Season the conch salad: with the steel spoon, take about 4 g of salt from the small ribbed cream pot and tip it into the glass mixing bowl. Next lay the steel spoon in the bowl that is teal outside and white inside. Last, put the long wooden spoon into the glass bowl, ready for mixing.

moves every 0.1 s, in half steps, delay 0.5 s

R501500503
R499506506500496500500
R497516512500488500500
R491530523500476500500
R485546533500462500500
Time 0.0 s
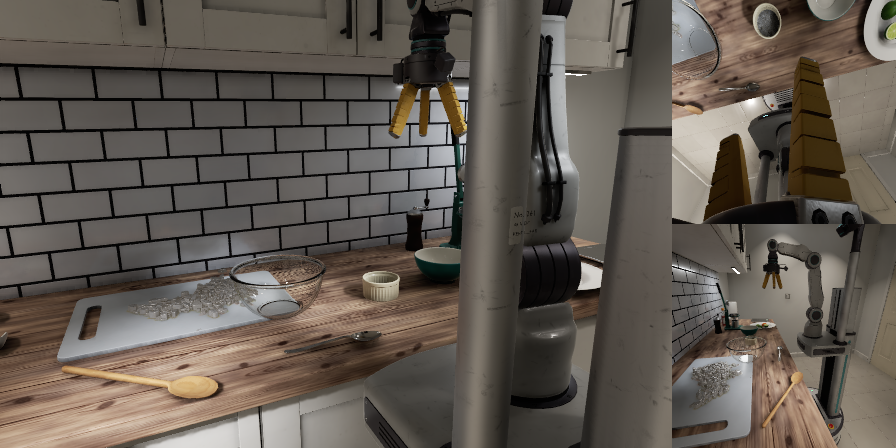C513 R543506458500600500592500539101e560463397

R481558540500452500500
R481564544500448500500
R480566546500448500500
R480568546500446500500
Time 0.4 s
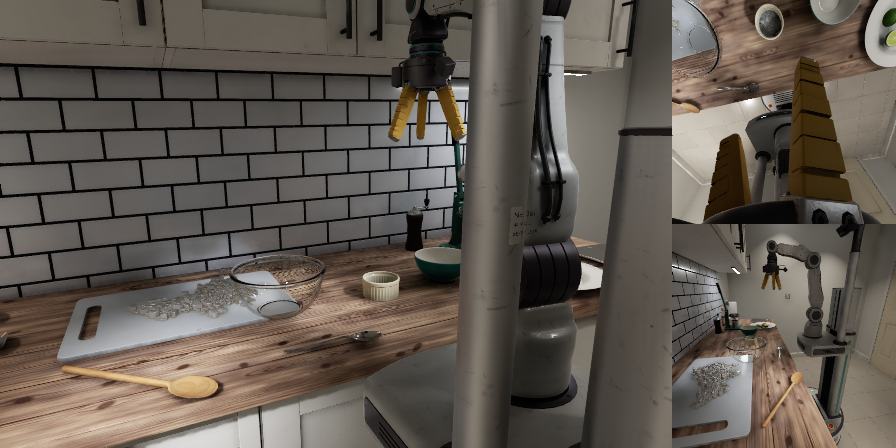C513 R542508460500600500589500545101e560463398

R480568546502446501500
R480566546502446501500
R480566546500448500500
R478566545502448501500
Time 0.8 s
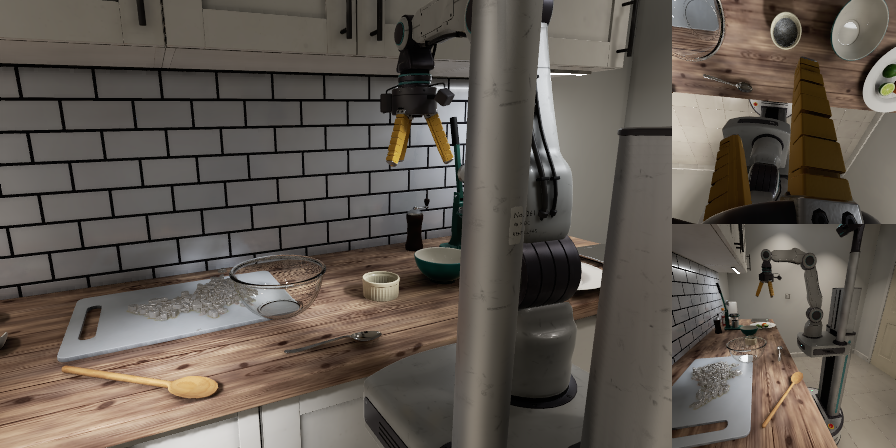C513 R538521468500600500567500574101e557464404

R478566545502448501500
R482568542502450501500
R484570539502456501500
R487574532500462500500
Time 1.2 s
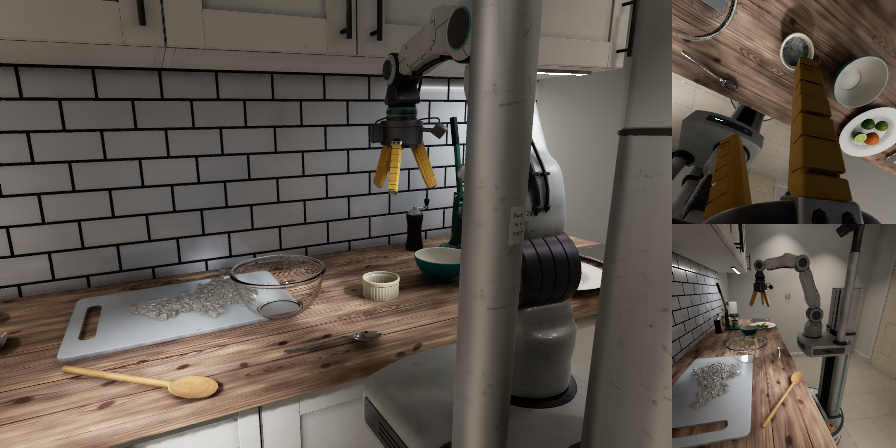C513 R533536478500600499532501595101e554467414

R490574526500468500500
R491570523502474501500
R492556516502482501500
R495538511502488501500
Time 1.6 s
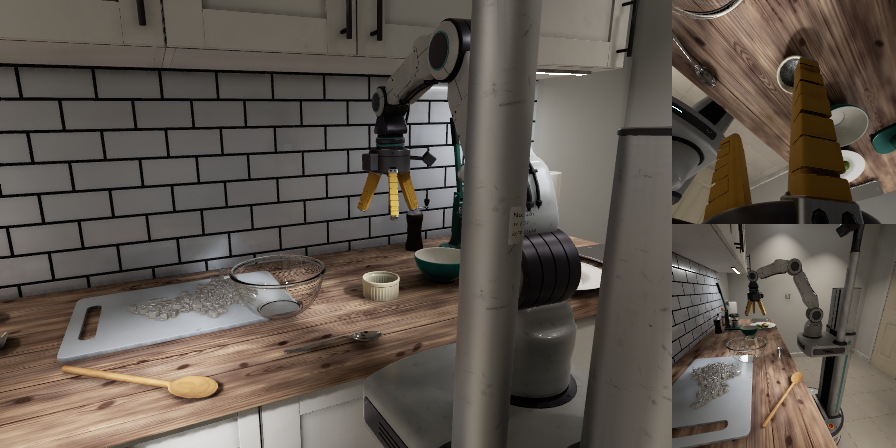C513 R529551488500600500494500600101e550473426

R499520506502492501500
R501506503
hold
hold
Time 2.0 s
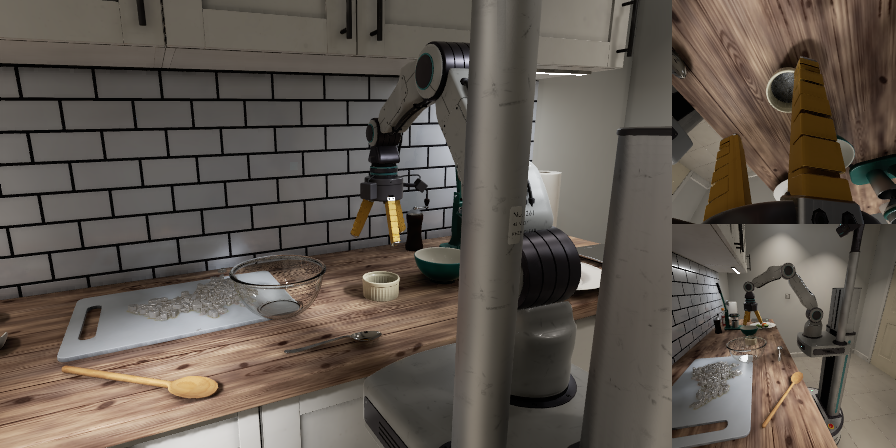C513 R526565493500600499473501596101e546479435

hold
hold
R502508501
R501518503
R501536503
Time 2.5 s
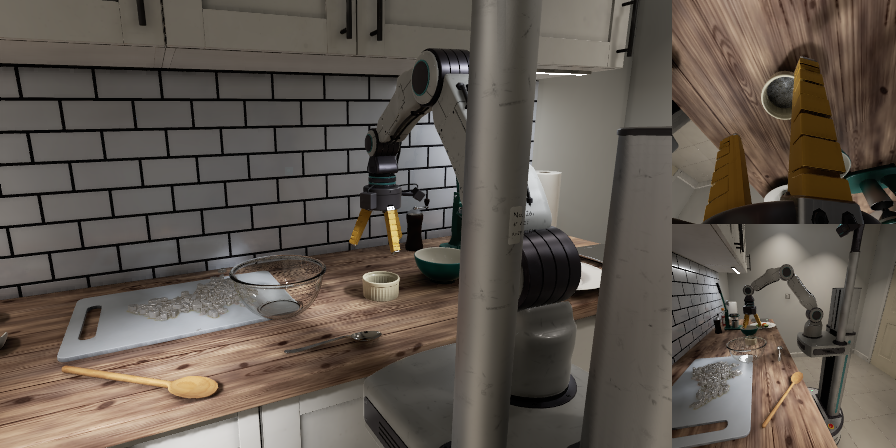C513 R526570494500600500467500594101e545481437

R501548503
R500554504
R500556504
R501554503
R502546501
R500540500
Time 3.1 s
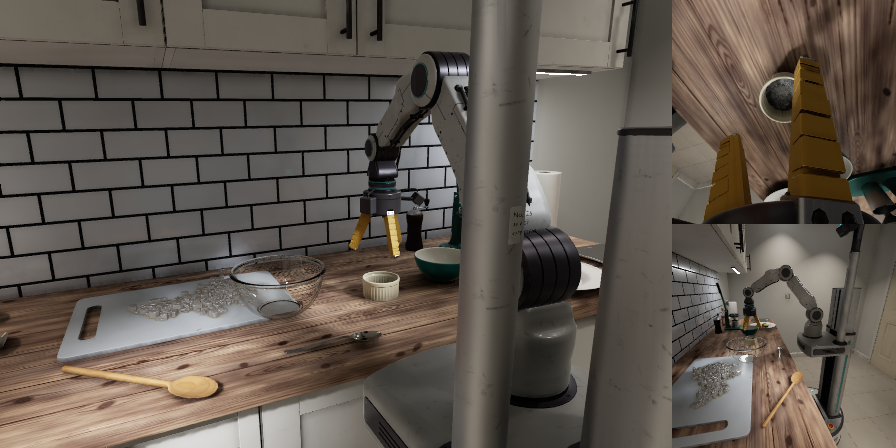C513 R526575494500600500467500594101e545483439

R500536500
R500526500
R502514501
R503506499
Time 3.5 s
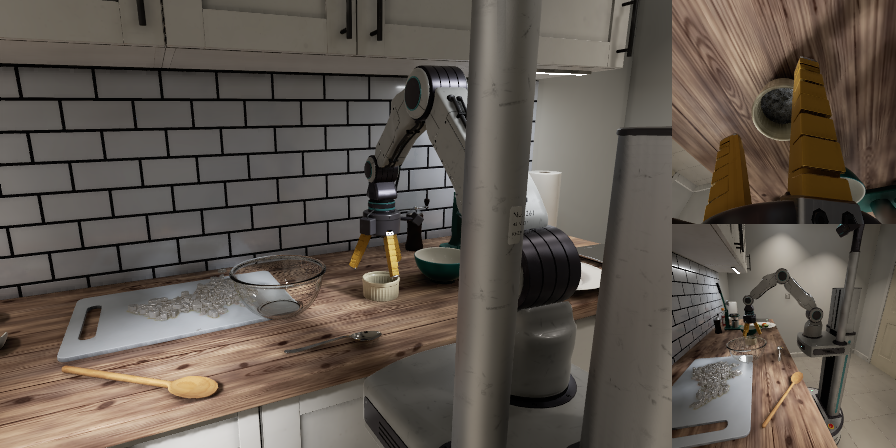C513 R525585495500600500467500594101e543487444

hold
hold
R500500500500500500482
hold
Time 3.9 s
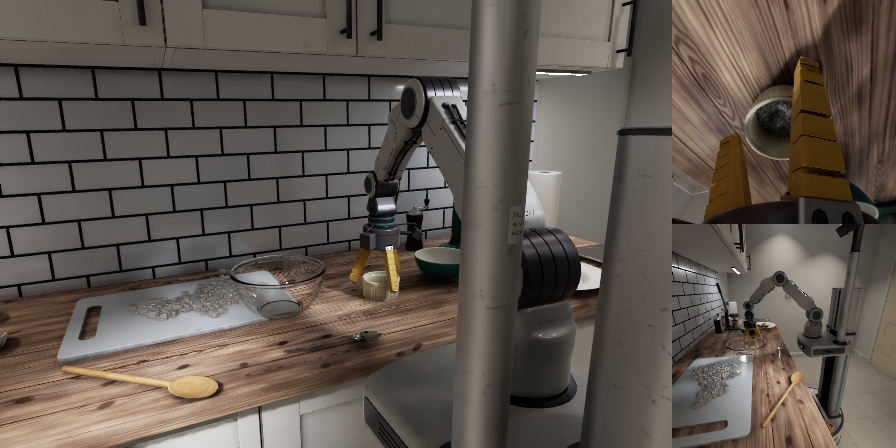C513 R525594495500600500467500595101e542491447

hold
R502498501
hold
hold
hold
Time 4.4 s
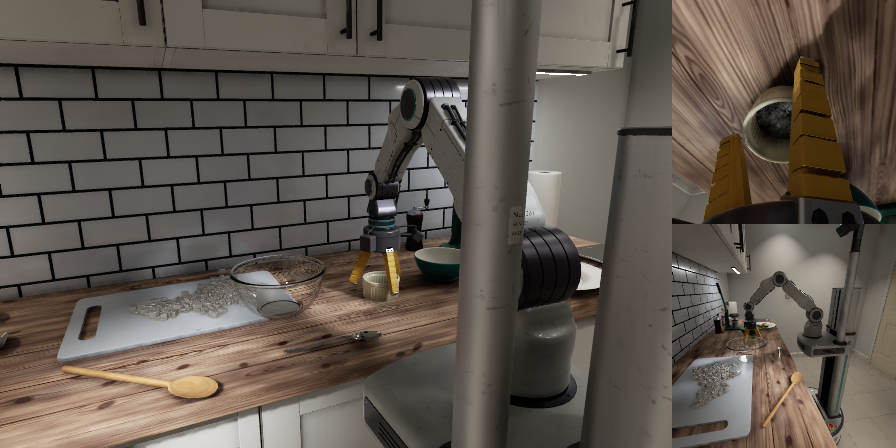C513 R525595495500600500467500595101e542491447

hold
R502498501500500500490
hold
hold
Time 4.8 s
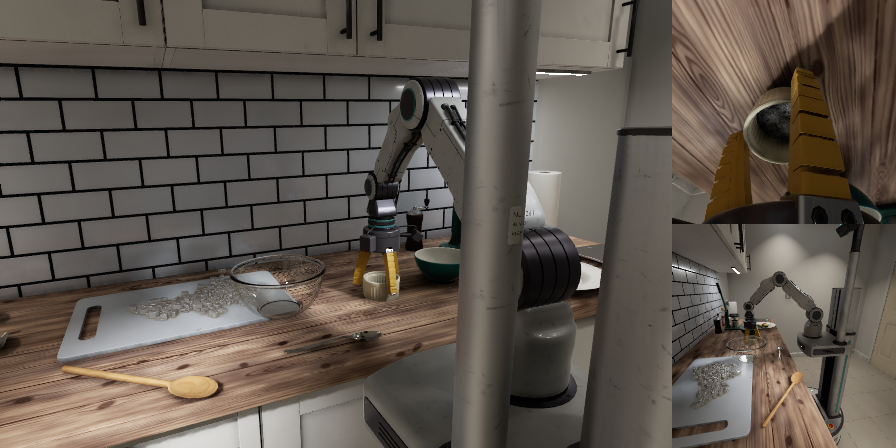C513 R525595495500600500467500594087e542491447

hold
hold
hold
hold
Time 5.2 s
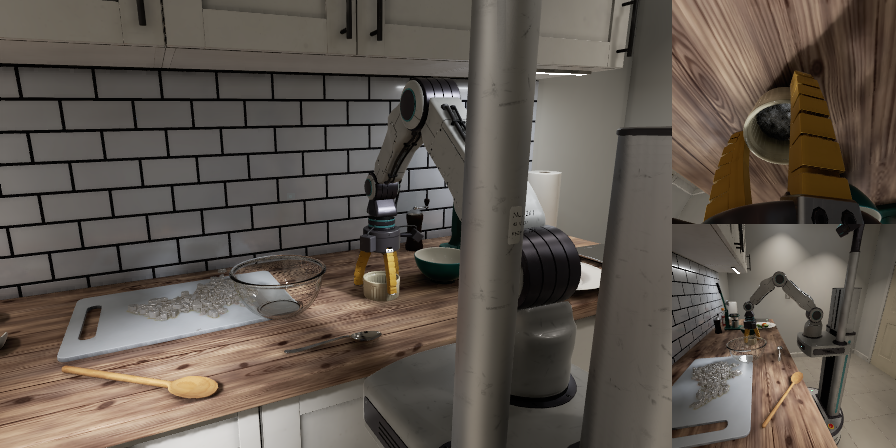C513 R525595495500600500467500594085e542491447

hold
hold
hold
R503490499
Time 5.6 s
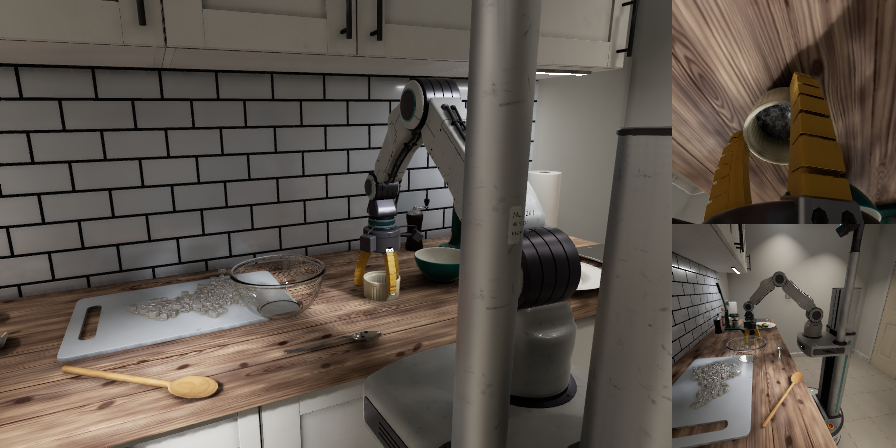C513 R525595495500600500467500594084e542491447

R502480501
R501466503505500503500
R498450504513500504500
R498436508524500509500
R496430513536500513500
R496426518543500516500
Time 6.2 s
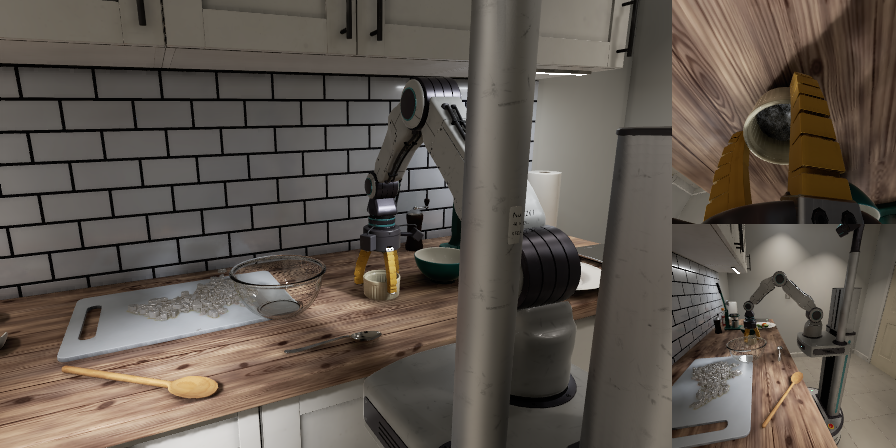C513 R525595495500600500467500594083e542491447

R495424520548500516500
R495428520548500516500
R494436517545500517500
R494452517545500517500
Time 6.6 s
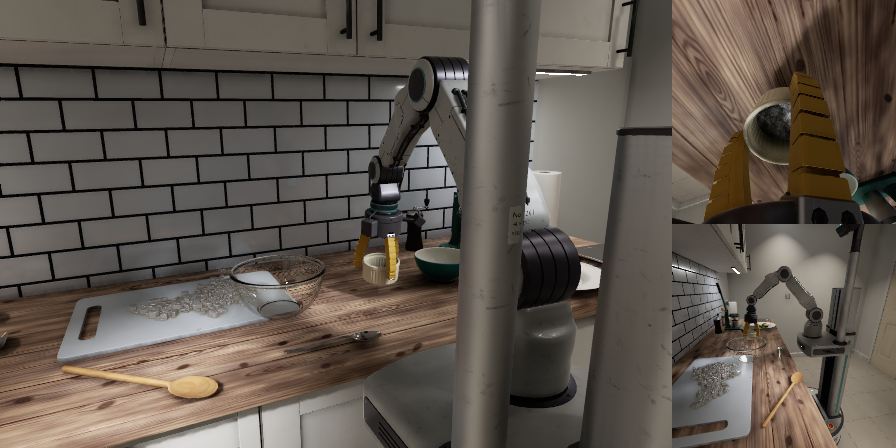C513 R525583497495599514468485593083e544484440

R497466516543500516500
R498478514541500515500
R496484513541500515500
R497486512541500515500
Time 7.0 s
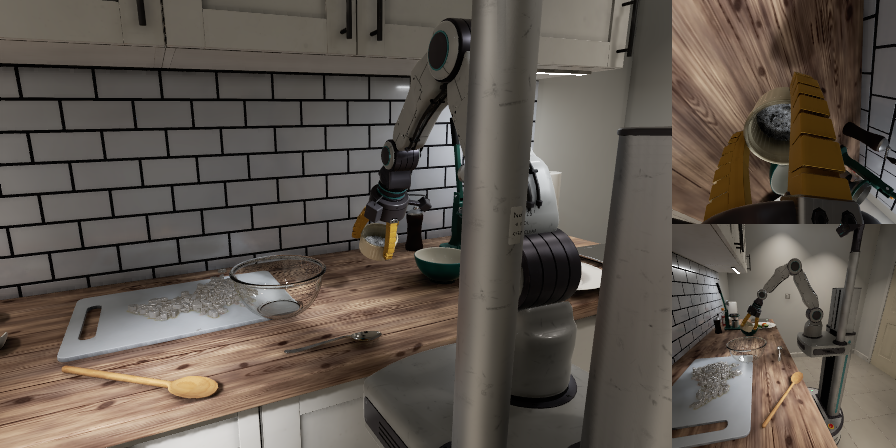C513 R524567501484586548472450582083e549473426

R497486512542500514500
R498484513542500514500
R498484514541500515500
R497484512541500515500
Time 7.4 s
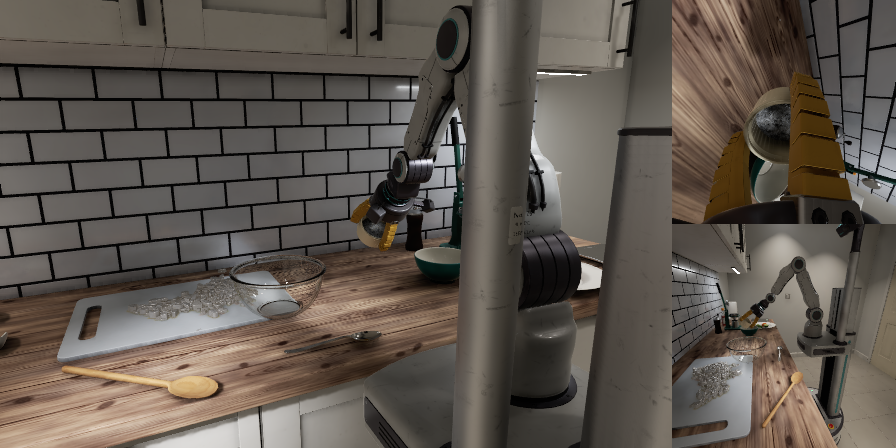C513 R522561504475564573479423561083e551470420

R497486512540500514500
R498486510536500513500
R499488506529500509500
R501492503517500506500
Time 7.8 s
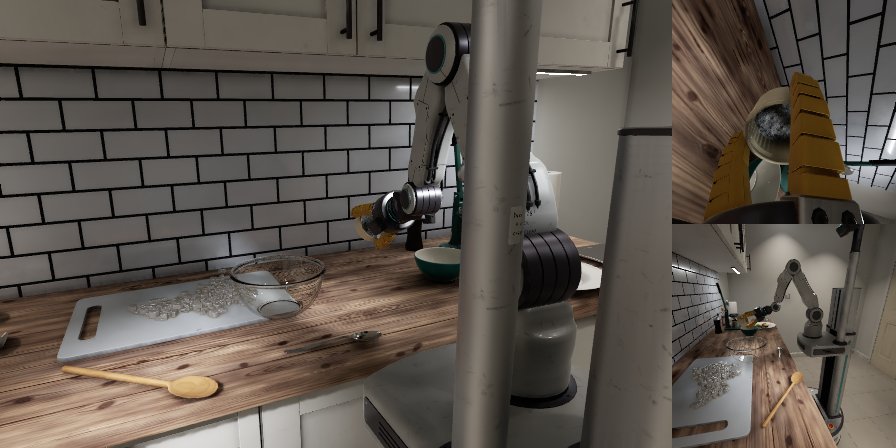C513 R522558506470540587487408537083e549474427

R501496503507500503500
hold
hold
hold
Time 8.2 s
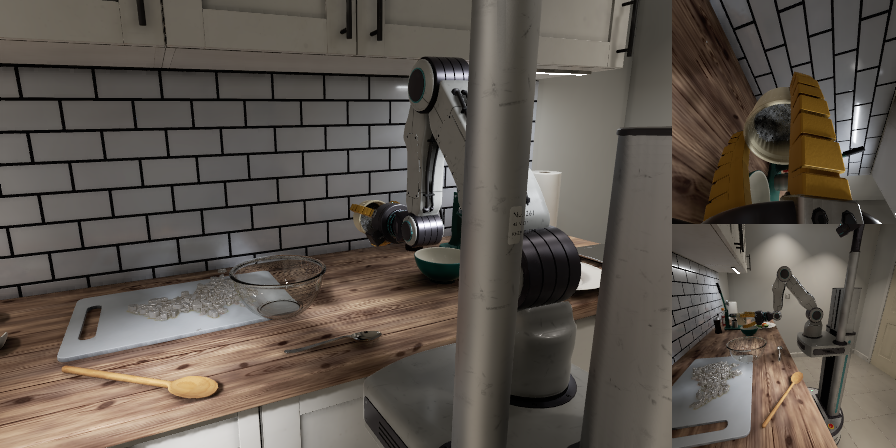C513 R521556508468508594498400508083e544484440

hold
hold
hold
hold
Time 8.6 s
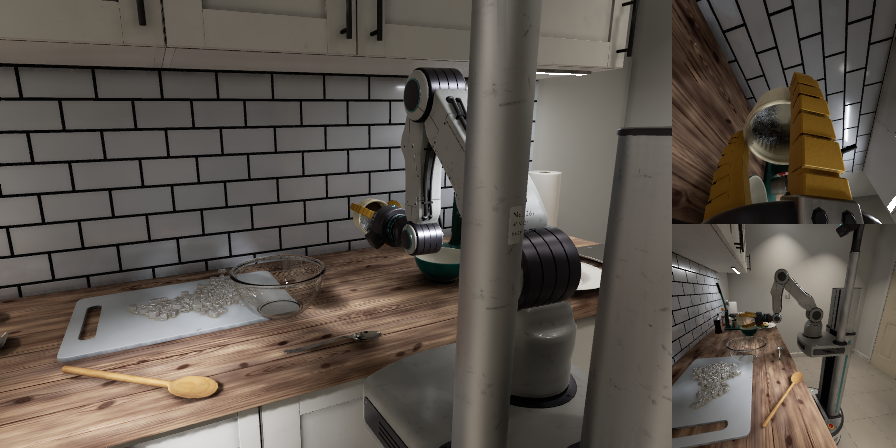C513 R521555509468502595500400502083e543488444

hold
hold
hold
R501502498495500497500
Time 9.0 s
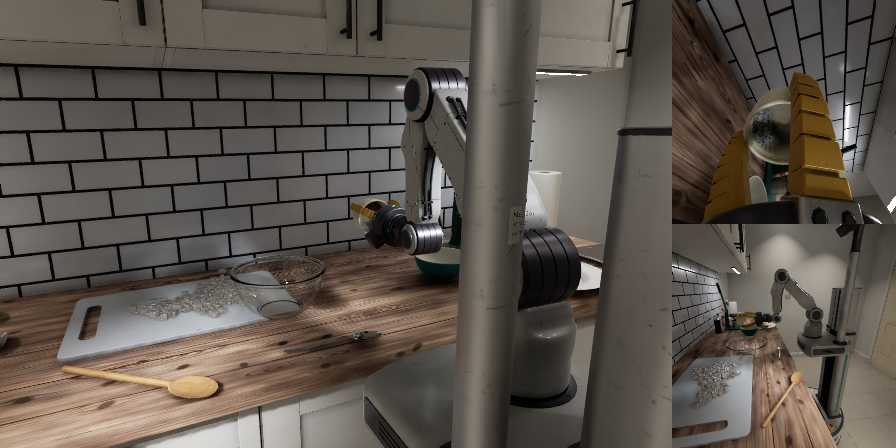C513 R521555509468502595500400502083e543487444

R502504496485500495500
R503508493469500490500
R505512489459500485500
R506514487451500481500
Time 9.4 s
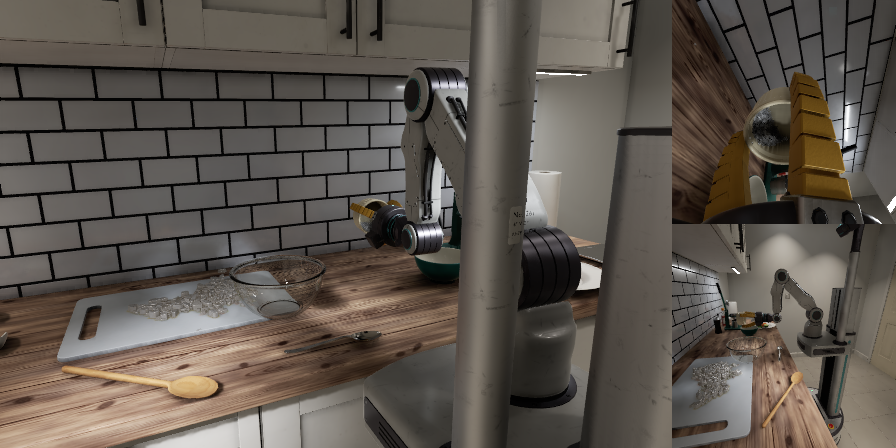C513 R521555509468502595500400502083e543487444

R506516487449500482500
R507516486449500482500
R507516486447500481500
R507518486447500481500
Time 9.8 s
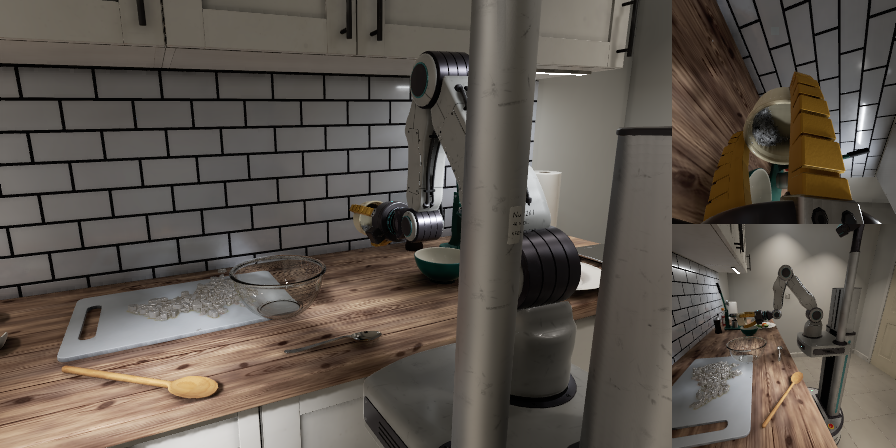C513 R521557508468519593494402518083e545482438

R508522484449500482500
R509538482449500482500
R509554482447500481500
R507568481447500481500
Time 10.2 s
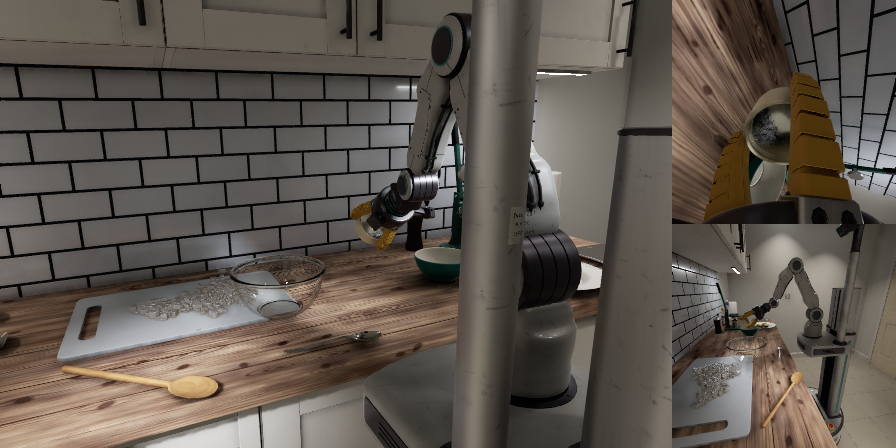C513 R522560505473556578481417553084e550471423

R508576479449502482500
R509578477450502483500
R509574480456500486500
R507564486468500489500
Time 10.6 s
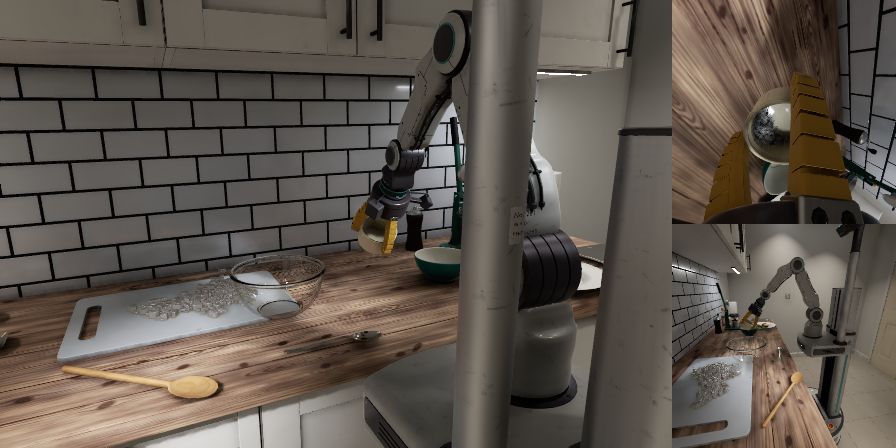C513 R523567501483585550472447580083e551471422

R504552491479500492500
R503538495490500498500
R502526496
R503512499500500500500
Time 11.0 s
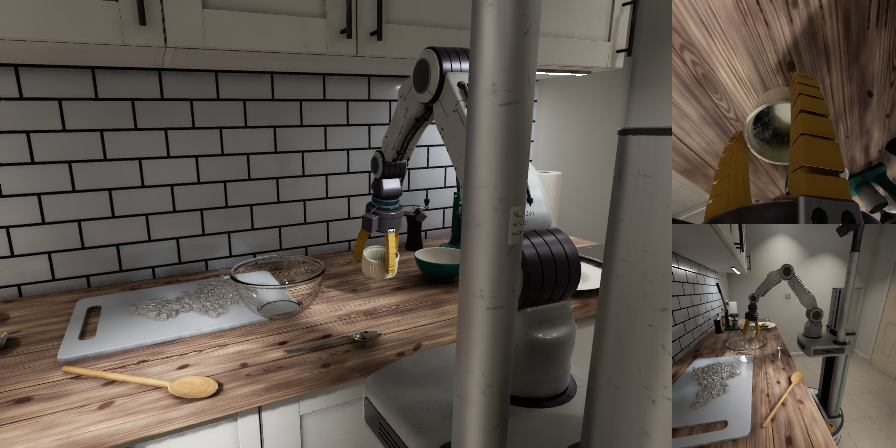C513 R525583497495599514468485594083e545481437

R503506499500500500511
R502502501
R500500500
hold
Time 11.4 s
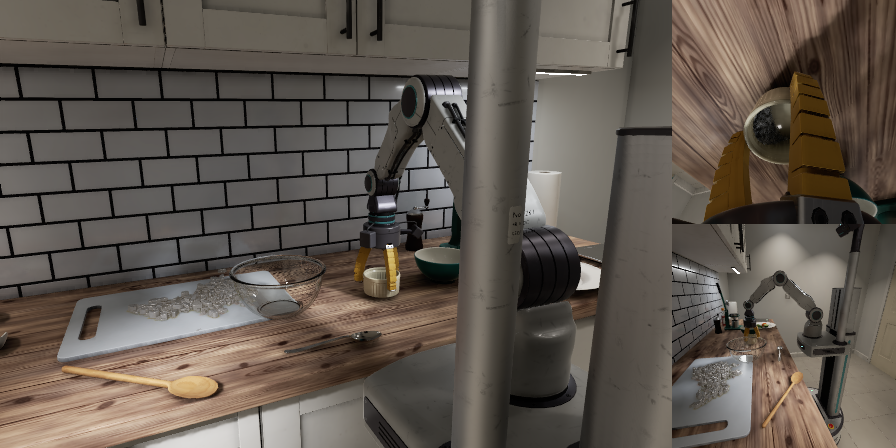C513 R525594495500600500468500595084e542490446

hold
hold
hold
hold
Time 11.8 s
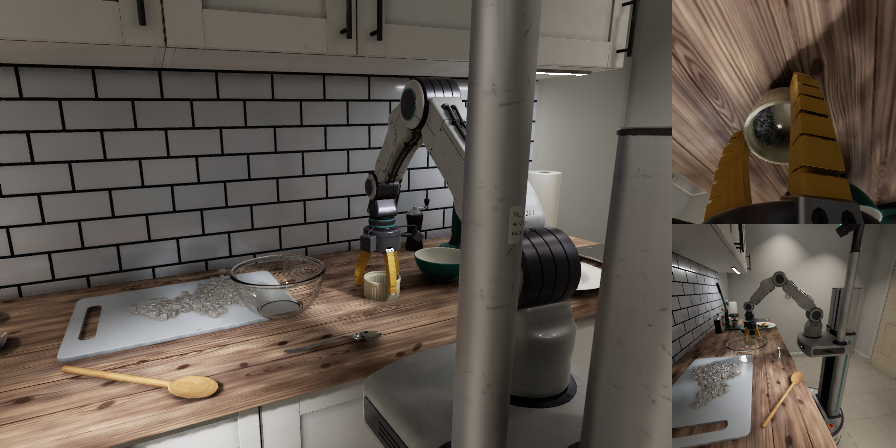C513 R526595495500600500468500595086e542491447

hold
hold
R502488501
R502474501
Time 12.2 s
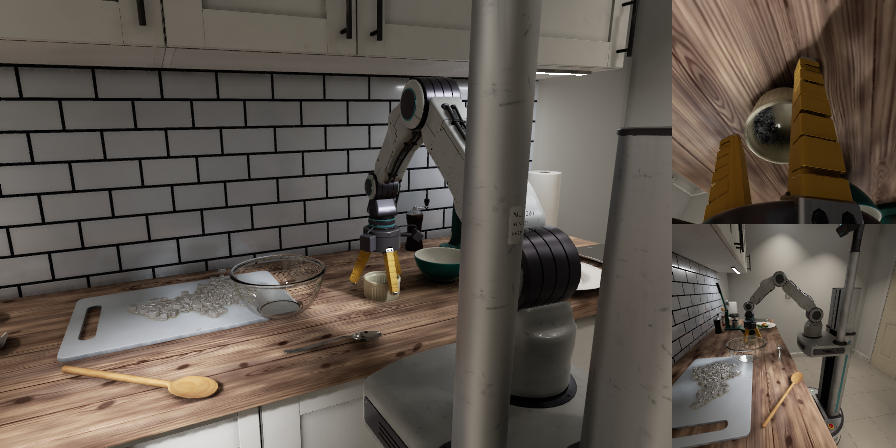C513 R525595495500600500468500595101e542491447

R501454498500498500500
R499436493
R493420483498494499500
R489414472498490499460
R482420458500484500460
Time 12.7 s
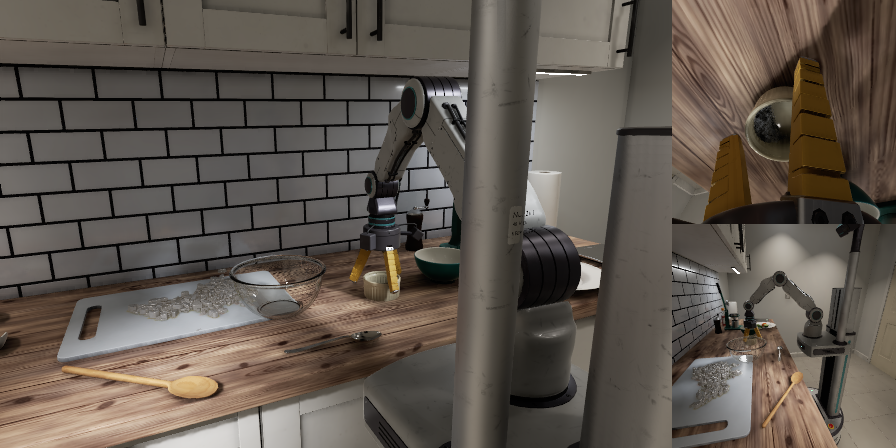C513 R525593495500600500468500595101e542491447

R477434442500478500460
R467458425498472499460
R462480413498466499460
R461494406500462500460
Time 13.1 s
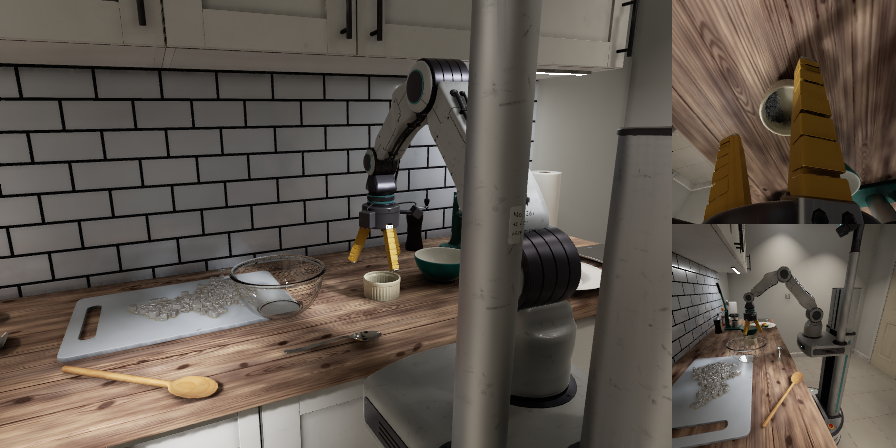C513 R524579493500600500465500594101e543484441

R460498403500458500460
R458500402498456499463
R456500402498454499500
R458500402500452500500
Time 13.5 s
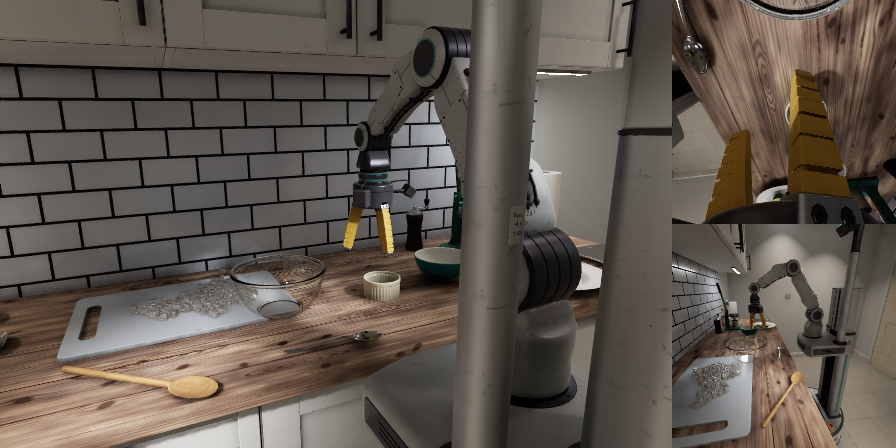C513 R519567481500600500451500587085e544475428

R459502405500452500500
R464514418498456499500
R471532435500464500500
R481556460500476500500
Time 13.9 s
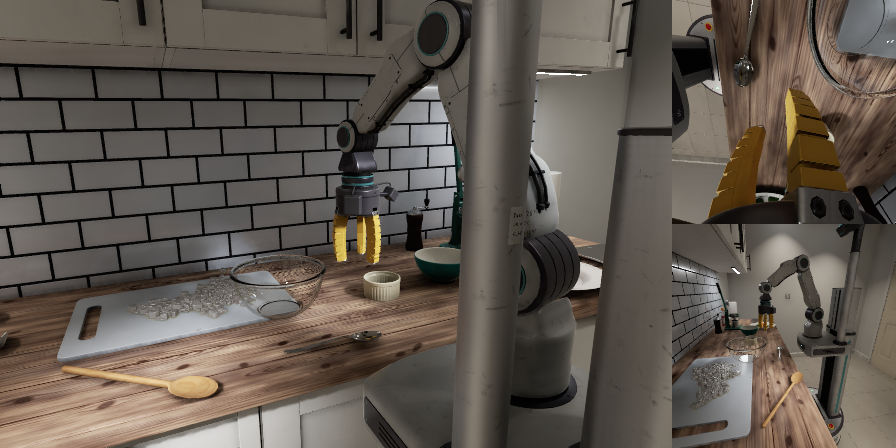C513 R508566457500600500424500565047e543469415

R492574480500488500500
R495582491500494500500
R498578495500496500500
R499558497
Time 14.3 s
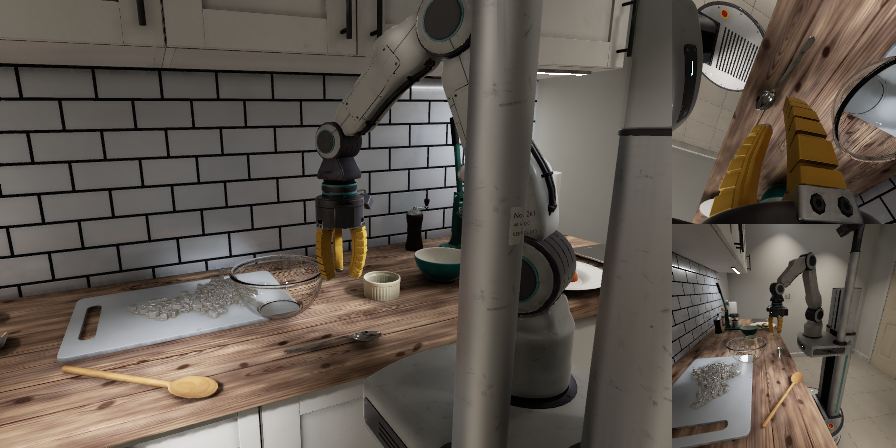C513 R500568438500600500406500535033e541467405

R500536500
R502516501
hold
R502500501
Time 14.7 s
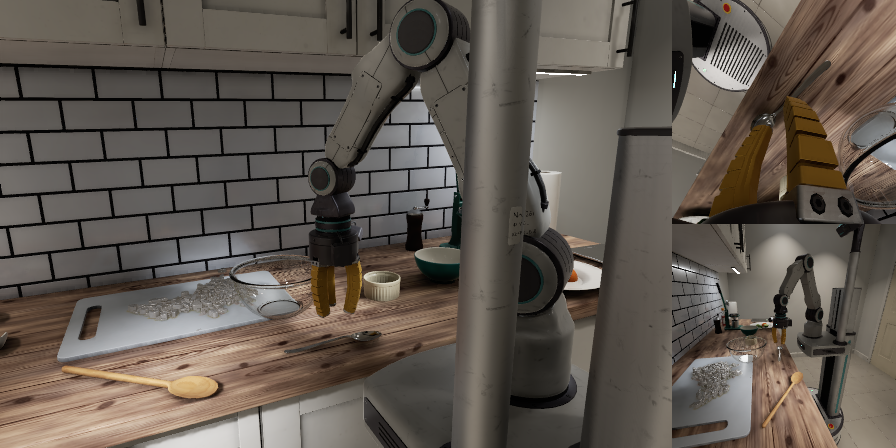C513 R498584433500600500403500526033e533470408

R502500501500498500500
hold
hold
hold
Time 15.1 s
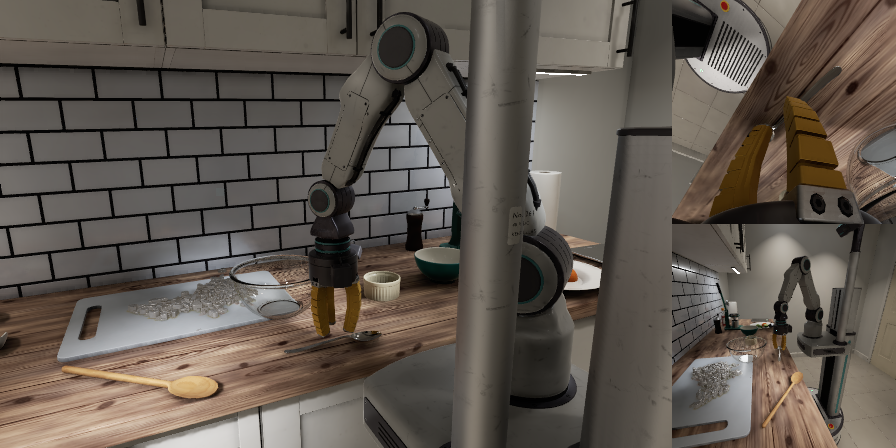C513 R497591433500600500403500526033e527474412

hold
R501500503
R503500504
R503500504
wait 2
R502502501
R501508503500502500500
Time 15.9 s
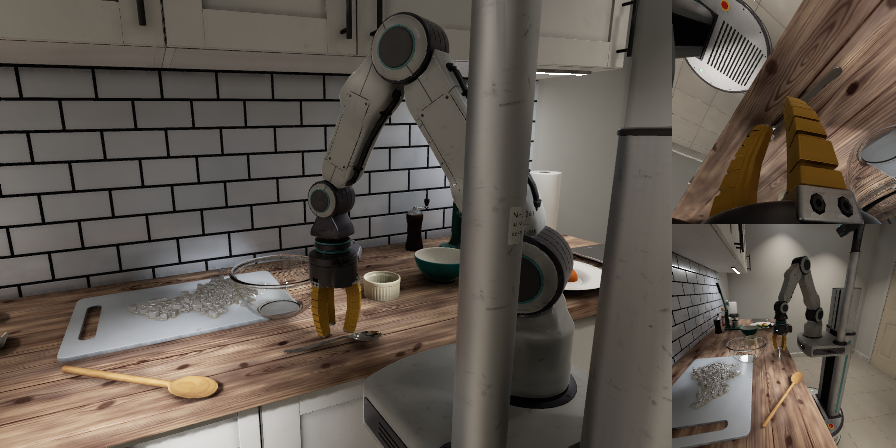C513 R497591433500600500403500525033e527474412

R501510503
R501510503
R503512504500502500500
R503512504
R501510503
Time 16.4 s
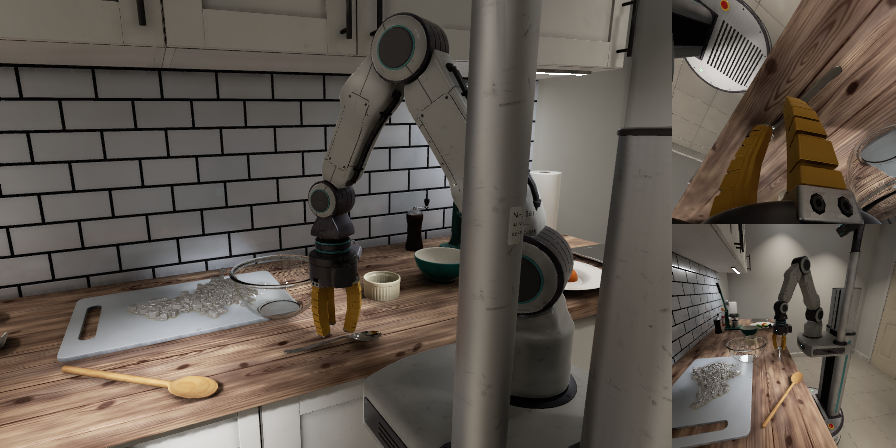C513 R497591433500600500403500525033e527474412

R501510503500502500500
R501510503
R502510505
R503510504
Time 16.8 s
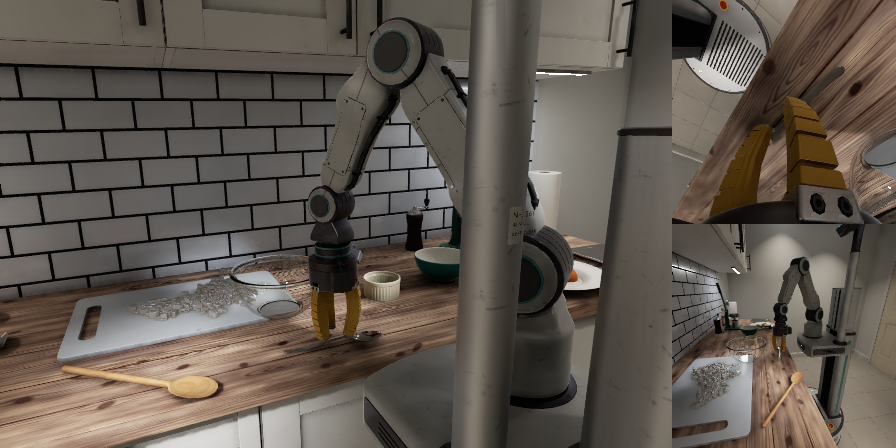C513 R497593433500600500403500526033e525476414

R501510503
R500510500
R502510501
R502508501
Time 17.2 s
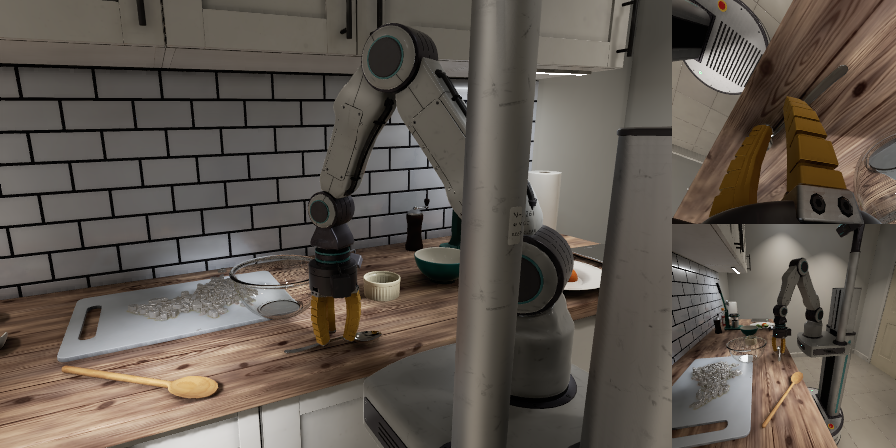C513 R497596434501600500404501528033e523477415

R502508501
R502508501
R502508501
R502500501
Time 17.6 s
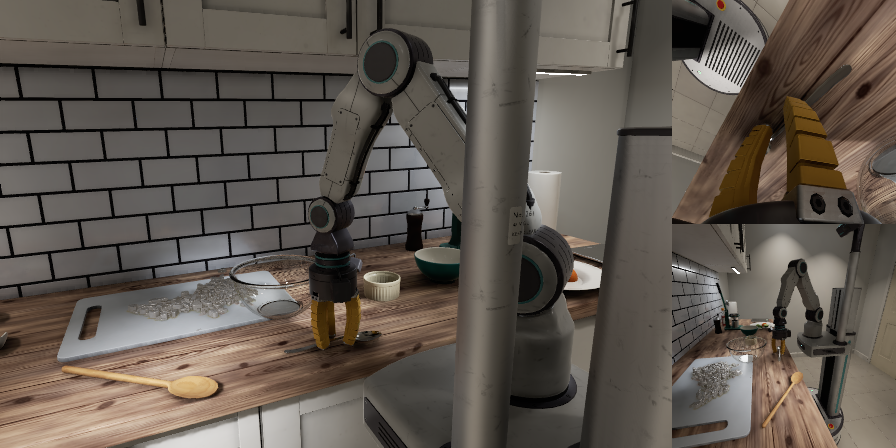C513 R497598434501600500404501528033e522479416

hold
hold
hold
hold
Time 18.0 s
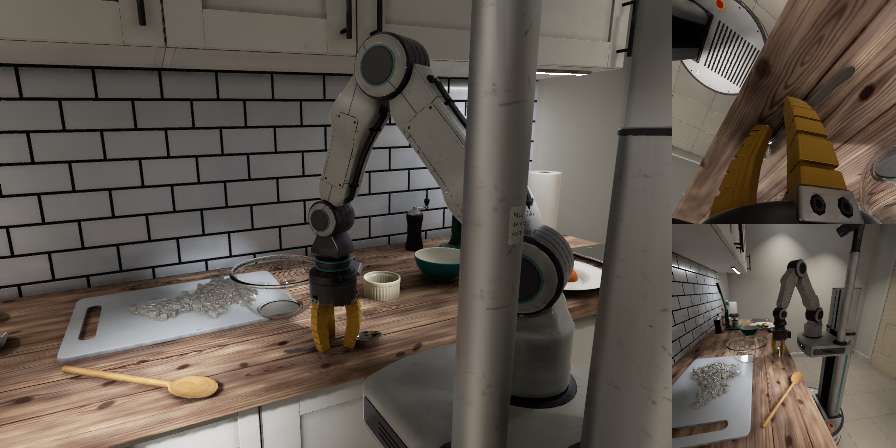C513 R497600434500600500404500528033e521479417

hold
R502498501
R502496501
hold
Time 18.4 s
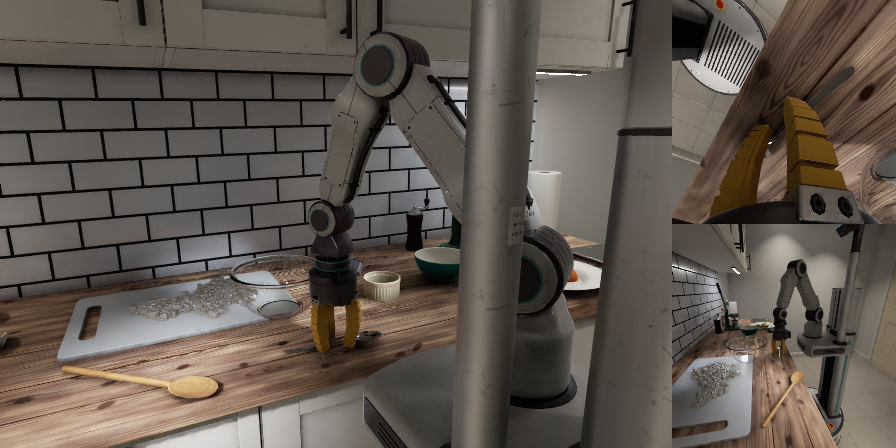C513 R497600434500600500404500528033e521479417

hold
hold
R503498499
R505498498500500500476
R505500498
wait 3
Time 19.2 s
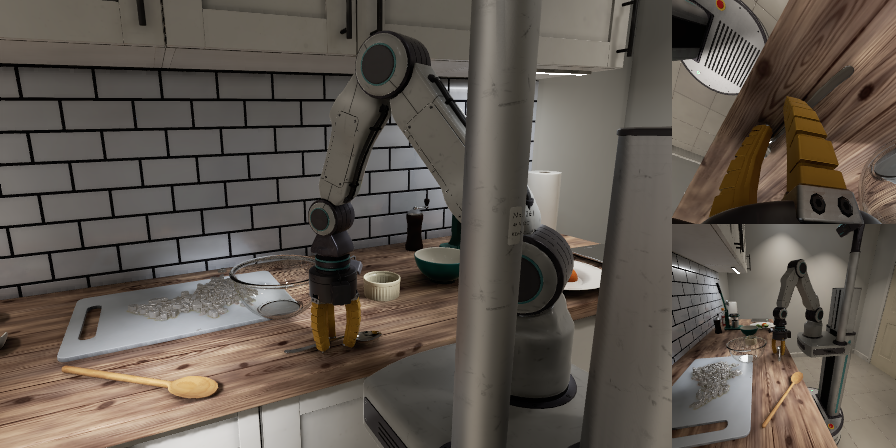C513 R497599434500600500404500527033e521479417

hold
hold
hold
R502500501500498500497
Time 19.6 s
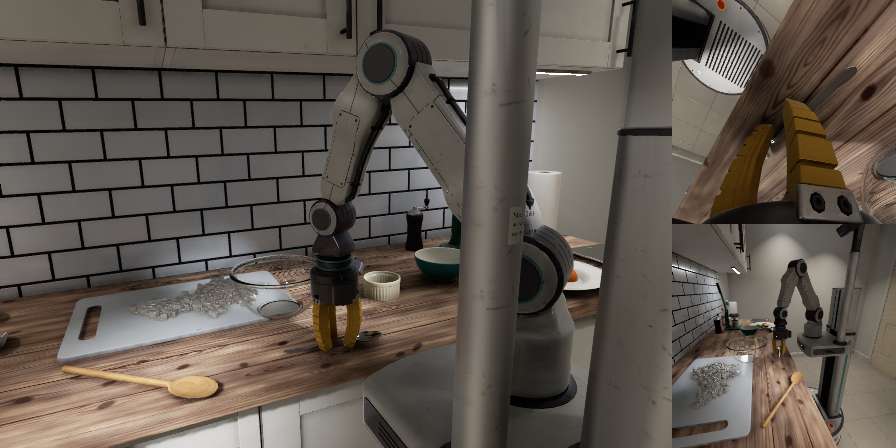C513 R498599433500600500404501527027e522479416

hold
hold
hold
hold
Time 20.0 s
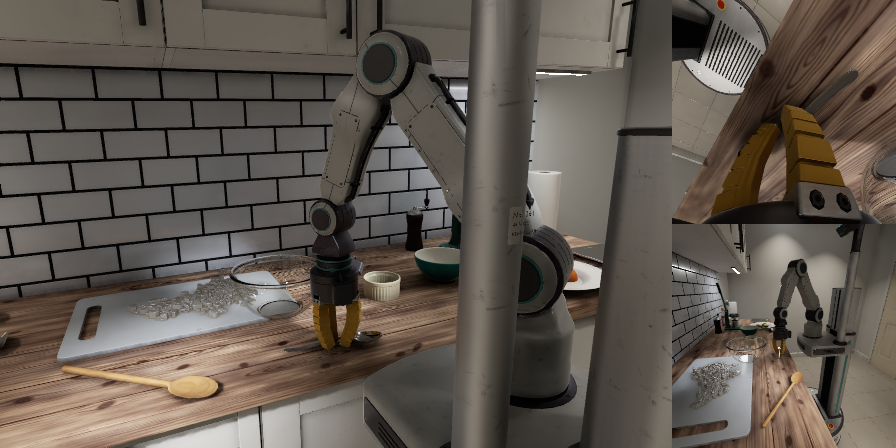C513 R498599433500600500404501527012e522479416

R502496501
R502490501
R502484501
R499476502
R499462502
R502450501
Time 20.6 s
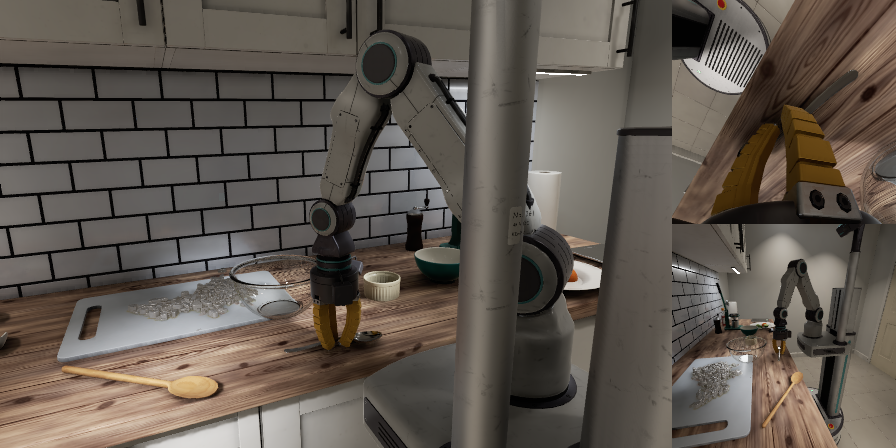C513 R498599433500600500404501527012e522479416

R504438502
R501428503
R503422504500502500500
R503422508500506500500
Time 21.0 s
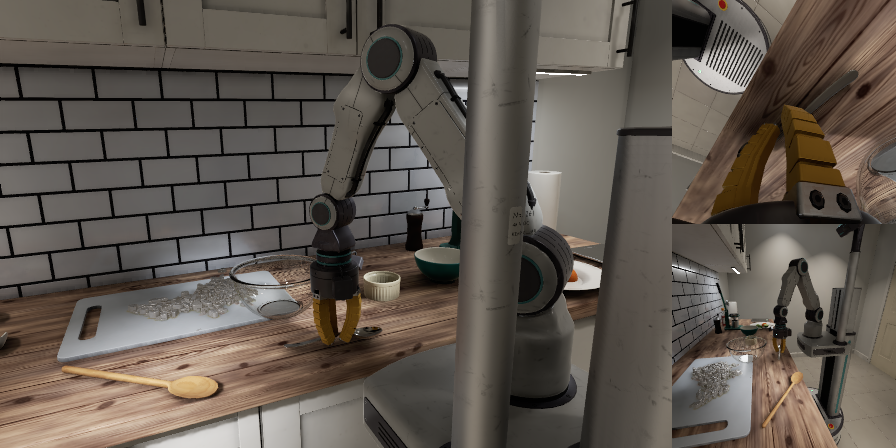C513 R498596433500600500404500527012e524477415

R506426520500512500500
R509434533500520500500
R513448551501530503500
R516460563505536504500
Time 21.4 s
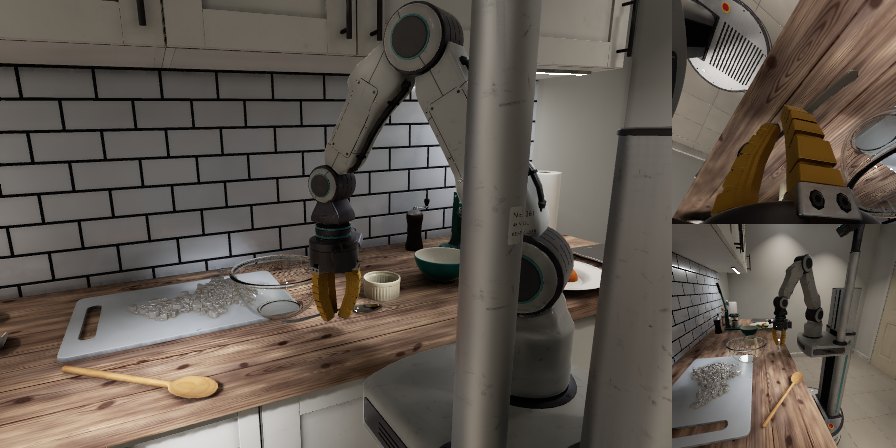C513 R498583433500600500404500527012e532471409

R520472574506542507500
R521482581507544508500
R522490584508544511500
R522490584510544511500
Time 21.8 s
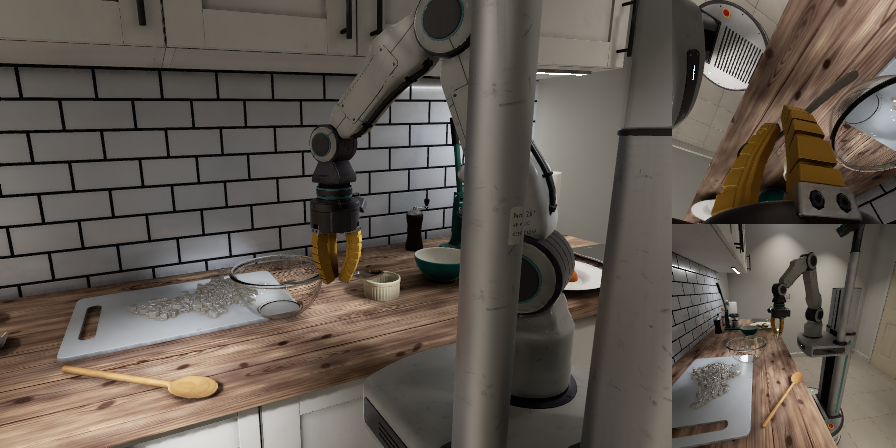C513 R499566437500600500407500535012e541467404

R522490584510542511500
R522492584510542511500
R524492585510540511500
R524490585510538511500
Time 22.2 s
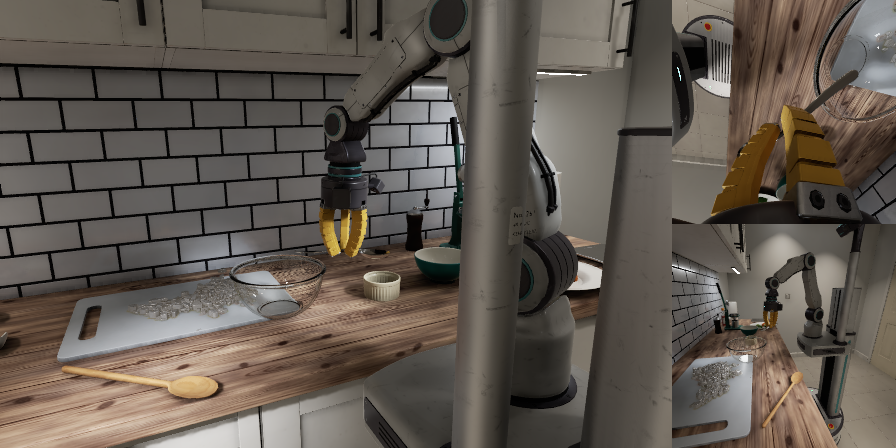C513 R502560452496600505422494562012e544467407

R524490585510538511500
R524490585510538511500
R525492583510536511500
R524494580510532511500
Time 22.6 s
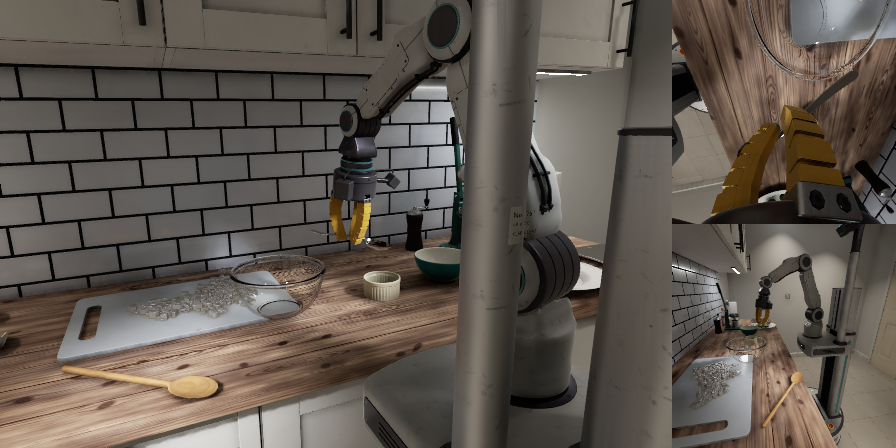C513 R506558470491599514447483583012e545468412

R523502573512528512500
R519514562512524512500
R517530548511520510500
R513542537511514510500
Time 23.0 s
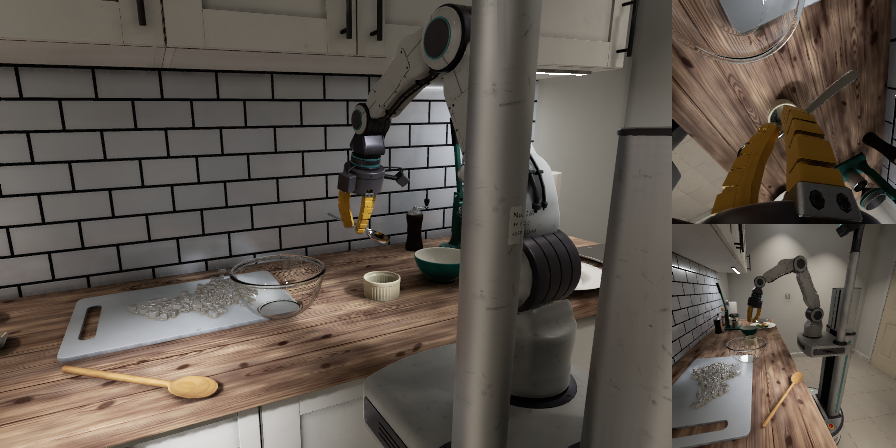C513 R511556488488596524475473593012e546470419

R509554527514510509500
R508556521512508508500
R507550517511506505500
R505542513509504504500
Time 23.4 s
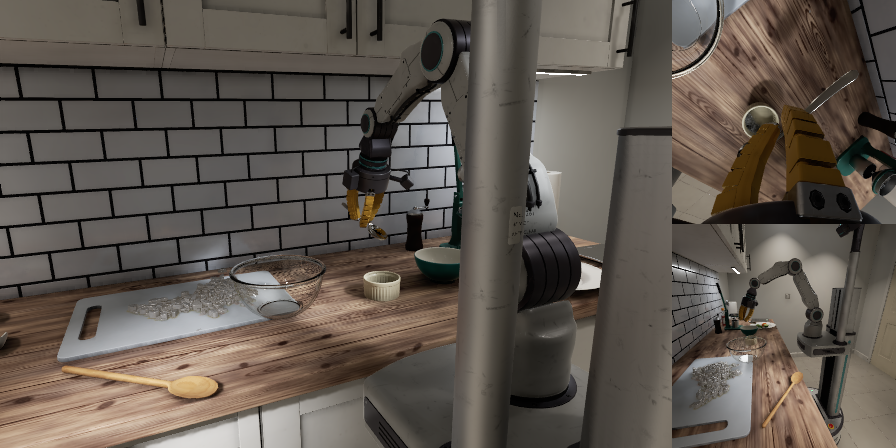C513 R515556503486593534498465594012e546473426

R505530509507504503500
R505518504
R503506504
R502502501
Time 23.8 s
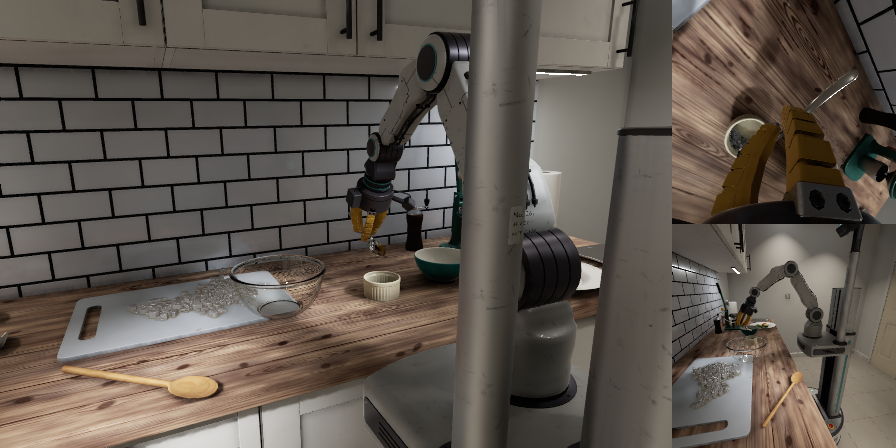C513 R516567510484589543509458590012e546477431

hold
hold
hold
hold
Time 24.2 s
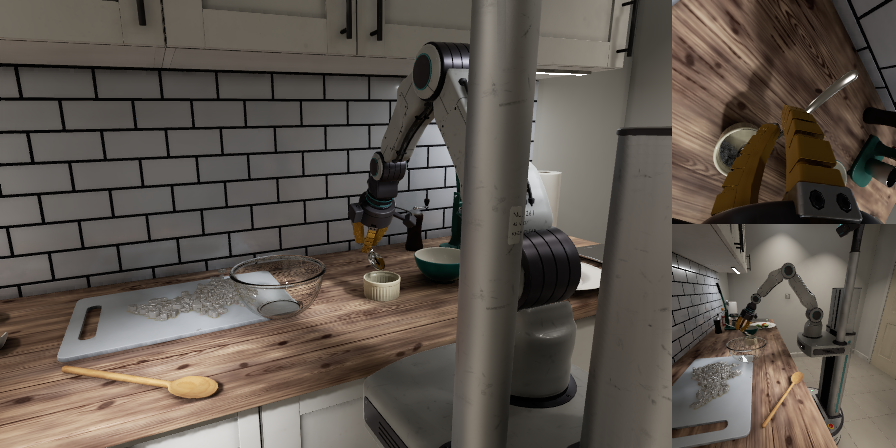C513 R517574512483586548512453588012e545479435

R501502498507500503500
R503504495513500504500
R503506493517498506500
R506506492522498506500
R506508492523500507500
R506508492523500509500
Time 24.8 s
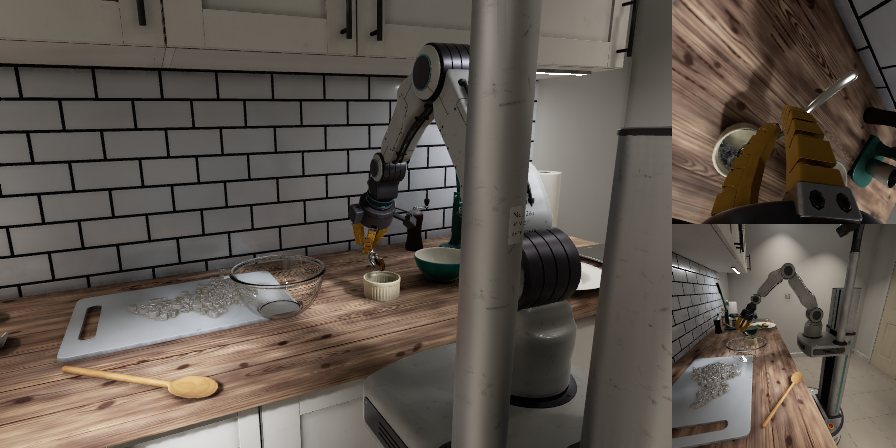C513 R517575512483586548512453588012e545479435

R504510491521500508500
R504510491520498505500
R504514495513498504500
R504516497507500503500
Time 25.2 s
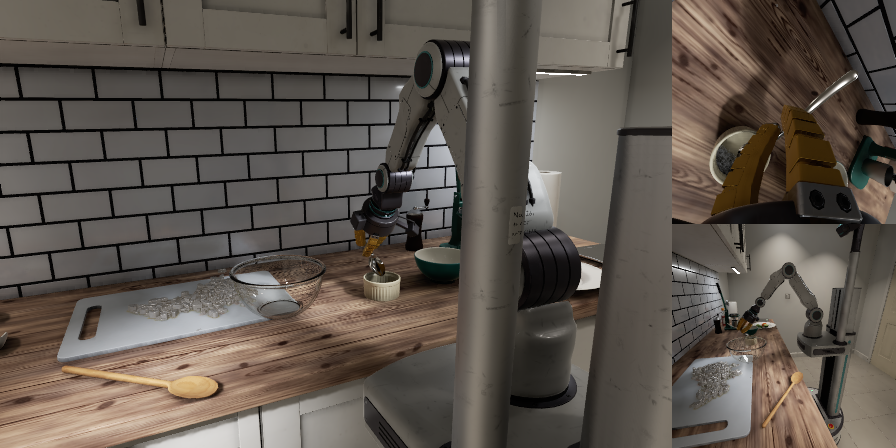C513 R517576511479580557513445582012e546478434

R504518497500500500500
R503516493495500497500
R502514490489498495500
R502512487484498492500
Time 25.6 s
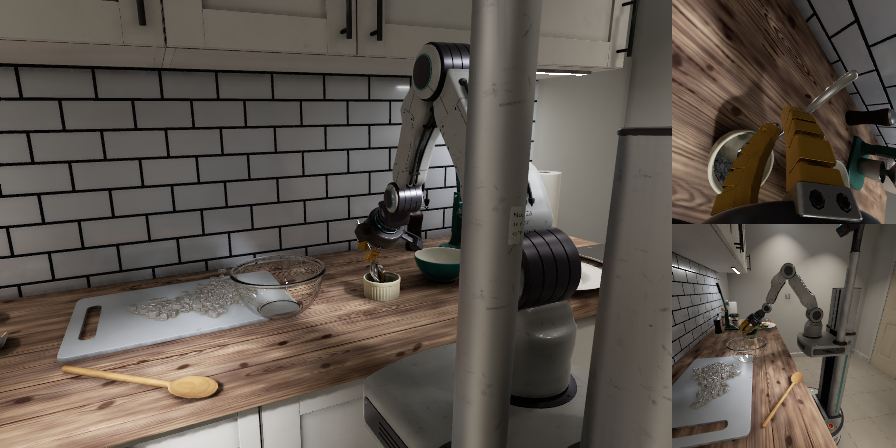C513 R518578509475568569516433572012e545479435

R502510486484498492500
R504510487484498492500
R502510490482498491500
R498508495482496491500
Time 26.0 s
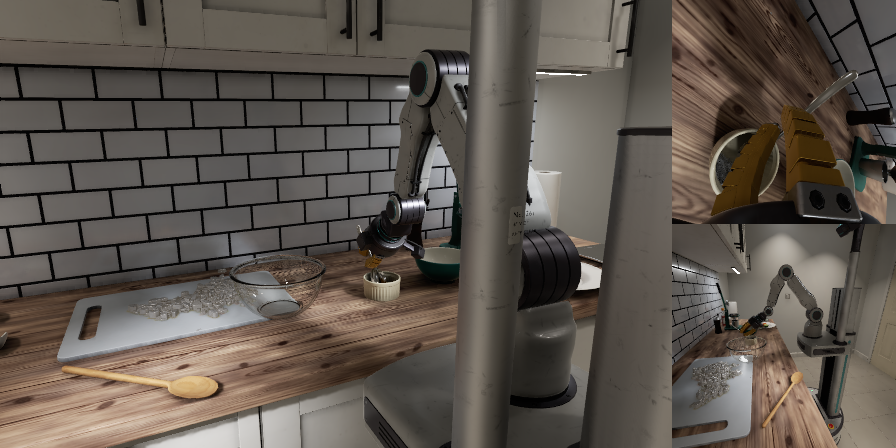C513 R519582508474566571516431570012e544482438

R495502502480496491500
R495498506478496490500
R497498507478496490500
R497498507478496490500
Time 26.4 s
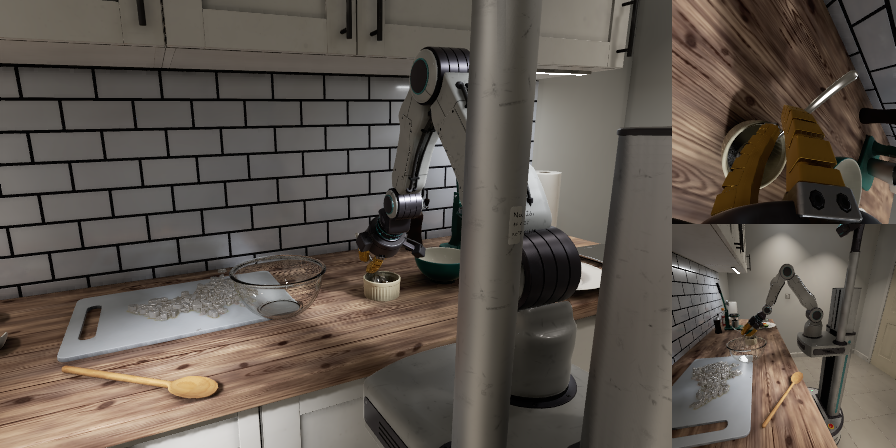C513 R519584505477574564512437577012e544481436

R496500509477498491500
R496500509477500491500
R498500510477500491500
R498498510477500491500
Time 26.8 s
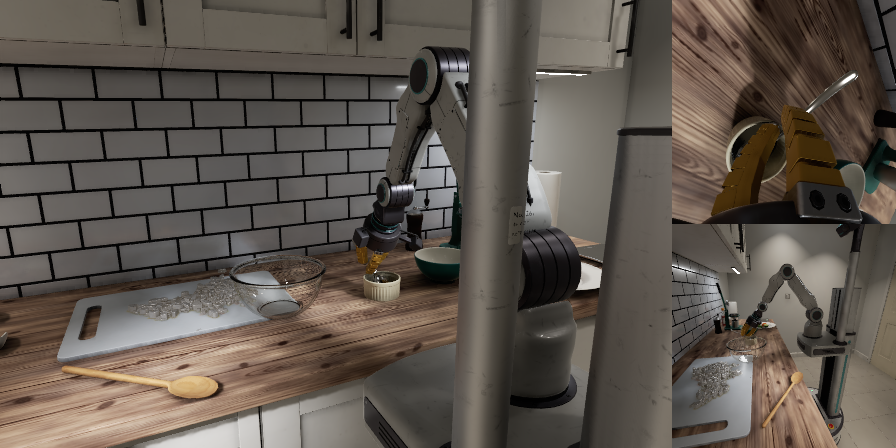C513 R518585504481585550505450587012e544481436

R498496510477500491500
R498496510477500491500
R498496508481500493500
R499496506485500495500
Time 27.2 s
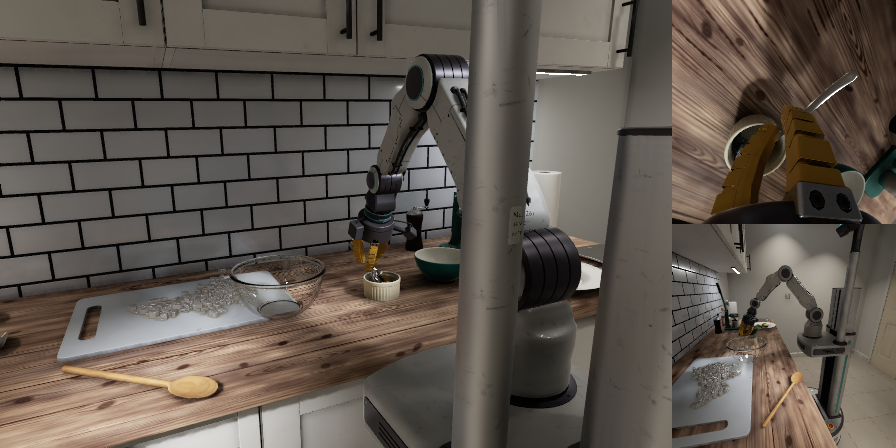C513 R517585506487593534501465594012e543483439

R500496504
R501498503498500499500
hold
hold
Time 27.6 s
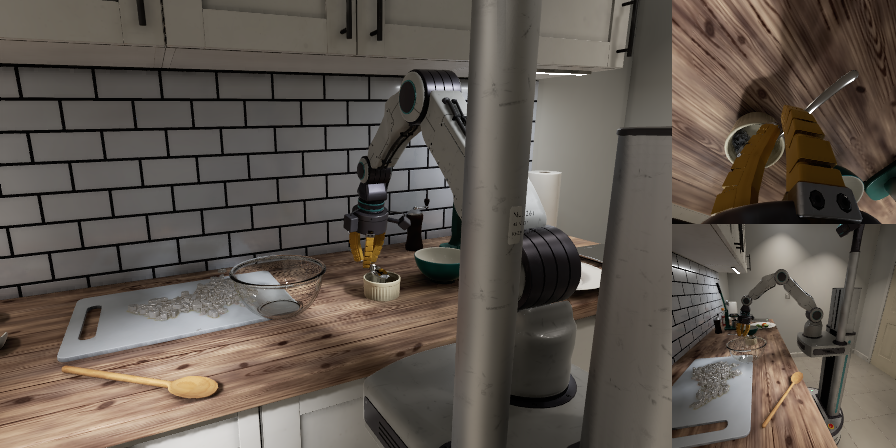C513 R516584508493598518499482598012e541489445

hold
hold
hold
R501500498
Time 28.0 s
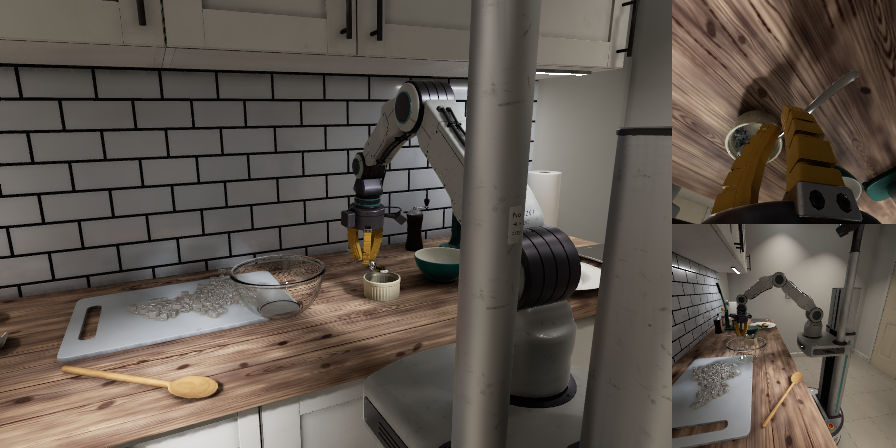C513 R516584510496599511499489599012e540492448

hold
hold
R503498499
hold
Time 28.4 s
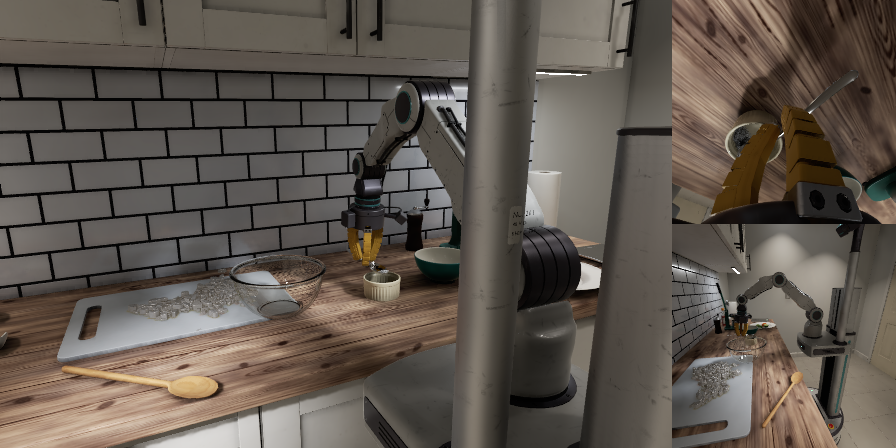C513 R516584509496599511499489599012e540492448

R500496500
R498492499
R496484498500498500500
R493474497
R489464495498496499500
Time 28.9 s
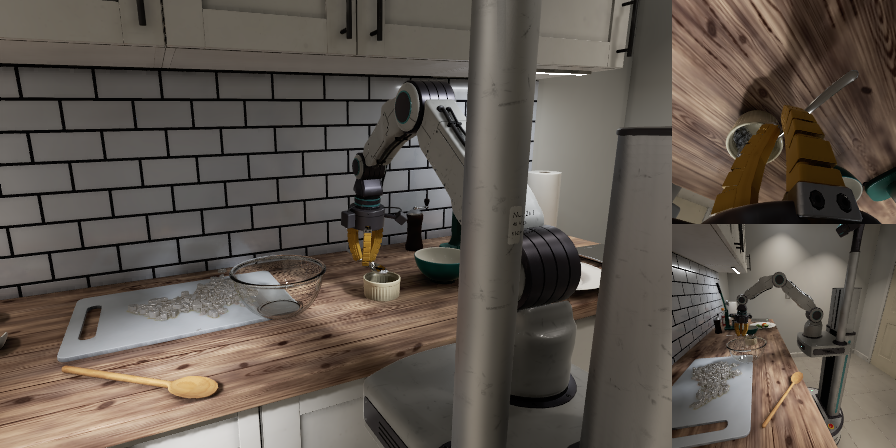C513 R516584509496599511499489599012e540492447

R487458496
R483456494500496500500
R479456492500496500500
R472462489500494500500
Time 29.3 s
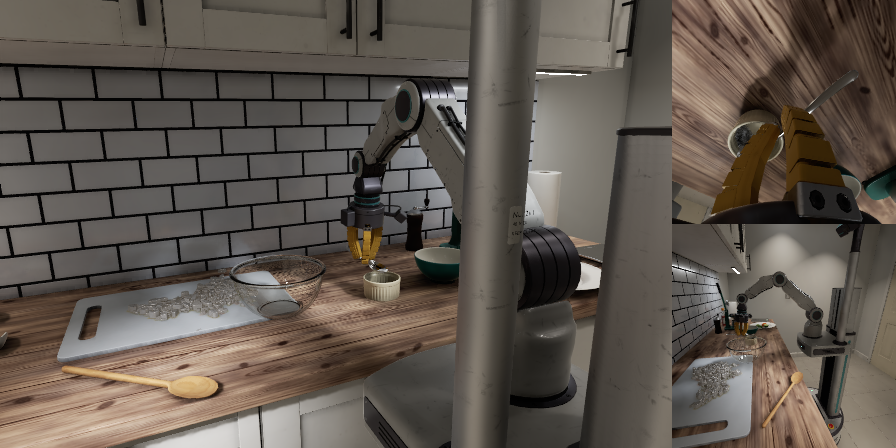C513 R516582509496599511498489599012e540491447

R460474486502490501500
R448484480502486501500
R437490474502484501500
R429494473502484501500
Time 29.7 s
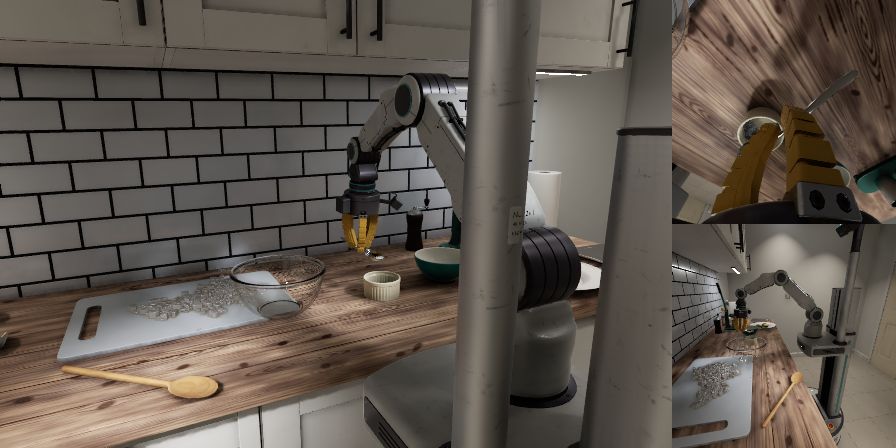C513 R512573508496599511495489599012e539489444

R427496472502484501500
R425498471502484501500
R426498469502484501500
R426498469502484501500
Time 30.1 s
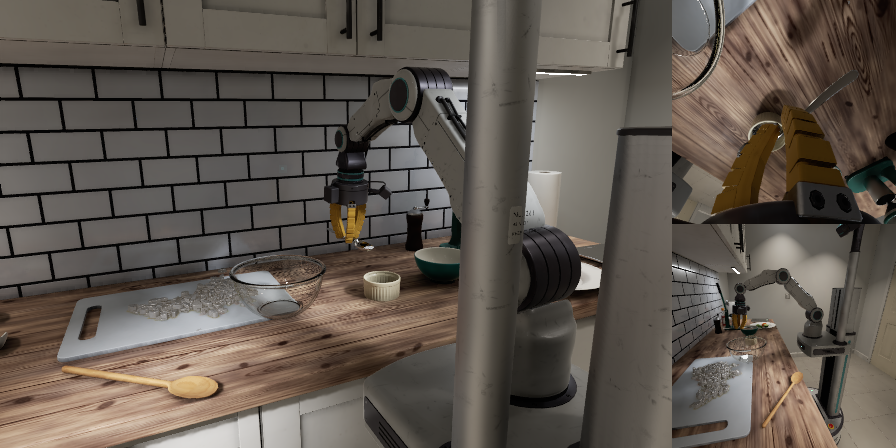C513 R504567505495599511488488599012e536488441

R427498472503484504500
R425498471503484504500
R426496469501484503500
R426496469501484503500
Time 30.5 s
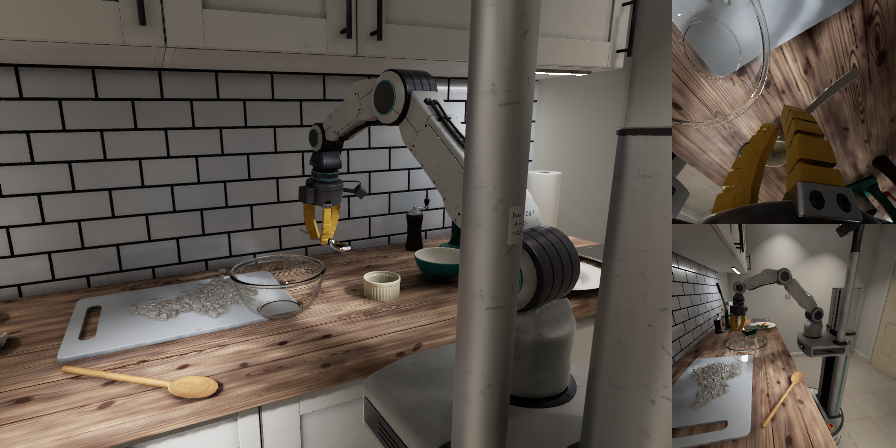C513 R490566500493599512478487597012e528489438

R428498470501484503500
R431498472503486504500
R440498476506490507500
R454498480509494513500
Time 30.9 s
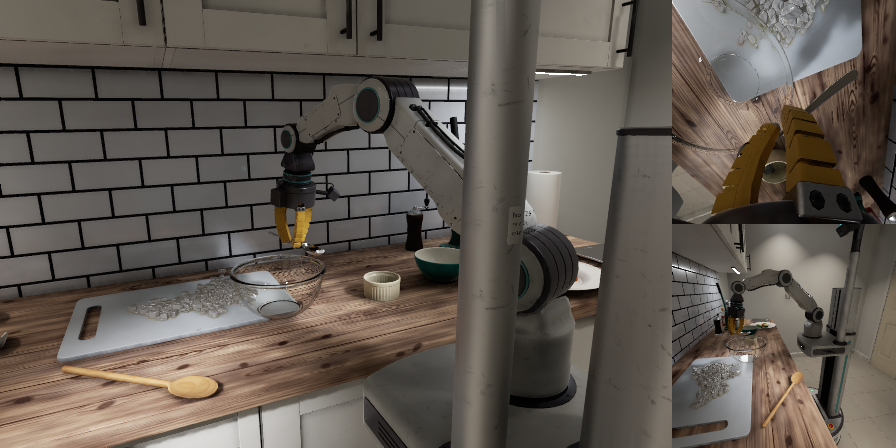C513 R471566492490599512465485592012e520492436

R471500486516496518500
R489500490519498525500
R501500494523502531500
R509500495525504532500
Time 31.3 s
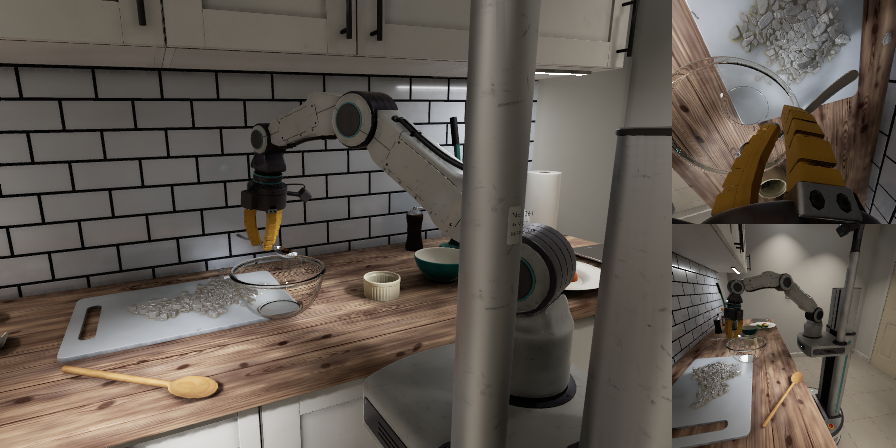C513 R455566486487598512455483588012e512498434

R511500496525504532500
R512498497525504532500
R513496495523504531500
R516494494523502531500
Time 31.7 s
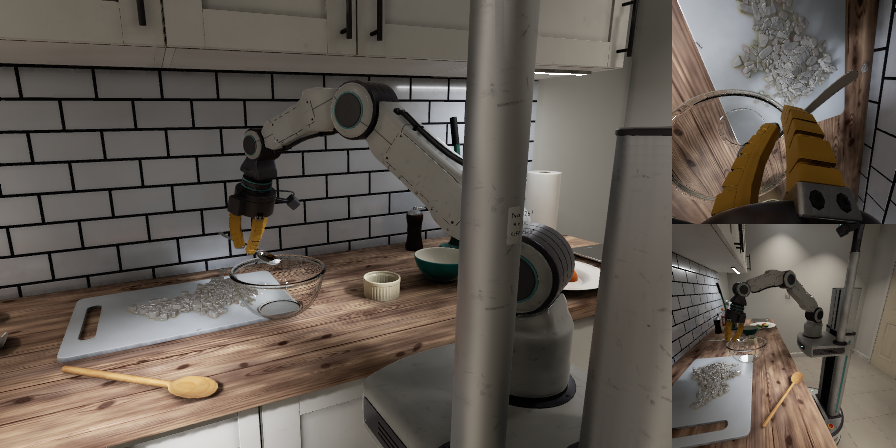C513 R448566483474594522455469583012e513492429

R519492493523502531500
R520488492521504530500
R520486490519504529500
R520486490521502530500
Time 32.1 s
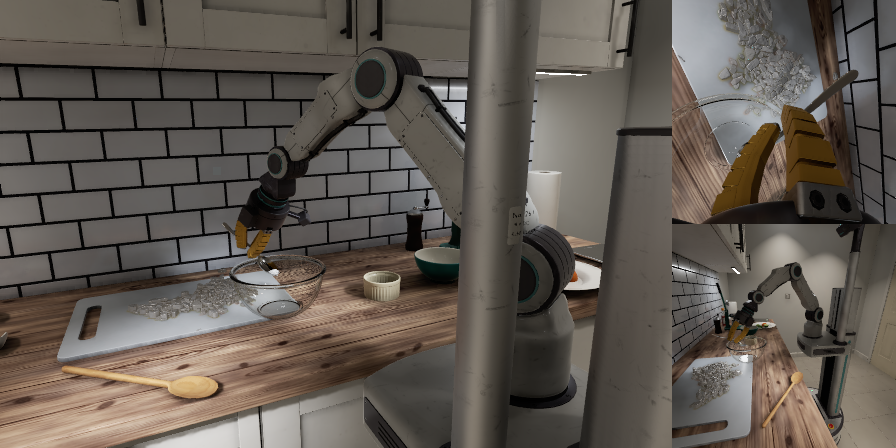C513 R449567482454580539468444576012e521482422

R522486491521502530500
R520488490520502527500
R518488491517502524500
R514492493513502519500
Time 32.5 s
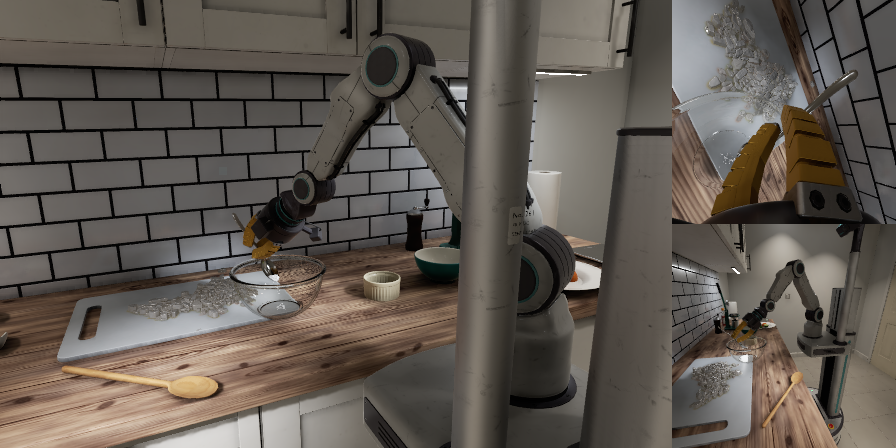C513 R453565480441563551482428567012e524479420

R511494496509500513500
R507496499506500507500
hold
hold
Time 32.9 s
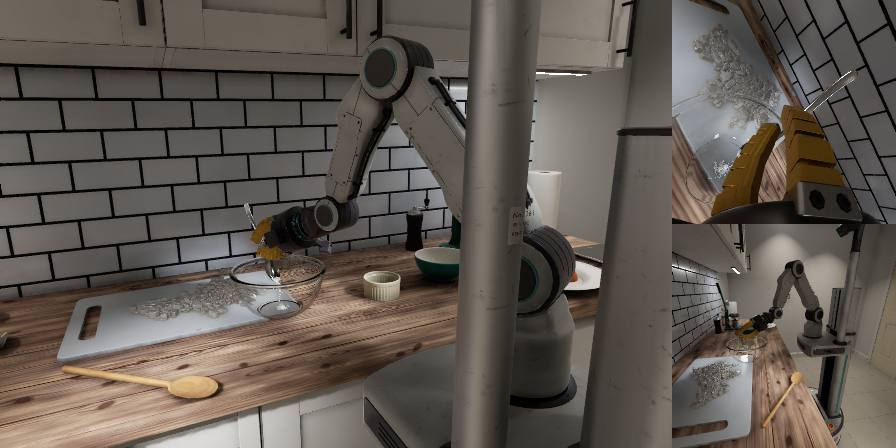C513 R457562477430537561502416554012e523480421

hold
hold
hold
R503500504
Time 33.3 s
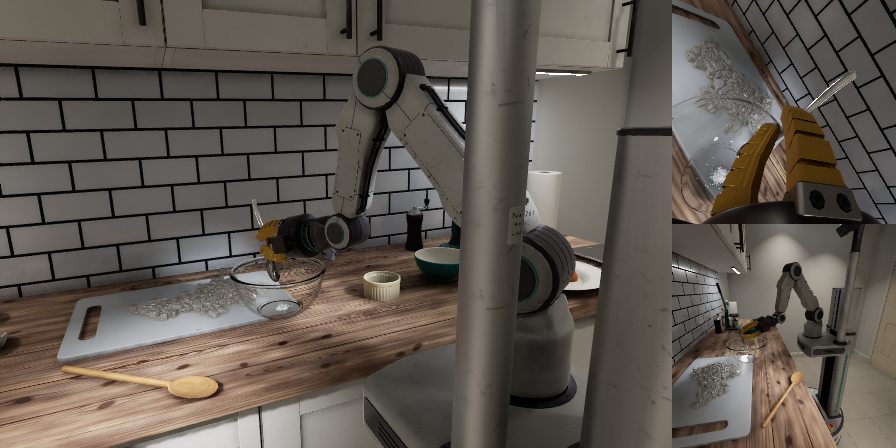C513 R459561476427525563511413548012e521483423

hold
hold
hold
R502492505495500496500
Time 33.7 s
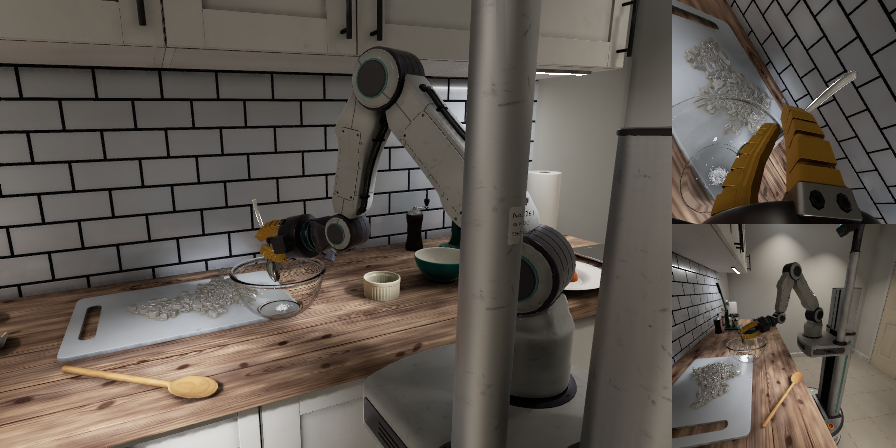C513 R459561476427525563511413548012e521483423

R501484512492502489500
R502472519485502480500
R504464524480502473500
R515460529478504472500
R527466531479506474500
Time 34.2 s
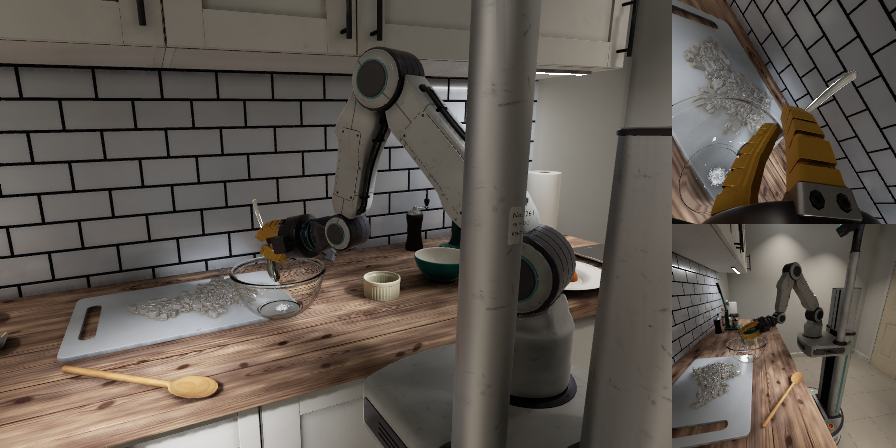C513 R459561476427525563511413547012e521483423

R550480535484510482500
R570494535490514489500
R582504537493518492500
R588508539495518496500
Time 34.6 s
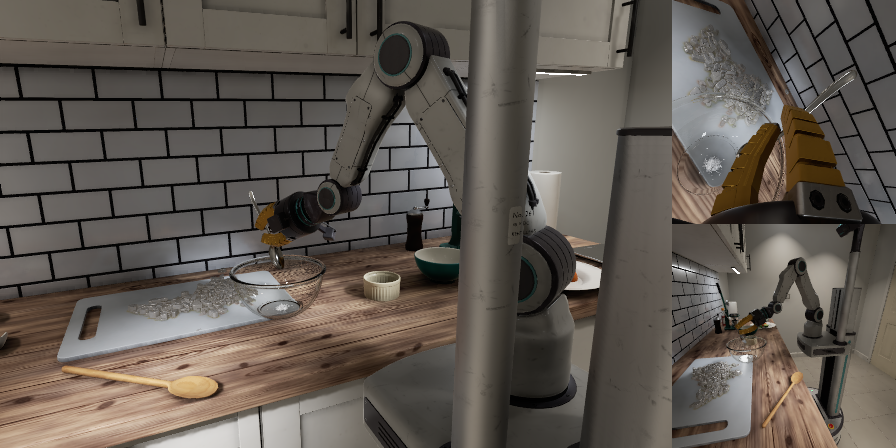C513 R459556480432541561500417556012e528476418

R589508540497520496500
R590508539497520496500
R590508539497520496500
R589508540497520496500
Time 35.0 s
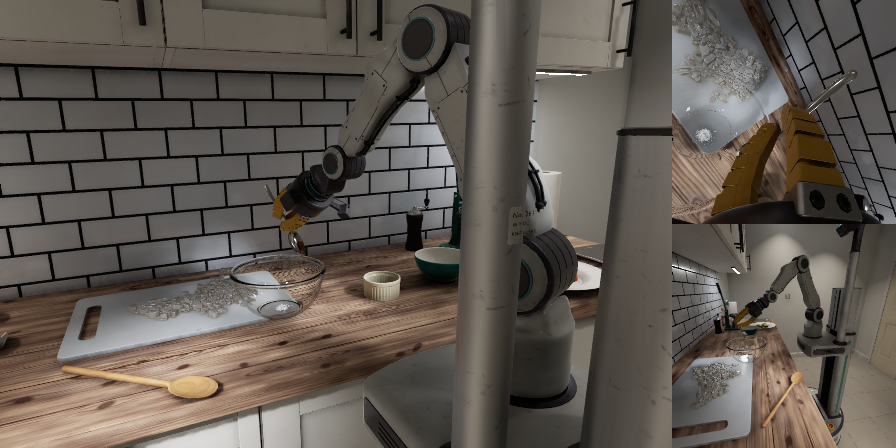C513 R469551486444557560494425566012e537471414

R591508541496522498500
R592508539496522498500
R587512537495520496500
R577518534494516495500
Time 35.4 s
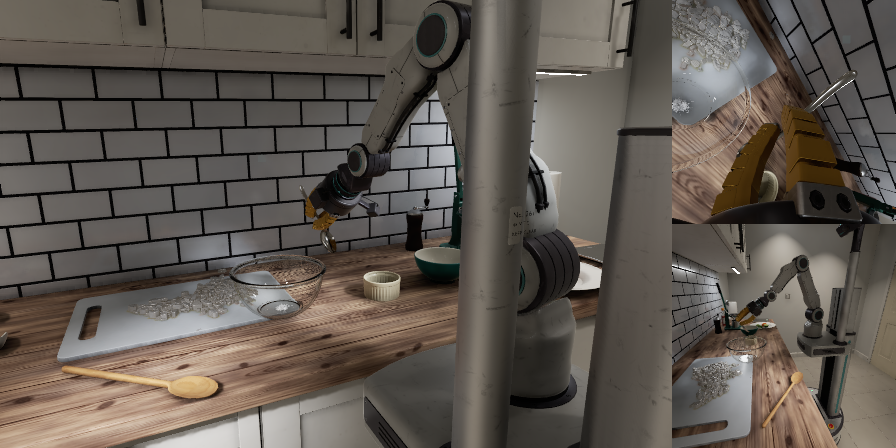C513 R487553494454561565501427568012e542470415

R557532529492512494500
R540546523492508494500
R529554518490504493500
R520552514490502493500
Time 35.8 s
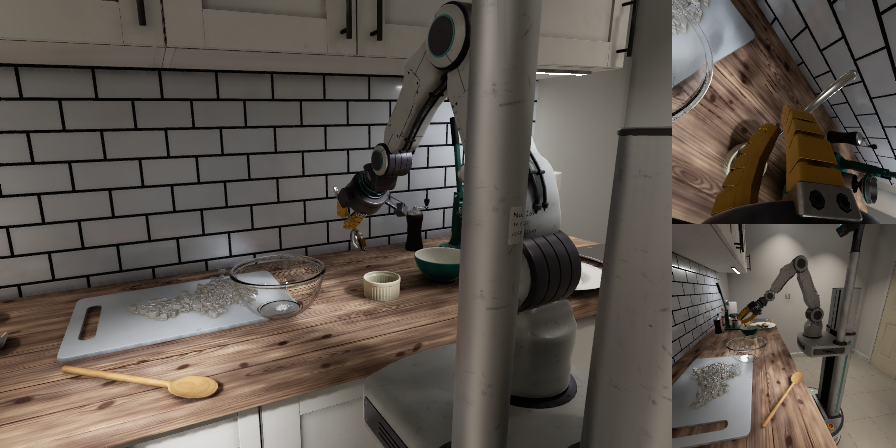C513 R508555503467563570512429570012e547469417

R513540510492500494500
R508526506495500496500
R505512503
hold
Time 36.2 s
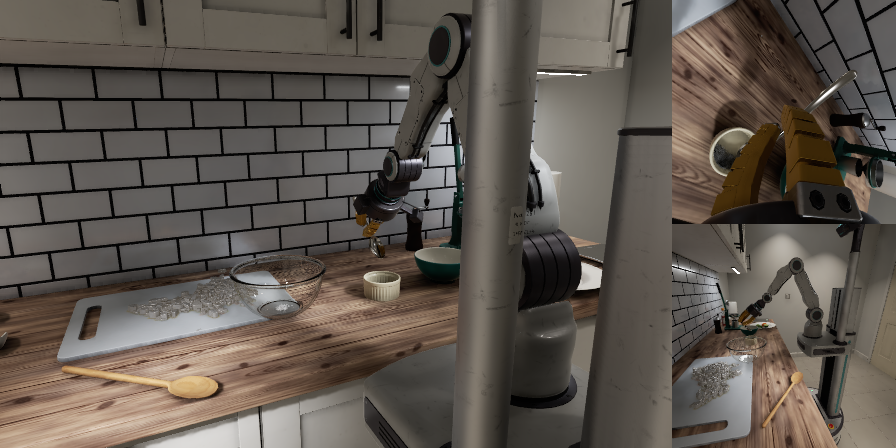C513 R518563508475569568514433573012e549472423

hold
hold
R502500501
R502506501502500501500
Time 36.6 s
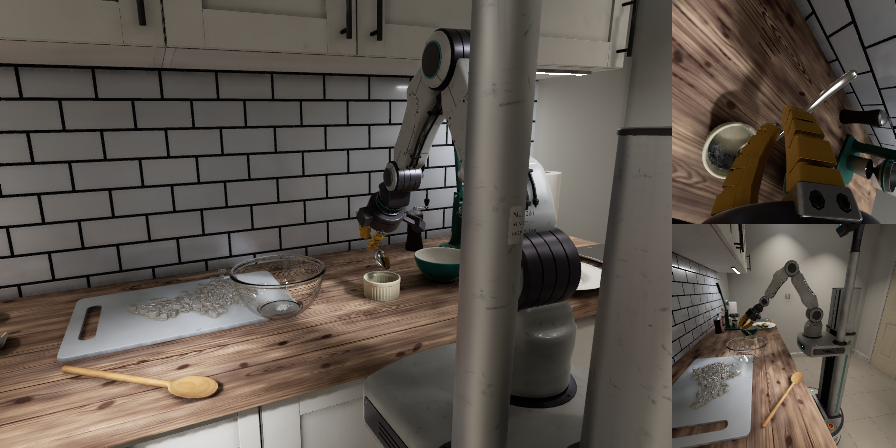C513 R520570510478573565512436576012e548475430

R503518499506498501500
R502530496510498502500
R502538496512498503500
R502536496510498502500
R504528497508500502500
R504522495502500501500
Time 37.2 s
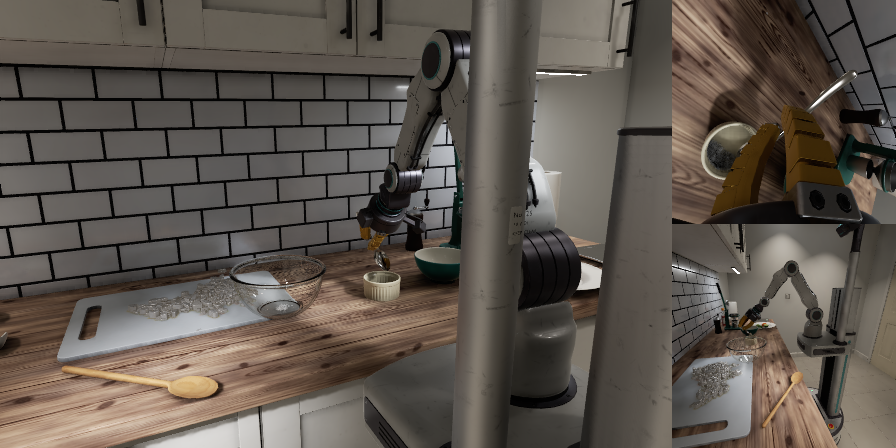C513 R520571510478573565512436576012e548476430

R504518495495500497500
R504516495488500497500
R508514493483500494500
R508512493479500492500
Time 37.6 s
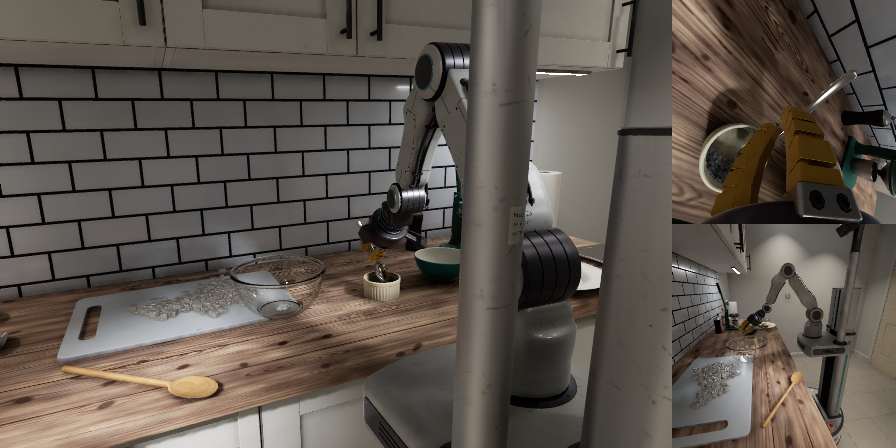C513 R521579509476567570512430571012e546480436

R508512493479502492500
R506510496478502494500
R503504504477500491500
R501500507477500491500
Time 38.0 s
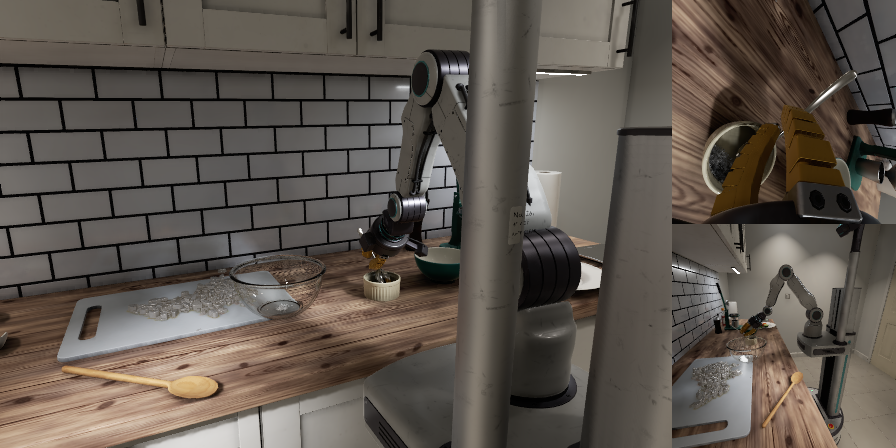C513 R521583508477569568511432573012e545482438

R500498509477500493500
R498498508475502492500
R500498509475502492500
R499498511477502493500
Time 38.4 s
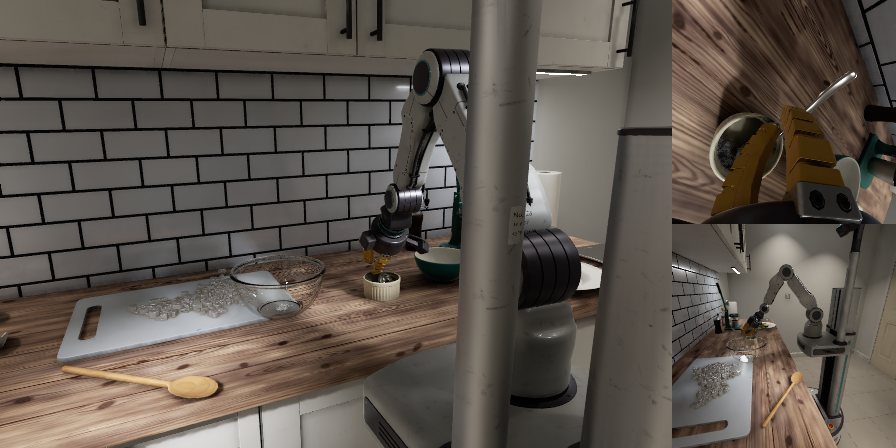C513 R523586507481580557508444582012e546481438

R499498511477504493500
R498496510477504493500
R496494509477504493500
R495494506478502494500
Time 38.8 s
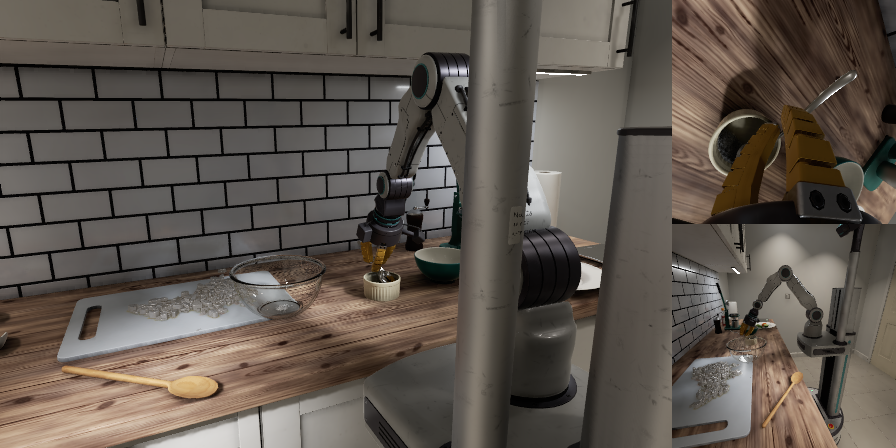C513 R522585508486590541506459591012e545483439

R495494506483502494500
R496496503488502497500
hold
R502500501498500499500
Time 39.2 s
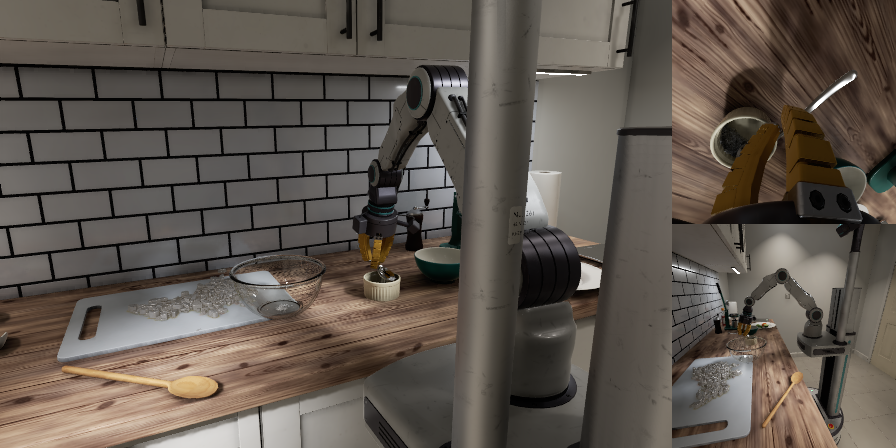C513 R522585511492597525506476597012e544487444

R502498501
hold
hold
hold
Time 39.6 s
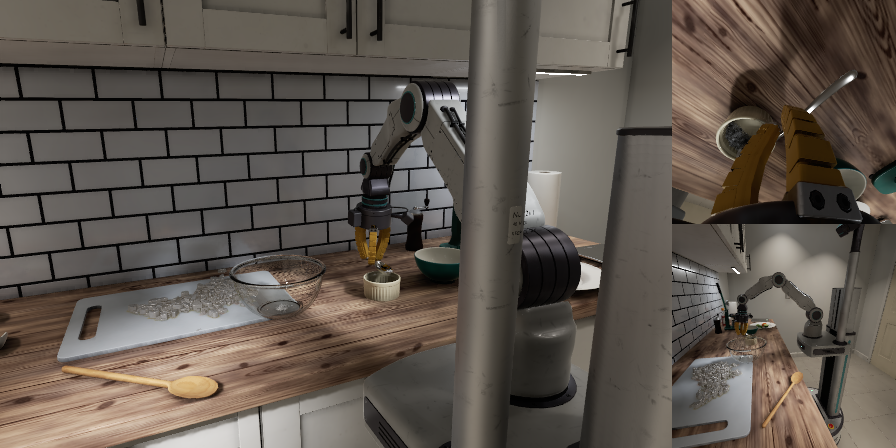C513 R521584512496599512507489599012e542493449

hold
R501500498
hold
hold
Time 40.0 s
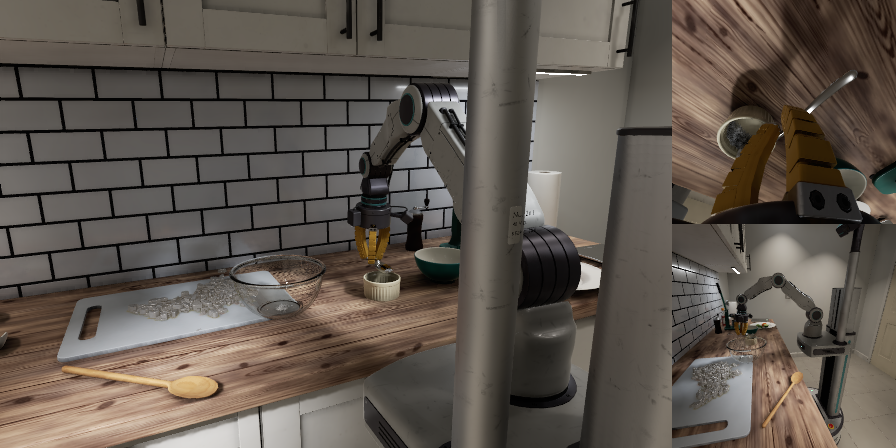C513 R521584512496599511507490599012e542493449

hold
R499494497
R497488496500498500500
R491478496500496500500
R487468496500494500500
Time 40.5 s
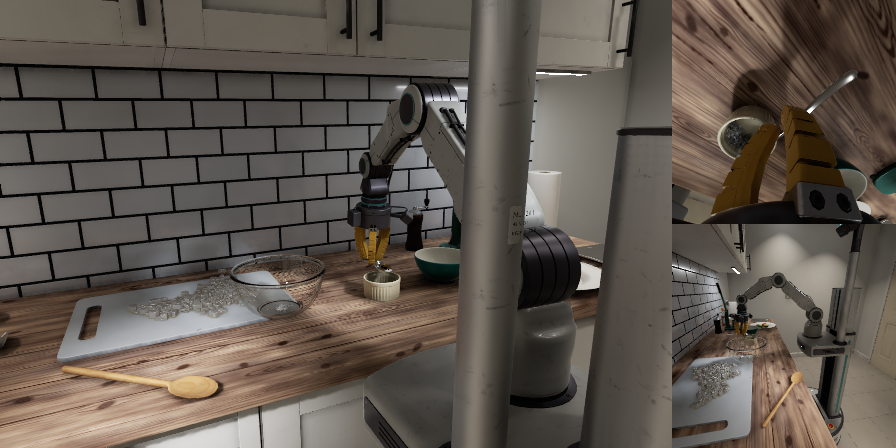C513 R520584512496599511507489599012e542493449

R483460494500492500500
R482456491500490500500
R480458491500490500500
R474460490500490500500
R462468486500488500500
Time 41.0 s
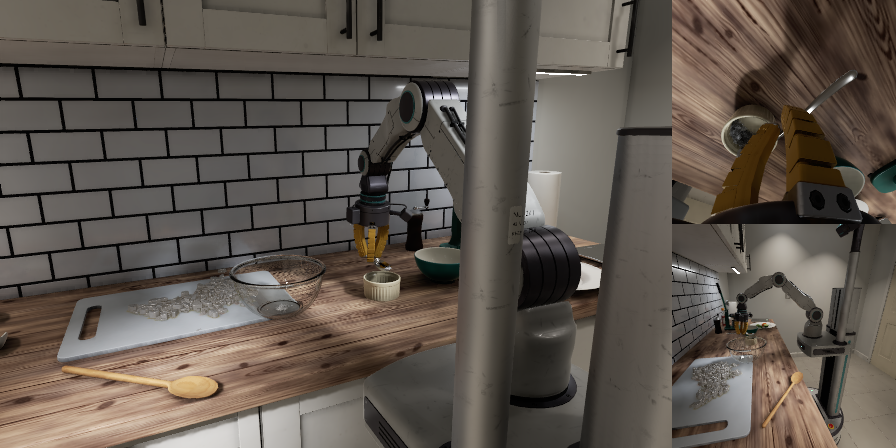C513 R519581511496599511506489599012e541492448

R451478481500486500500
R440486476502486501500
R431492472502484501500
R428496470502482501500
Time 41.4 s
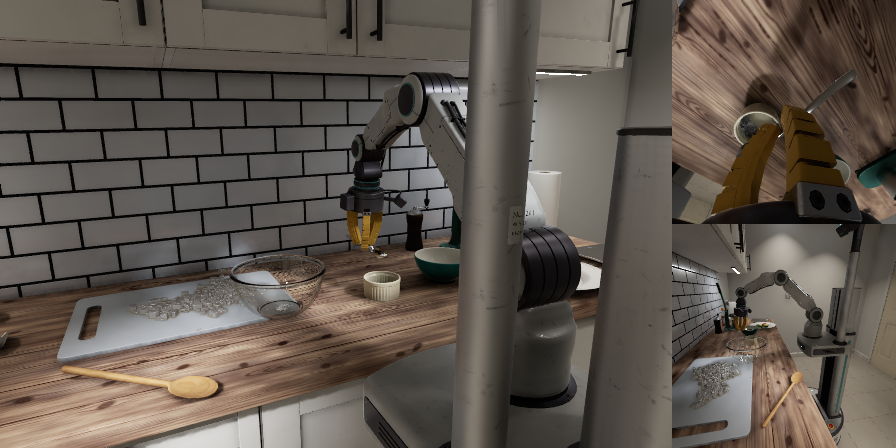C513 R515572509496599511499489599012e540489445

R426498469502482501500
R424498468502484501500
R424498468501484503500
R423498470501484503500
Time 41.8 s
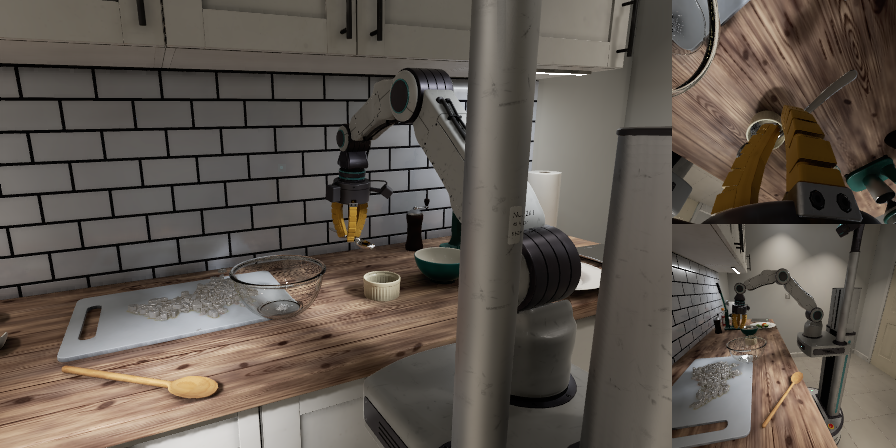C513 R505567506495599511490488599012e536488441

R425498471503484504500
R426498469503484504500
R424496468501484503500
R424496468501484503500
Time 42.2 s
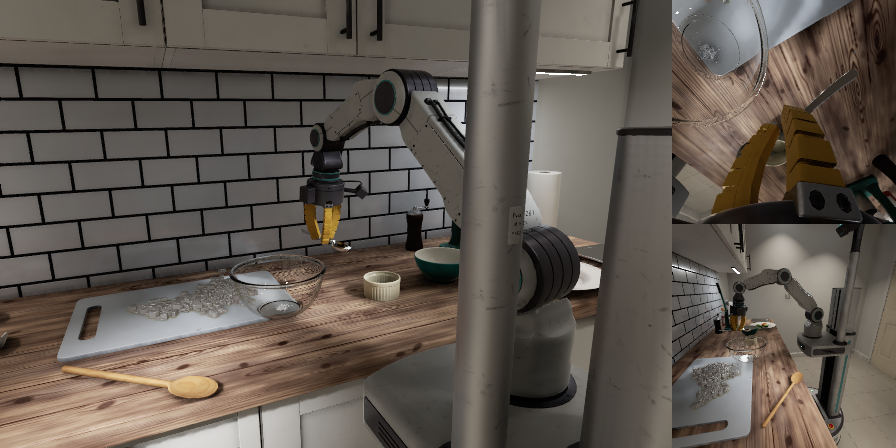C513 R488566499492599512477487596012e528489438

R426498469501484503500
R431498472503486504500
R439498475506488507500
R454498480511492514500
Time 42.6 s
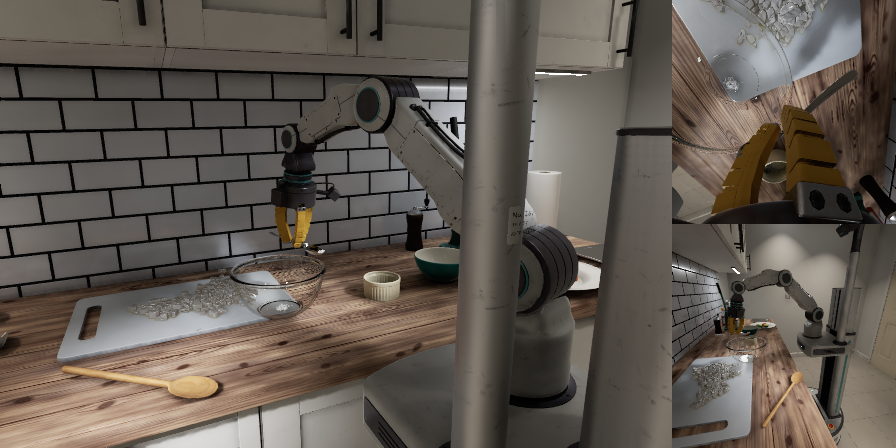C513 R472566493490599512465485593012e520492436

R470500484515496520500
R489500490519500525500
R503500495523502531500
R509500495524504534500
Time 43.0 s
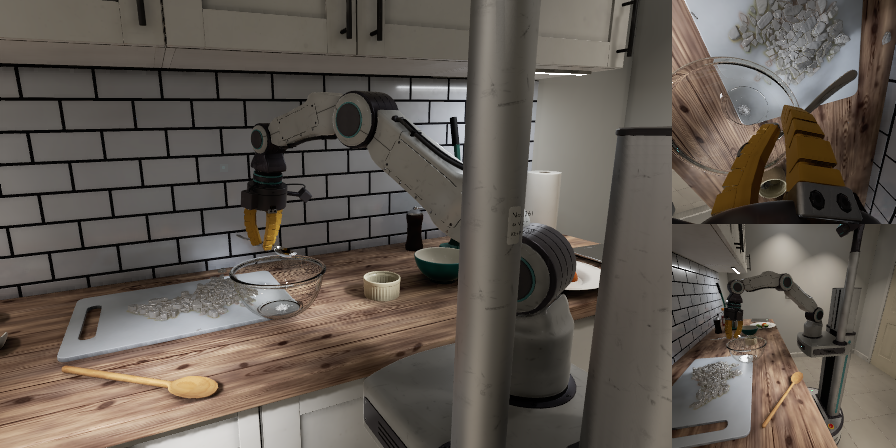C513 R457566487488599512456484588012e512498434

R511498496524504534500
R512498497525502532500
R515496496525502532500
R519492493522504533500
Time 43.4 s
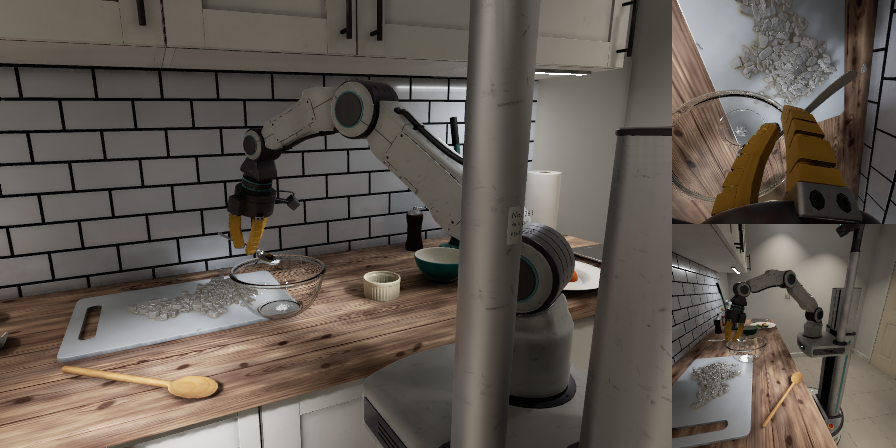C513 R448566483476595520454471584012e513492428

R521488492520504532500
R524486491521504530500
R527484491521504530500
R530484488521504530500
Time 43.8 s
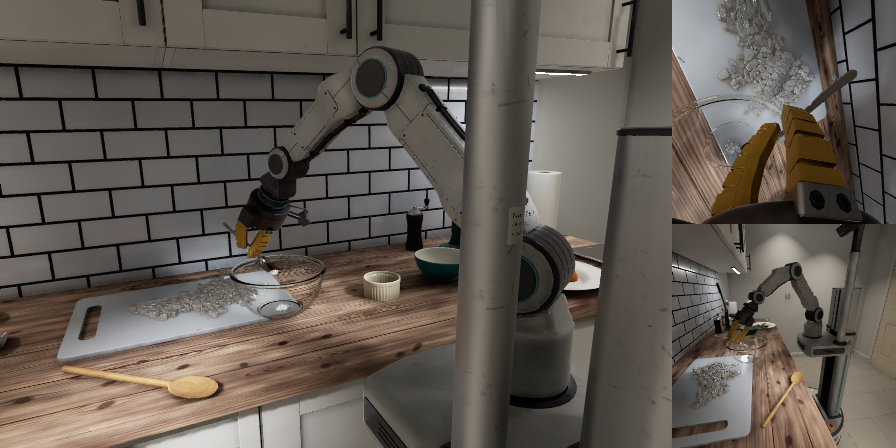C513 R449566482454579539468443576012e521482422

R534486485522502528500
R532490484519502525500
R528490487516502523500
R521492492512502517500
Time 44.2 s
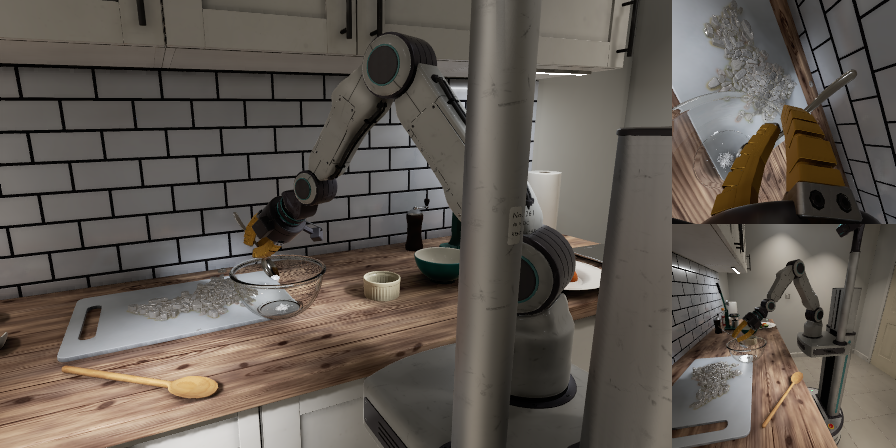C513 R454565480439559553485426566012e524479419

R513496495506500510500
R507496499
R504498500501500503500
hold
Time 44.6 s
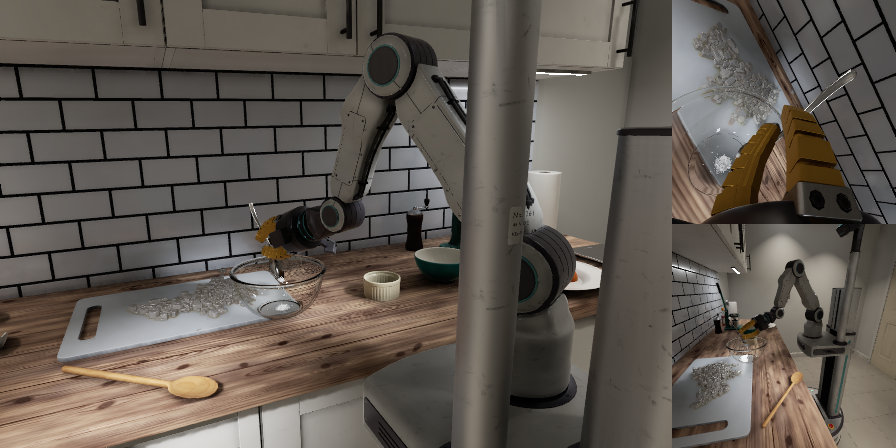C513 R460562476430537561503416554012e524479420

hold
hold
hold
hold
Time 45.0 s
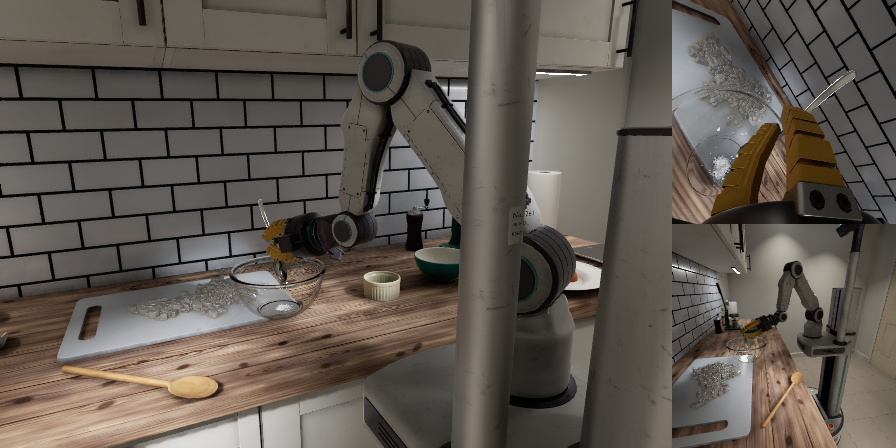C513 R463561474428527564510413549012e523481422

R501500503
hold
hold
hold
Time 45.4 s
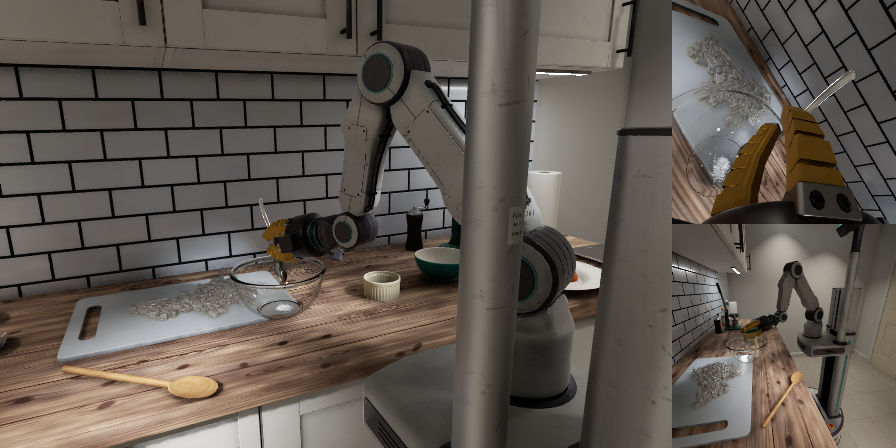C513 R463561474428526564511413548012e523481422

R504494506498500495500
R504486511494502490500
R502472519486502482500
R504466524481502475500
R513462528478504472500
R525468532479506474500
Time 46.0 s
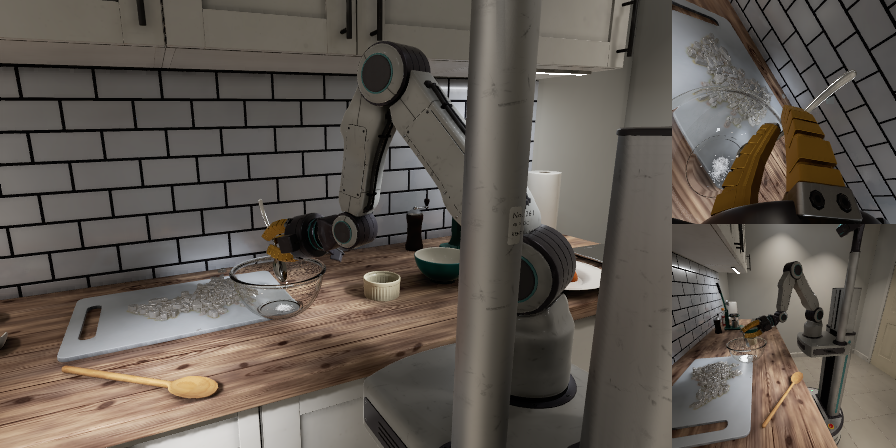C513 R463561475428527564511413548012e522481422

R544480534484510482500
R560494537490514489500
R572502539493516492500
R579506540495518496500
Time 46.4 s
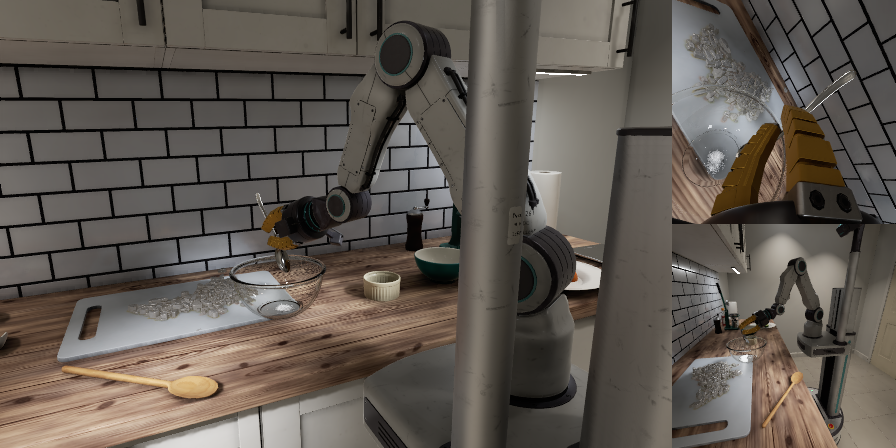C513 R463556478433541562501417556012e530474417

R582510541497518496500
R582510541497520496500
R582508541495520496500
R582508541495520496500
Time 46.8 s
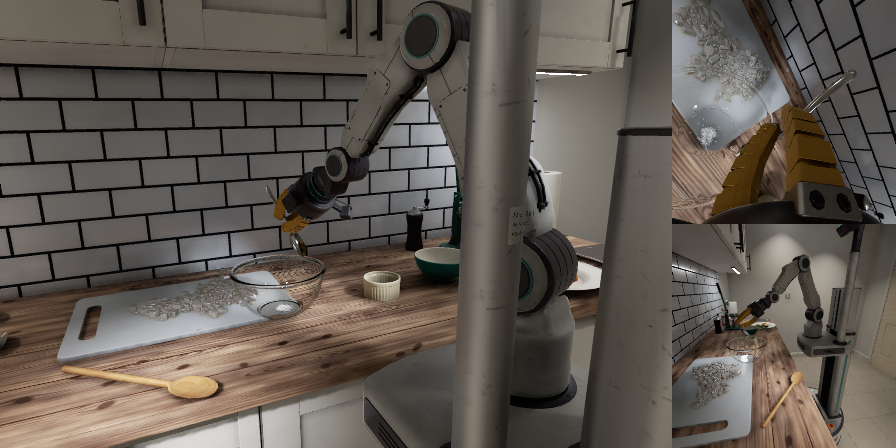C513 R471551485444557560494425566012e538470413

R582508541497520496500
R583510540496520498500
R573518537495518497500
R561526534492516498500
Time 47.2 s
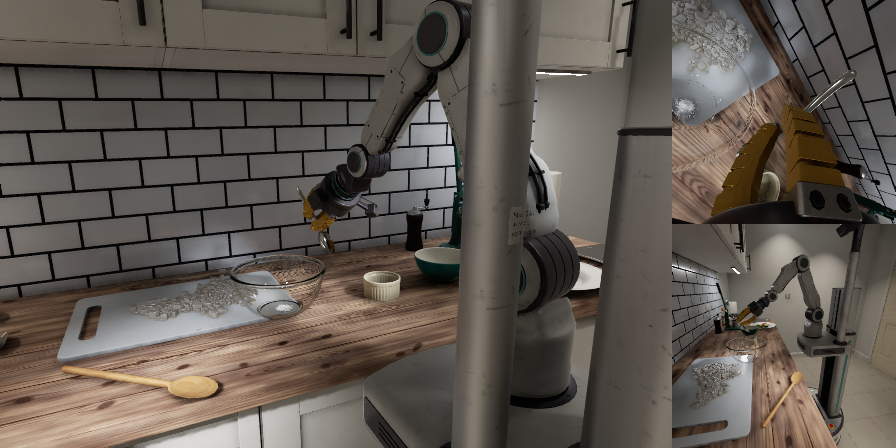C513 R488553493454561565501427568012e543469415

R549536528489514499500
R536546522487514498500
R526548519487512500500
R523546517488510501500
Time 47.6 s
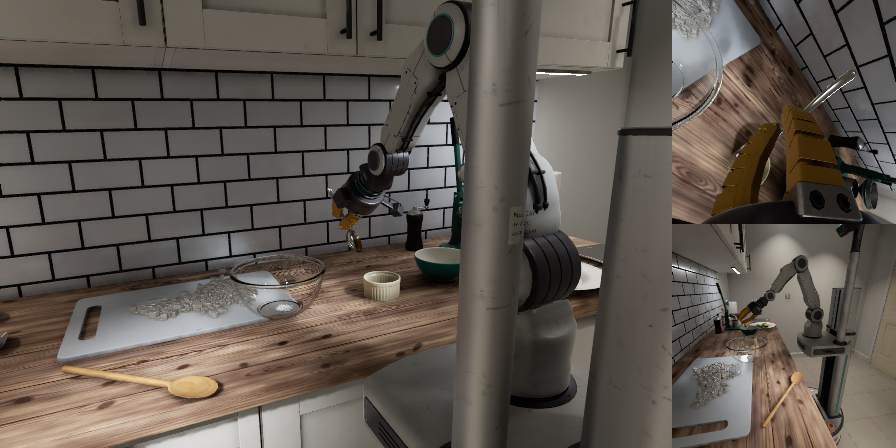C513 R503555500464563569508429570012e547469417

R516534512493508501500
R513522506496504500500
R507510503
hold
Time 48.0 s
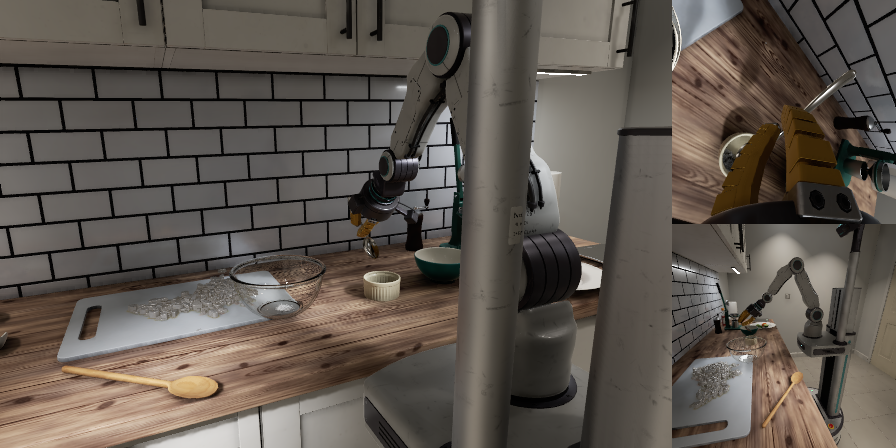C513 R515563507473569567517435574012e548472424

hold
hold
R509494504498502499500
R520488509499502497500
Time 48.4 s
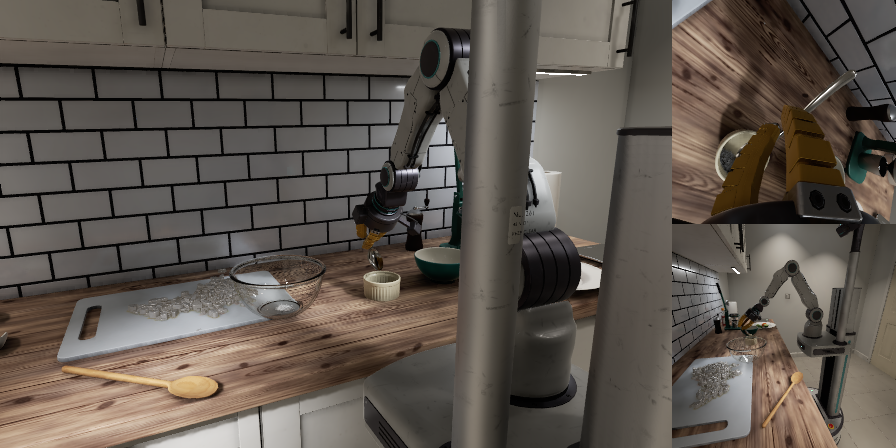C513 R518570509477573564521440577012e547475429

R533482518500504496500
R545476526499504493500
R561474531497506492500
R570474535497510492500
R575482538498512495500
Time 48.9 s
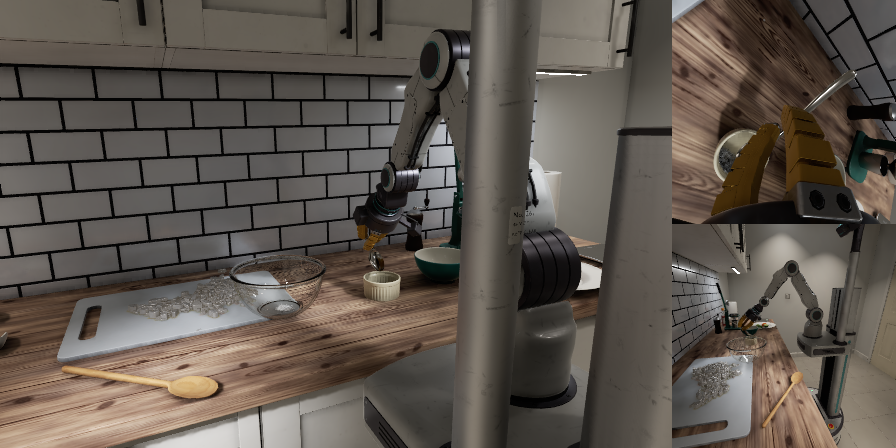C513 R519570510477574564522440577012e547475430

R579492540497514496500
R581500539498516499500
R581504539498518499500
R584506538498516499500
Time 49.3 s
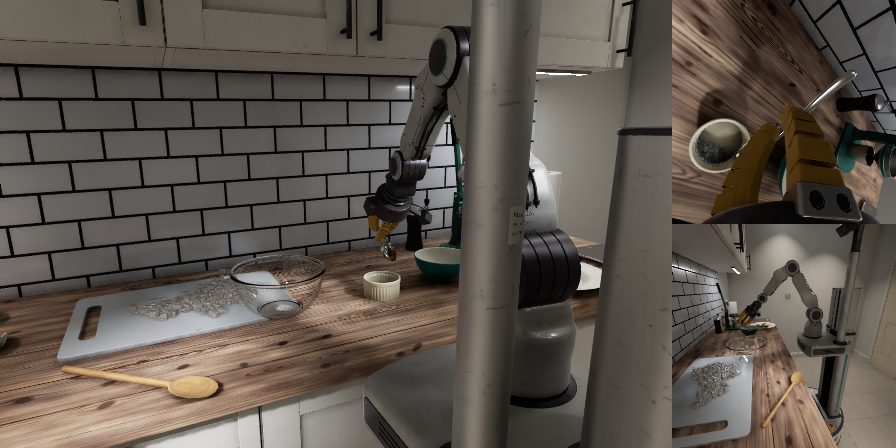C513 R528566515483575564521440577012e551474429

R582506537498516499500
R573504533498514499500
R562504527498512499500
R546502520500508500500
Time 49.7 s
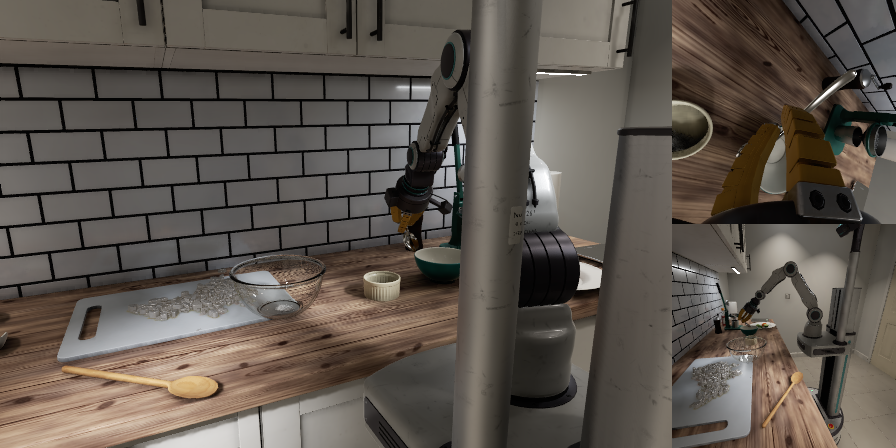C513 R542563522490577563526441576012e556476432

R532502513500506500500
hold
hold
R503500499
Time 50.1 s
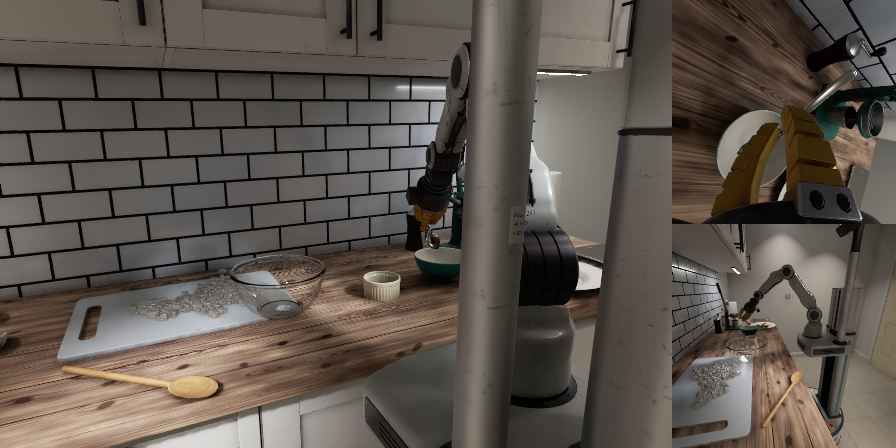C513 R560565530499578563536442573012e562479438

hold
hold
hold
hold
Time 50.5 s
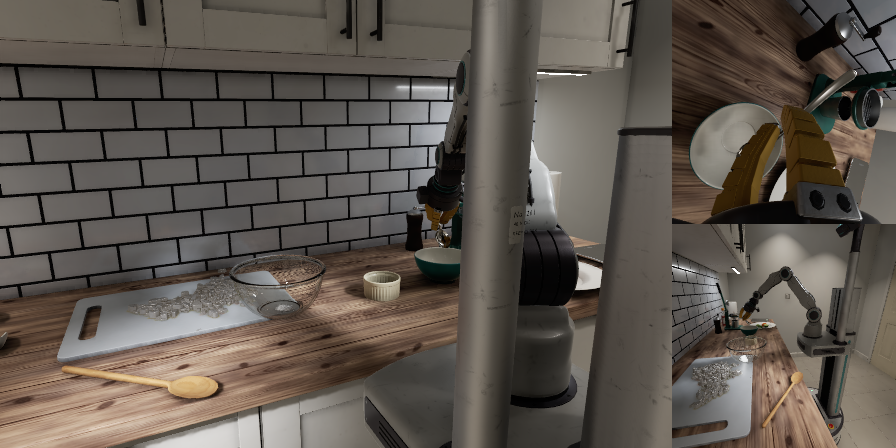C513 R567565534502578562539442572012e564481440

R498500499
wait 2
R500498500
hold
R500504500
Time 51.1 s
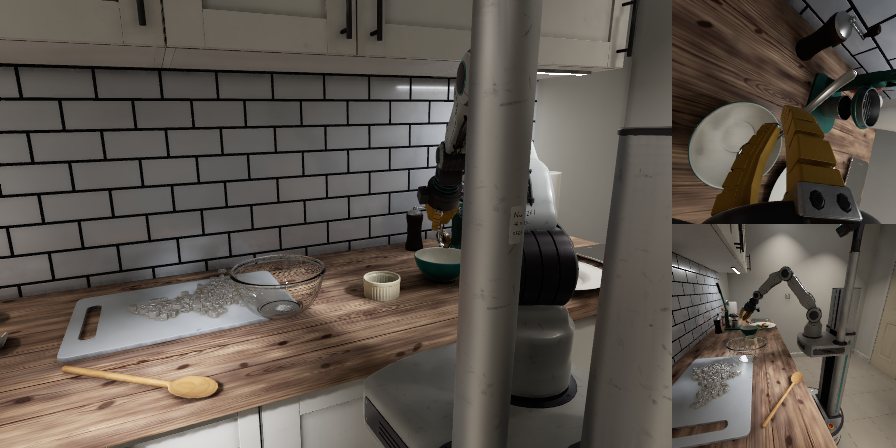C513 R567565533502578562539442571012e564481440

R501512498
R503526495501504503500
R503542493500506504500
R503552493500506504500
R503554493500506504500
R504550491500506504500
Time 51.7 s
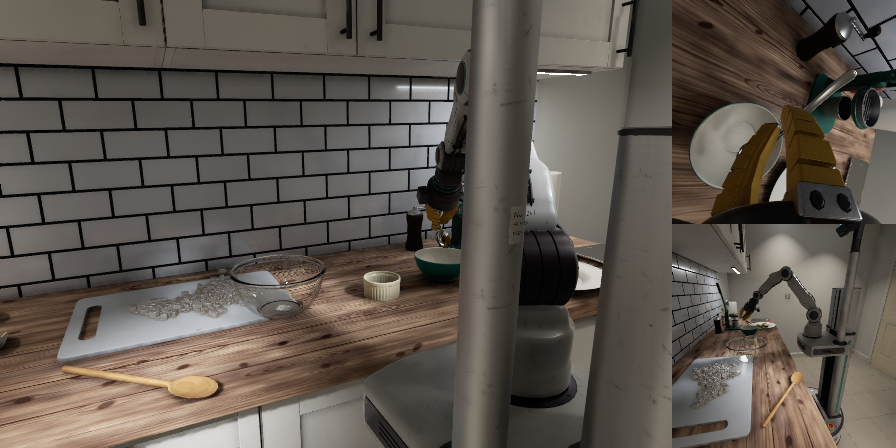C513 R567565533502578562539442571012e564481440

R503540493
R504532497499502502500
R503524499497502501500
R501518498497502501500
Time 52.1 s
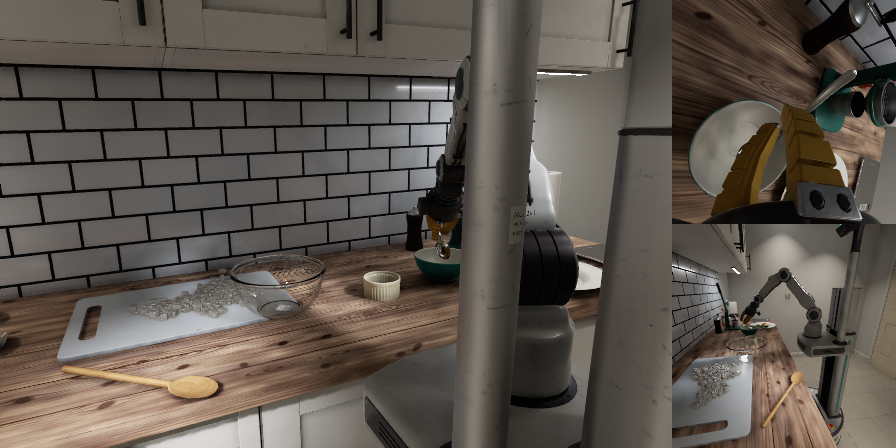C513 R567574532502578562543443570012e564483443

R501510498
R501506498499502502516
hold
R500500500500500500500
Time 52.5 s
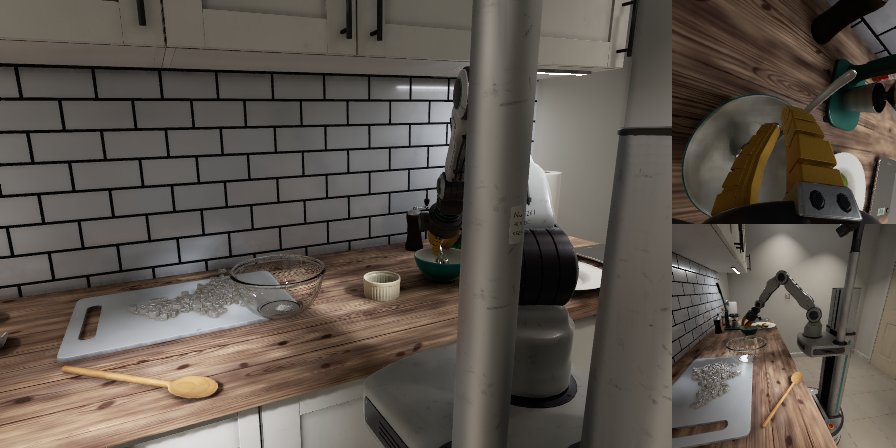C513 R568582531502578562546444569012e565487447

hold
hold
hold
hold
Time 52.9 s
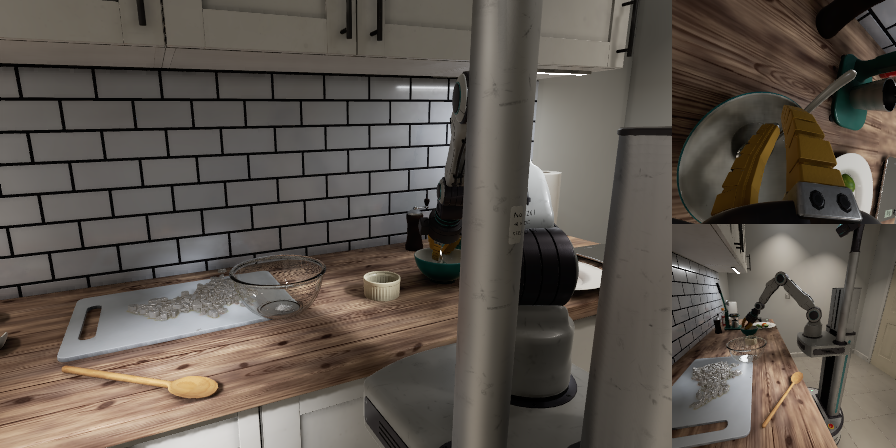C513 R568586531502579561548445569012e565489448

hold
R501494494
R501486489
R499472479
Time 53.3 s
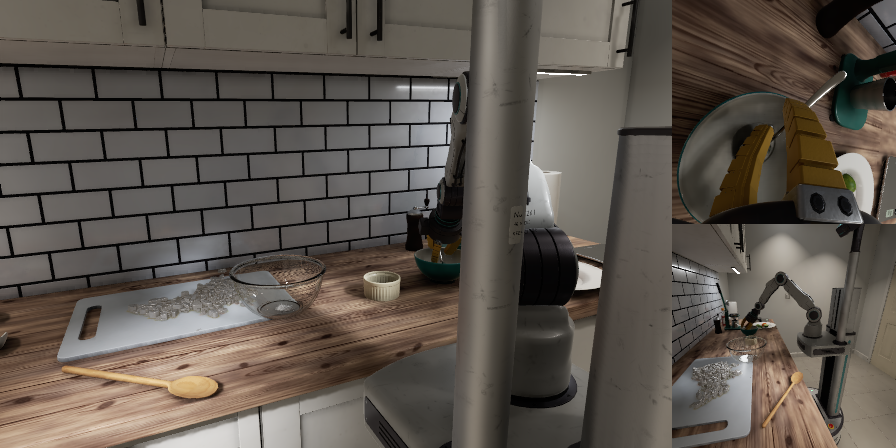C513 R568586531502579561548445569029e565489448

R496462471
R485456462497496501500
R471452455496494500500
R453446449493492501500
R440446445490488502509
R430452442490486502500
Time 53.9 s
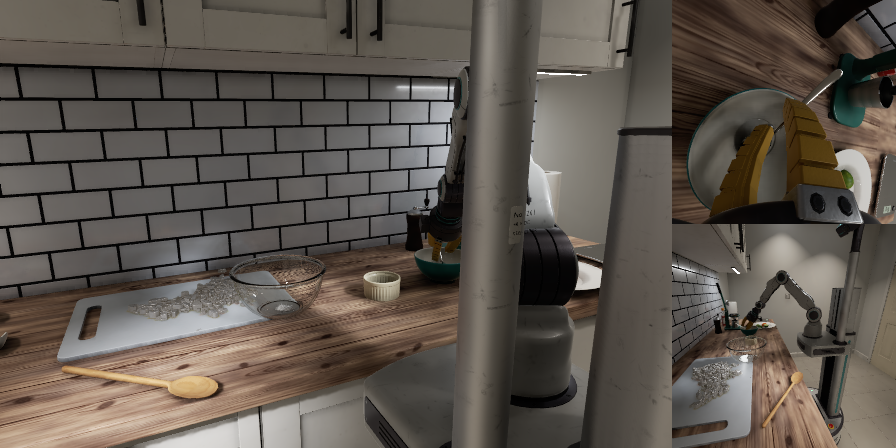C513 R568583528502579561548445569029e565486446

R425460440488484501500
R419474437488482501500
R416488435488480501500
R413498432488480501500
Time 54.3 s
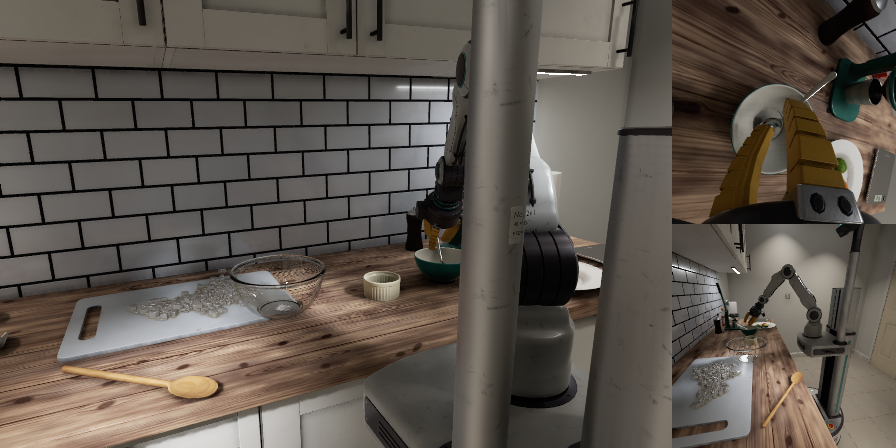C513 R562572518500581559546447572029e562477435

R411500431489478499500
R411500431487476498500
R410502428487476498500
R410502428487474498500
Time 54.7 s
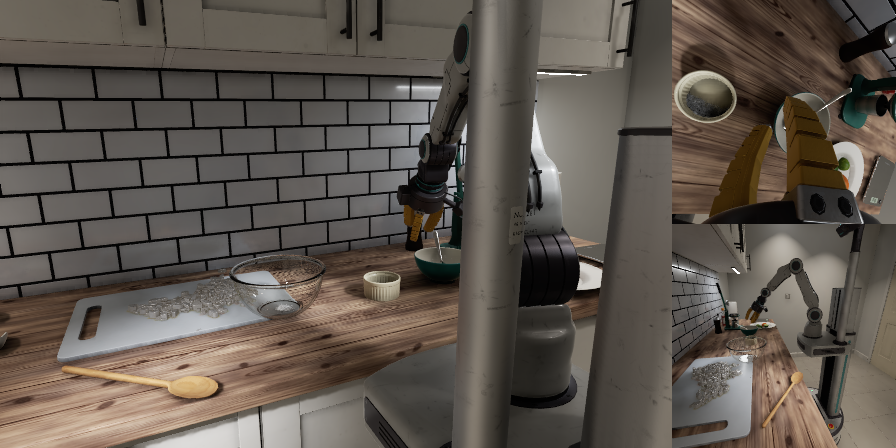C513 R549564507494584554538452579033e558470422

R410502428488474497500
R409500430488474497500
R408500428488472497500
R408502428489472495500
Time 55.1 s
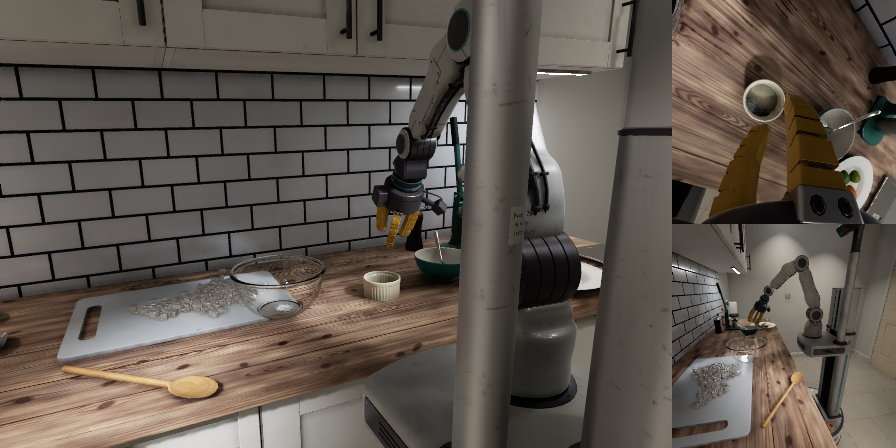C513 R529563491486589544523460589039e554467415

R408502428491472496500
R409502426491472496500
R411500427490472493500
R411500427490472493500
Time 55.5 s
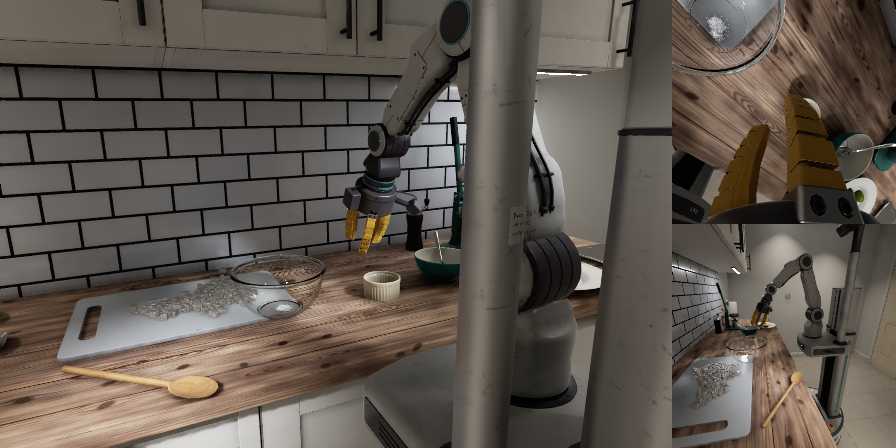C513 R511563476481592533505467594039e549466410

R411502427492474494500
R412502425493474492500
R412500425493474492500
R414500426493476492500
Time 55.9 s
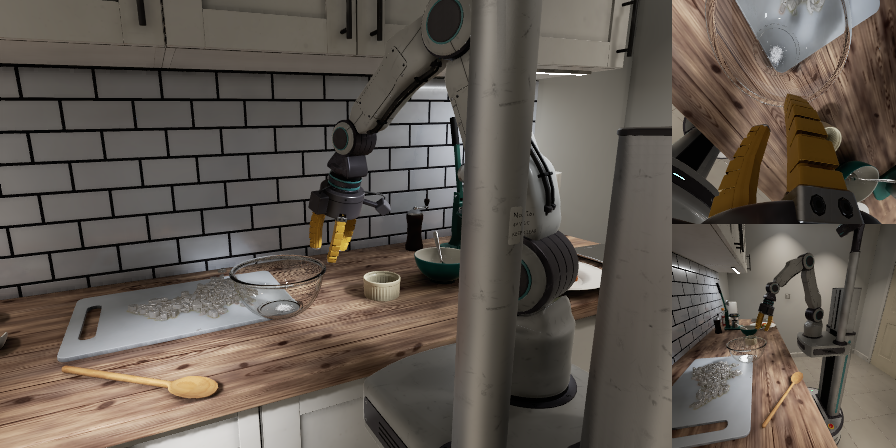C513 R493563461479595523484474595039e543467407

R415502426495478491500
R415502426495478491500
R415502426495480491500
R416500429495482491500
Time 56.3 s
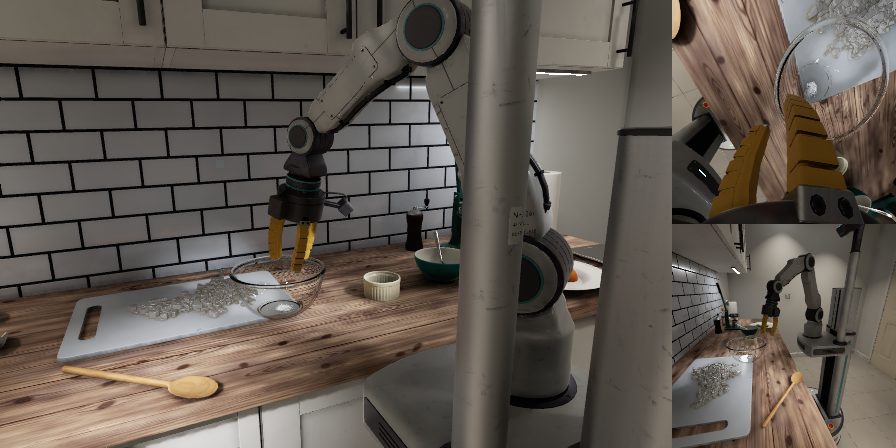C513 R474563446481597513464481591039e533470406

R420500431497482492500
R424504433497484492500
R428512437497486492500
R442532450499488493500
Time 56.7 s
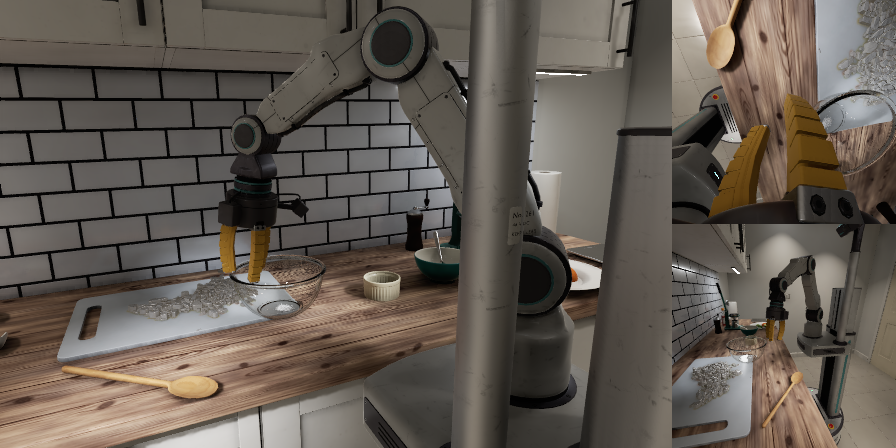C513 R456563430487599506447488584039e521475404

R457552464498492495500
R469568476499494497500
R475578482
R481580484500498500500
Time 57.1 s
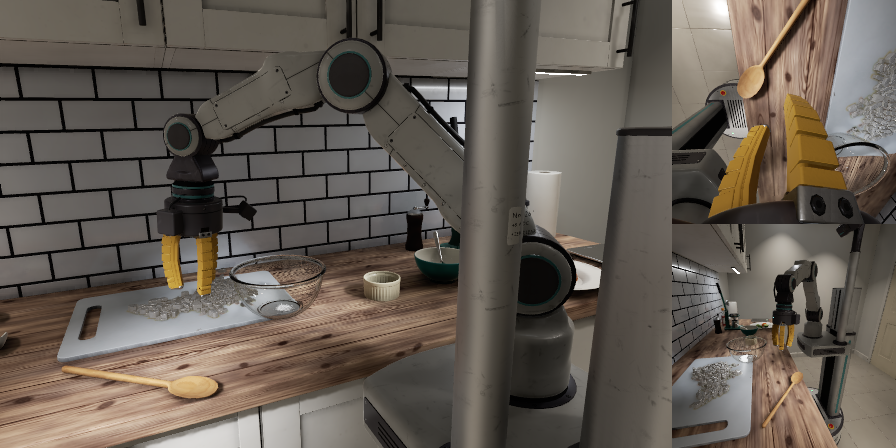C513 R440563417493600502437494577039e505486400

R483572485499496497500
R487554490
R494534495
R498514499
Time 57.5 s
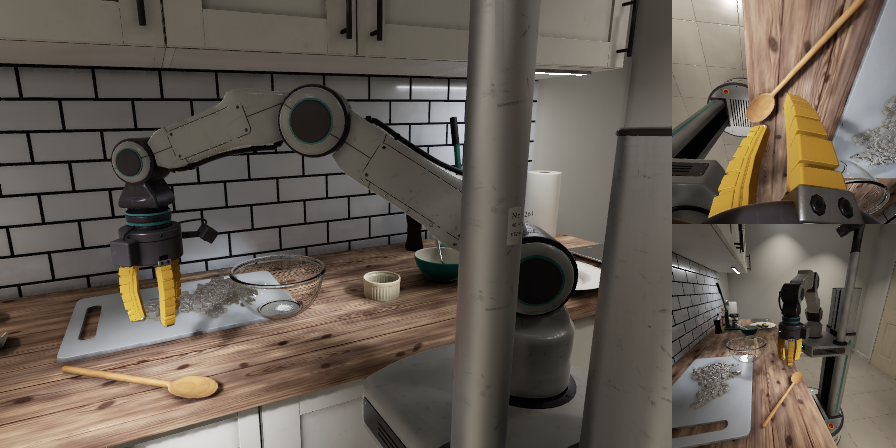C513 R427574406499600500431499572039e493499397

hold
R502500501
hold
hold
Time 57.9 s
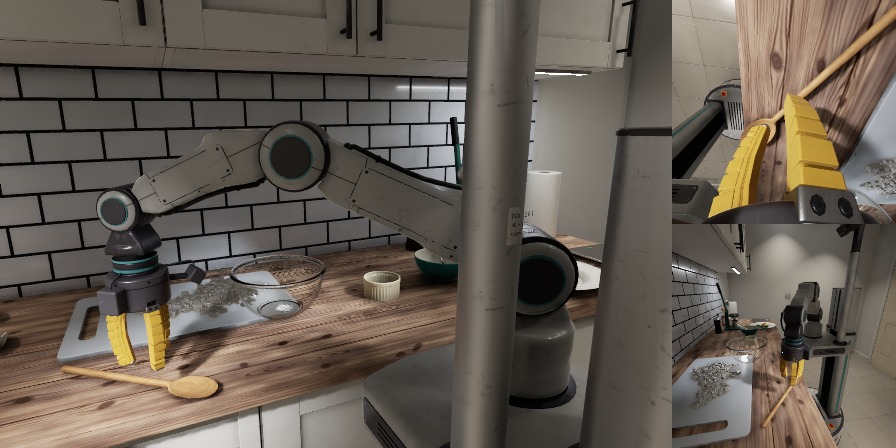C513 R423589403501600500429500570039e487510396

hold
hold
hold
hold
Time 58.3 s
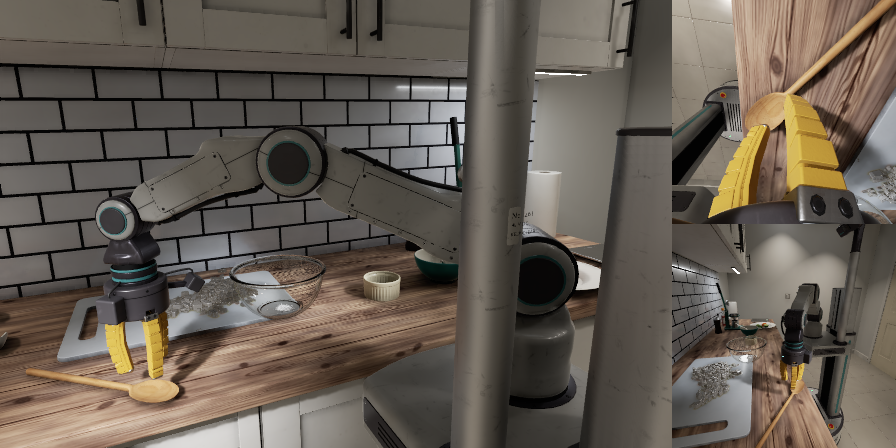C513 R423591403500600500429500570039e486511396

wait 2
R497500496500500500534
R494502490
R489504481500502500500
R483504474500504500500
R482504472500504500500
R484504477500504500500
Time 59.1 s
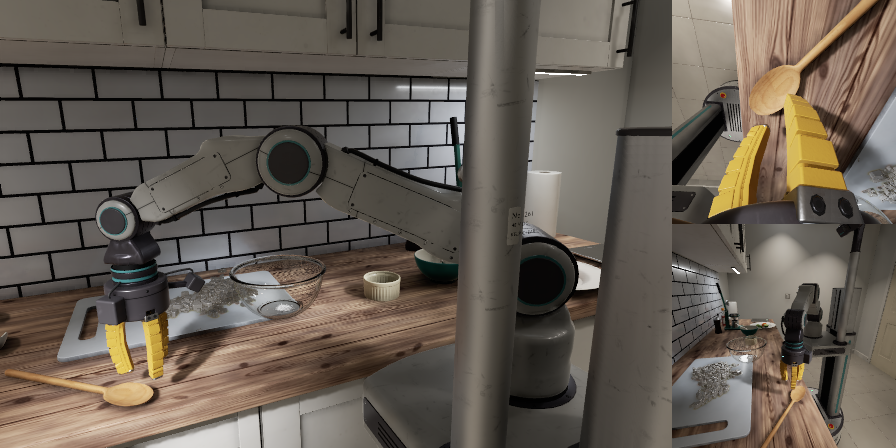C513 R423591403500600500429500570039e486510396

R490506484
R495508491
R499512497
R501516503
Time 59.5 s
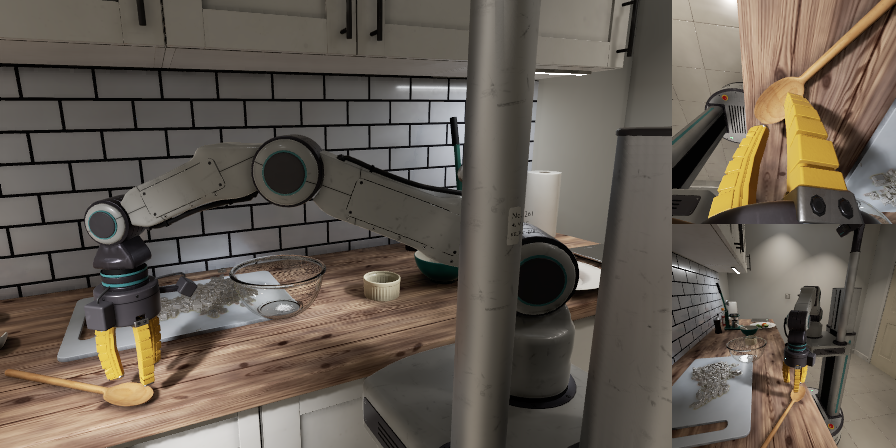C513 R420592399500600500430500571046e484514393

R501522503
R502522501
R502518501
R502510501
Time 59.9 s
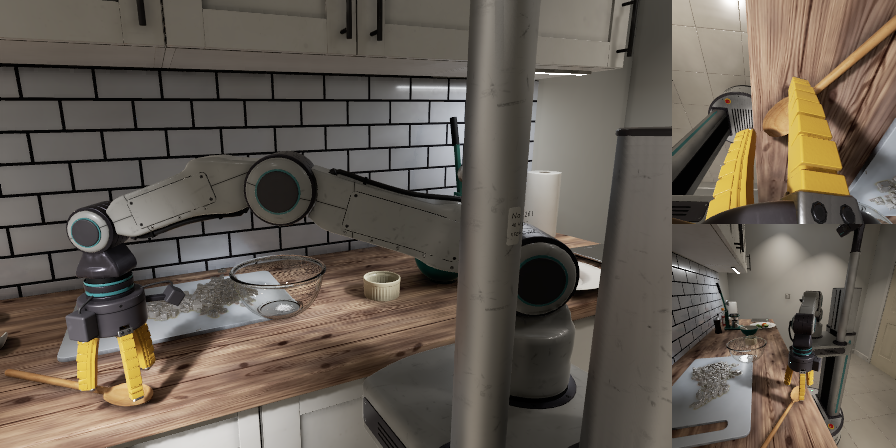C513 R417594395501600500431500573074e482519391

hold
R504500502
R504500502500500500477
hold
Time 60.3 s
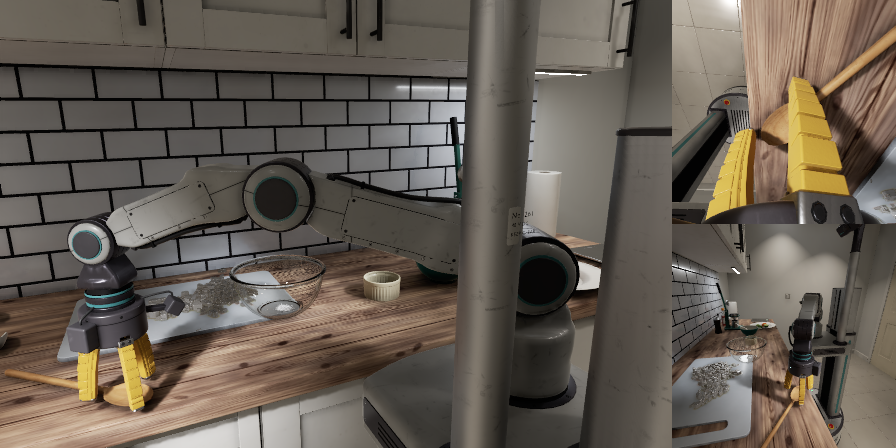C513 R417598395501600500431500573074e482521391

hold
hold
hold
hold
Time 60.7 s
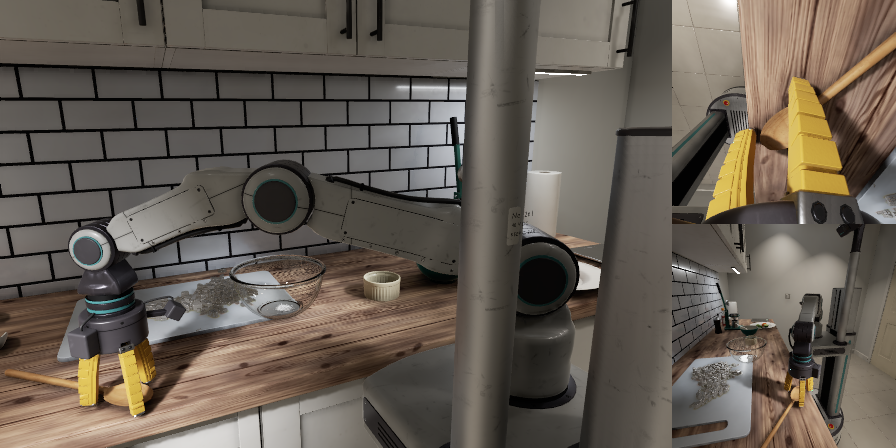C513 R417600395500600500431500573074e482522391

hold
hold
hold
hold
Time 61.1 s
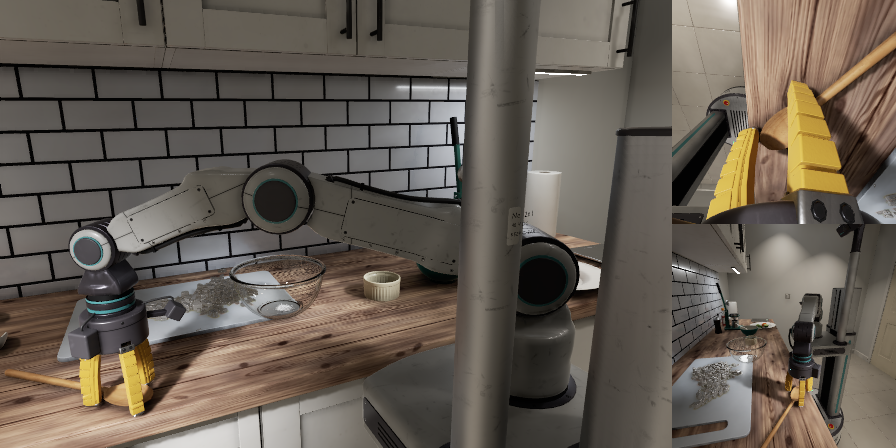C513 R417600395500600500431500573068e482522391

R502500501500500500494
R504500502
R509500504
R517500506
R530500507
R541498511
R549498512
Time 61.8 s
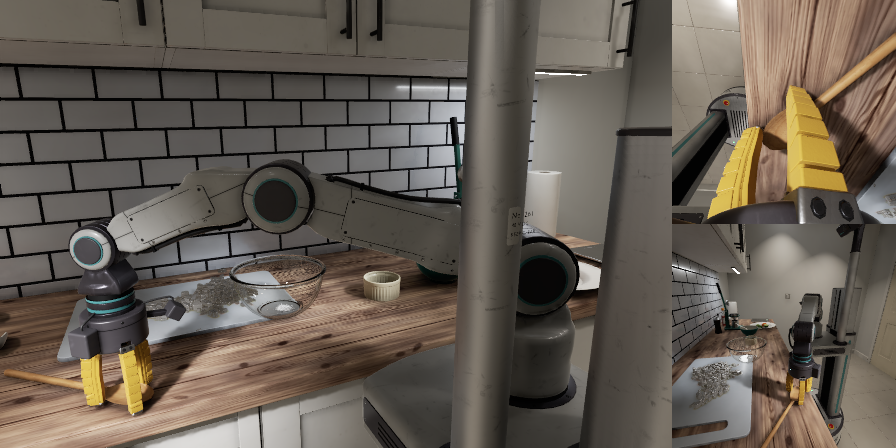C513 R417599395500600500431500573057e482522391

R552498512
R552498512
R548498512
R533498509
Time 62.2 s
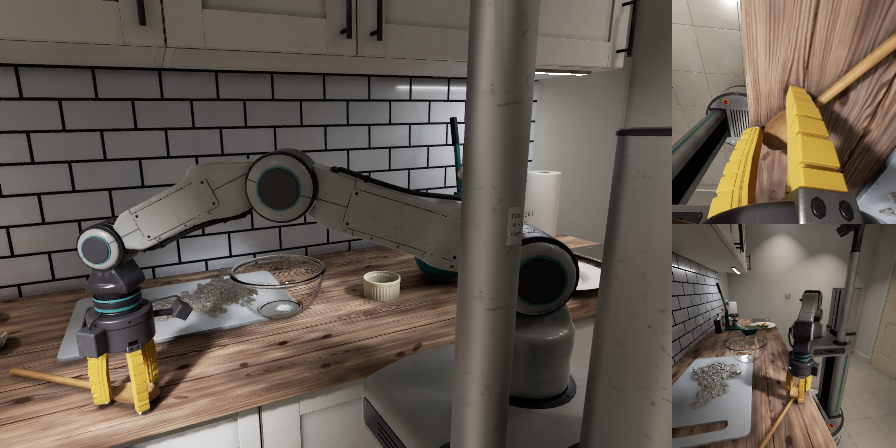C513 R420600395500600500431500573057e483517392

R521498508500500500514
hold
R504500502
hold
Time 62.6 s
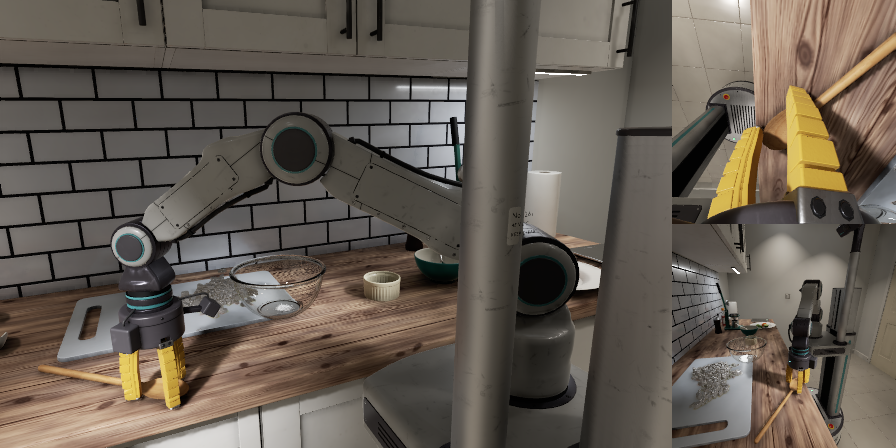C513 R430599397500600500431500573057e489505393

hold
hold
R502498501
R502490501
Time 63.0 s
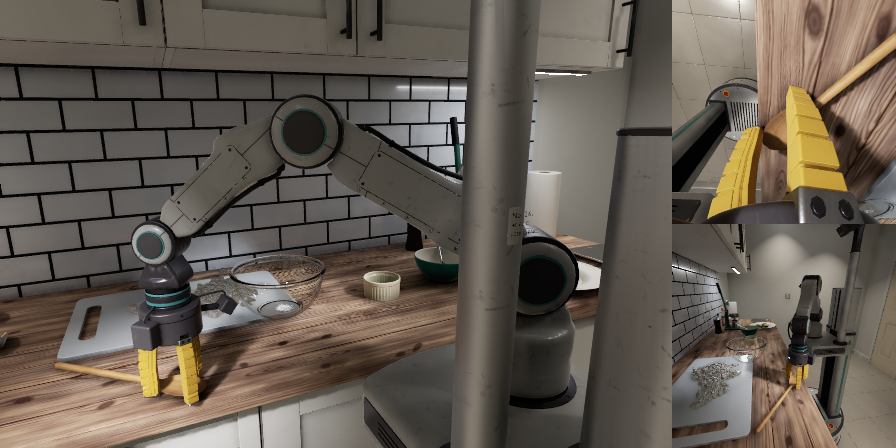C513 R436599399500600500431500573057e491501394

R501480503500500500468
R494472504
R483470507
R465476512
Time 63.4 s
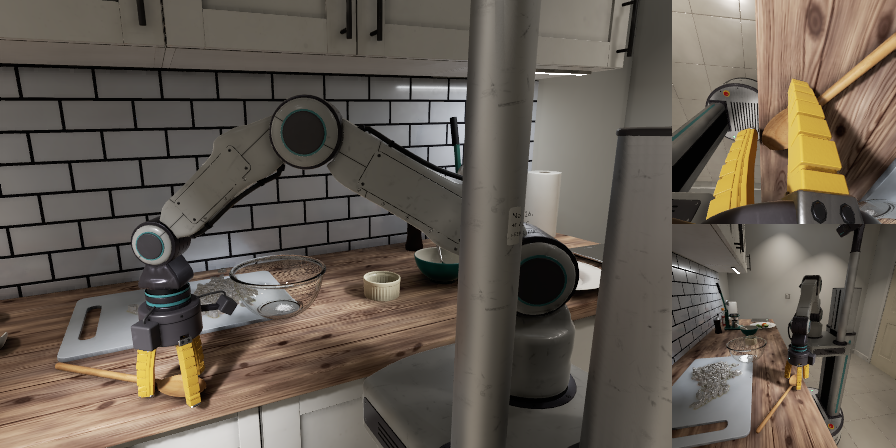C513 R436599399500600500431500573071e491501394

R450486516
R445496518
R445498518
R458498513
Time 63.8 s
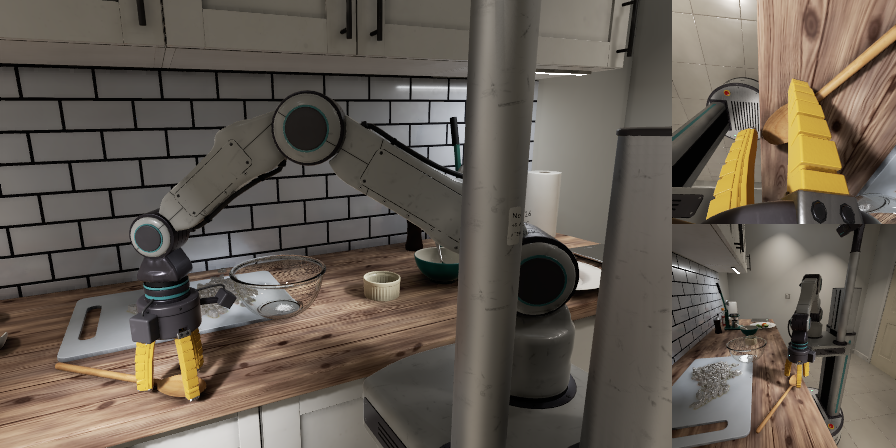C513 R436596399500600500431500573071e492500394

R473500509
hold
hold
R502498501
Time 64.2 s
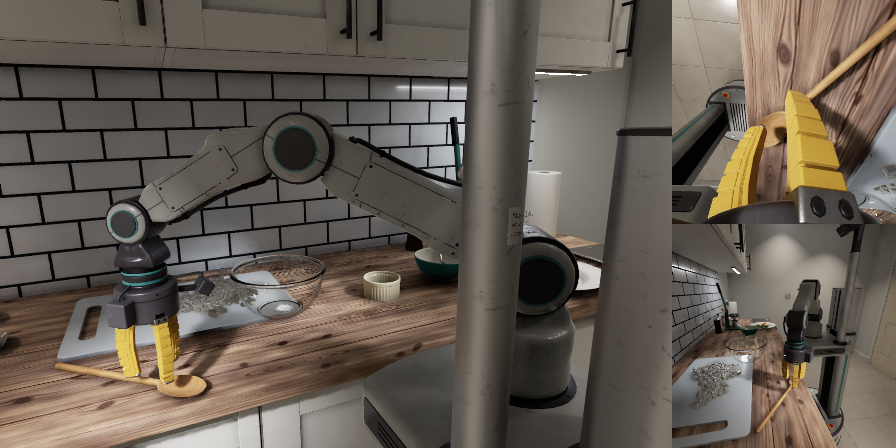C513 R426592402501600500431500573044e488508395

hold
hold
hold
hold
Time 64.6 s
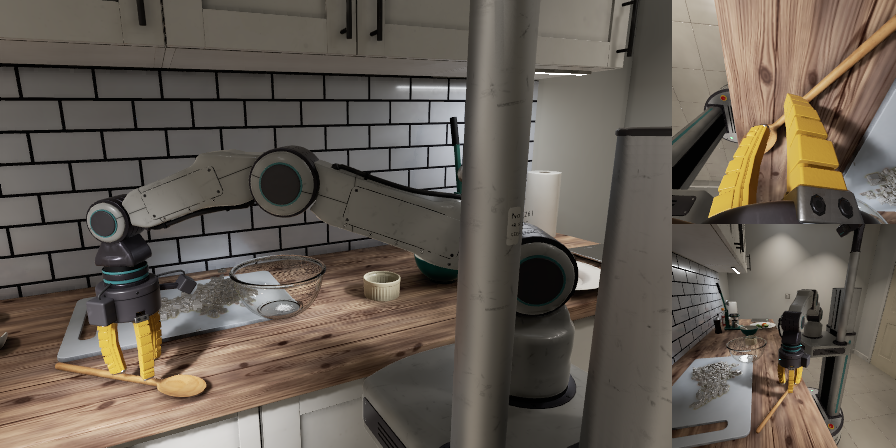C513 R419592404501600500431501573040e484517396

R504498502
hold
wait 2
R501502503
R503506504
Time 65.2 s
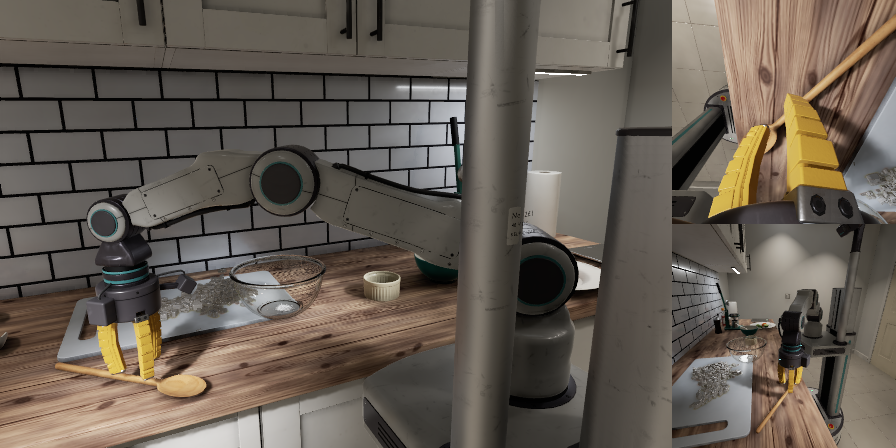C513 R419592404500600500431500573040e484517396

R504510502
R504510502
R504510502
R503510504
R503510504
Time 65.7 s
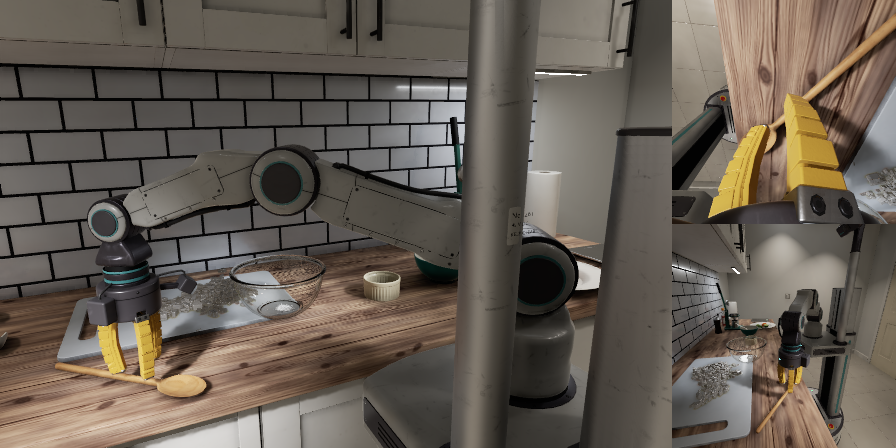C513 R419593404500600500431500573040e484517396

R503510504
R504510502
R504510502
R502510501
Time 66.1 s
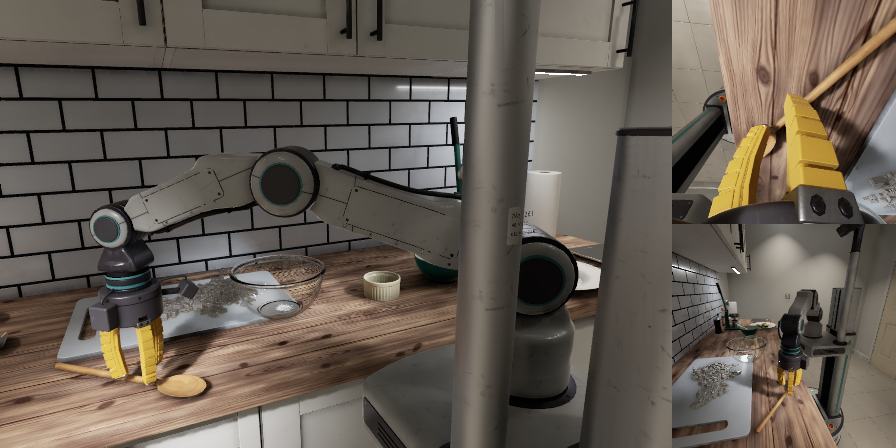C513 R419595404500600500431500573040e484517397

R502508501
R502508501
R502508501
R502498501
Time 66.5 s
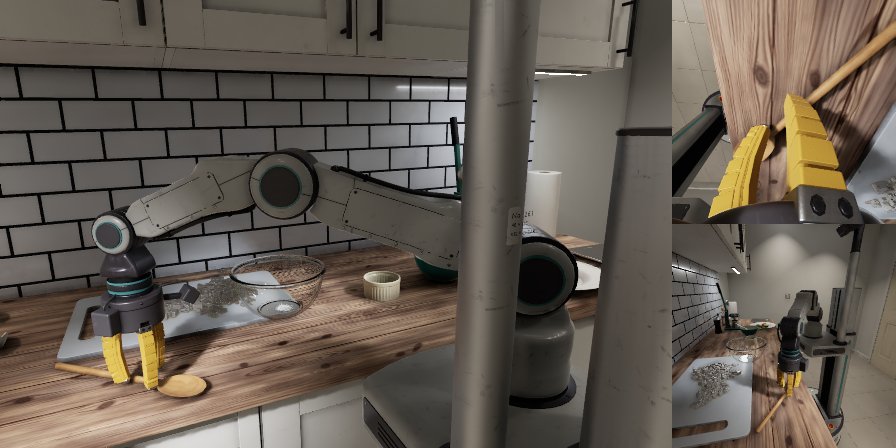C513 R420597405500600500431500573040e483518397

hold
hold
hold
hold
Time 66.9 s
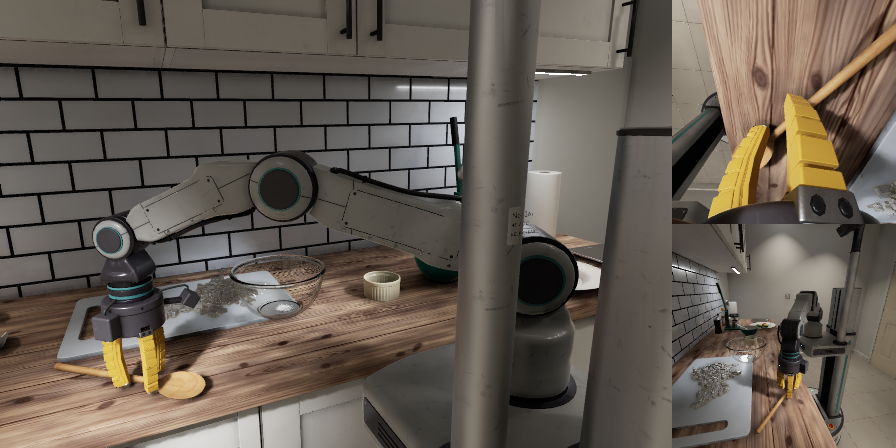C513 R419599405500600500431500573040e483519397

hold
R504500502
R504500502500500500470
hold
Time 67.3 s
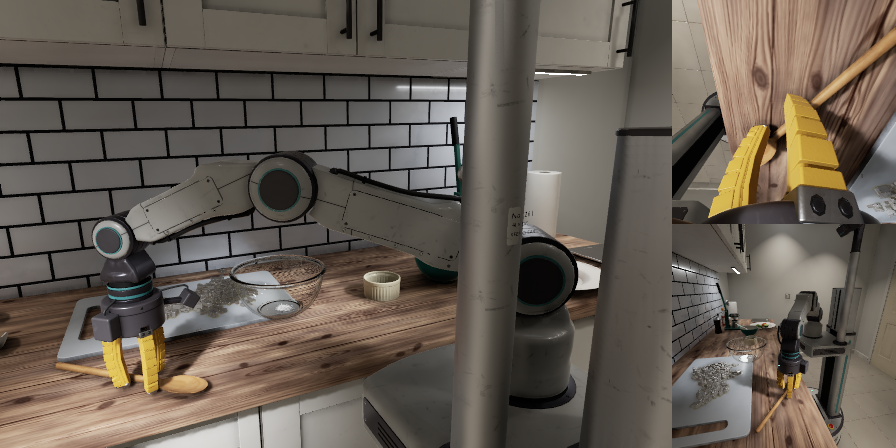C513 R419599405500600500431500573040e483519397

hold
R502500501
hold
hold
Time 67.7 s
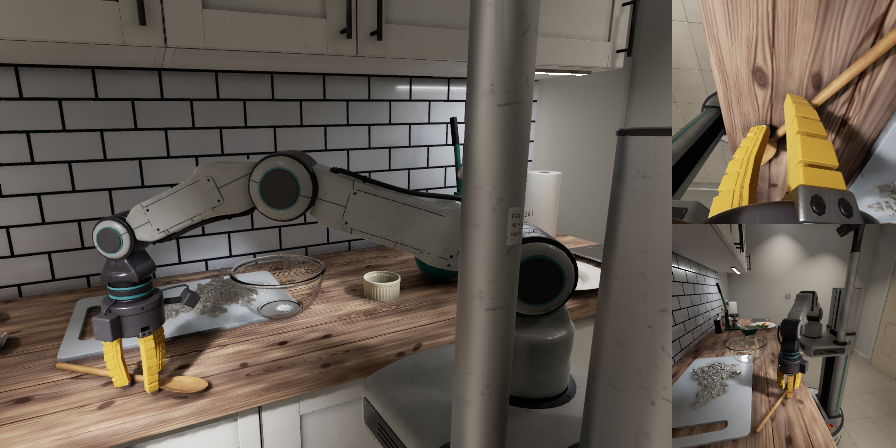C513 R420599405500600500431500573040e483519397

hold
hold
hold
R502502501500500500496
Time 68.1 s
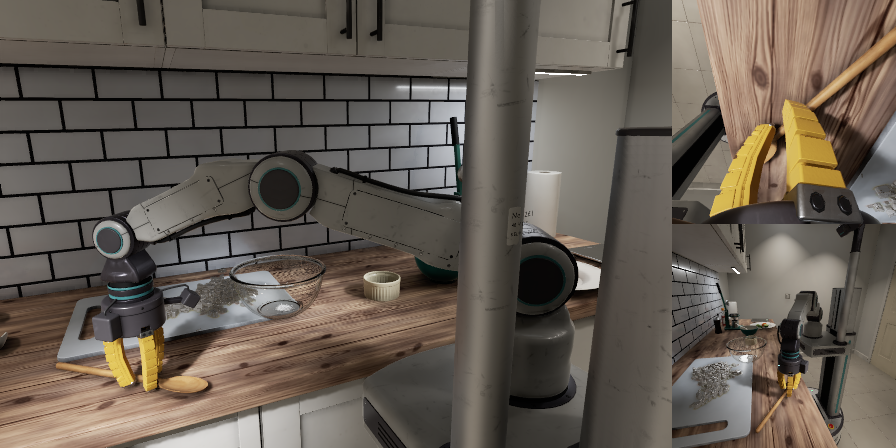C513 R420599405500600500431500573021e483519397

hold
hold
hold
hold
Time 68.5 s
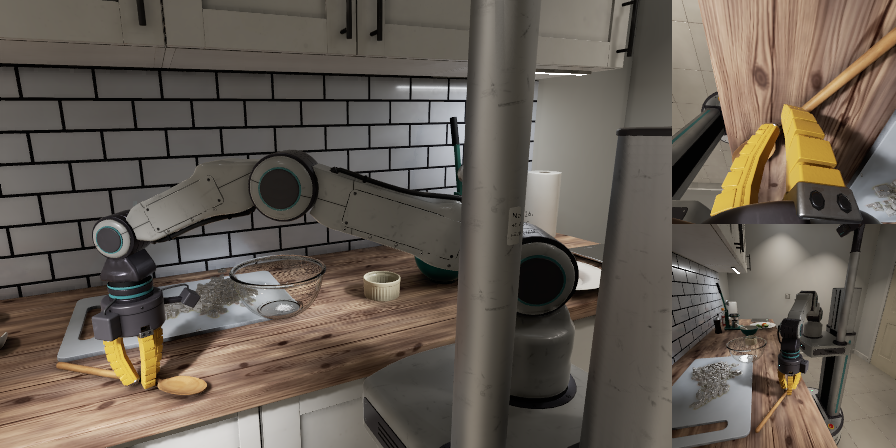C513 R419599405500600500431500573013e483519397

hold
hold
R504502502500500500516
hold
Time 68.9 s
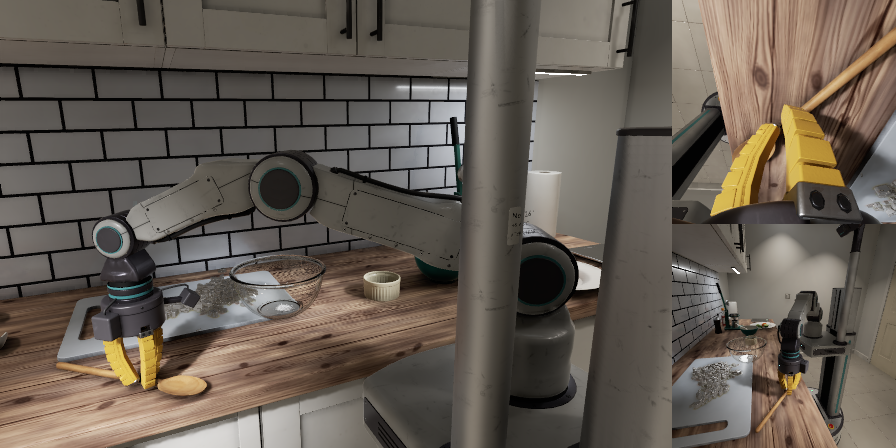C513 R419598405500600500431500573013e483519397

hold
hold
hold
hold
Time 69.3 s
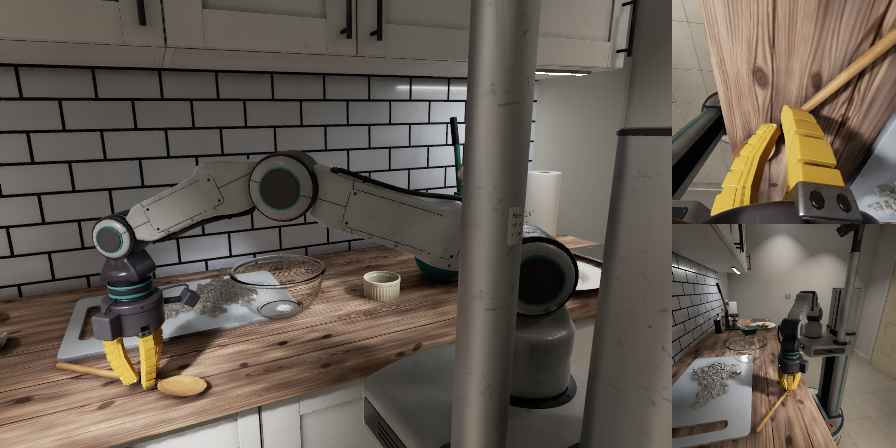C513 R419598405500600500431500573012e483519397

R501500503
R501502503
R501504503
R501506503
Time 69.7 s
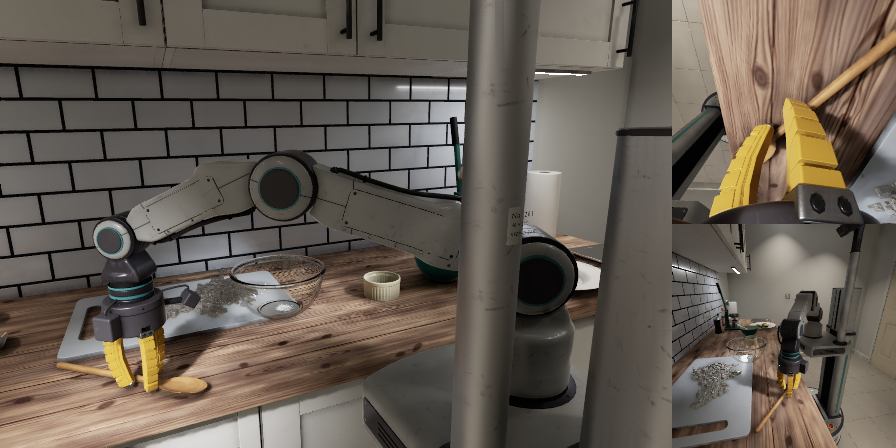C513 R420599405500600500431500573029e483519397

R504504502
R504502502
R504502502500502500490
R502502501500502500490
R502502501500500500490
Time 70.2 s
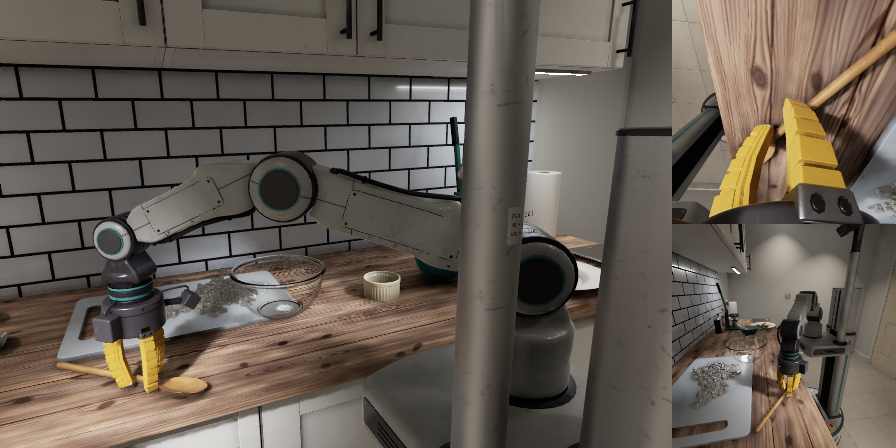C513 R419599405500600500431500573029e483519397

hold
hold
R502502501500500500482
hold
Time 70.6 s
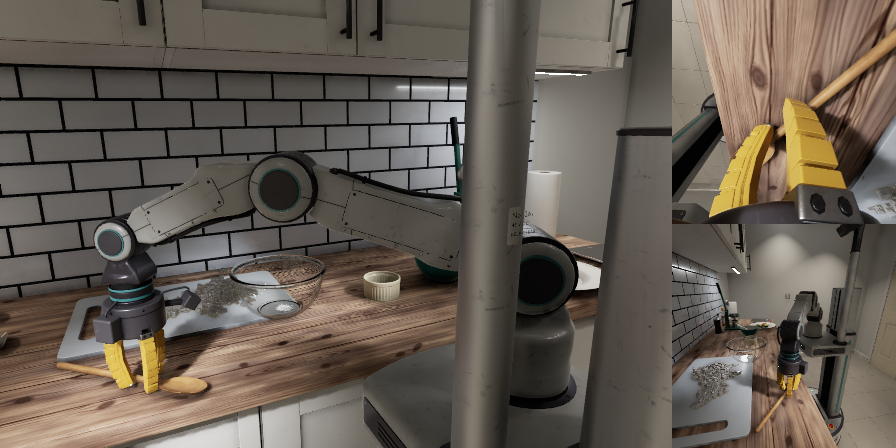C513 R420600405500600500432500573029e483519397

hold
hold
hold
hold
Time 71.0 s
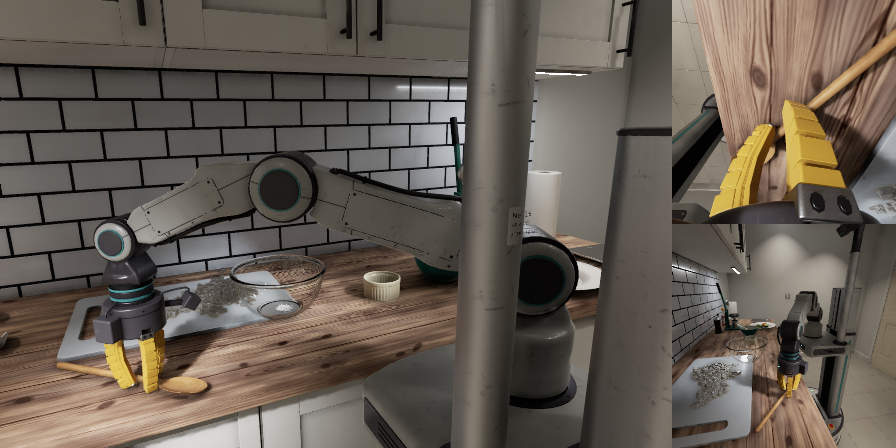C513 R420600405500600500432500573025e483519397

hold
R502496501
R502488501
R502472501500500500492
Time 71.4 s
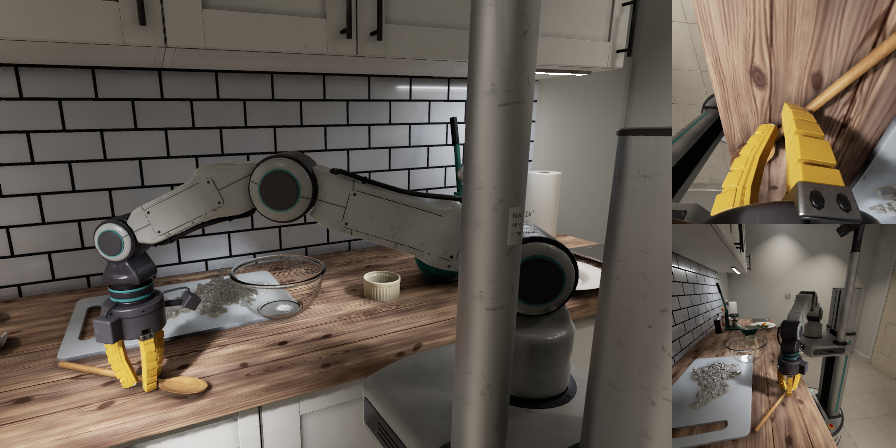C513 R420600405500600500432500573017e483519397

R504456502
R504440502
R505426503
R506416501
R508412502500500500496
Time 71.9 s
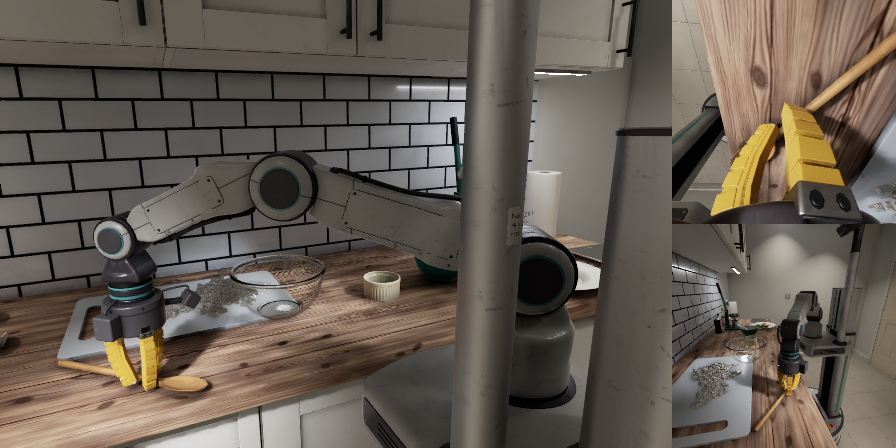C513 R420598405500600500432500573017e483519397

R512412512
R517418526500504500503
R518446533499506502500
R512480521
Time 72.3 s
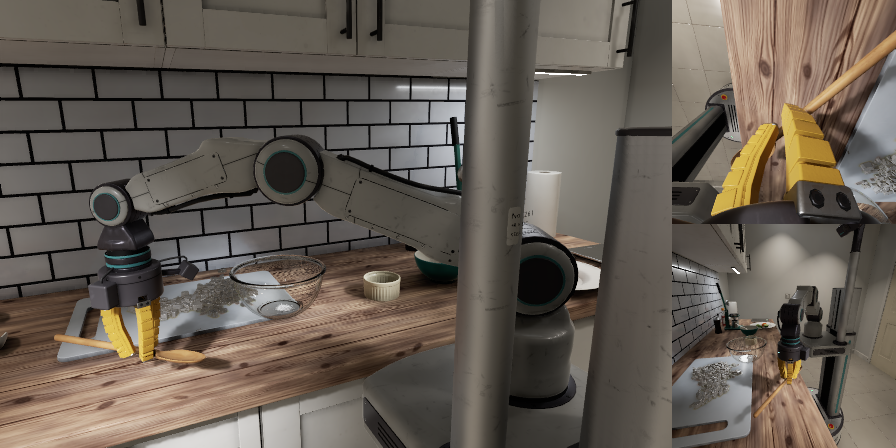C513 R420584405500600500432500573015e485514397

hold
hold
R502498501500500500500
hold
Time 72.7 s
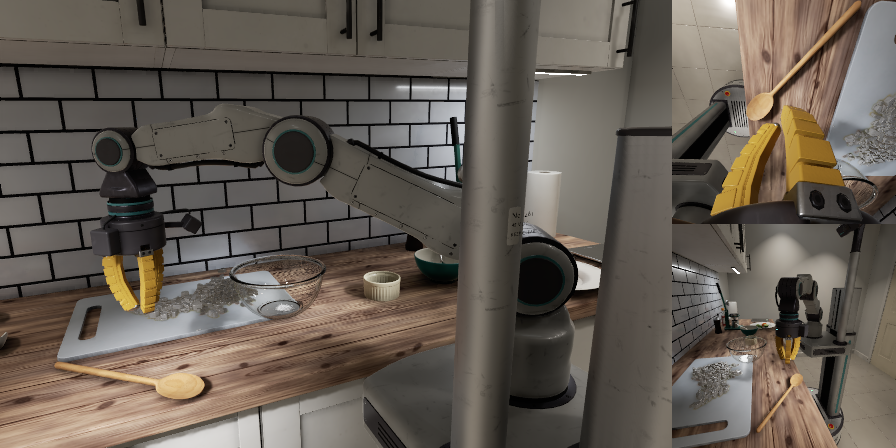C513 R422566409499600500433499574011e488507398

hold
R500510500500500500521
R499524497
R497546492500498500500
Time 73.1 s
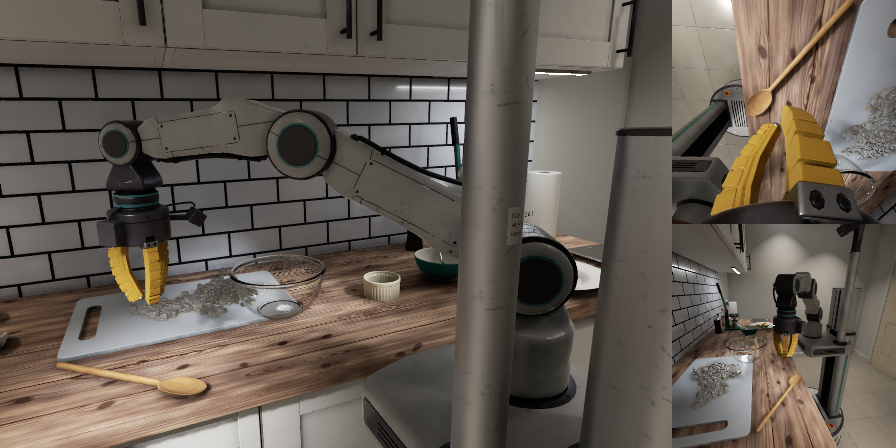C513 R423565410499600500434499575011e490505399

R494560488
R492572485500498500500
R492574485500498500500
R493574488
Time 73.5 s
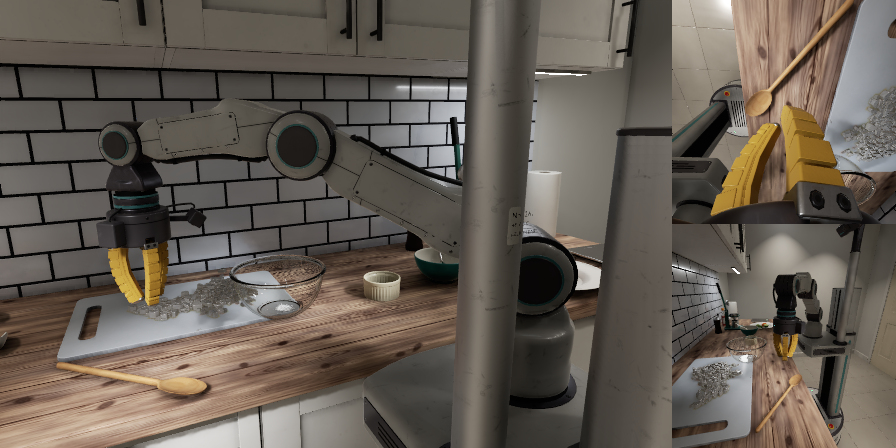C513 R423567410499600500434499575011e489506399

R494570490500498500500
R495558491
R498546495
R501534498
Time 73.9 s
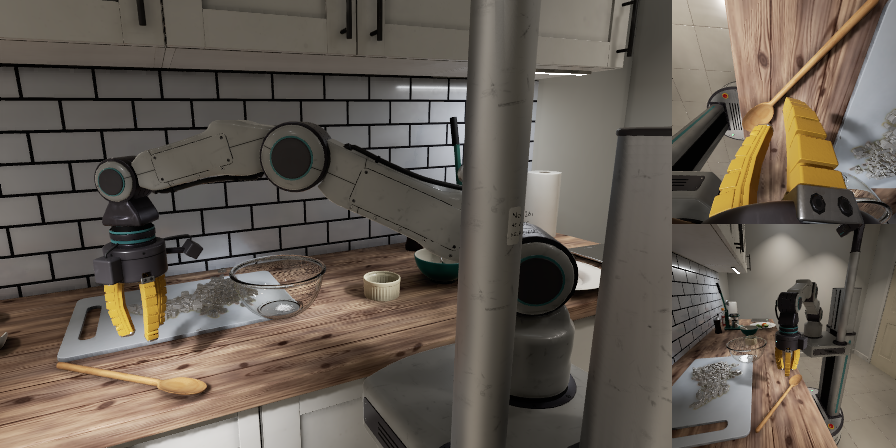C513 R421580407500600500433500574033e487509398

R502524501500500500500
R502516501
R501510503
hold
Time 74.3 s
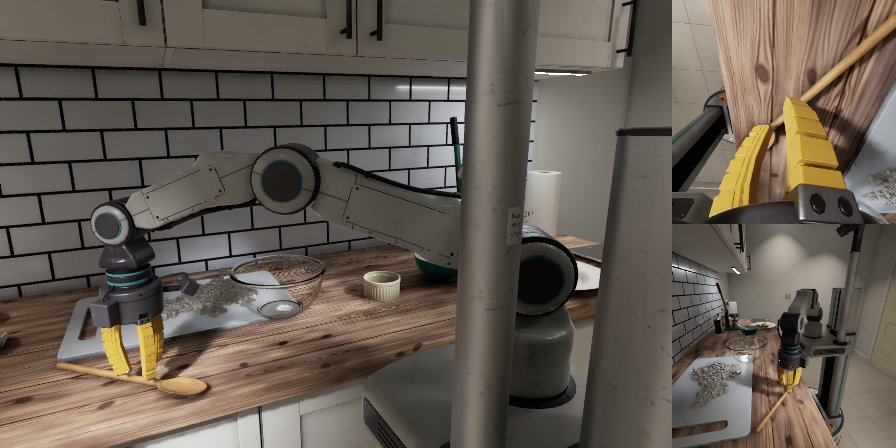C513 R419595405500600500432500573033e484516397

R502504501
hold
hold
hold
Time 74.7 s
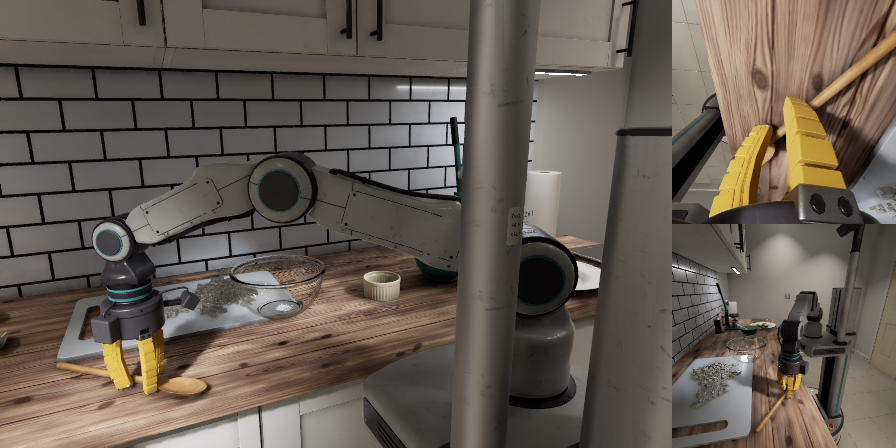C513 R419600405500600500432500573033e483519397

R502506501
R502506501500500500490
R502506501500500500490
R502506501500500500490
hold
hold
R501508503500500500480
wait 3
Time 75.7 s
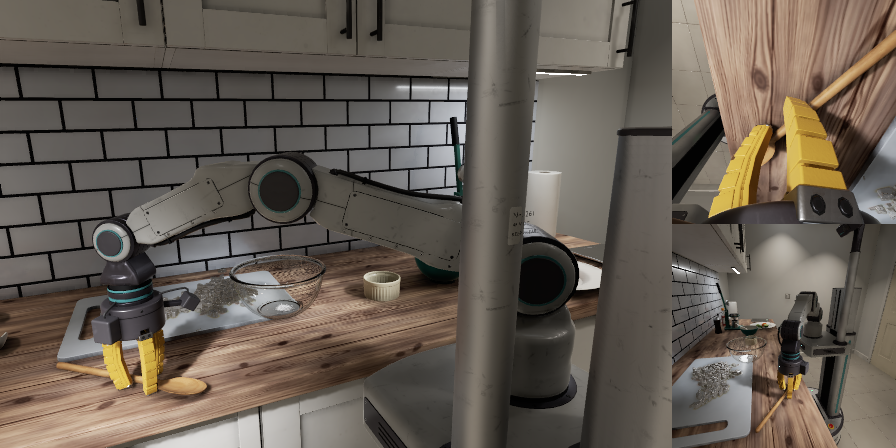C513 R419600405500600500432500573033e483520397

hold
hold
R503506504500500500493
hold
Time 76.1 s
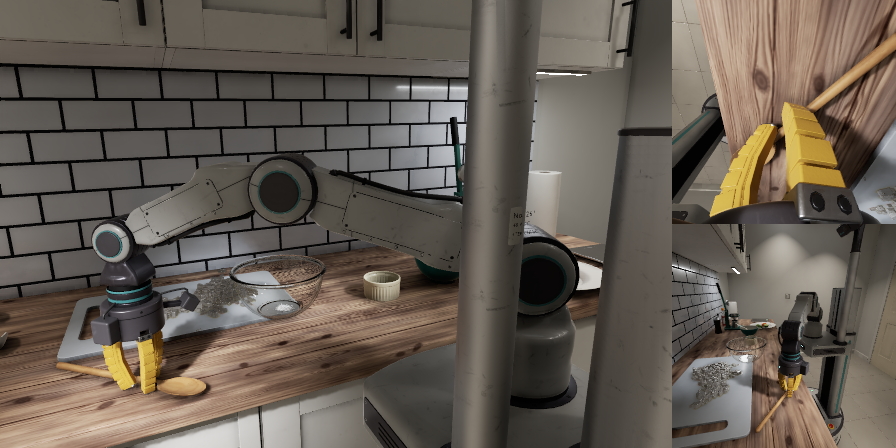C513 R419600404500600500432500573018e483520397

hold
hold
hold
hold
R503504504
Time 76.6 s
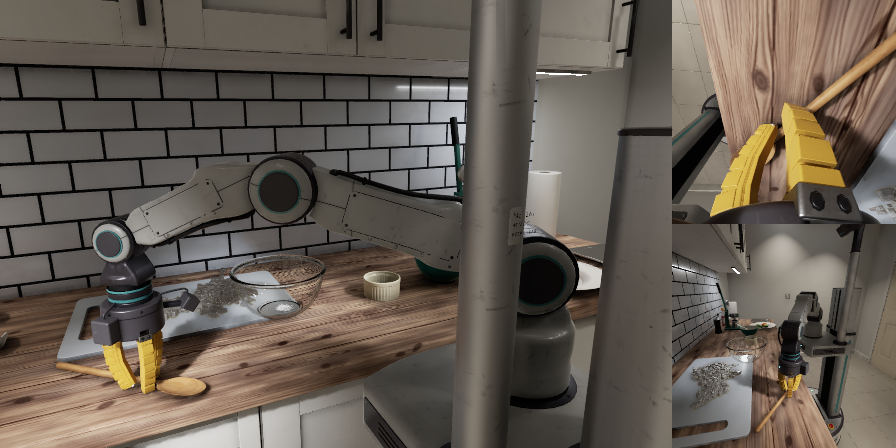C513 R419600404500600500432500573017e483520397

R503502504
R503498504
R503492504
R503484504
R502478501
R502476501
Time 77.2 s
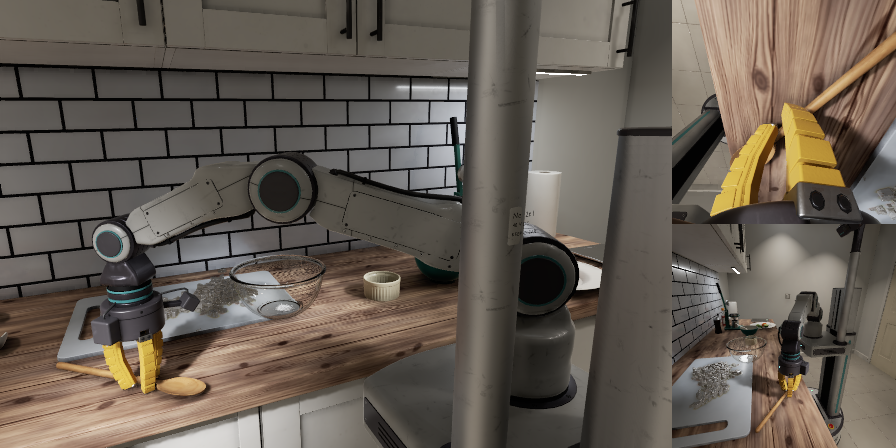C513 R419600404500600500432500573017e483520397

R502478501
R502484501
R502488501
hold
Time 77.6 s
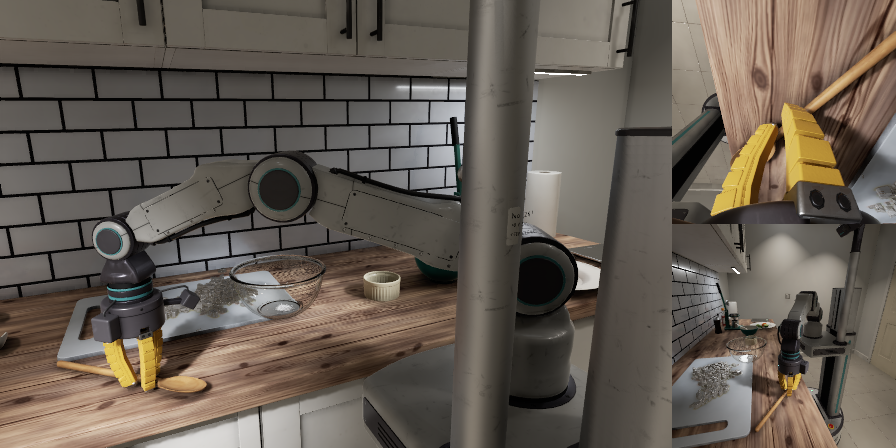C513 R419599405500600500432500573017e483519397

hold
hold
R503494504
R505488504
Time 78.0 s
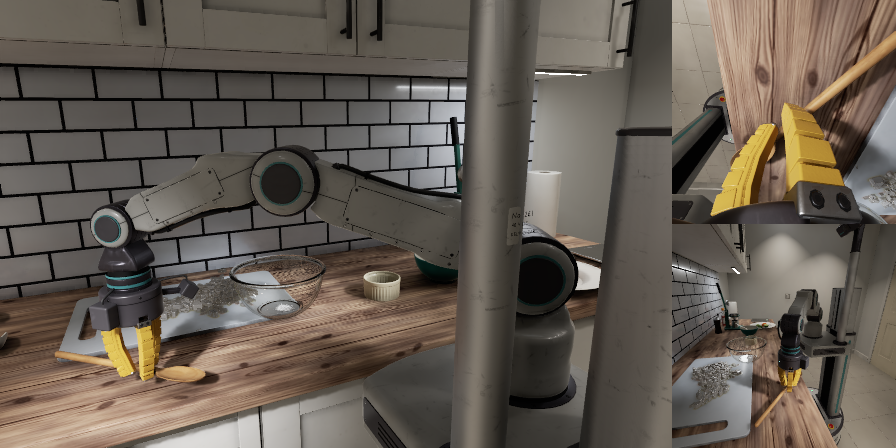C513 R419594405500600500432500573017e484517397

R506476507
R506468510500502500500
R507458512
R510452516500502500500
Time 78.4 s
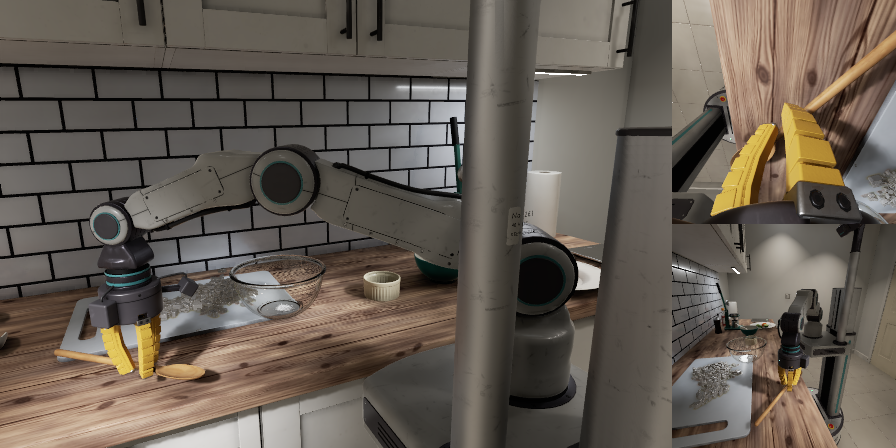C513 R419593405500600500432500573017e484517397

R513450524499504502500
R516452532501506503500
R519454540500506504500
R524456547501506507500
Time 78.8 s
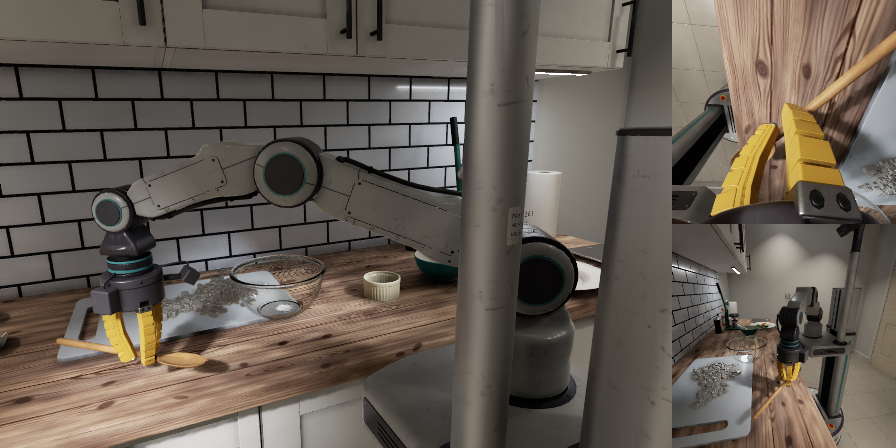C513 R420588406500600500432500574017e485514397

R527458555502508510500
R529460560502510510500
R532464564504510511500
R533466566503510512500
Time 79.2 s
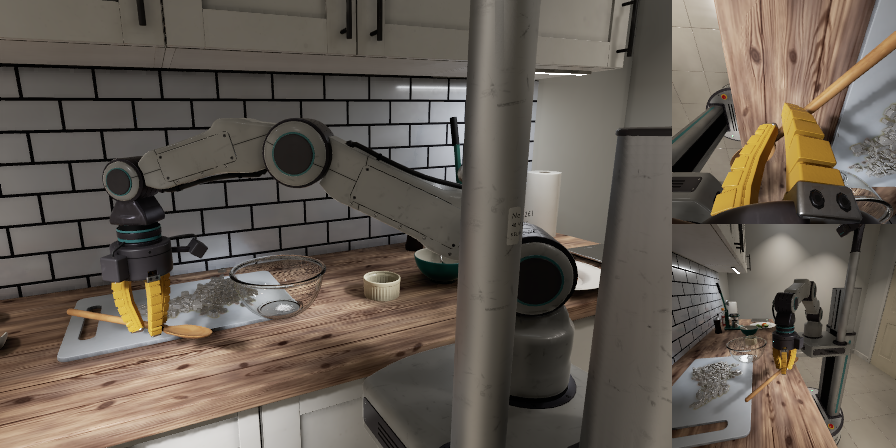C513 R422577412498600500435498576017e488508400

R534468569505510513500
R533472571505510513500
R534478574507512514500
R535480574507512514500
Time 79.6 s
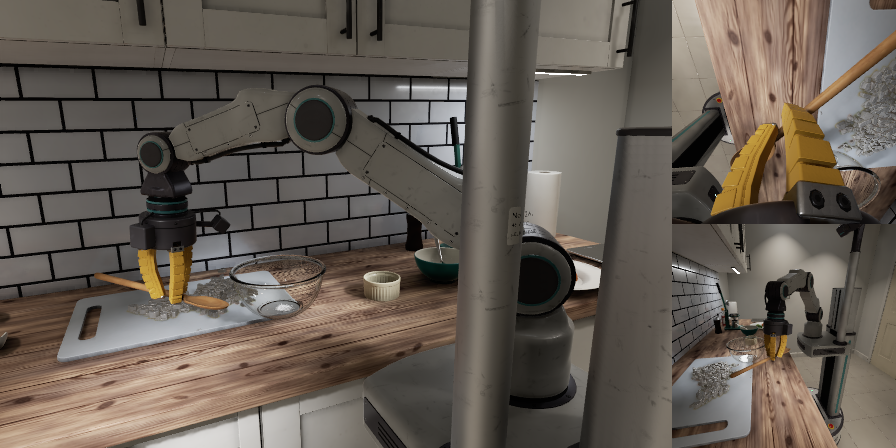C513 R428569424491600503440493580017e496498404

R536480577508512515500
R536480577508512515500
R536480577509512513500
R536482577511512514500
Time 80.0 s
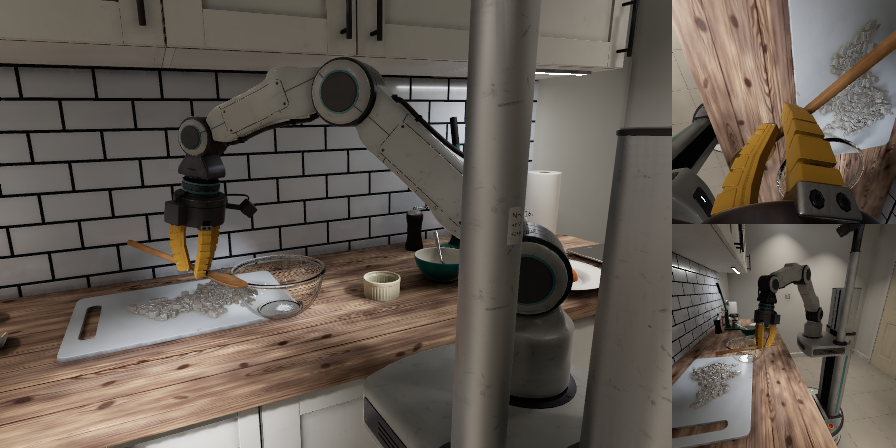C513 R435562438482598508448484584016e505488409

R537484575511512514500
R536486573512512512500
R534490569510510511500
R531496561510510511500
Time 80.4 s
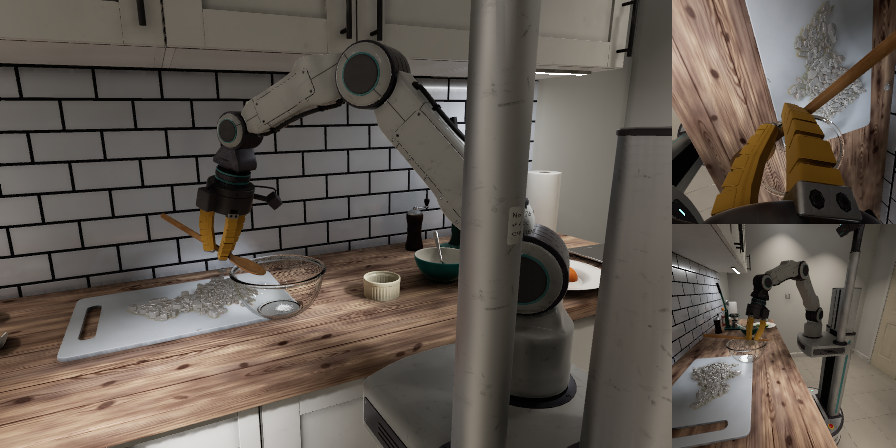C513 R442558454472595516458473587016e514482413

R525500550511508510500
R520502538507506508500
R514504527505504504500
R510502516504502502500
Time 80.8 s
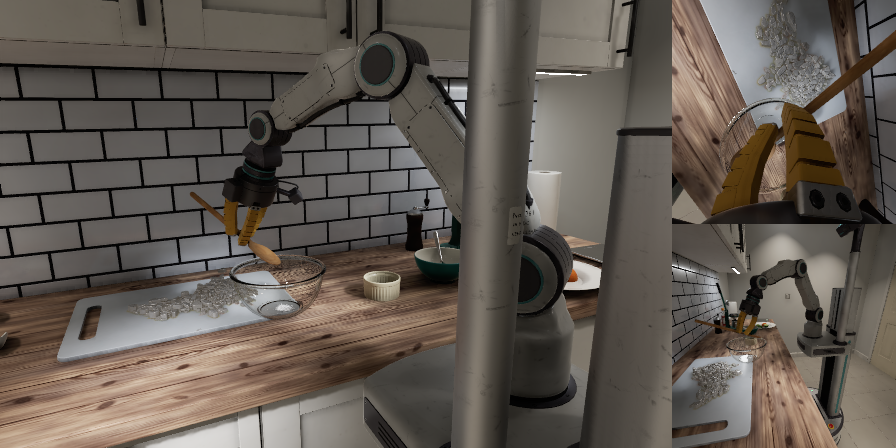C513 R449555469465590526469463587016e521479416

R507502508
R505500504502500501500
hold
hold
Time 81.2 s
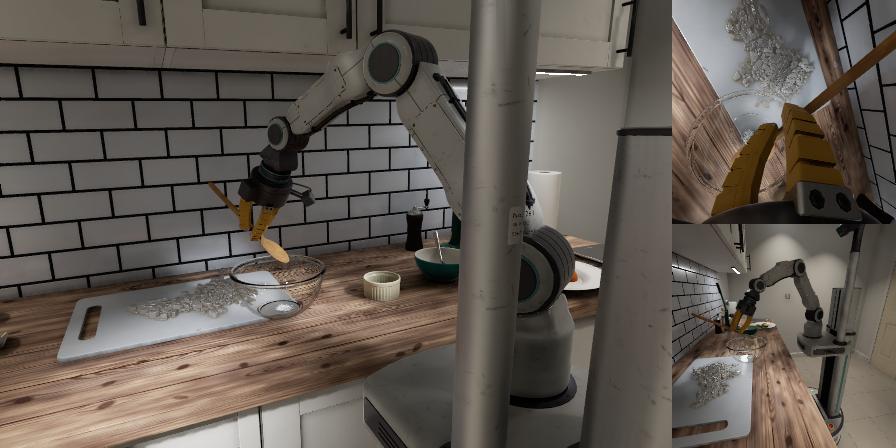C513 R453555479461586533476456586016e524478419

R503508499
R505522498501500503500
R506542496503500504500
R508554497504500506500
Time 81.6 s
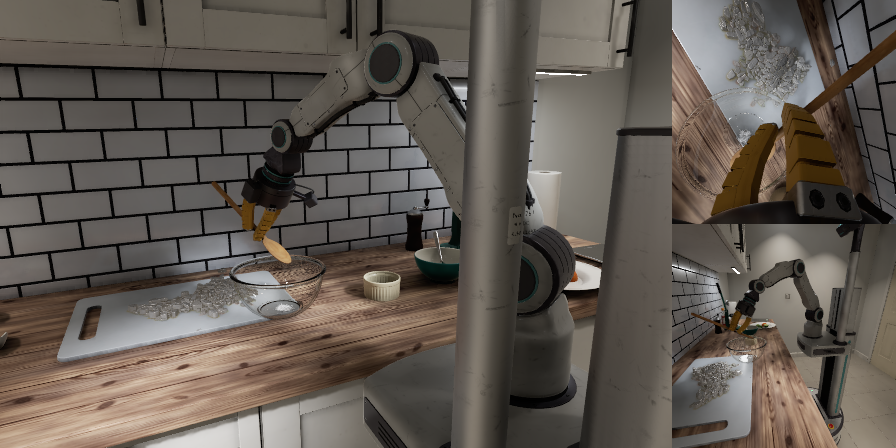C513 R454556480460585535477454586016e525478419

R509562495504500506500
R509562495505500504500
R509552495503500504500
R508540497
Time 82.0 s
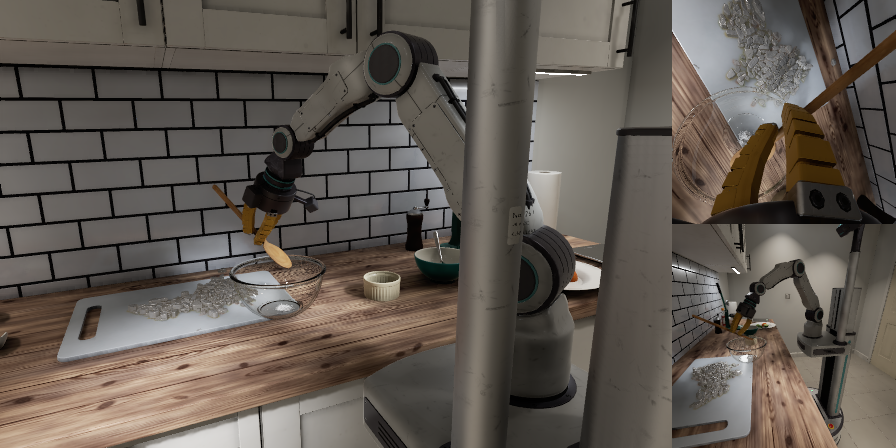C513 R454559480459584535477453585016e525478419

R506530496
R505522498
R504514500
R504510500500500500519
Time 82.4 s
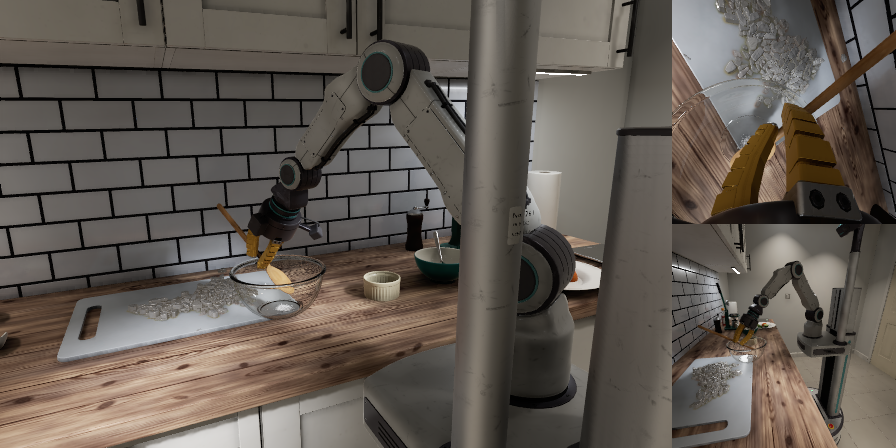C513 R456573479456582538479450584016e522481422

hold
hold
hold
hold
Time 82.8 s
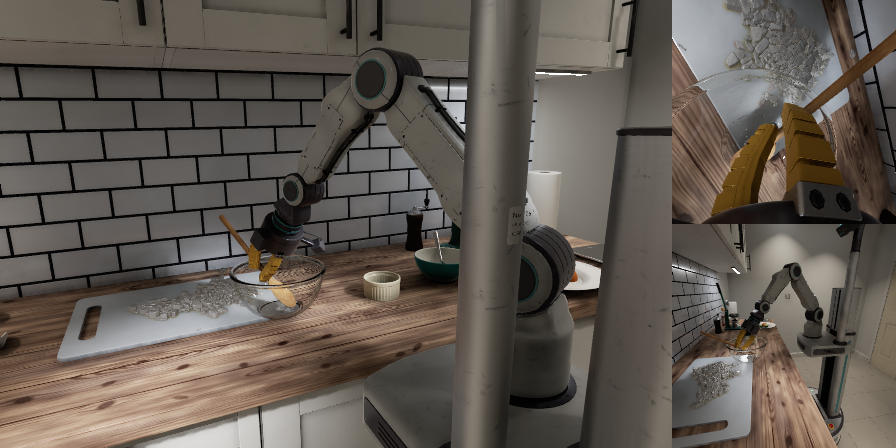C513 R456579478456581538479449584016e520483423

hold
hold
R502500501
hold
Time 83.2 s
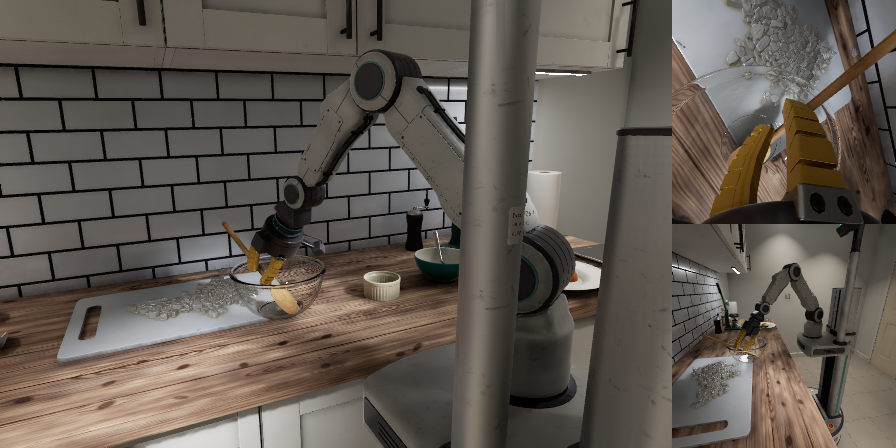C513 R457580478456581538479449584032e520484424

hold
R505492498
R512484494
R519470487
R524458483500500500540
R525446481500500500540
R525436481500500500540
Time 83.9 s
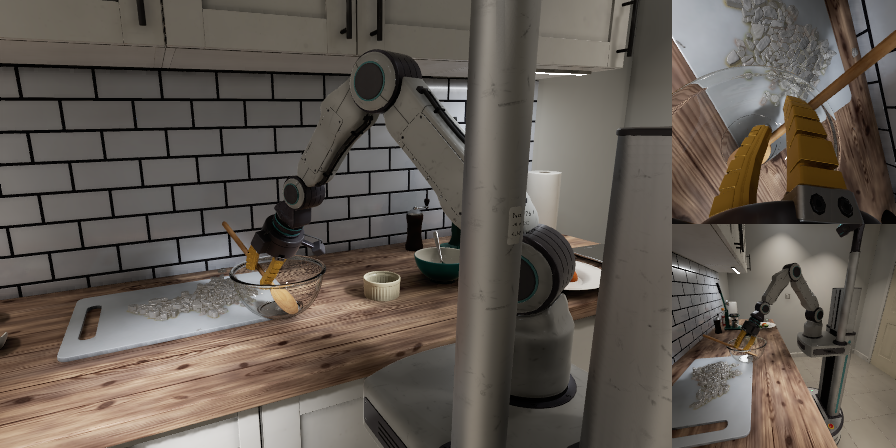C513 R457580478456581538479449584035e520484424

R525422481500500500540
R523410484500500500540
R522408486500500500540
R519414487500500500540
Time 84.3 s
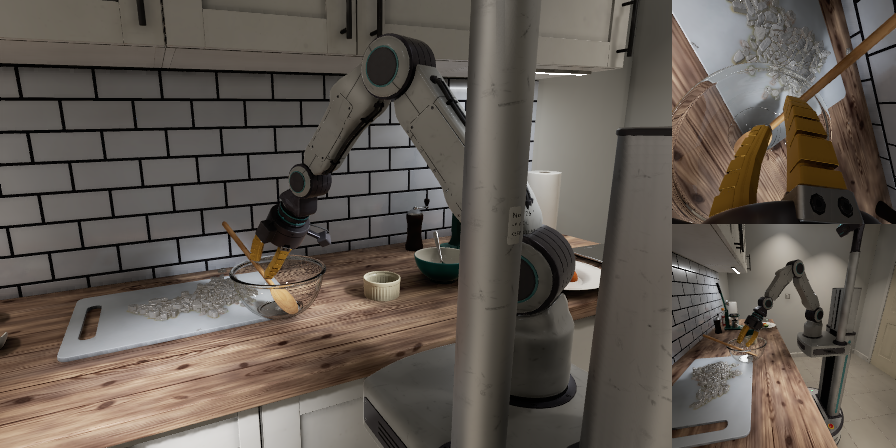C513 R460572474456581538479449584035e524479420

R513436491498500499534
R509460495
R505482498
hold
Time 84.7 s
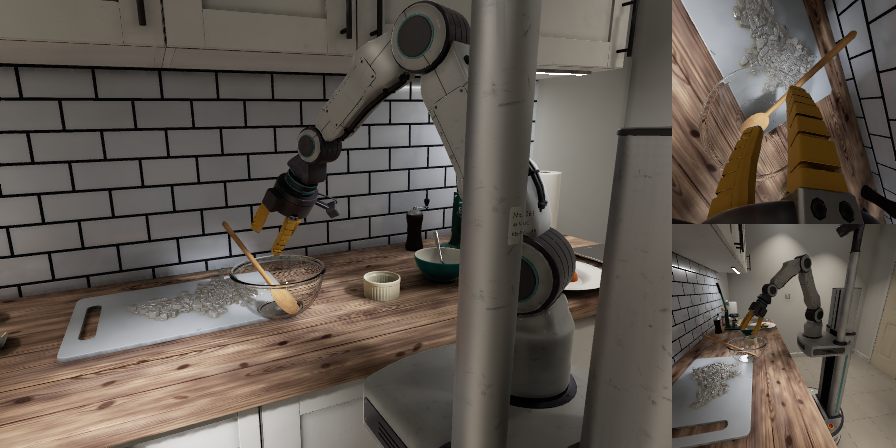C513 R465555470455581539479449583062e534471411

R501498503
hold
hold
hold
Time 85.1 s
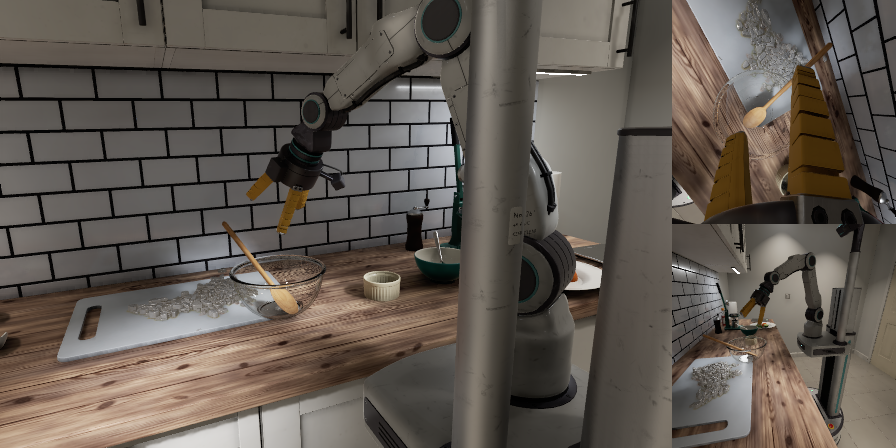C513 R468543468456581538479449584091e541467405

hold
hold
hold
hold
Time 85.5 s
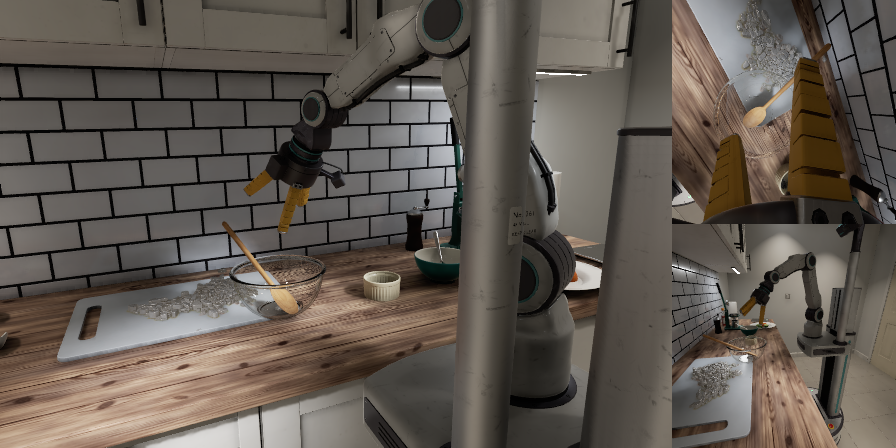C513 R468542468456581538479449584100e541467405

hold
hold
hold
hold
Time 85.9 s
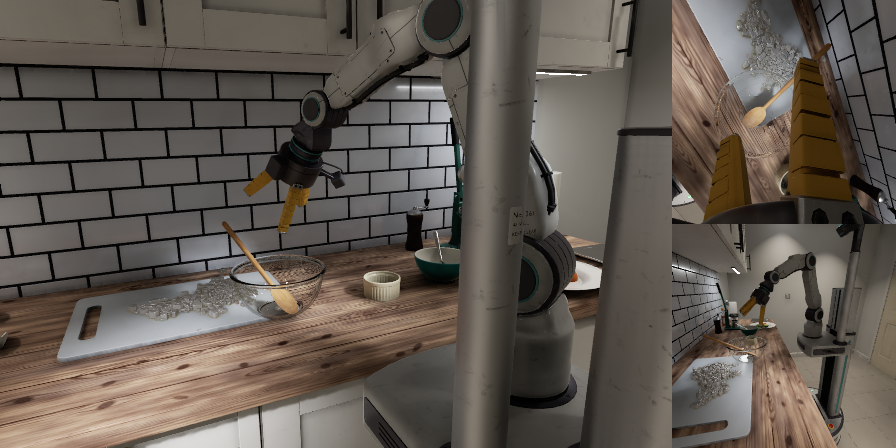C513 R468542468456581538479449584100e541467405

hold
hold
hold
hold
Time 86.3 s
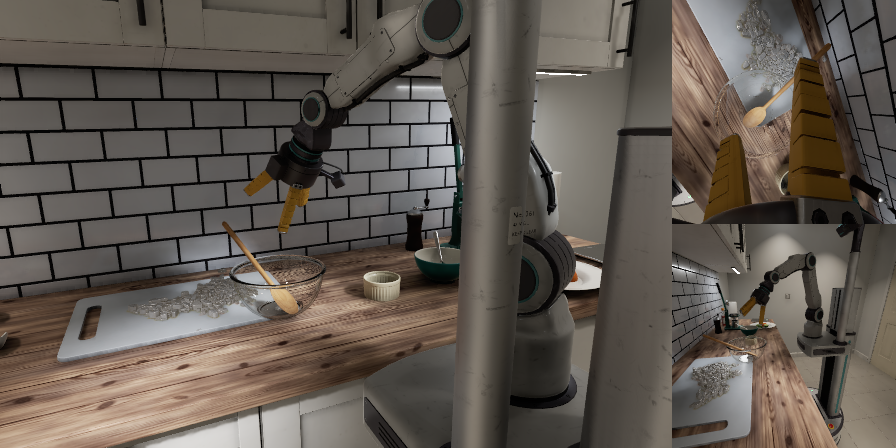C513 R468542468456581538479449584100e541467405

done
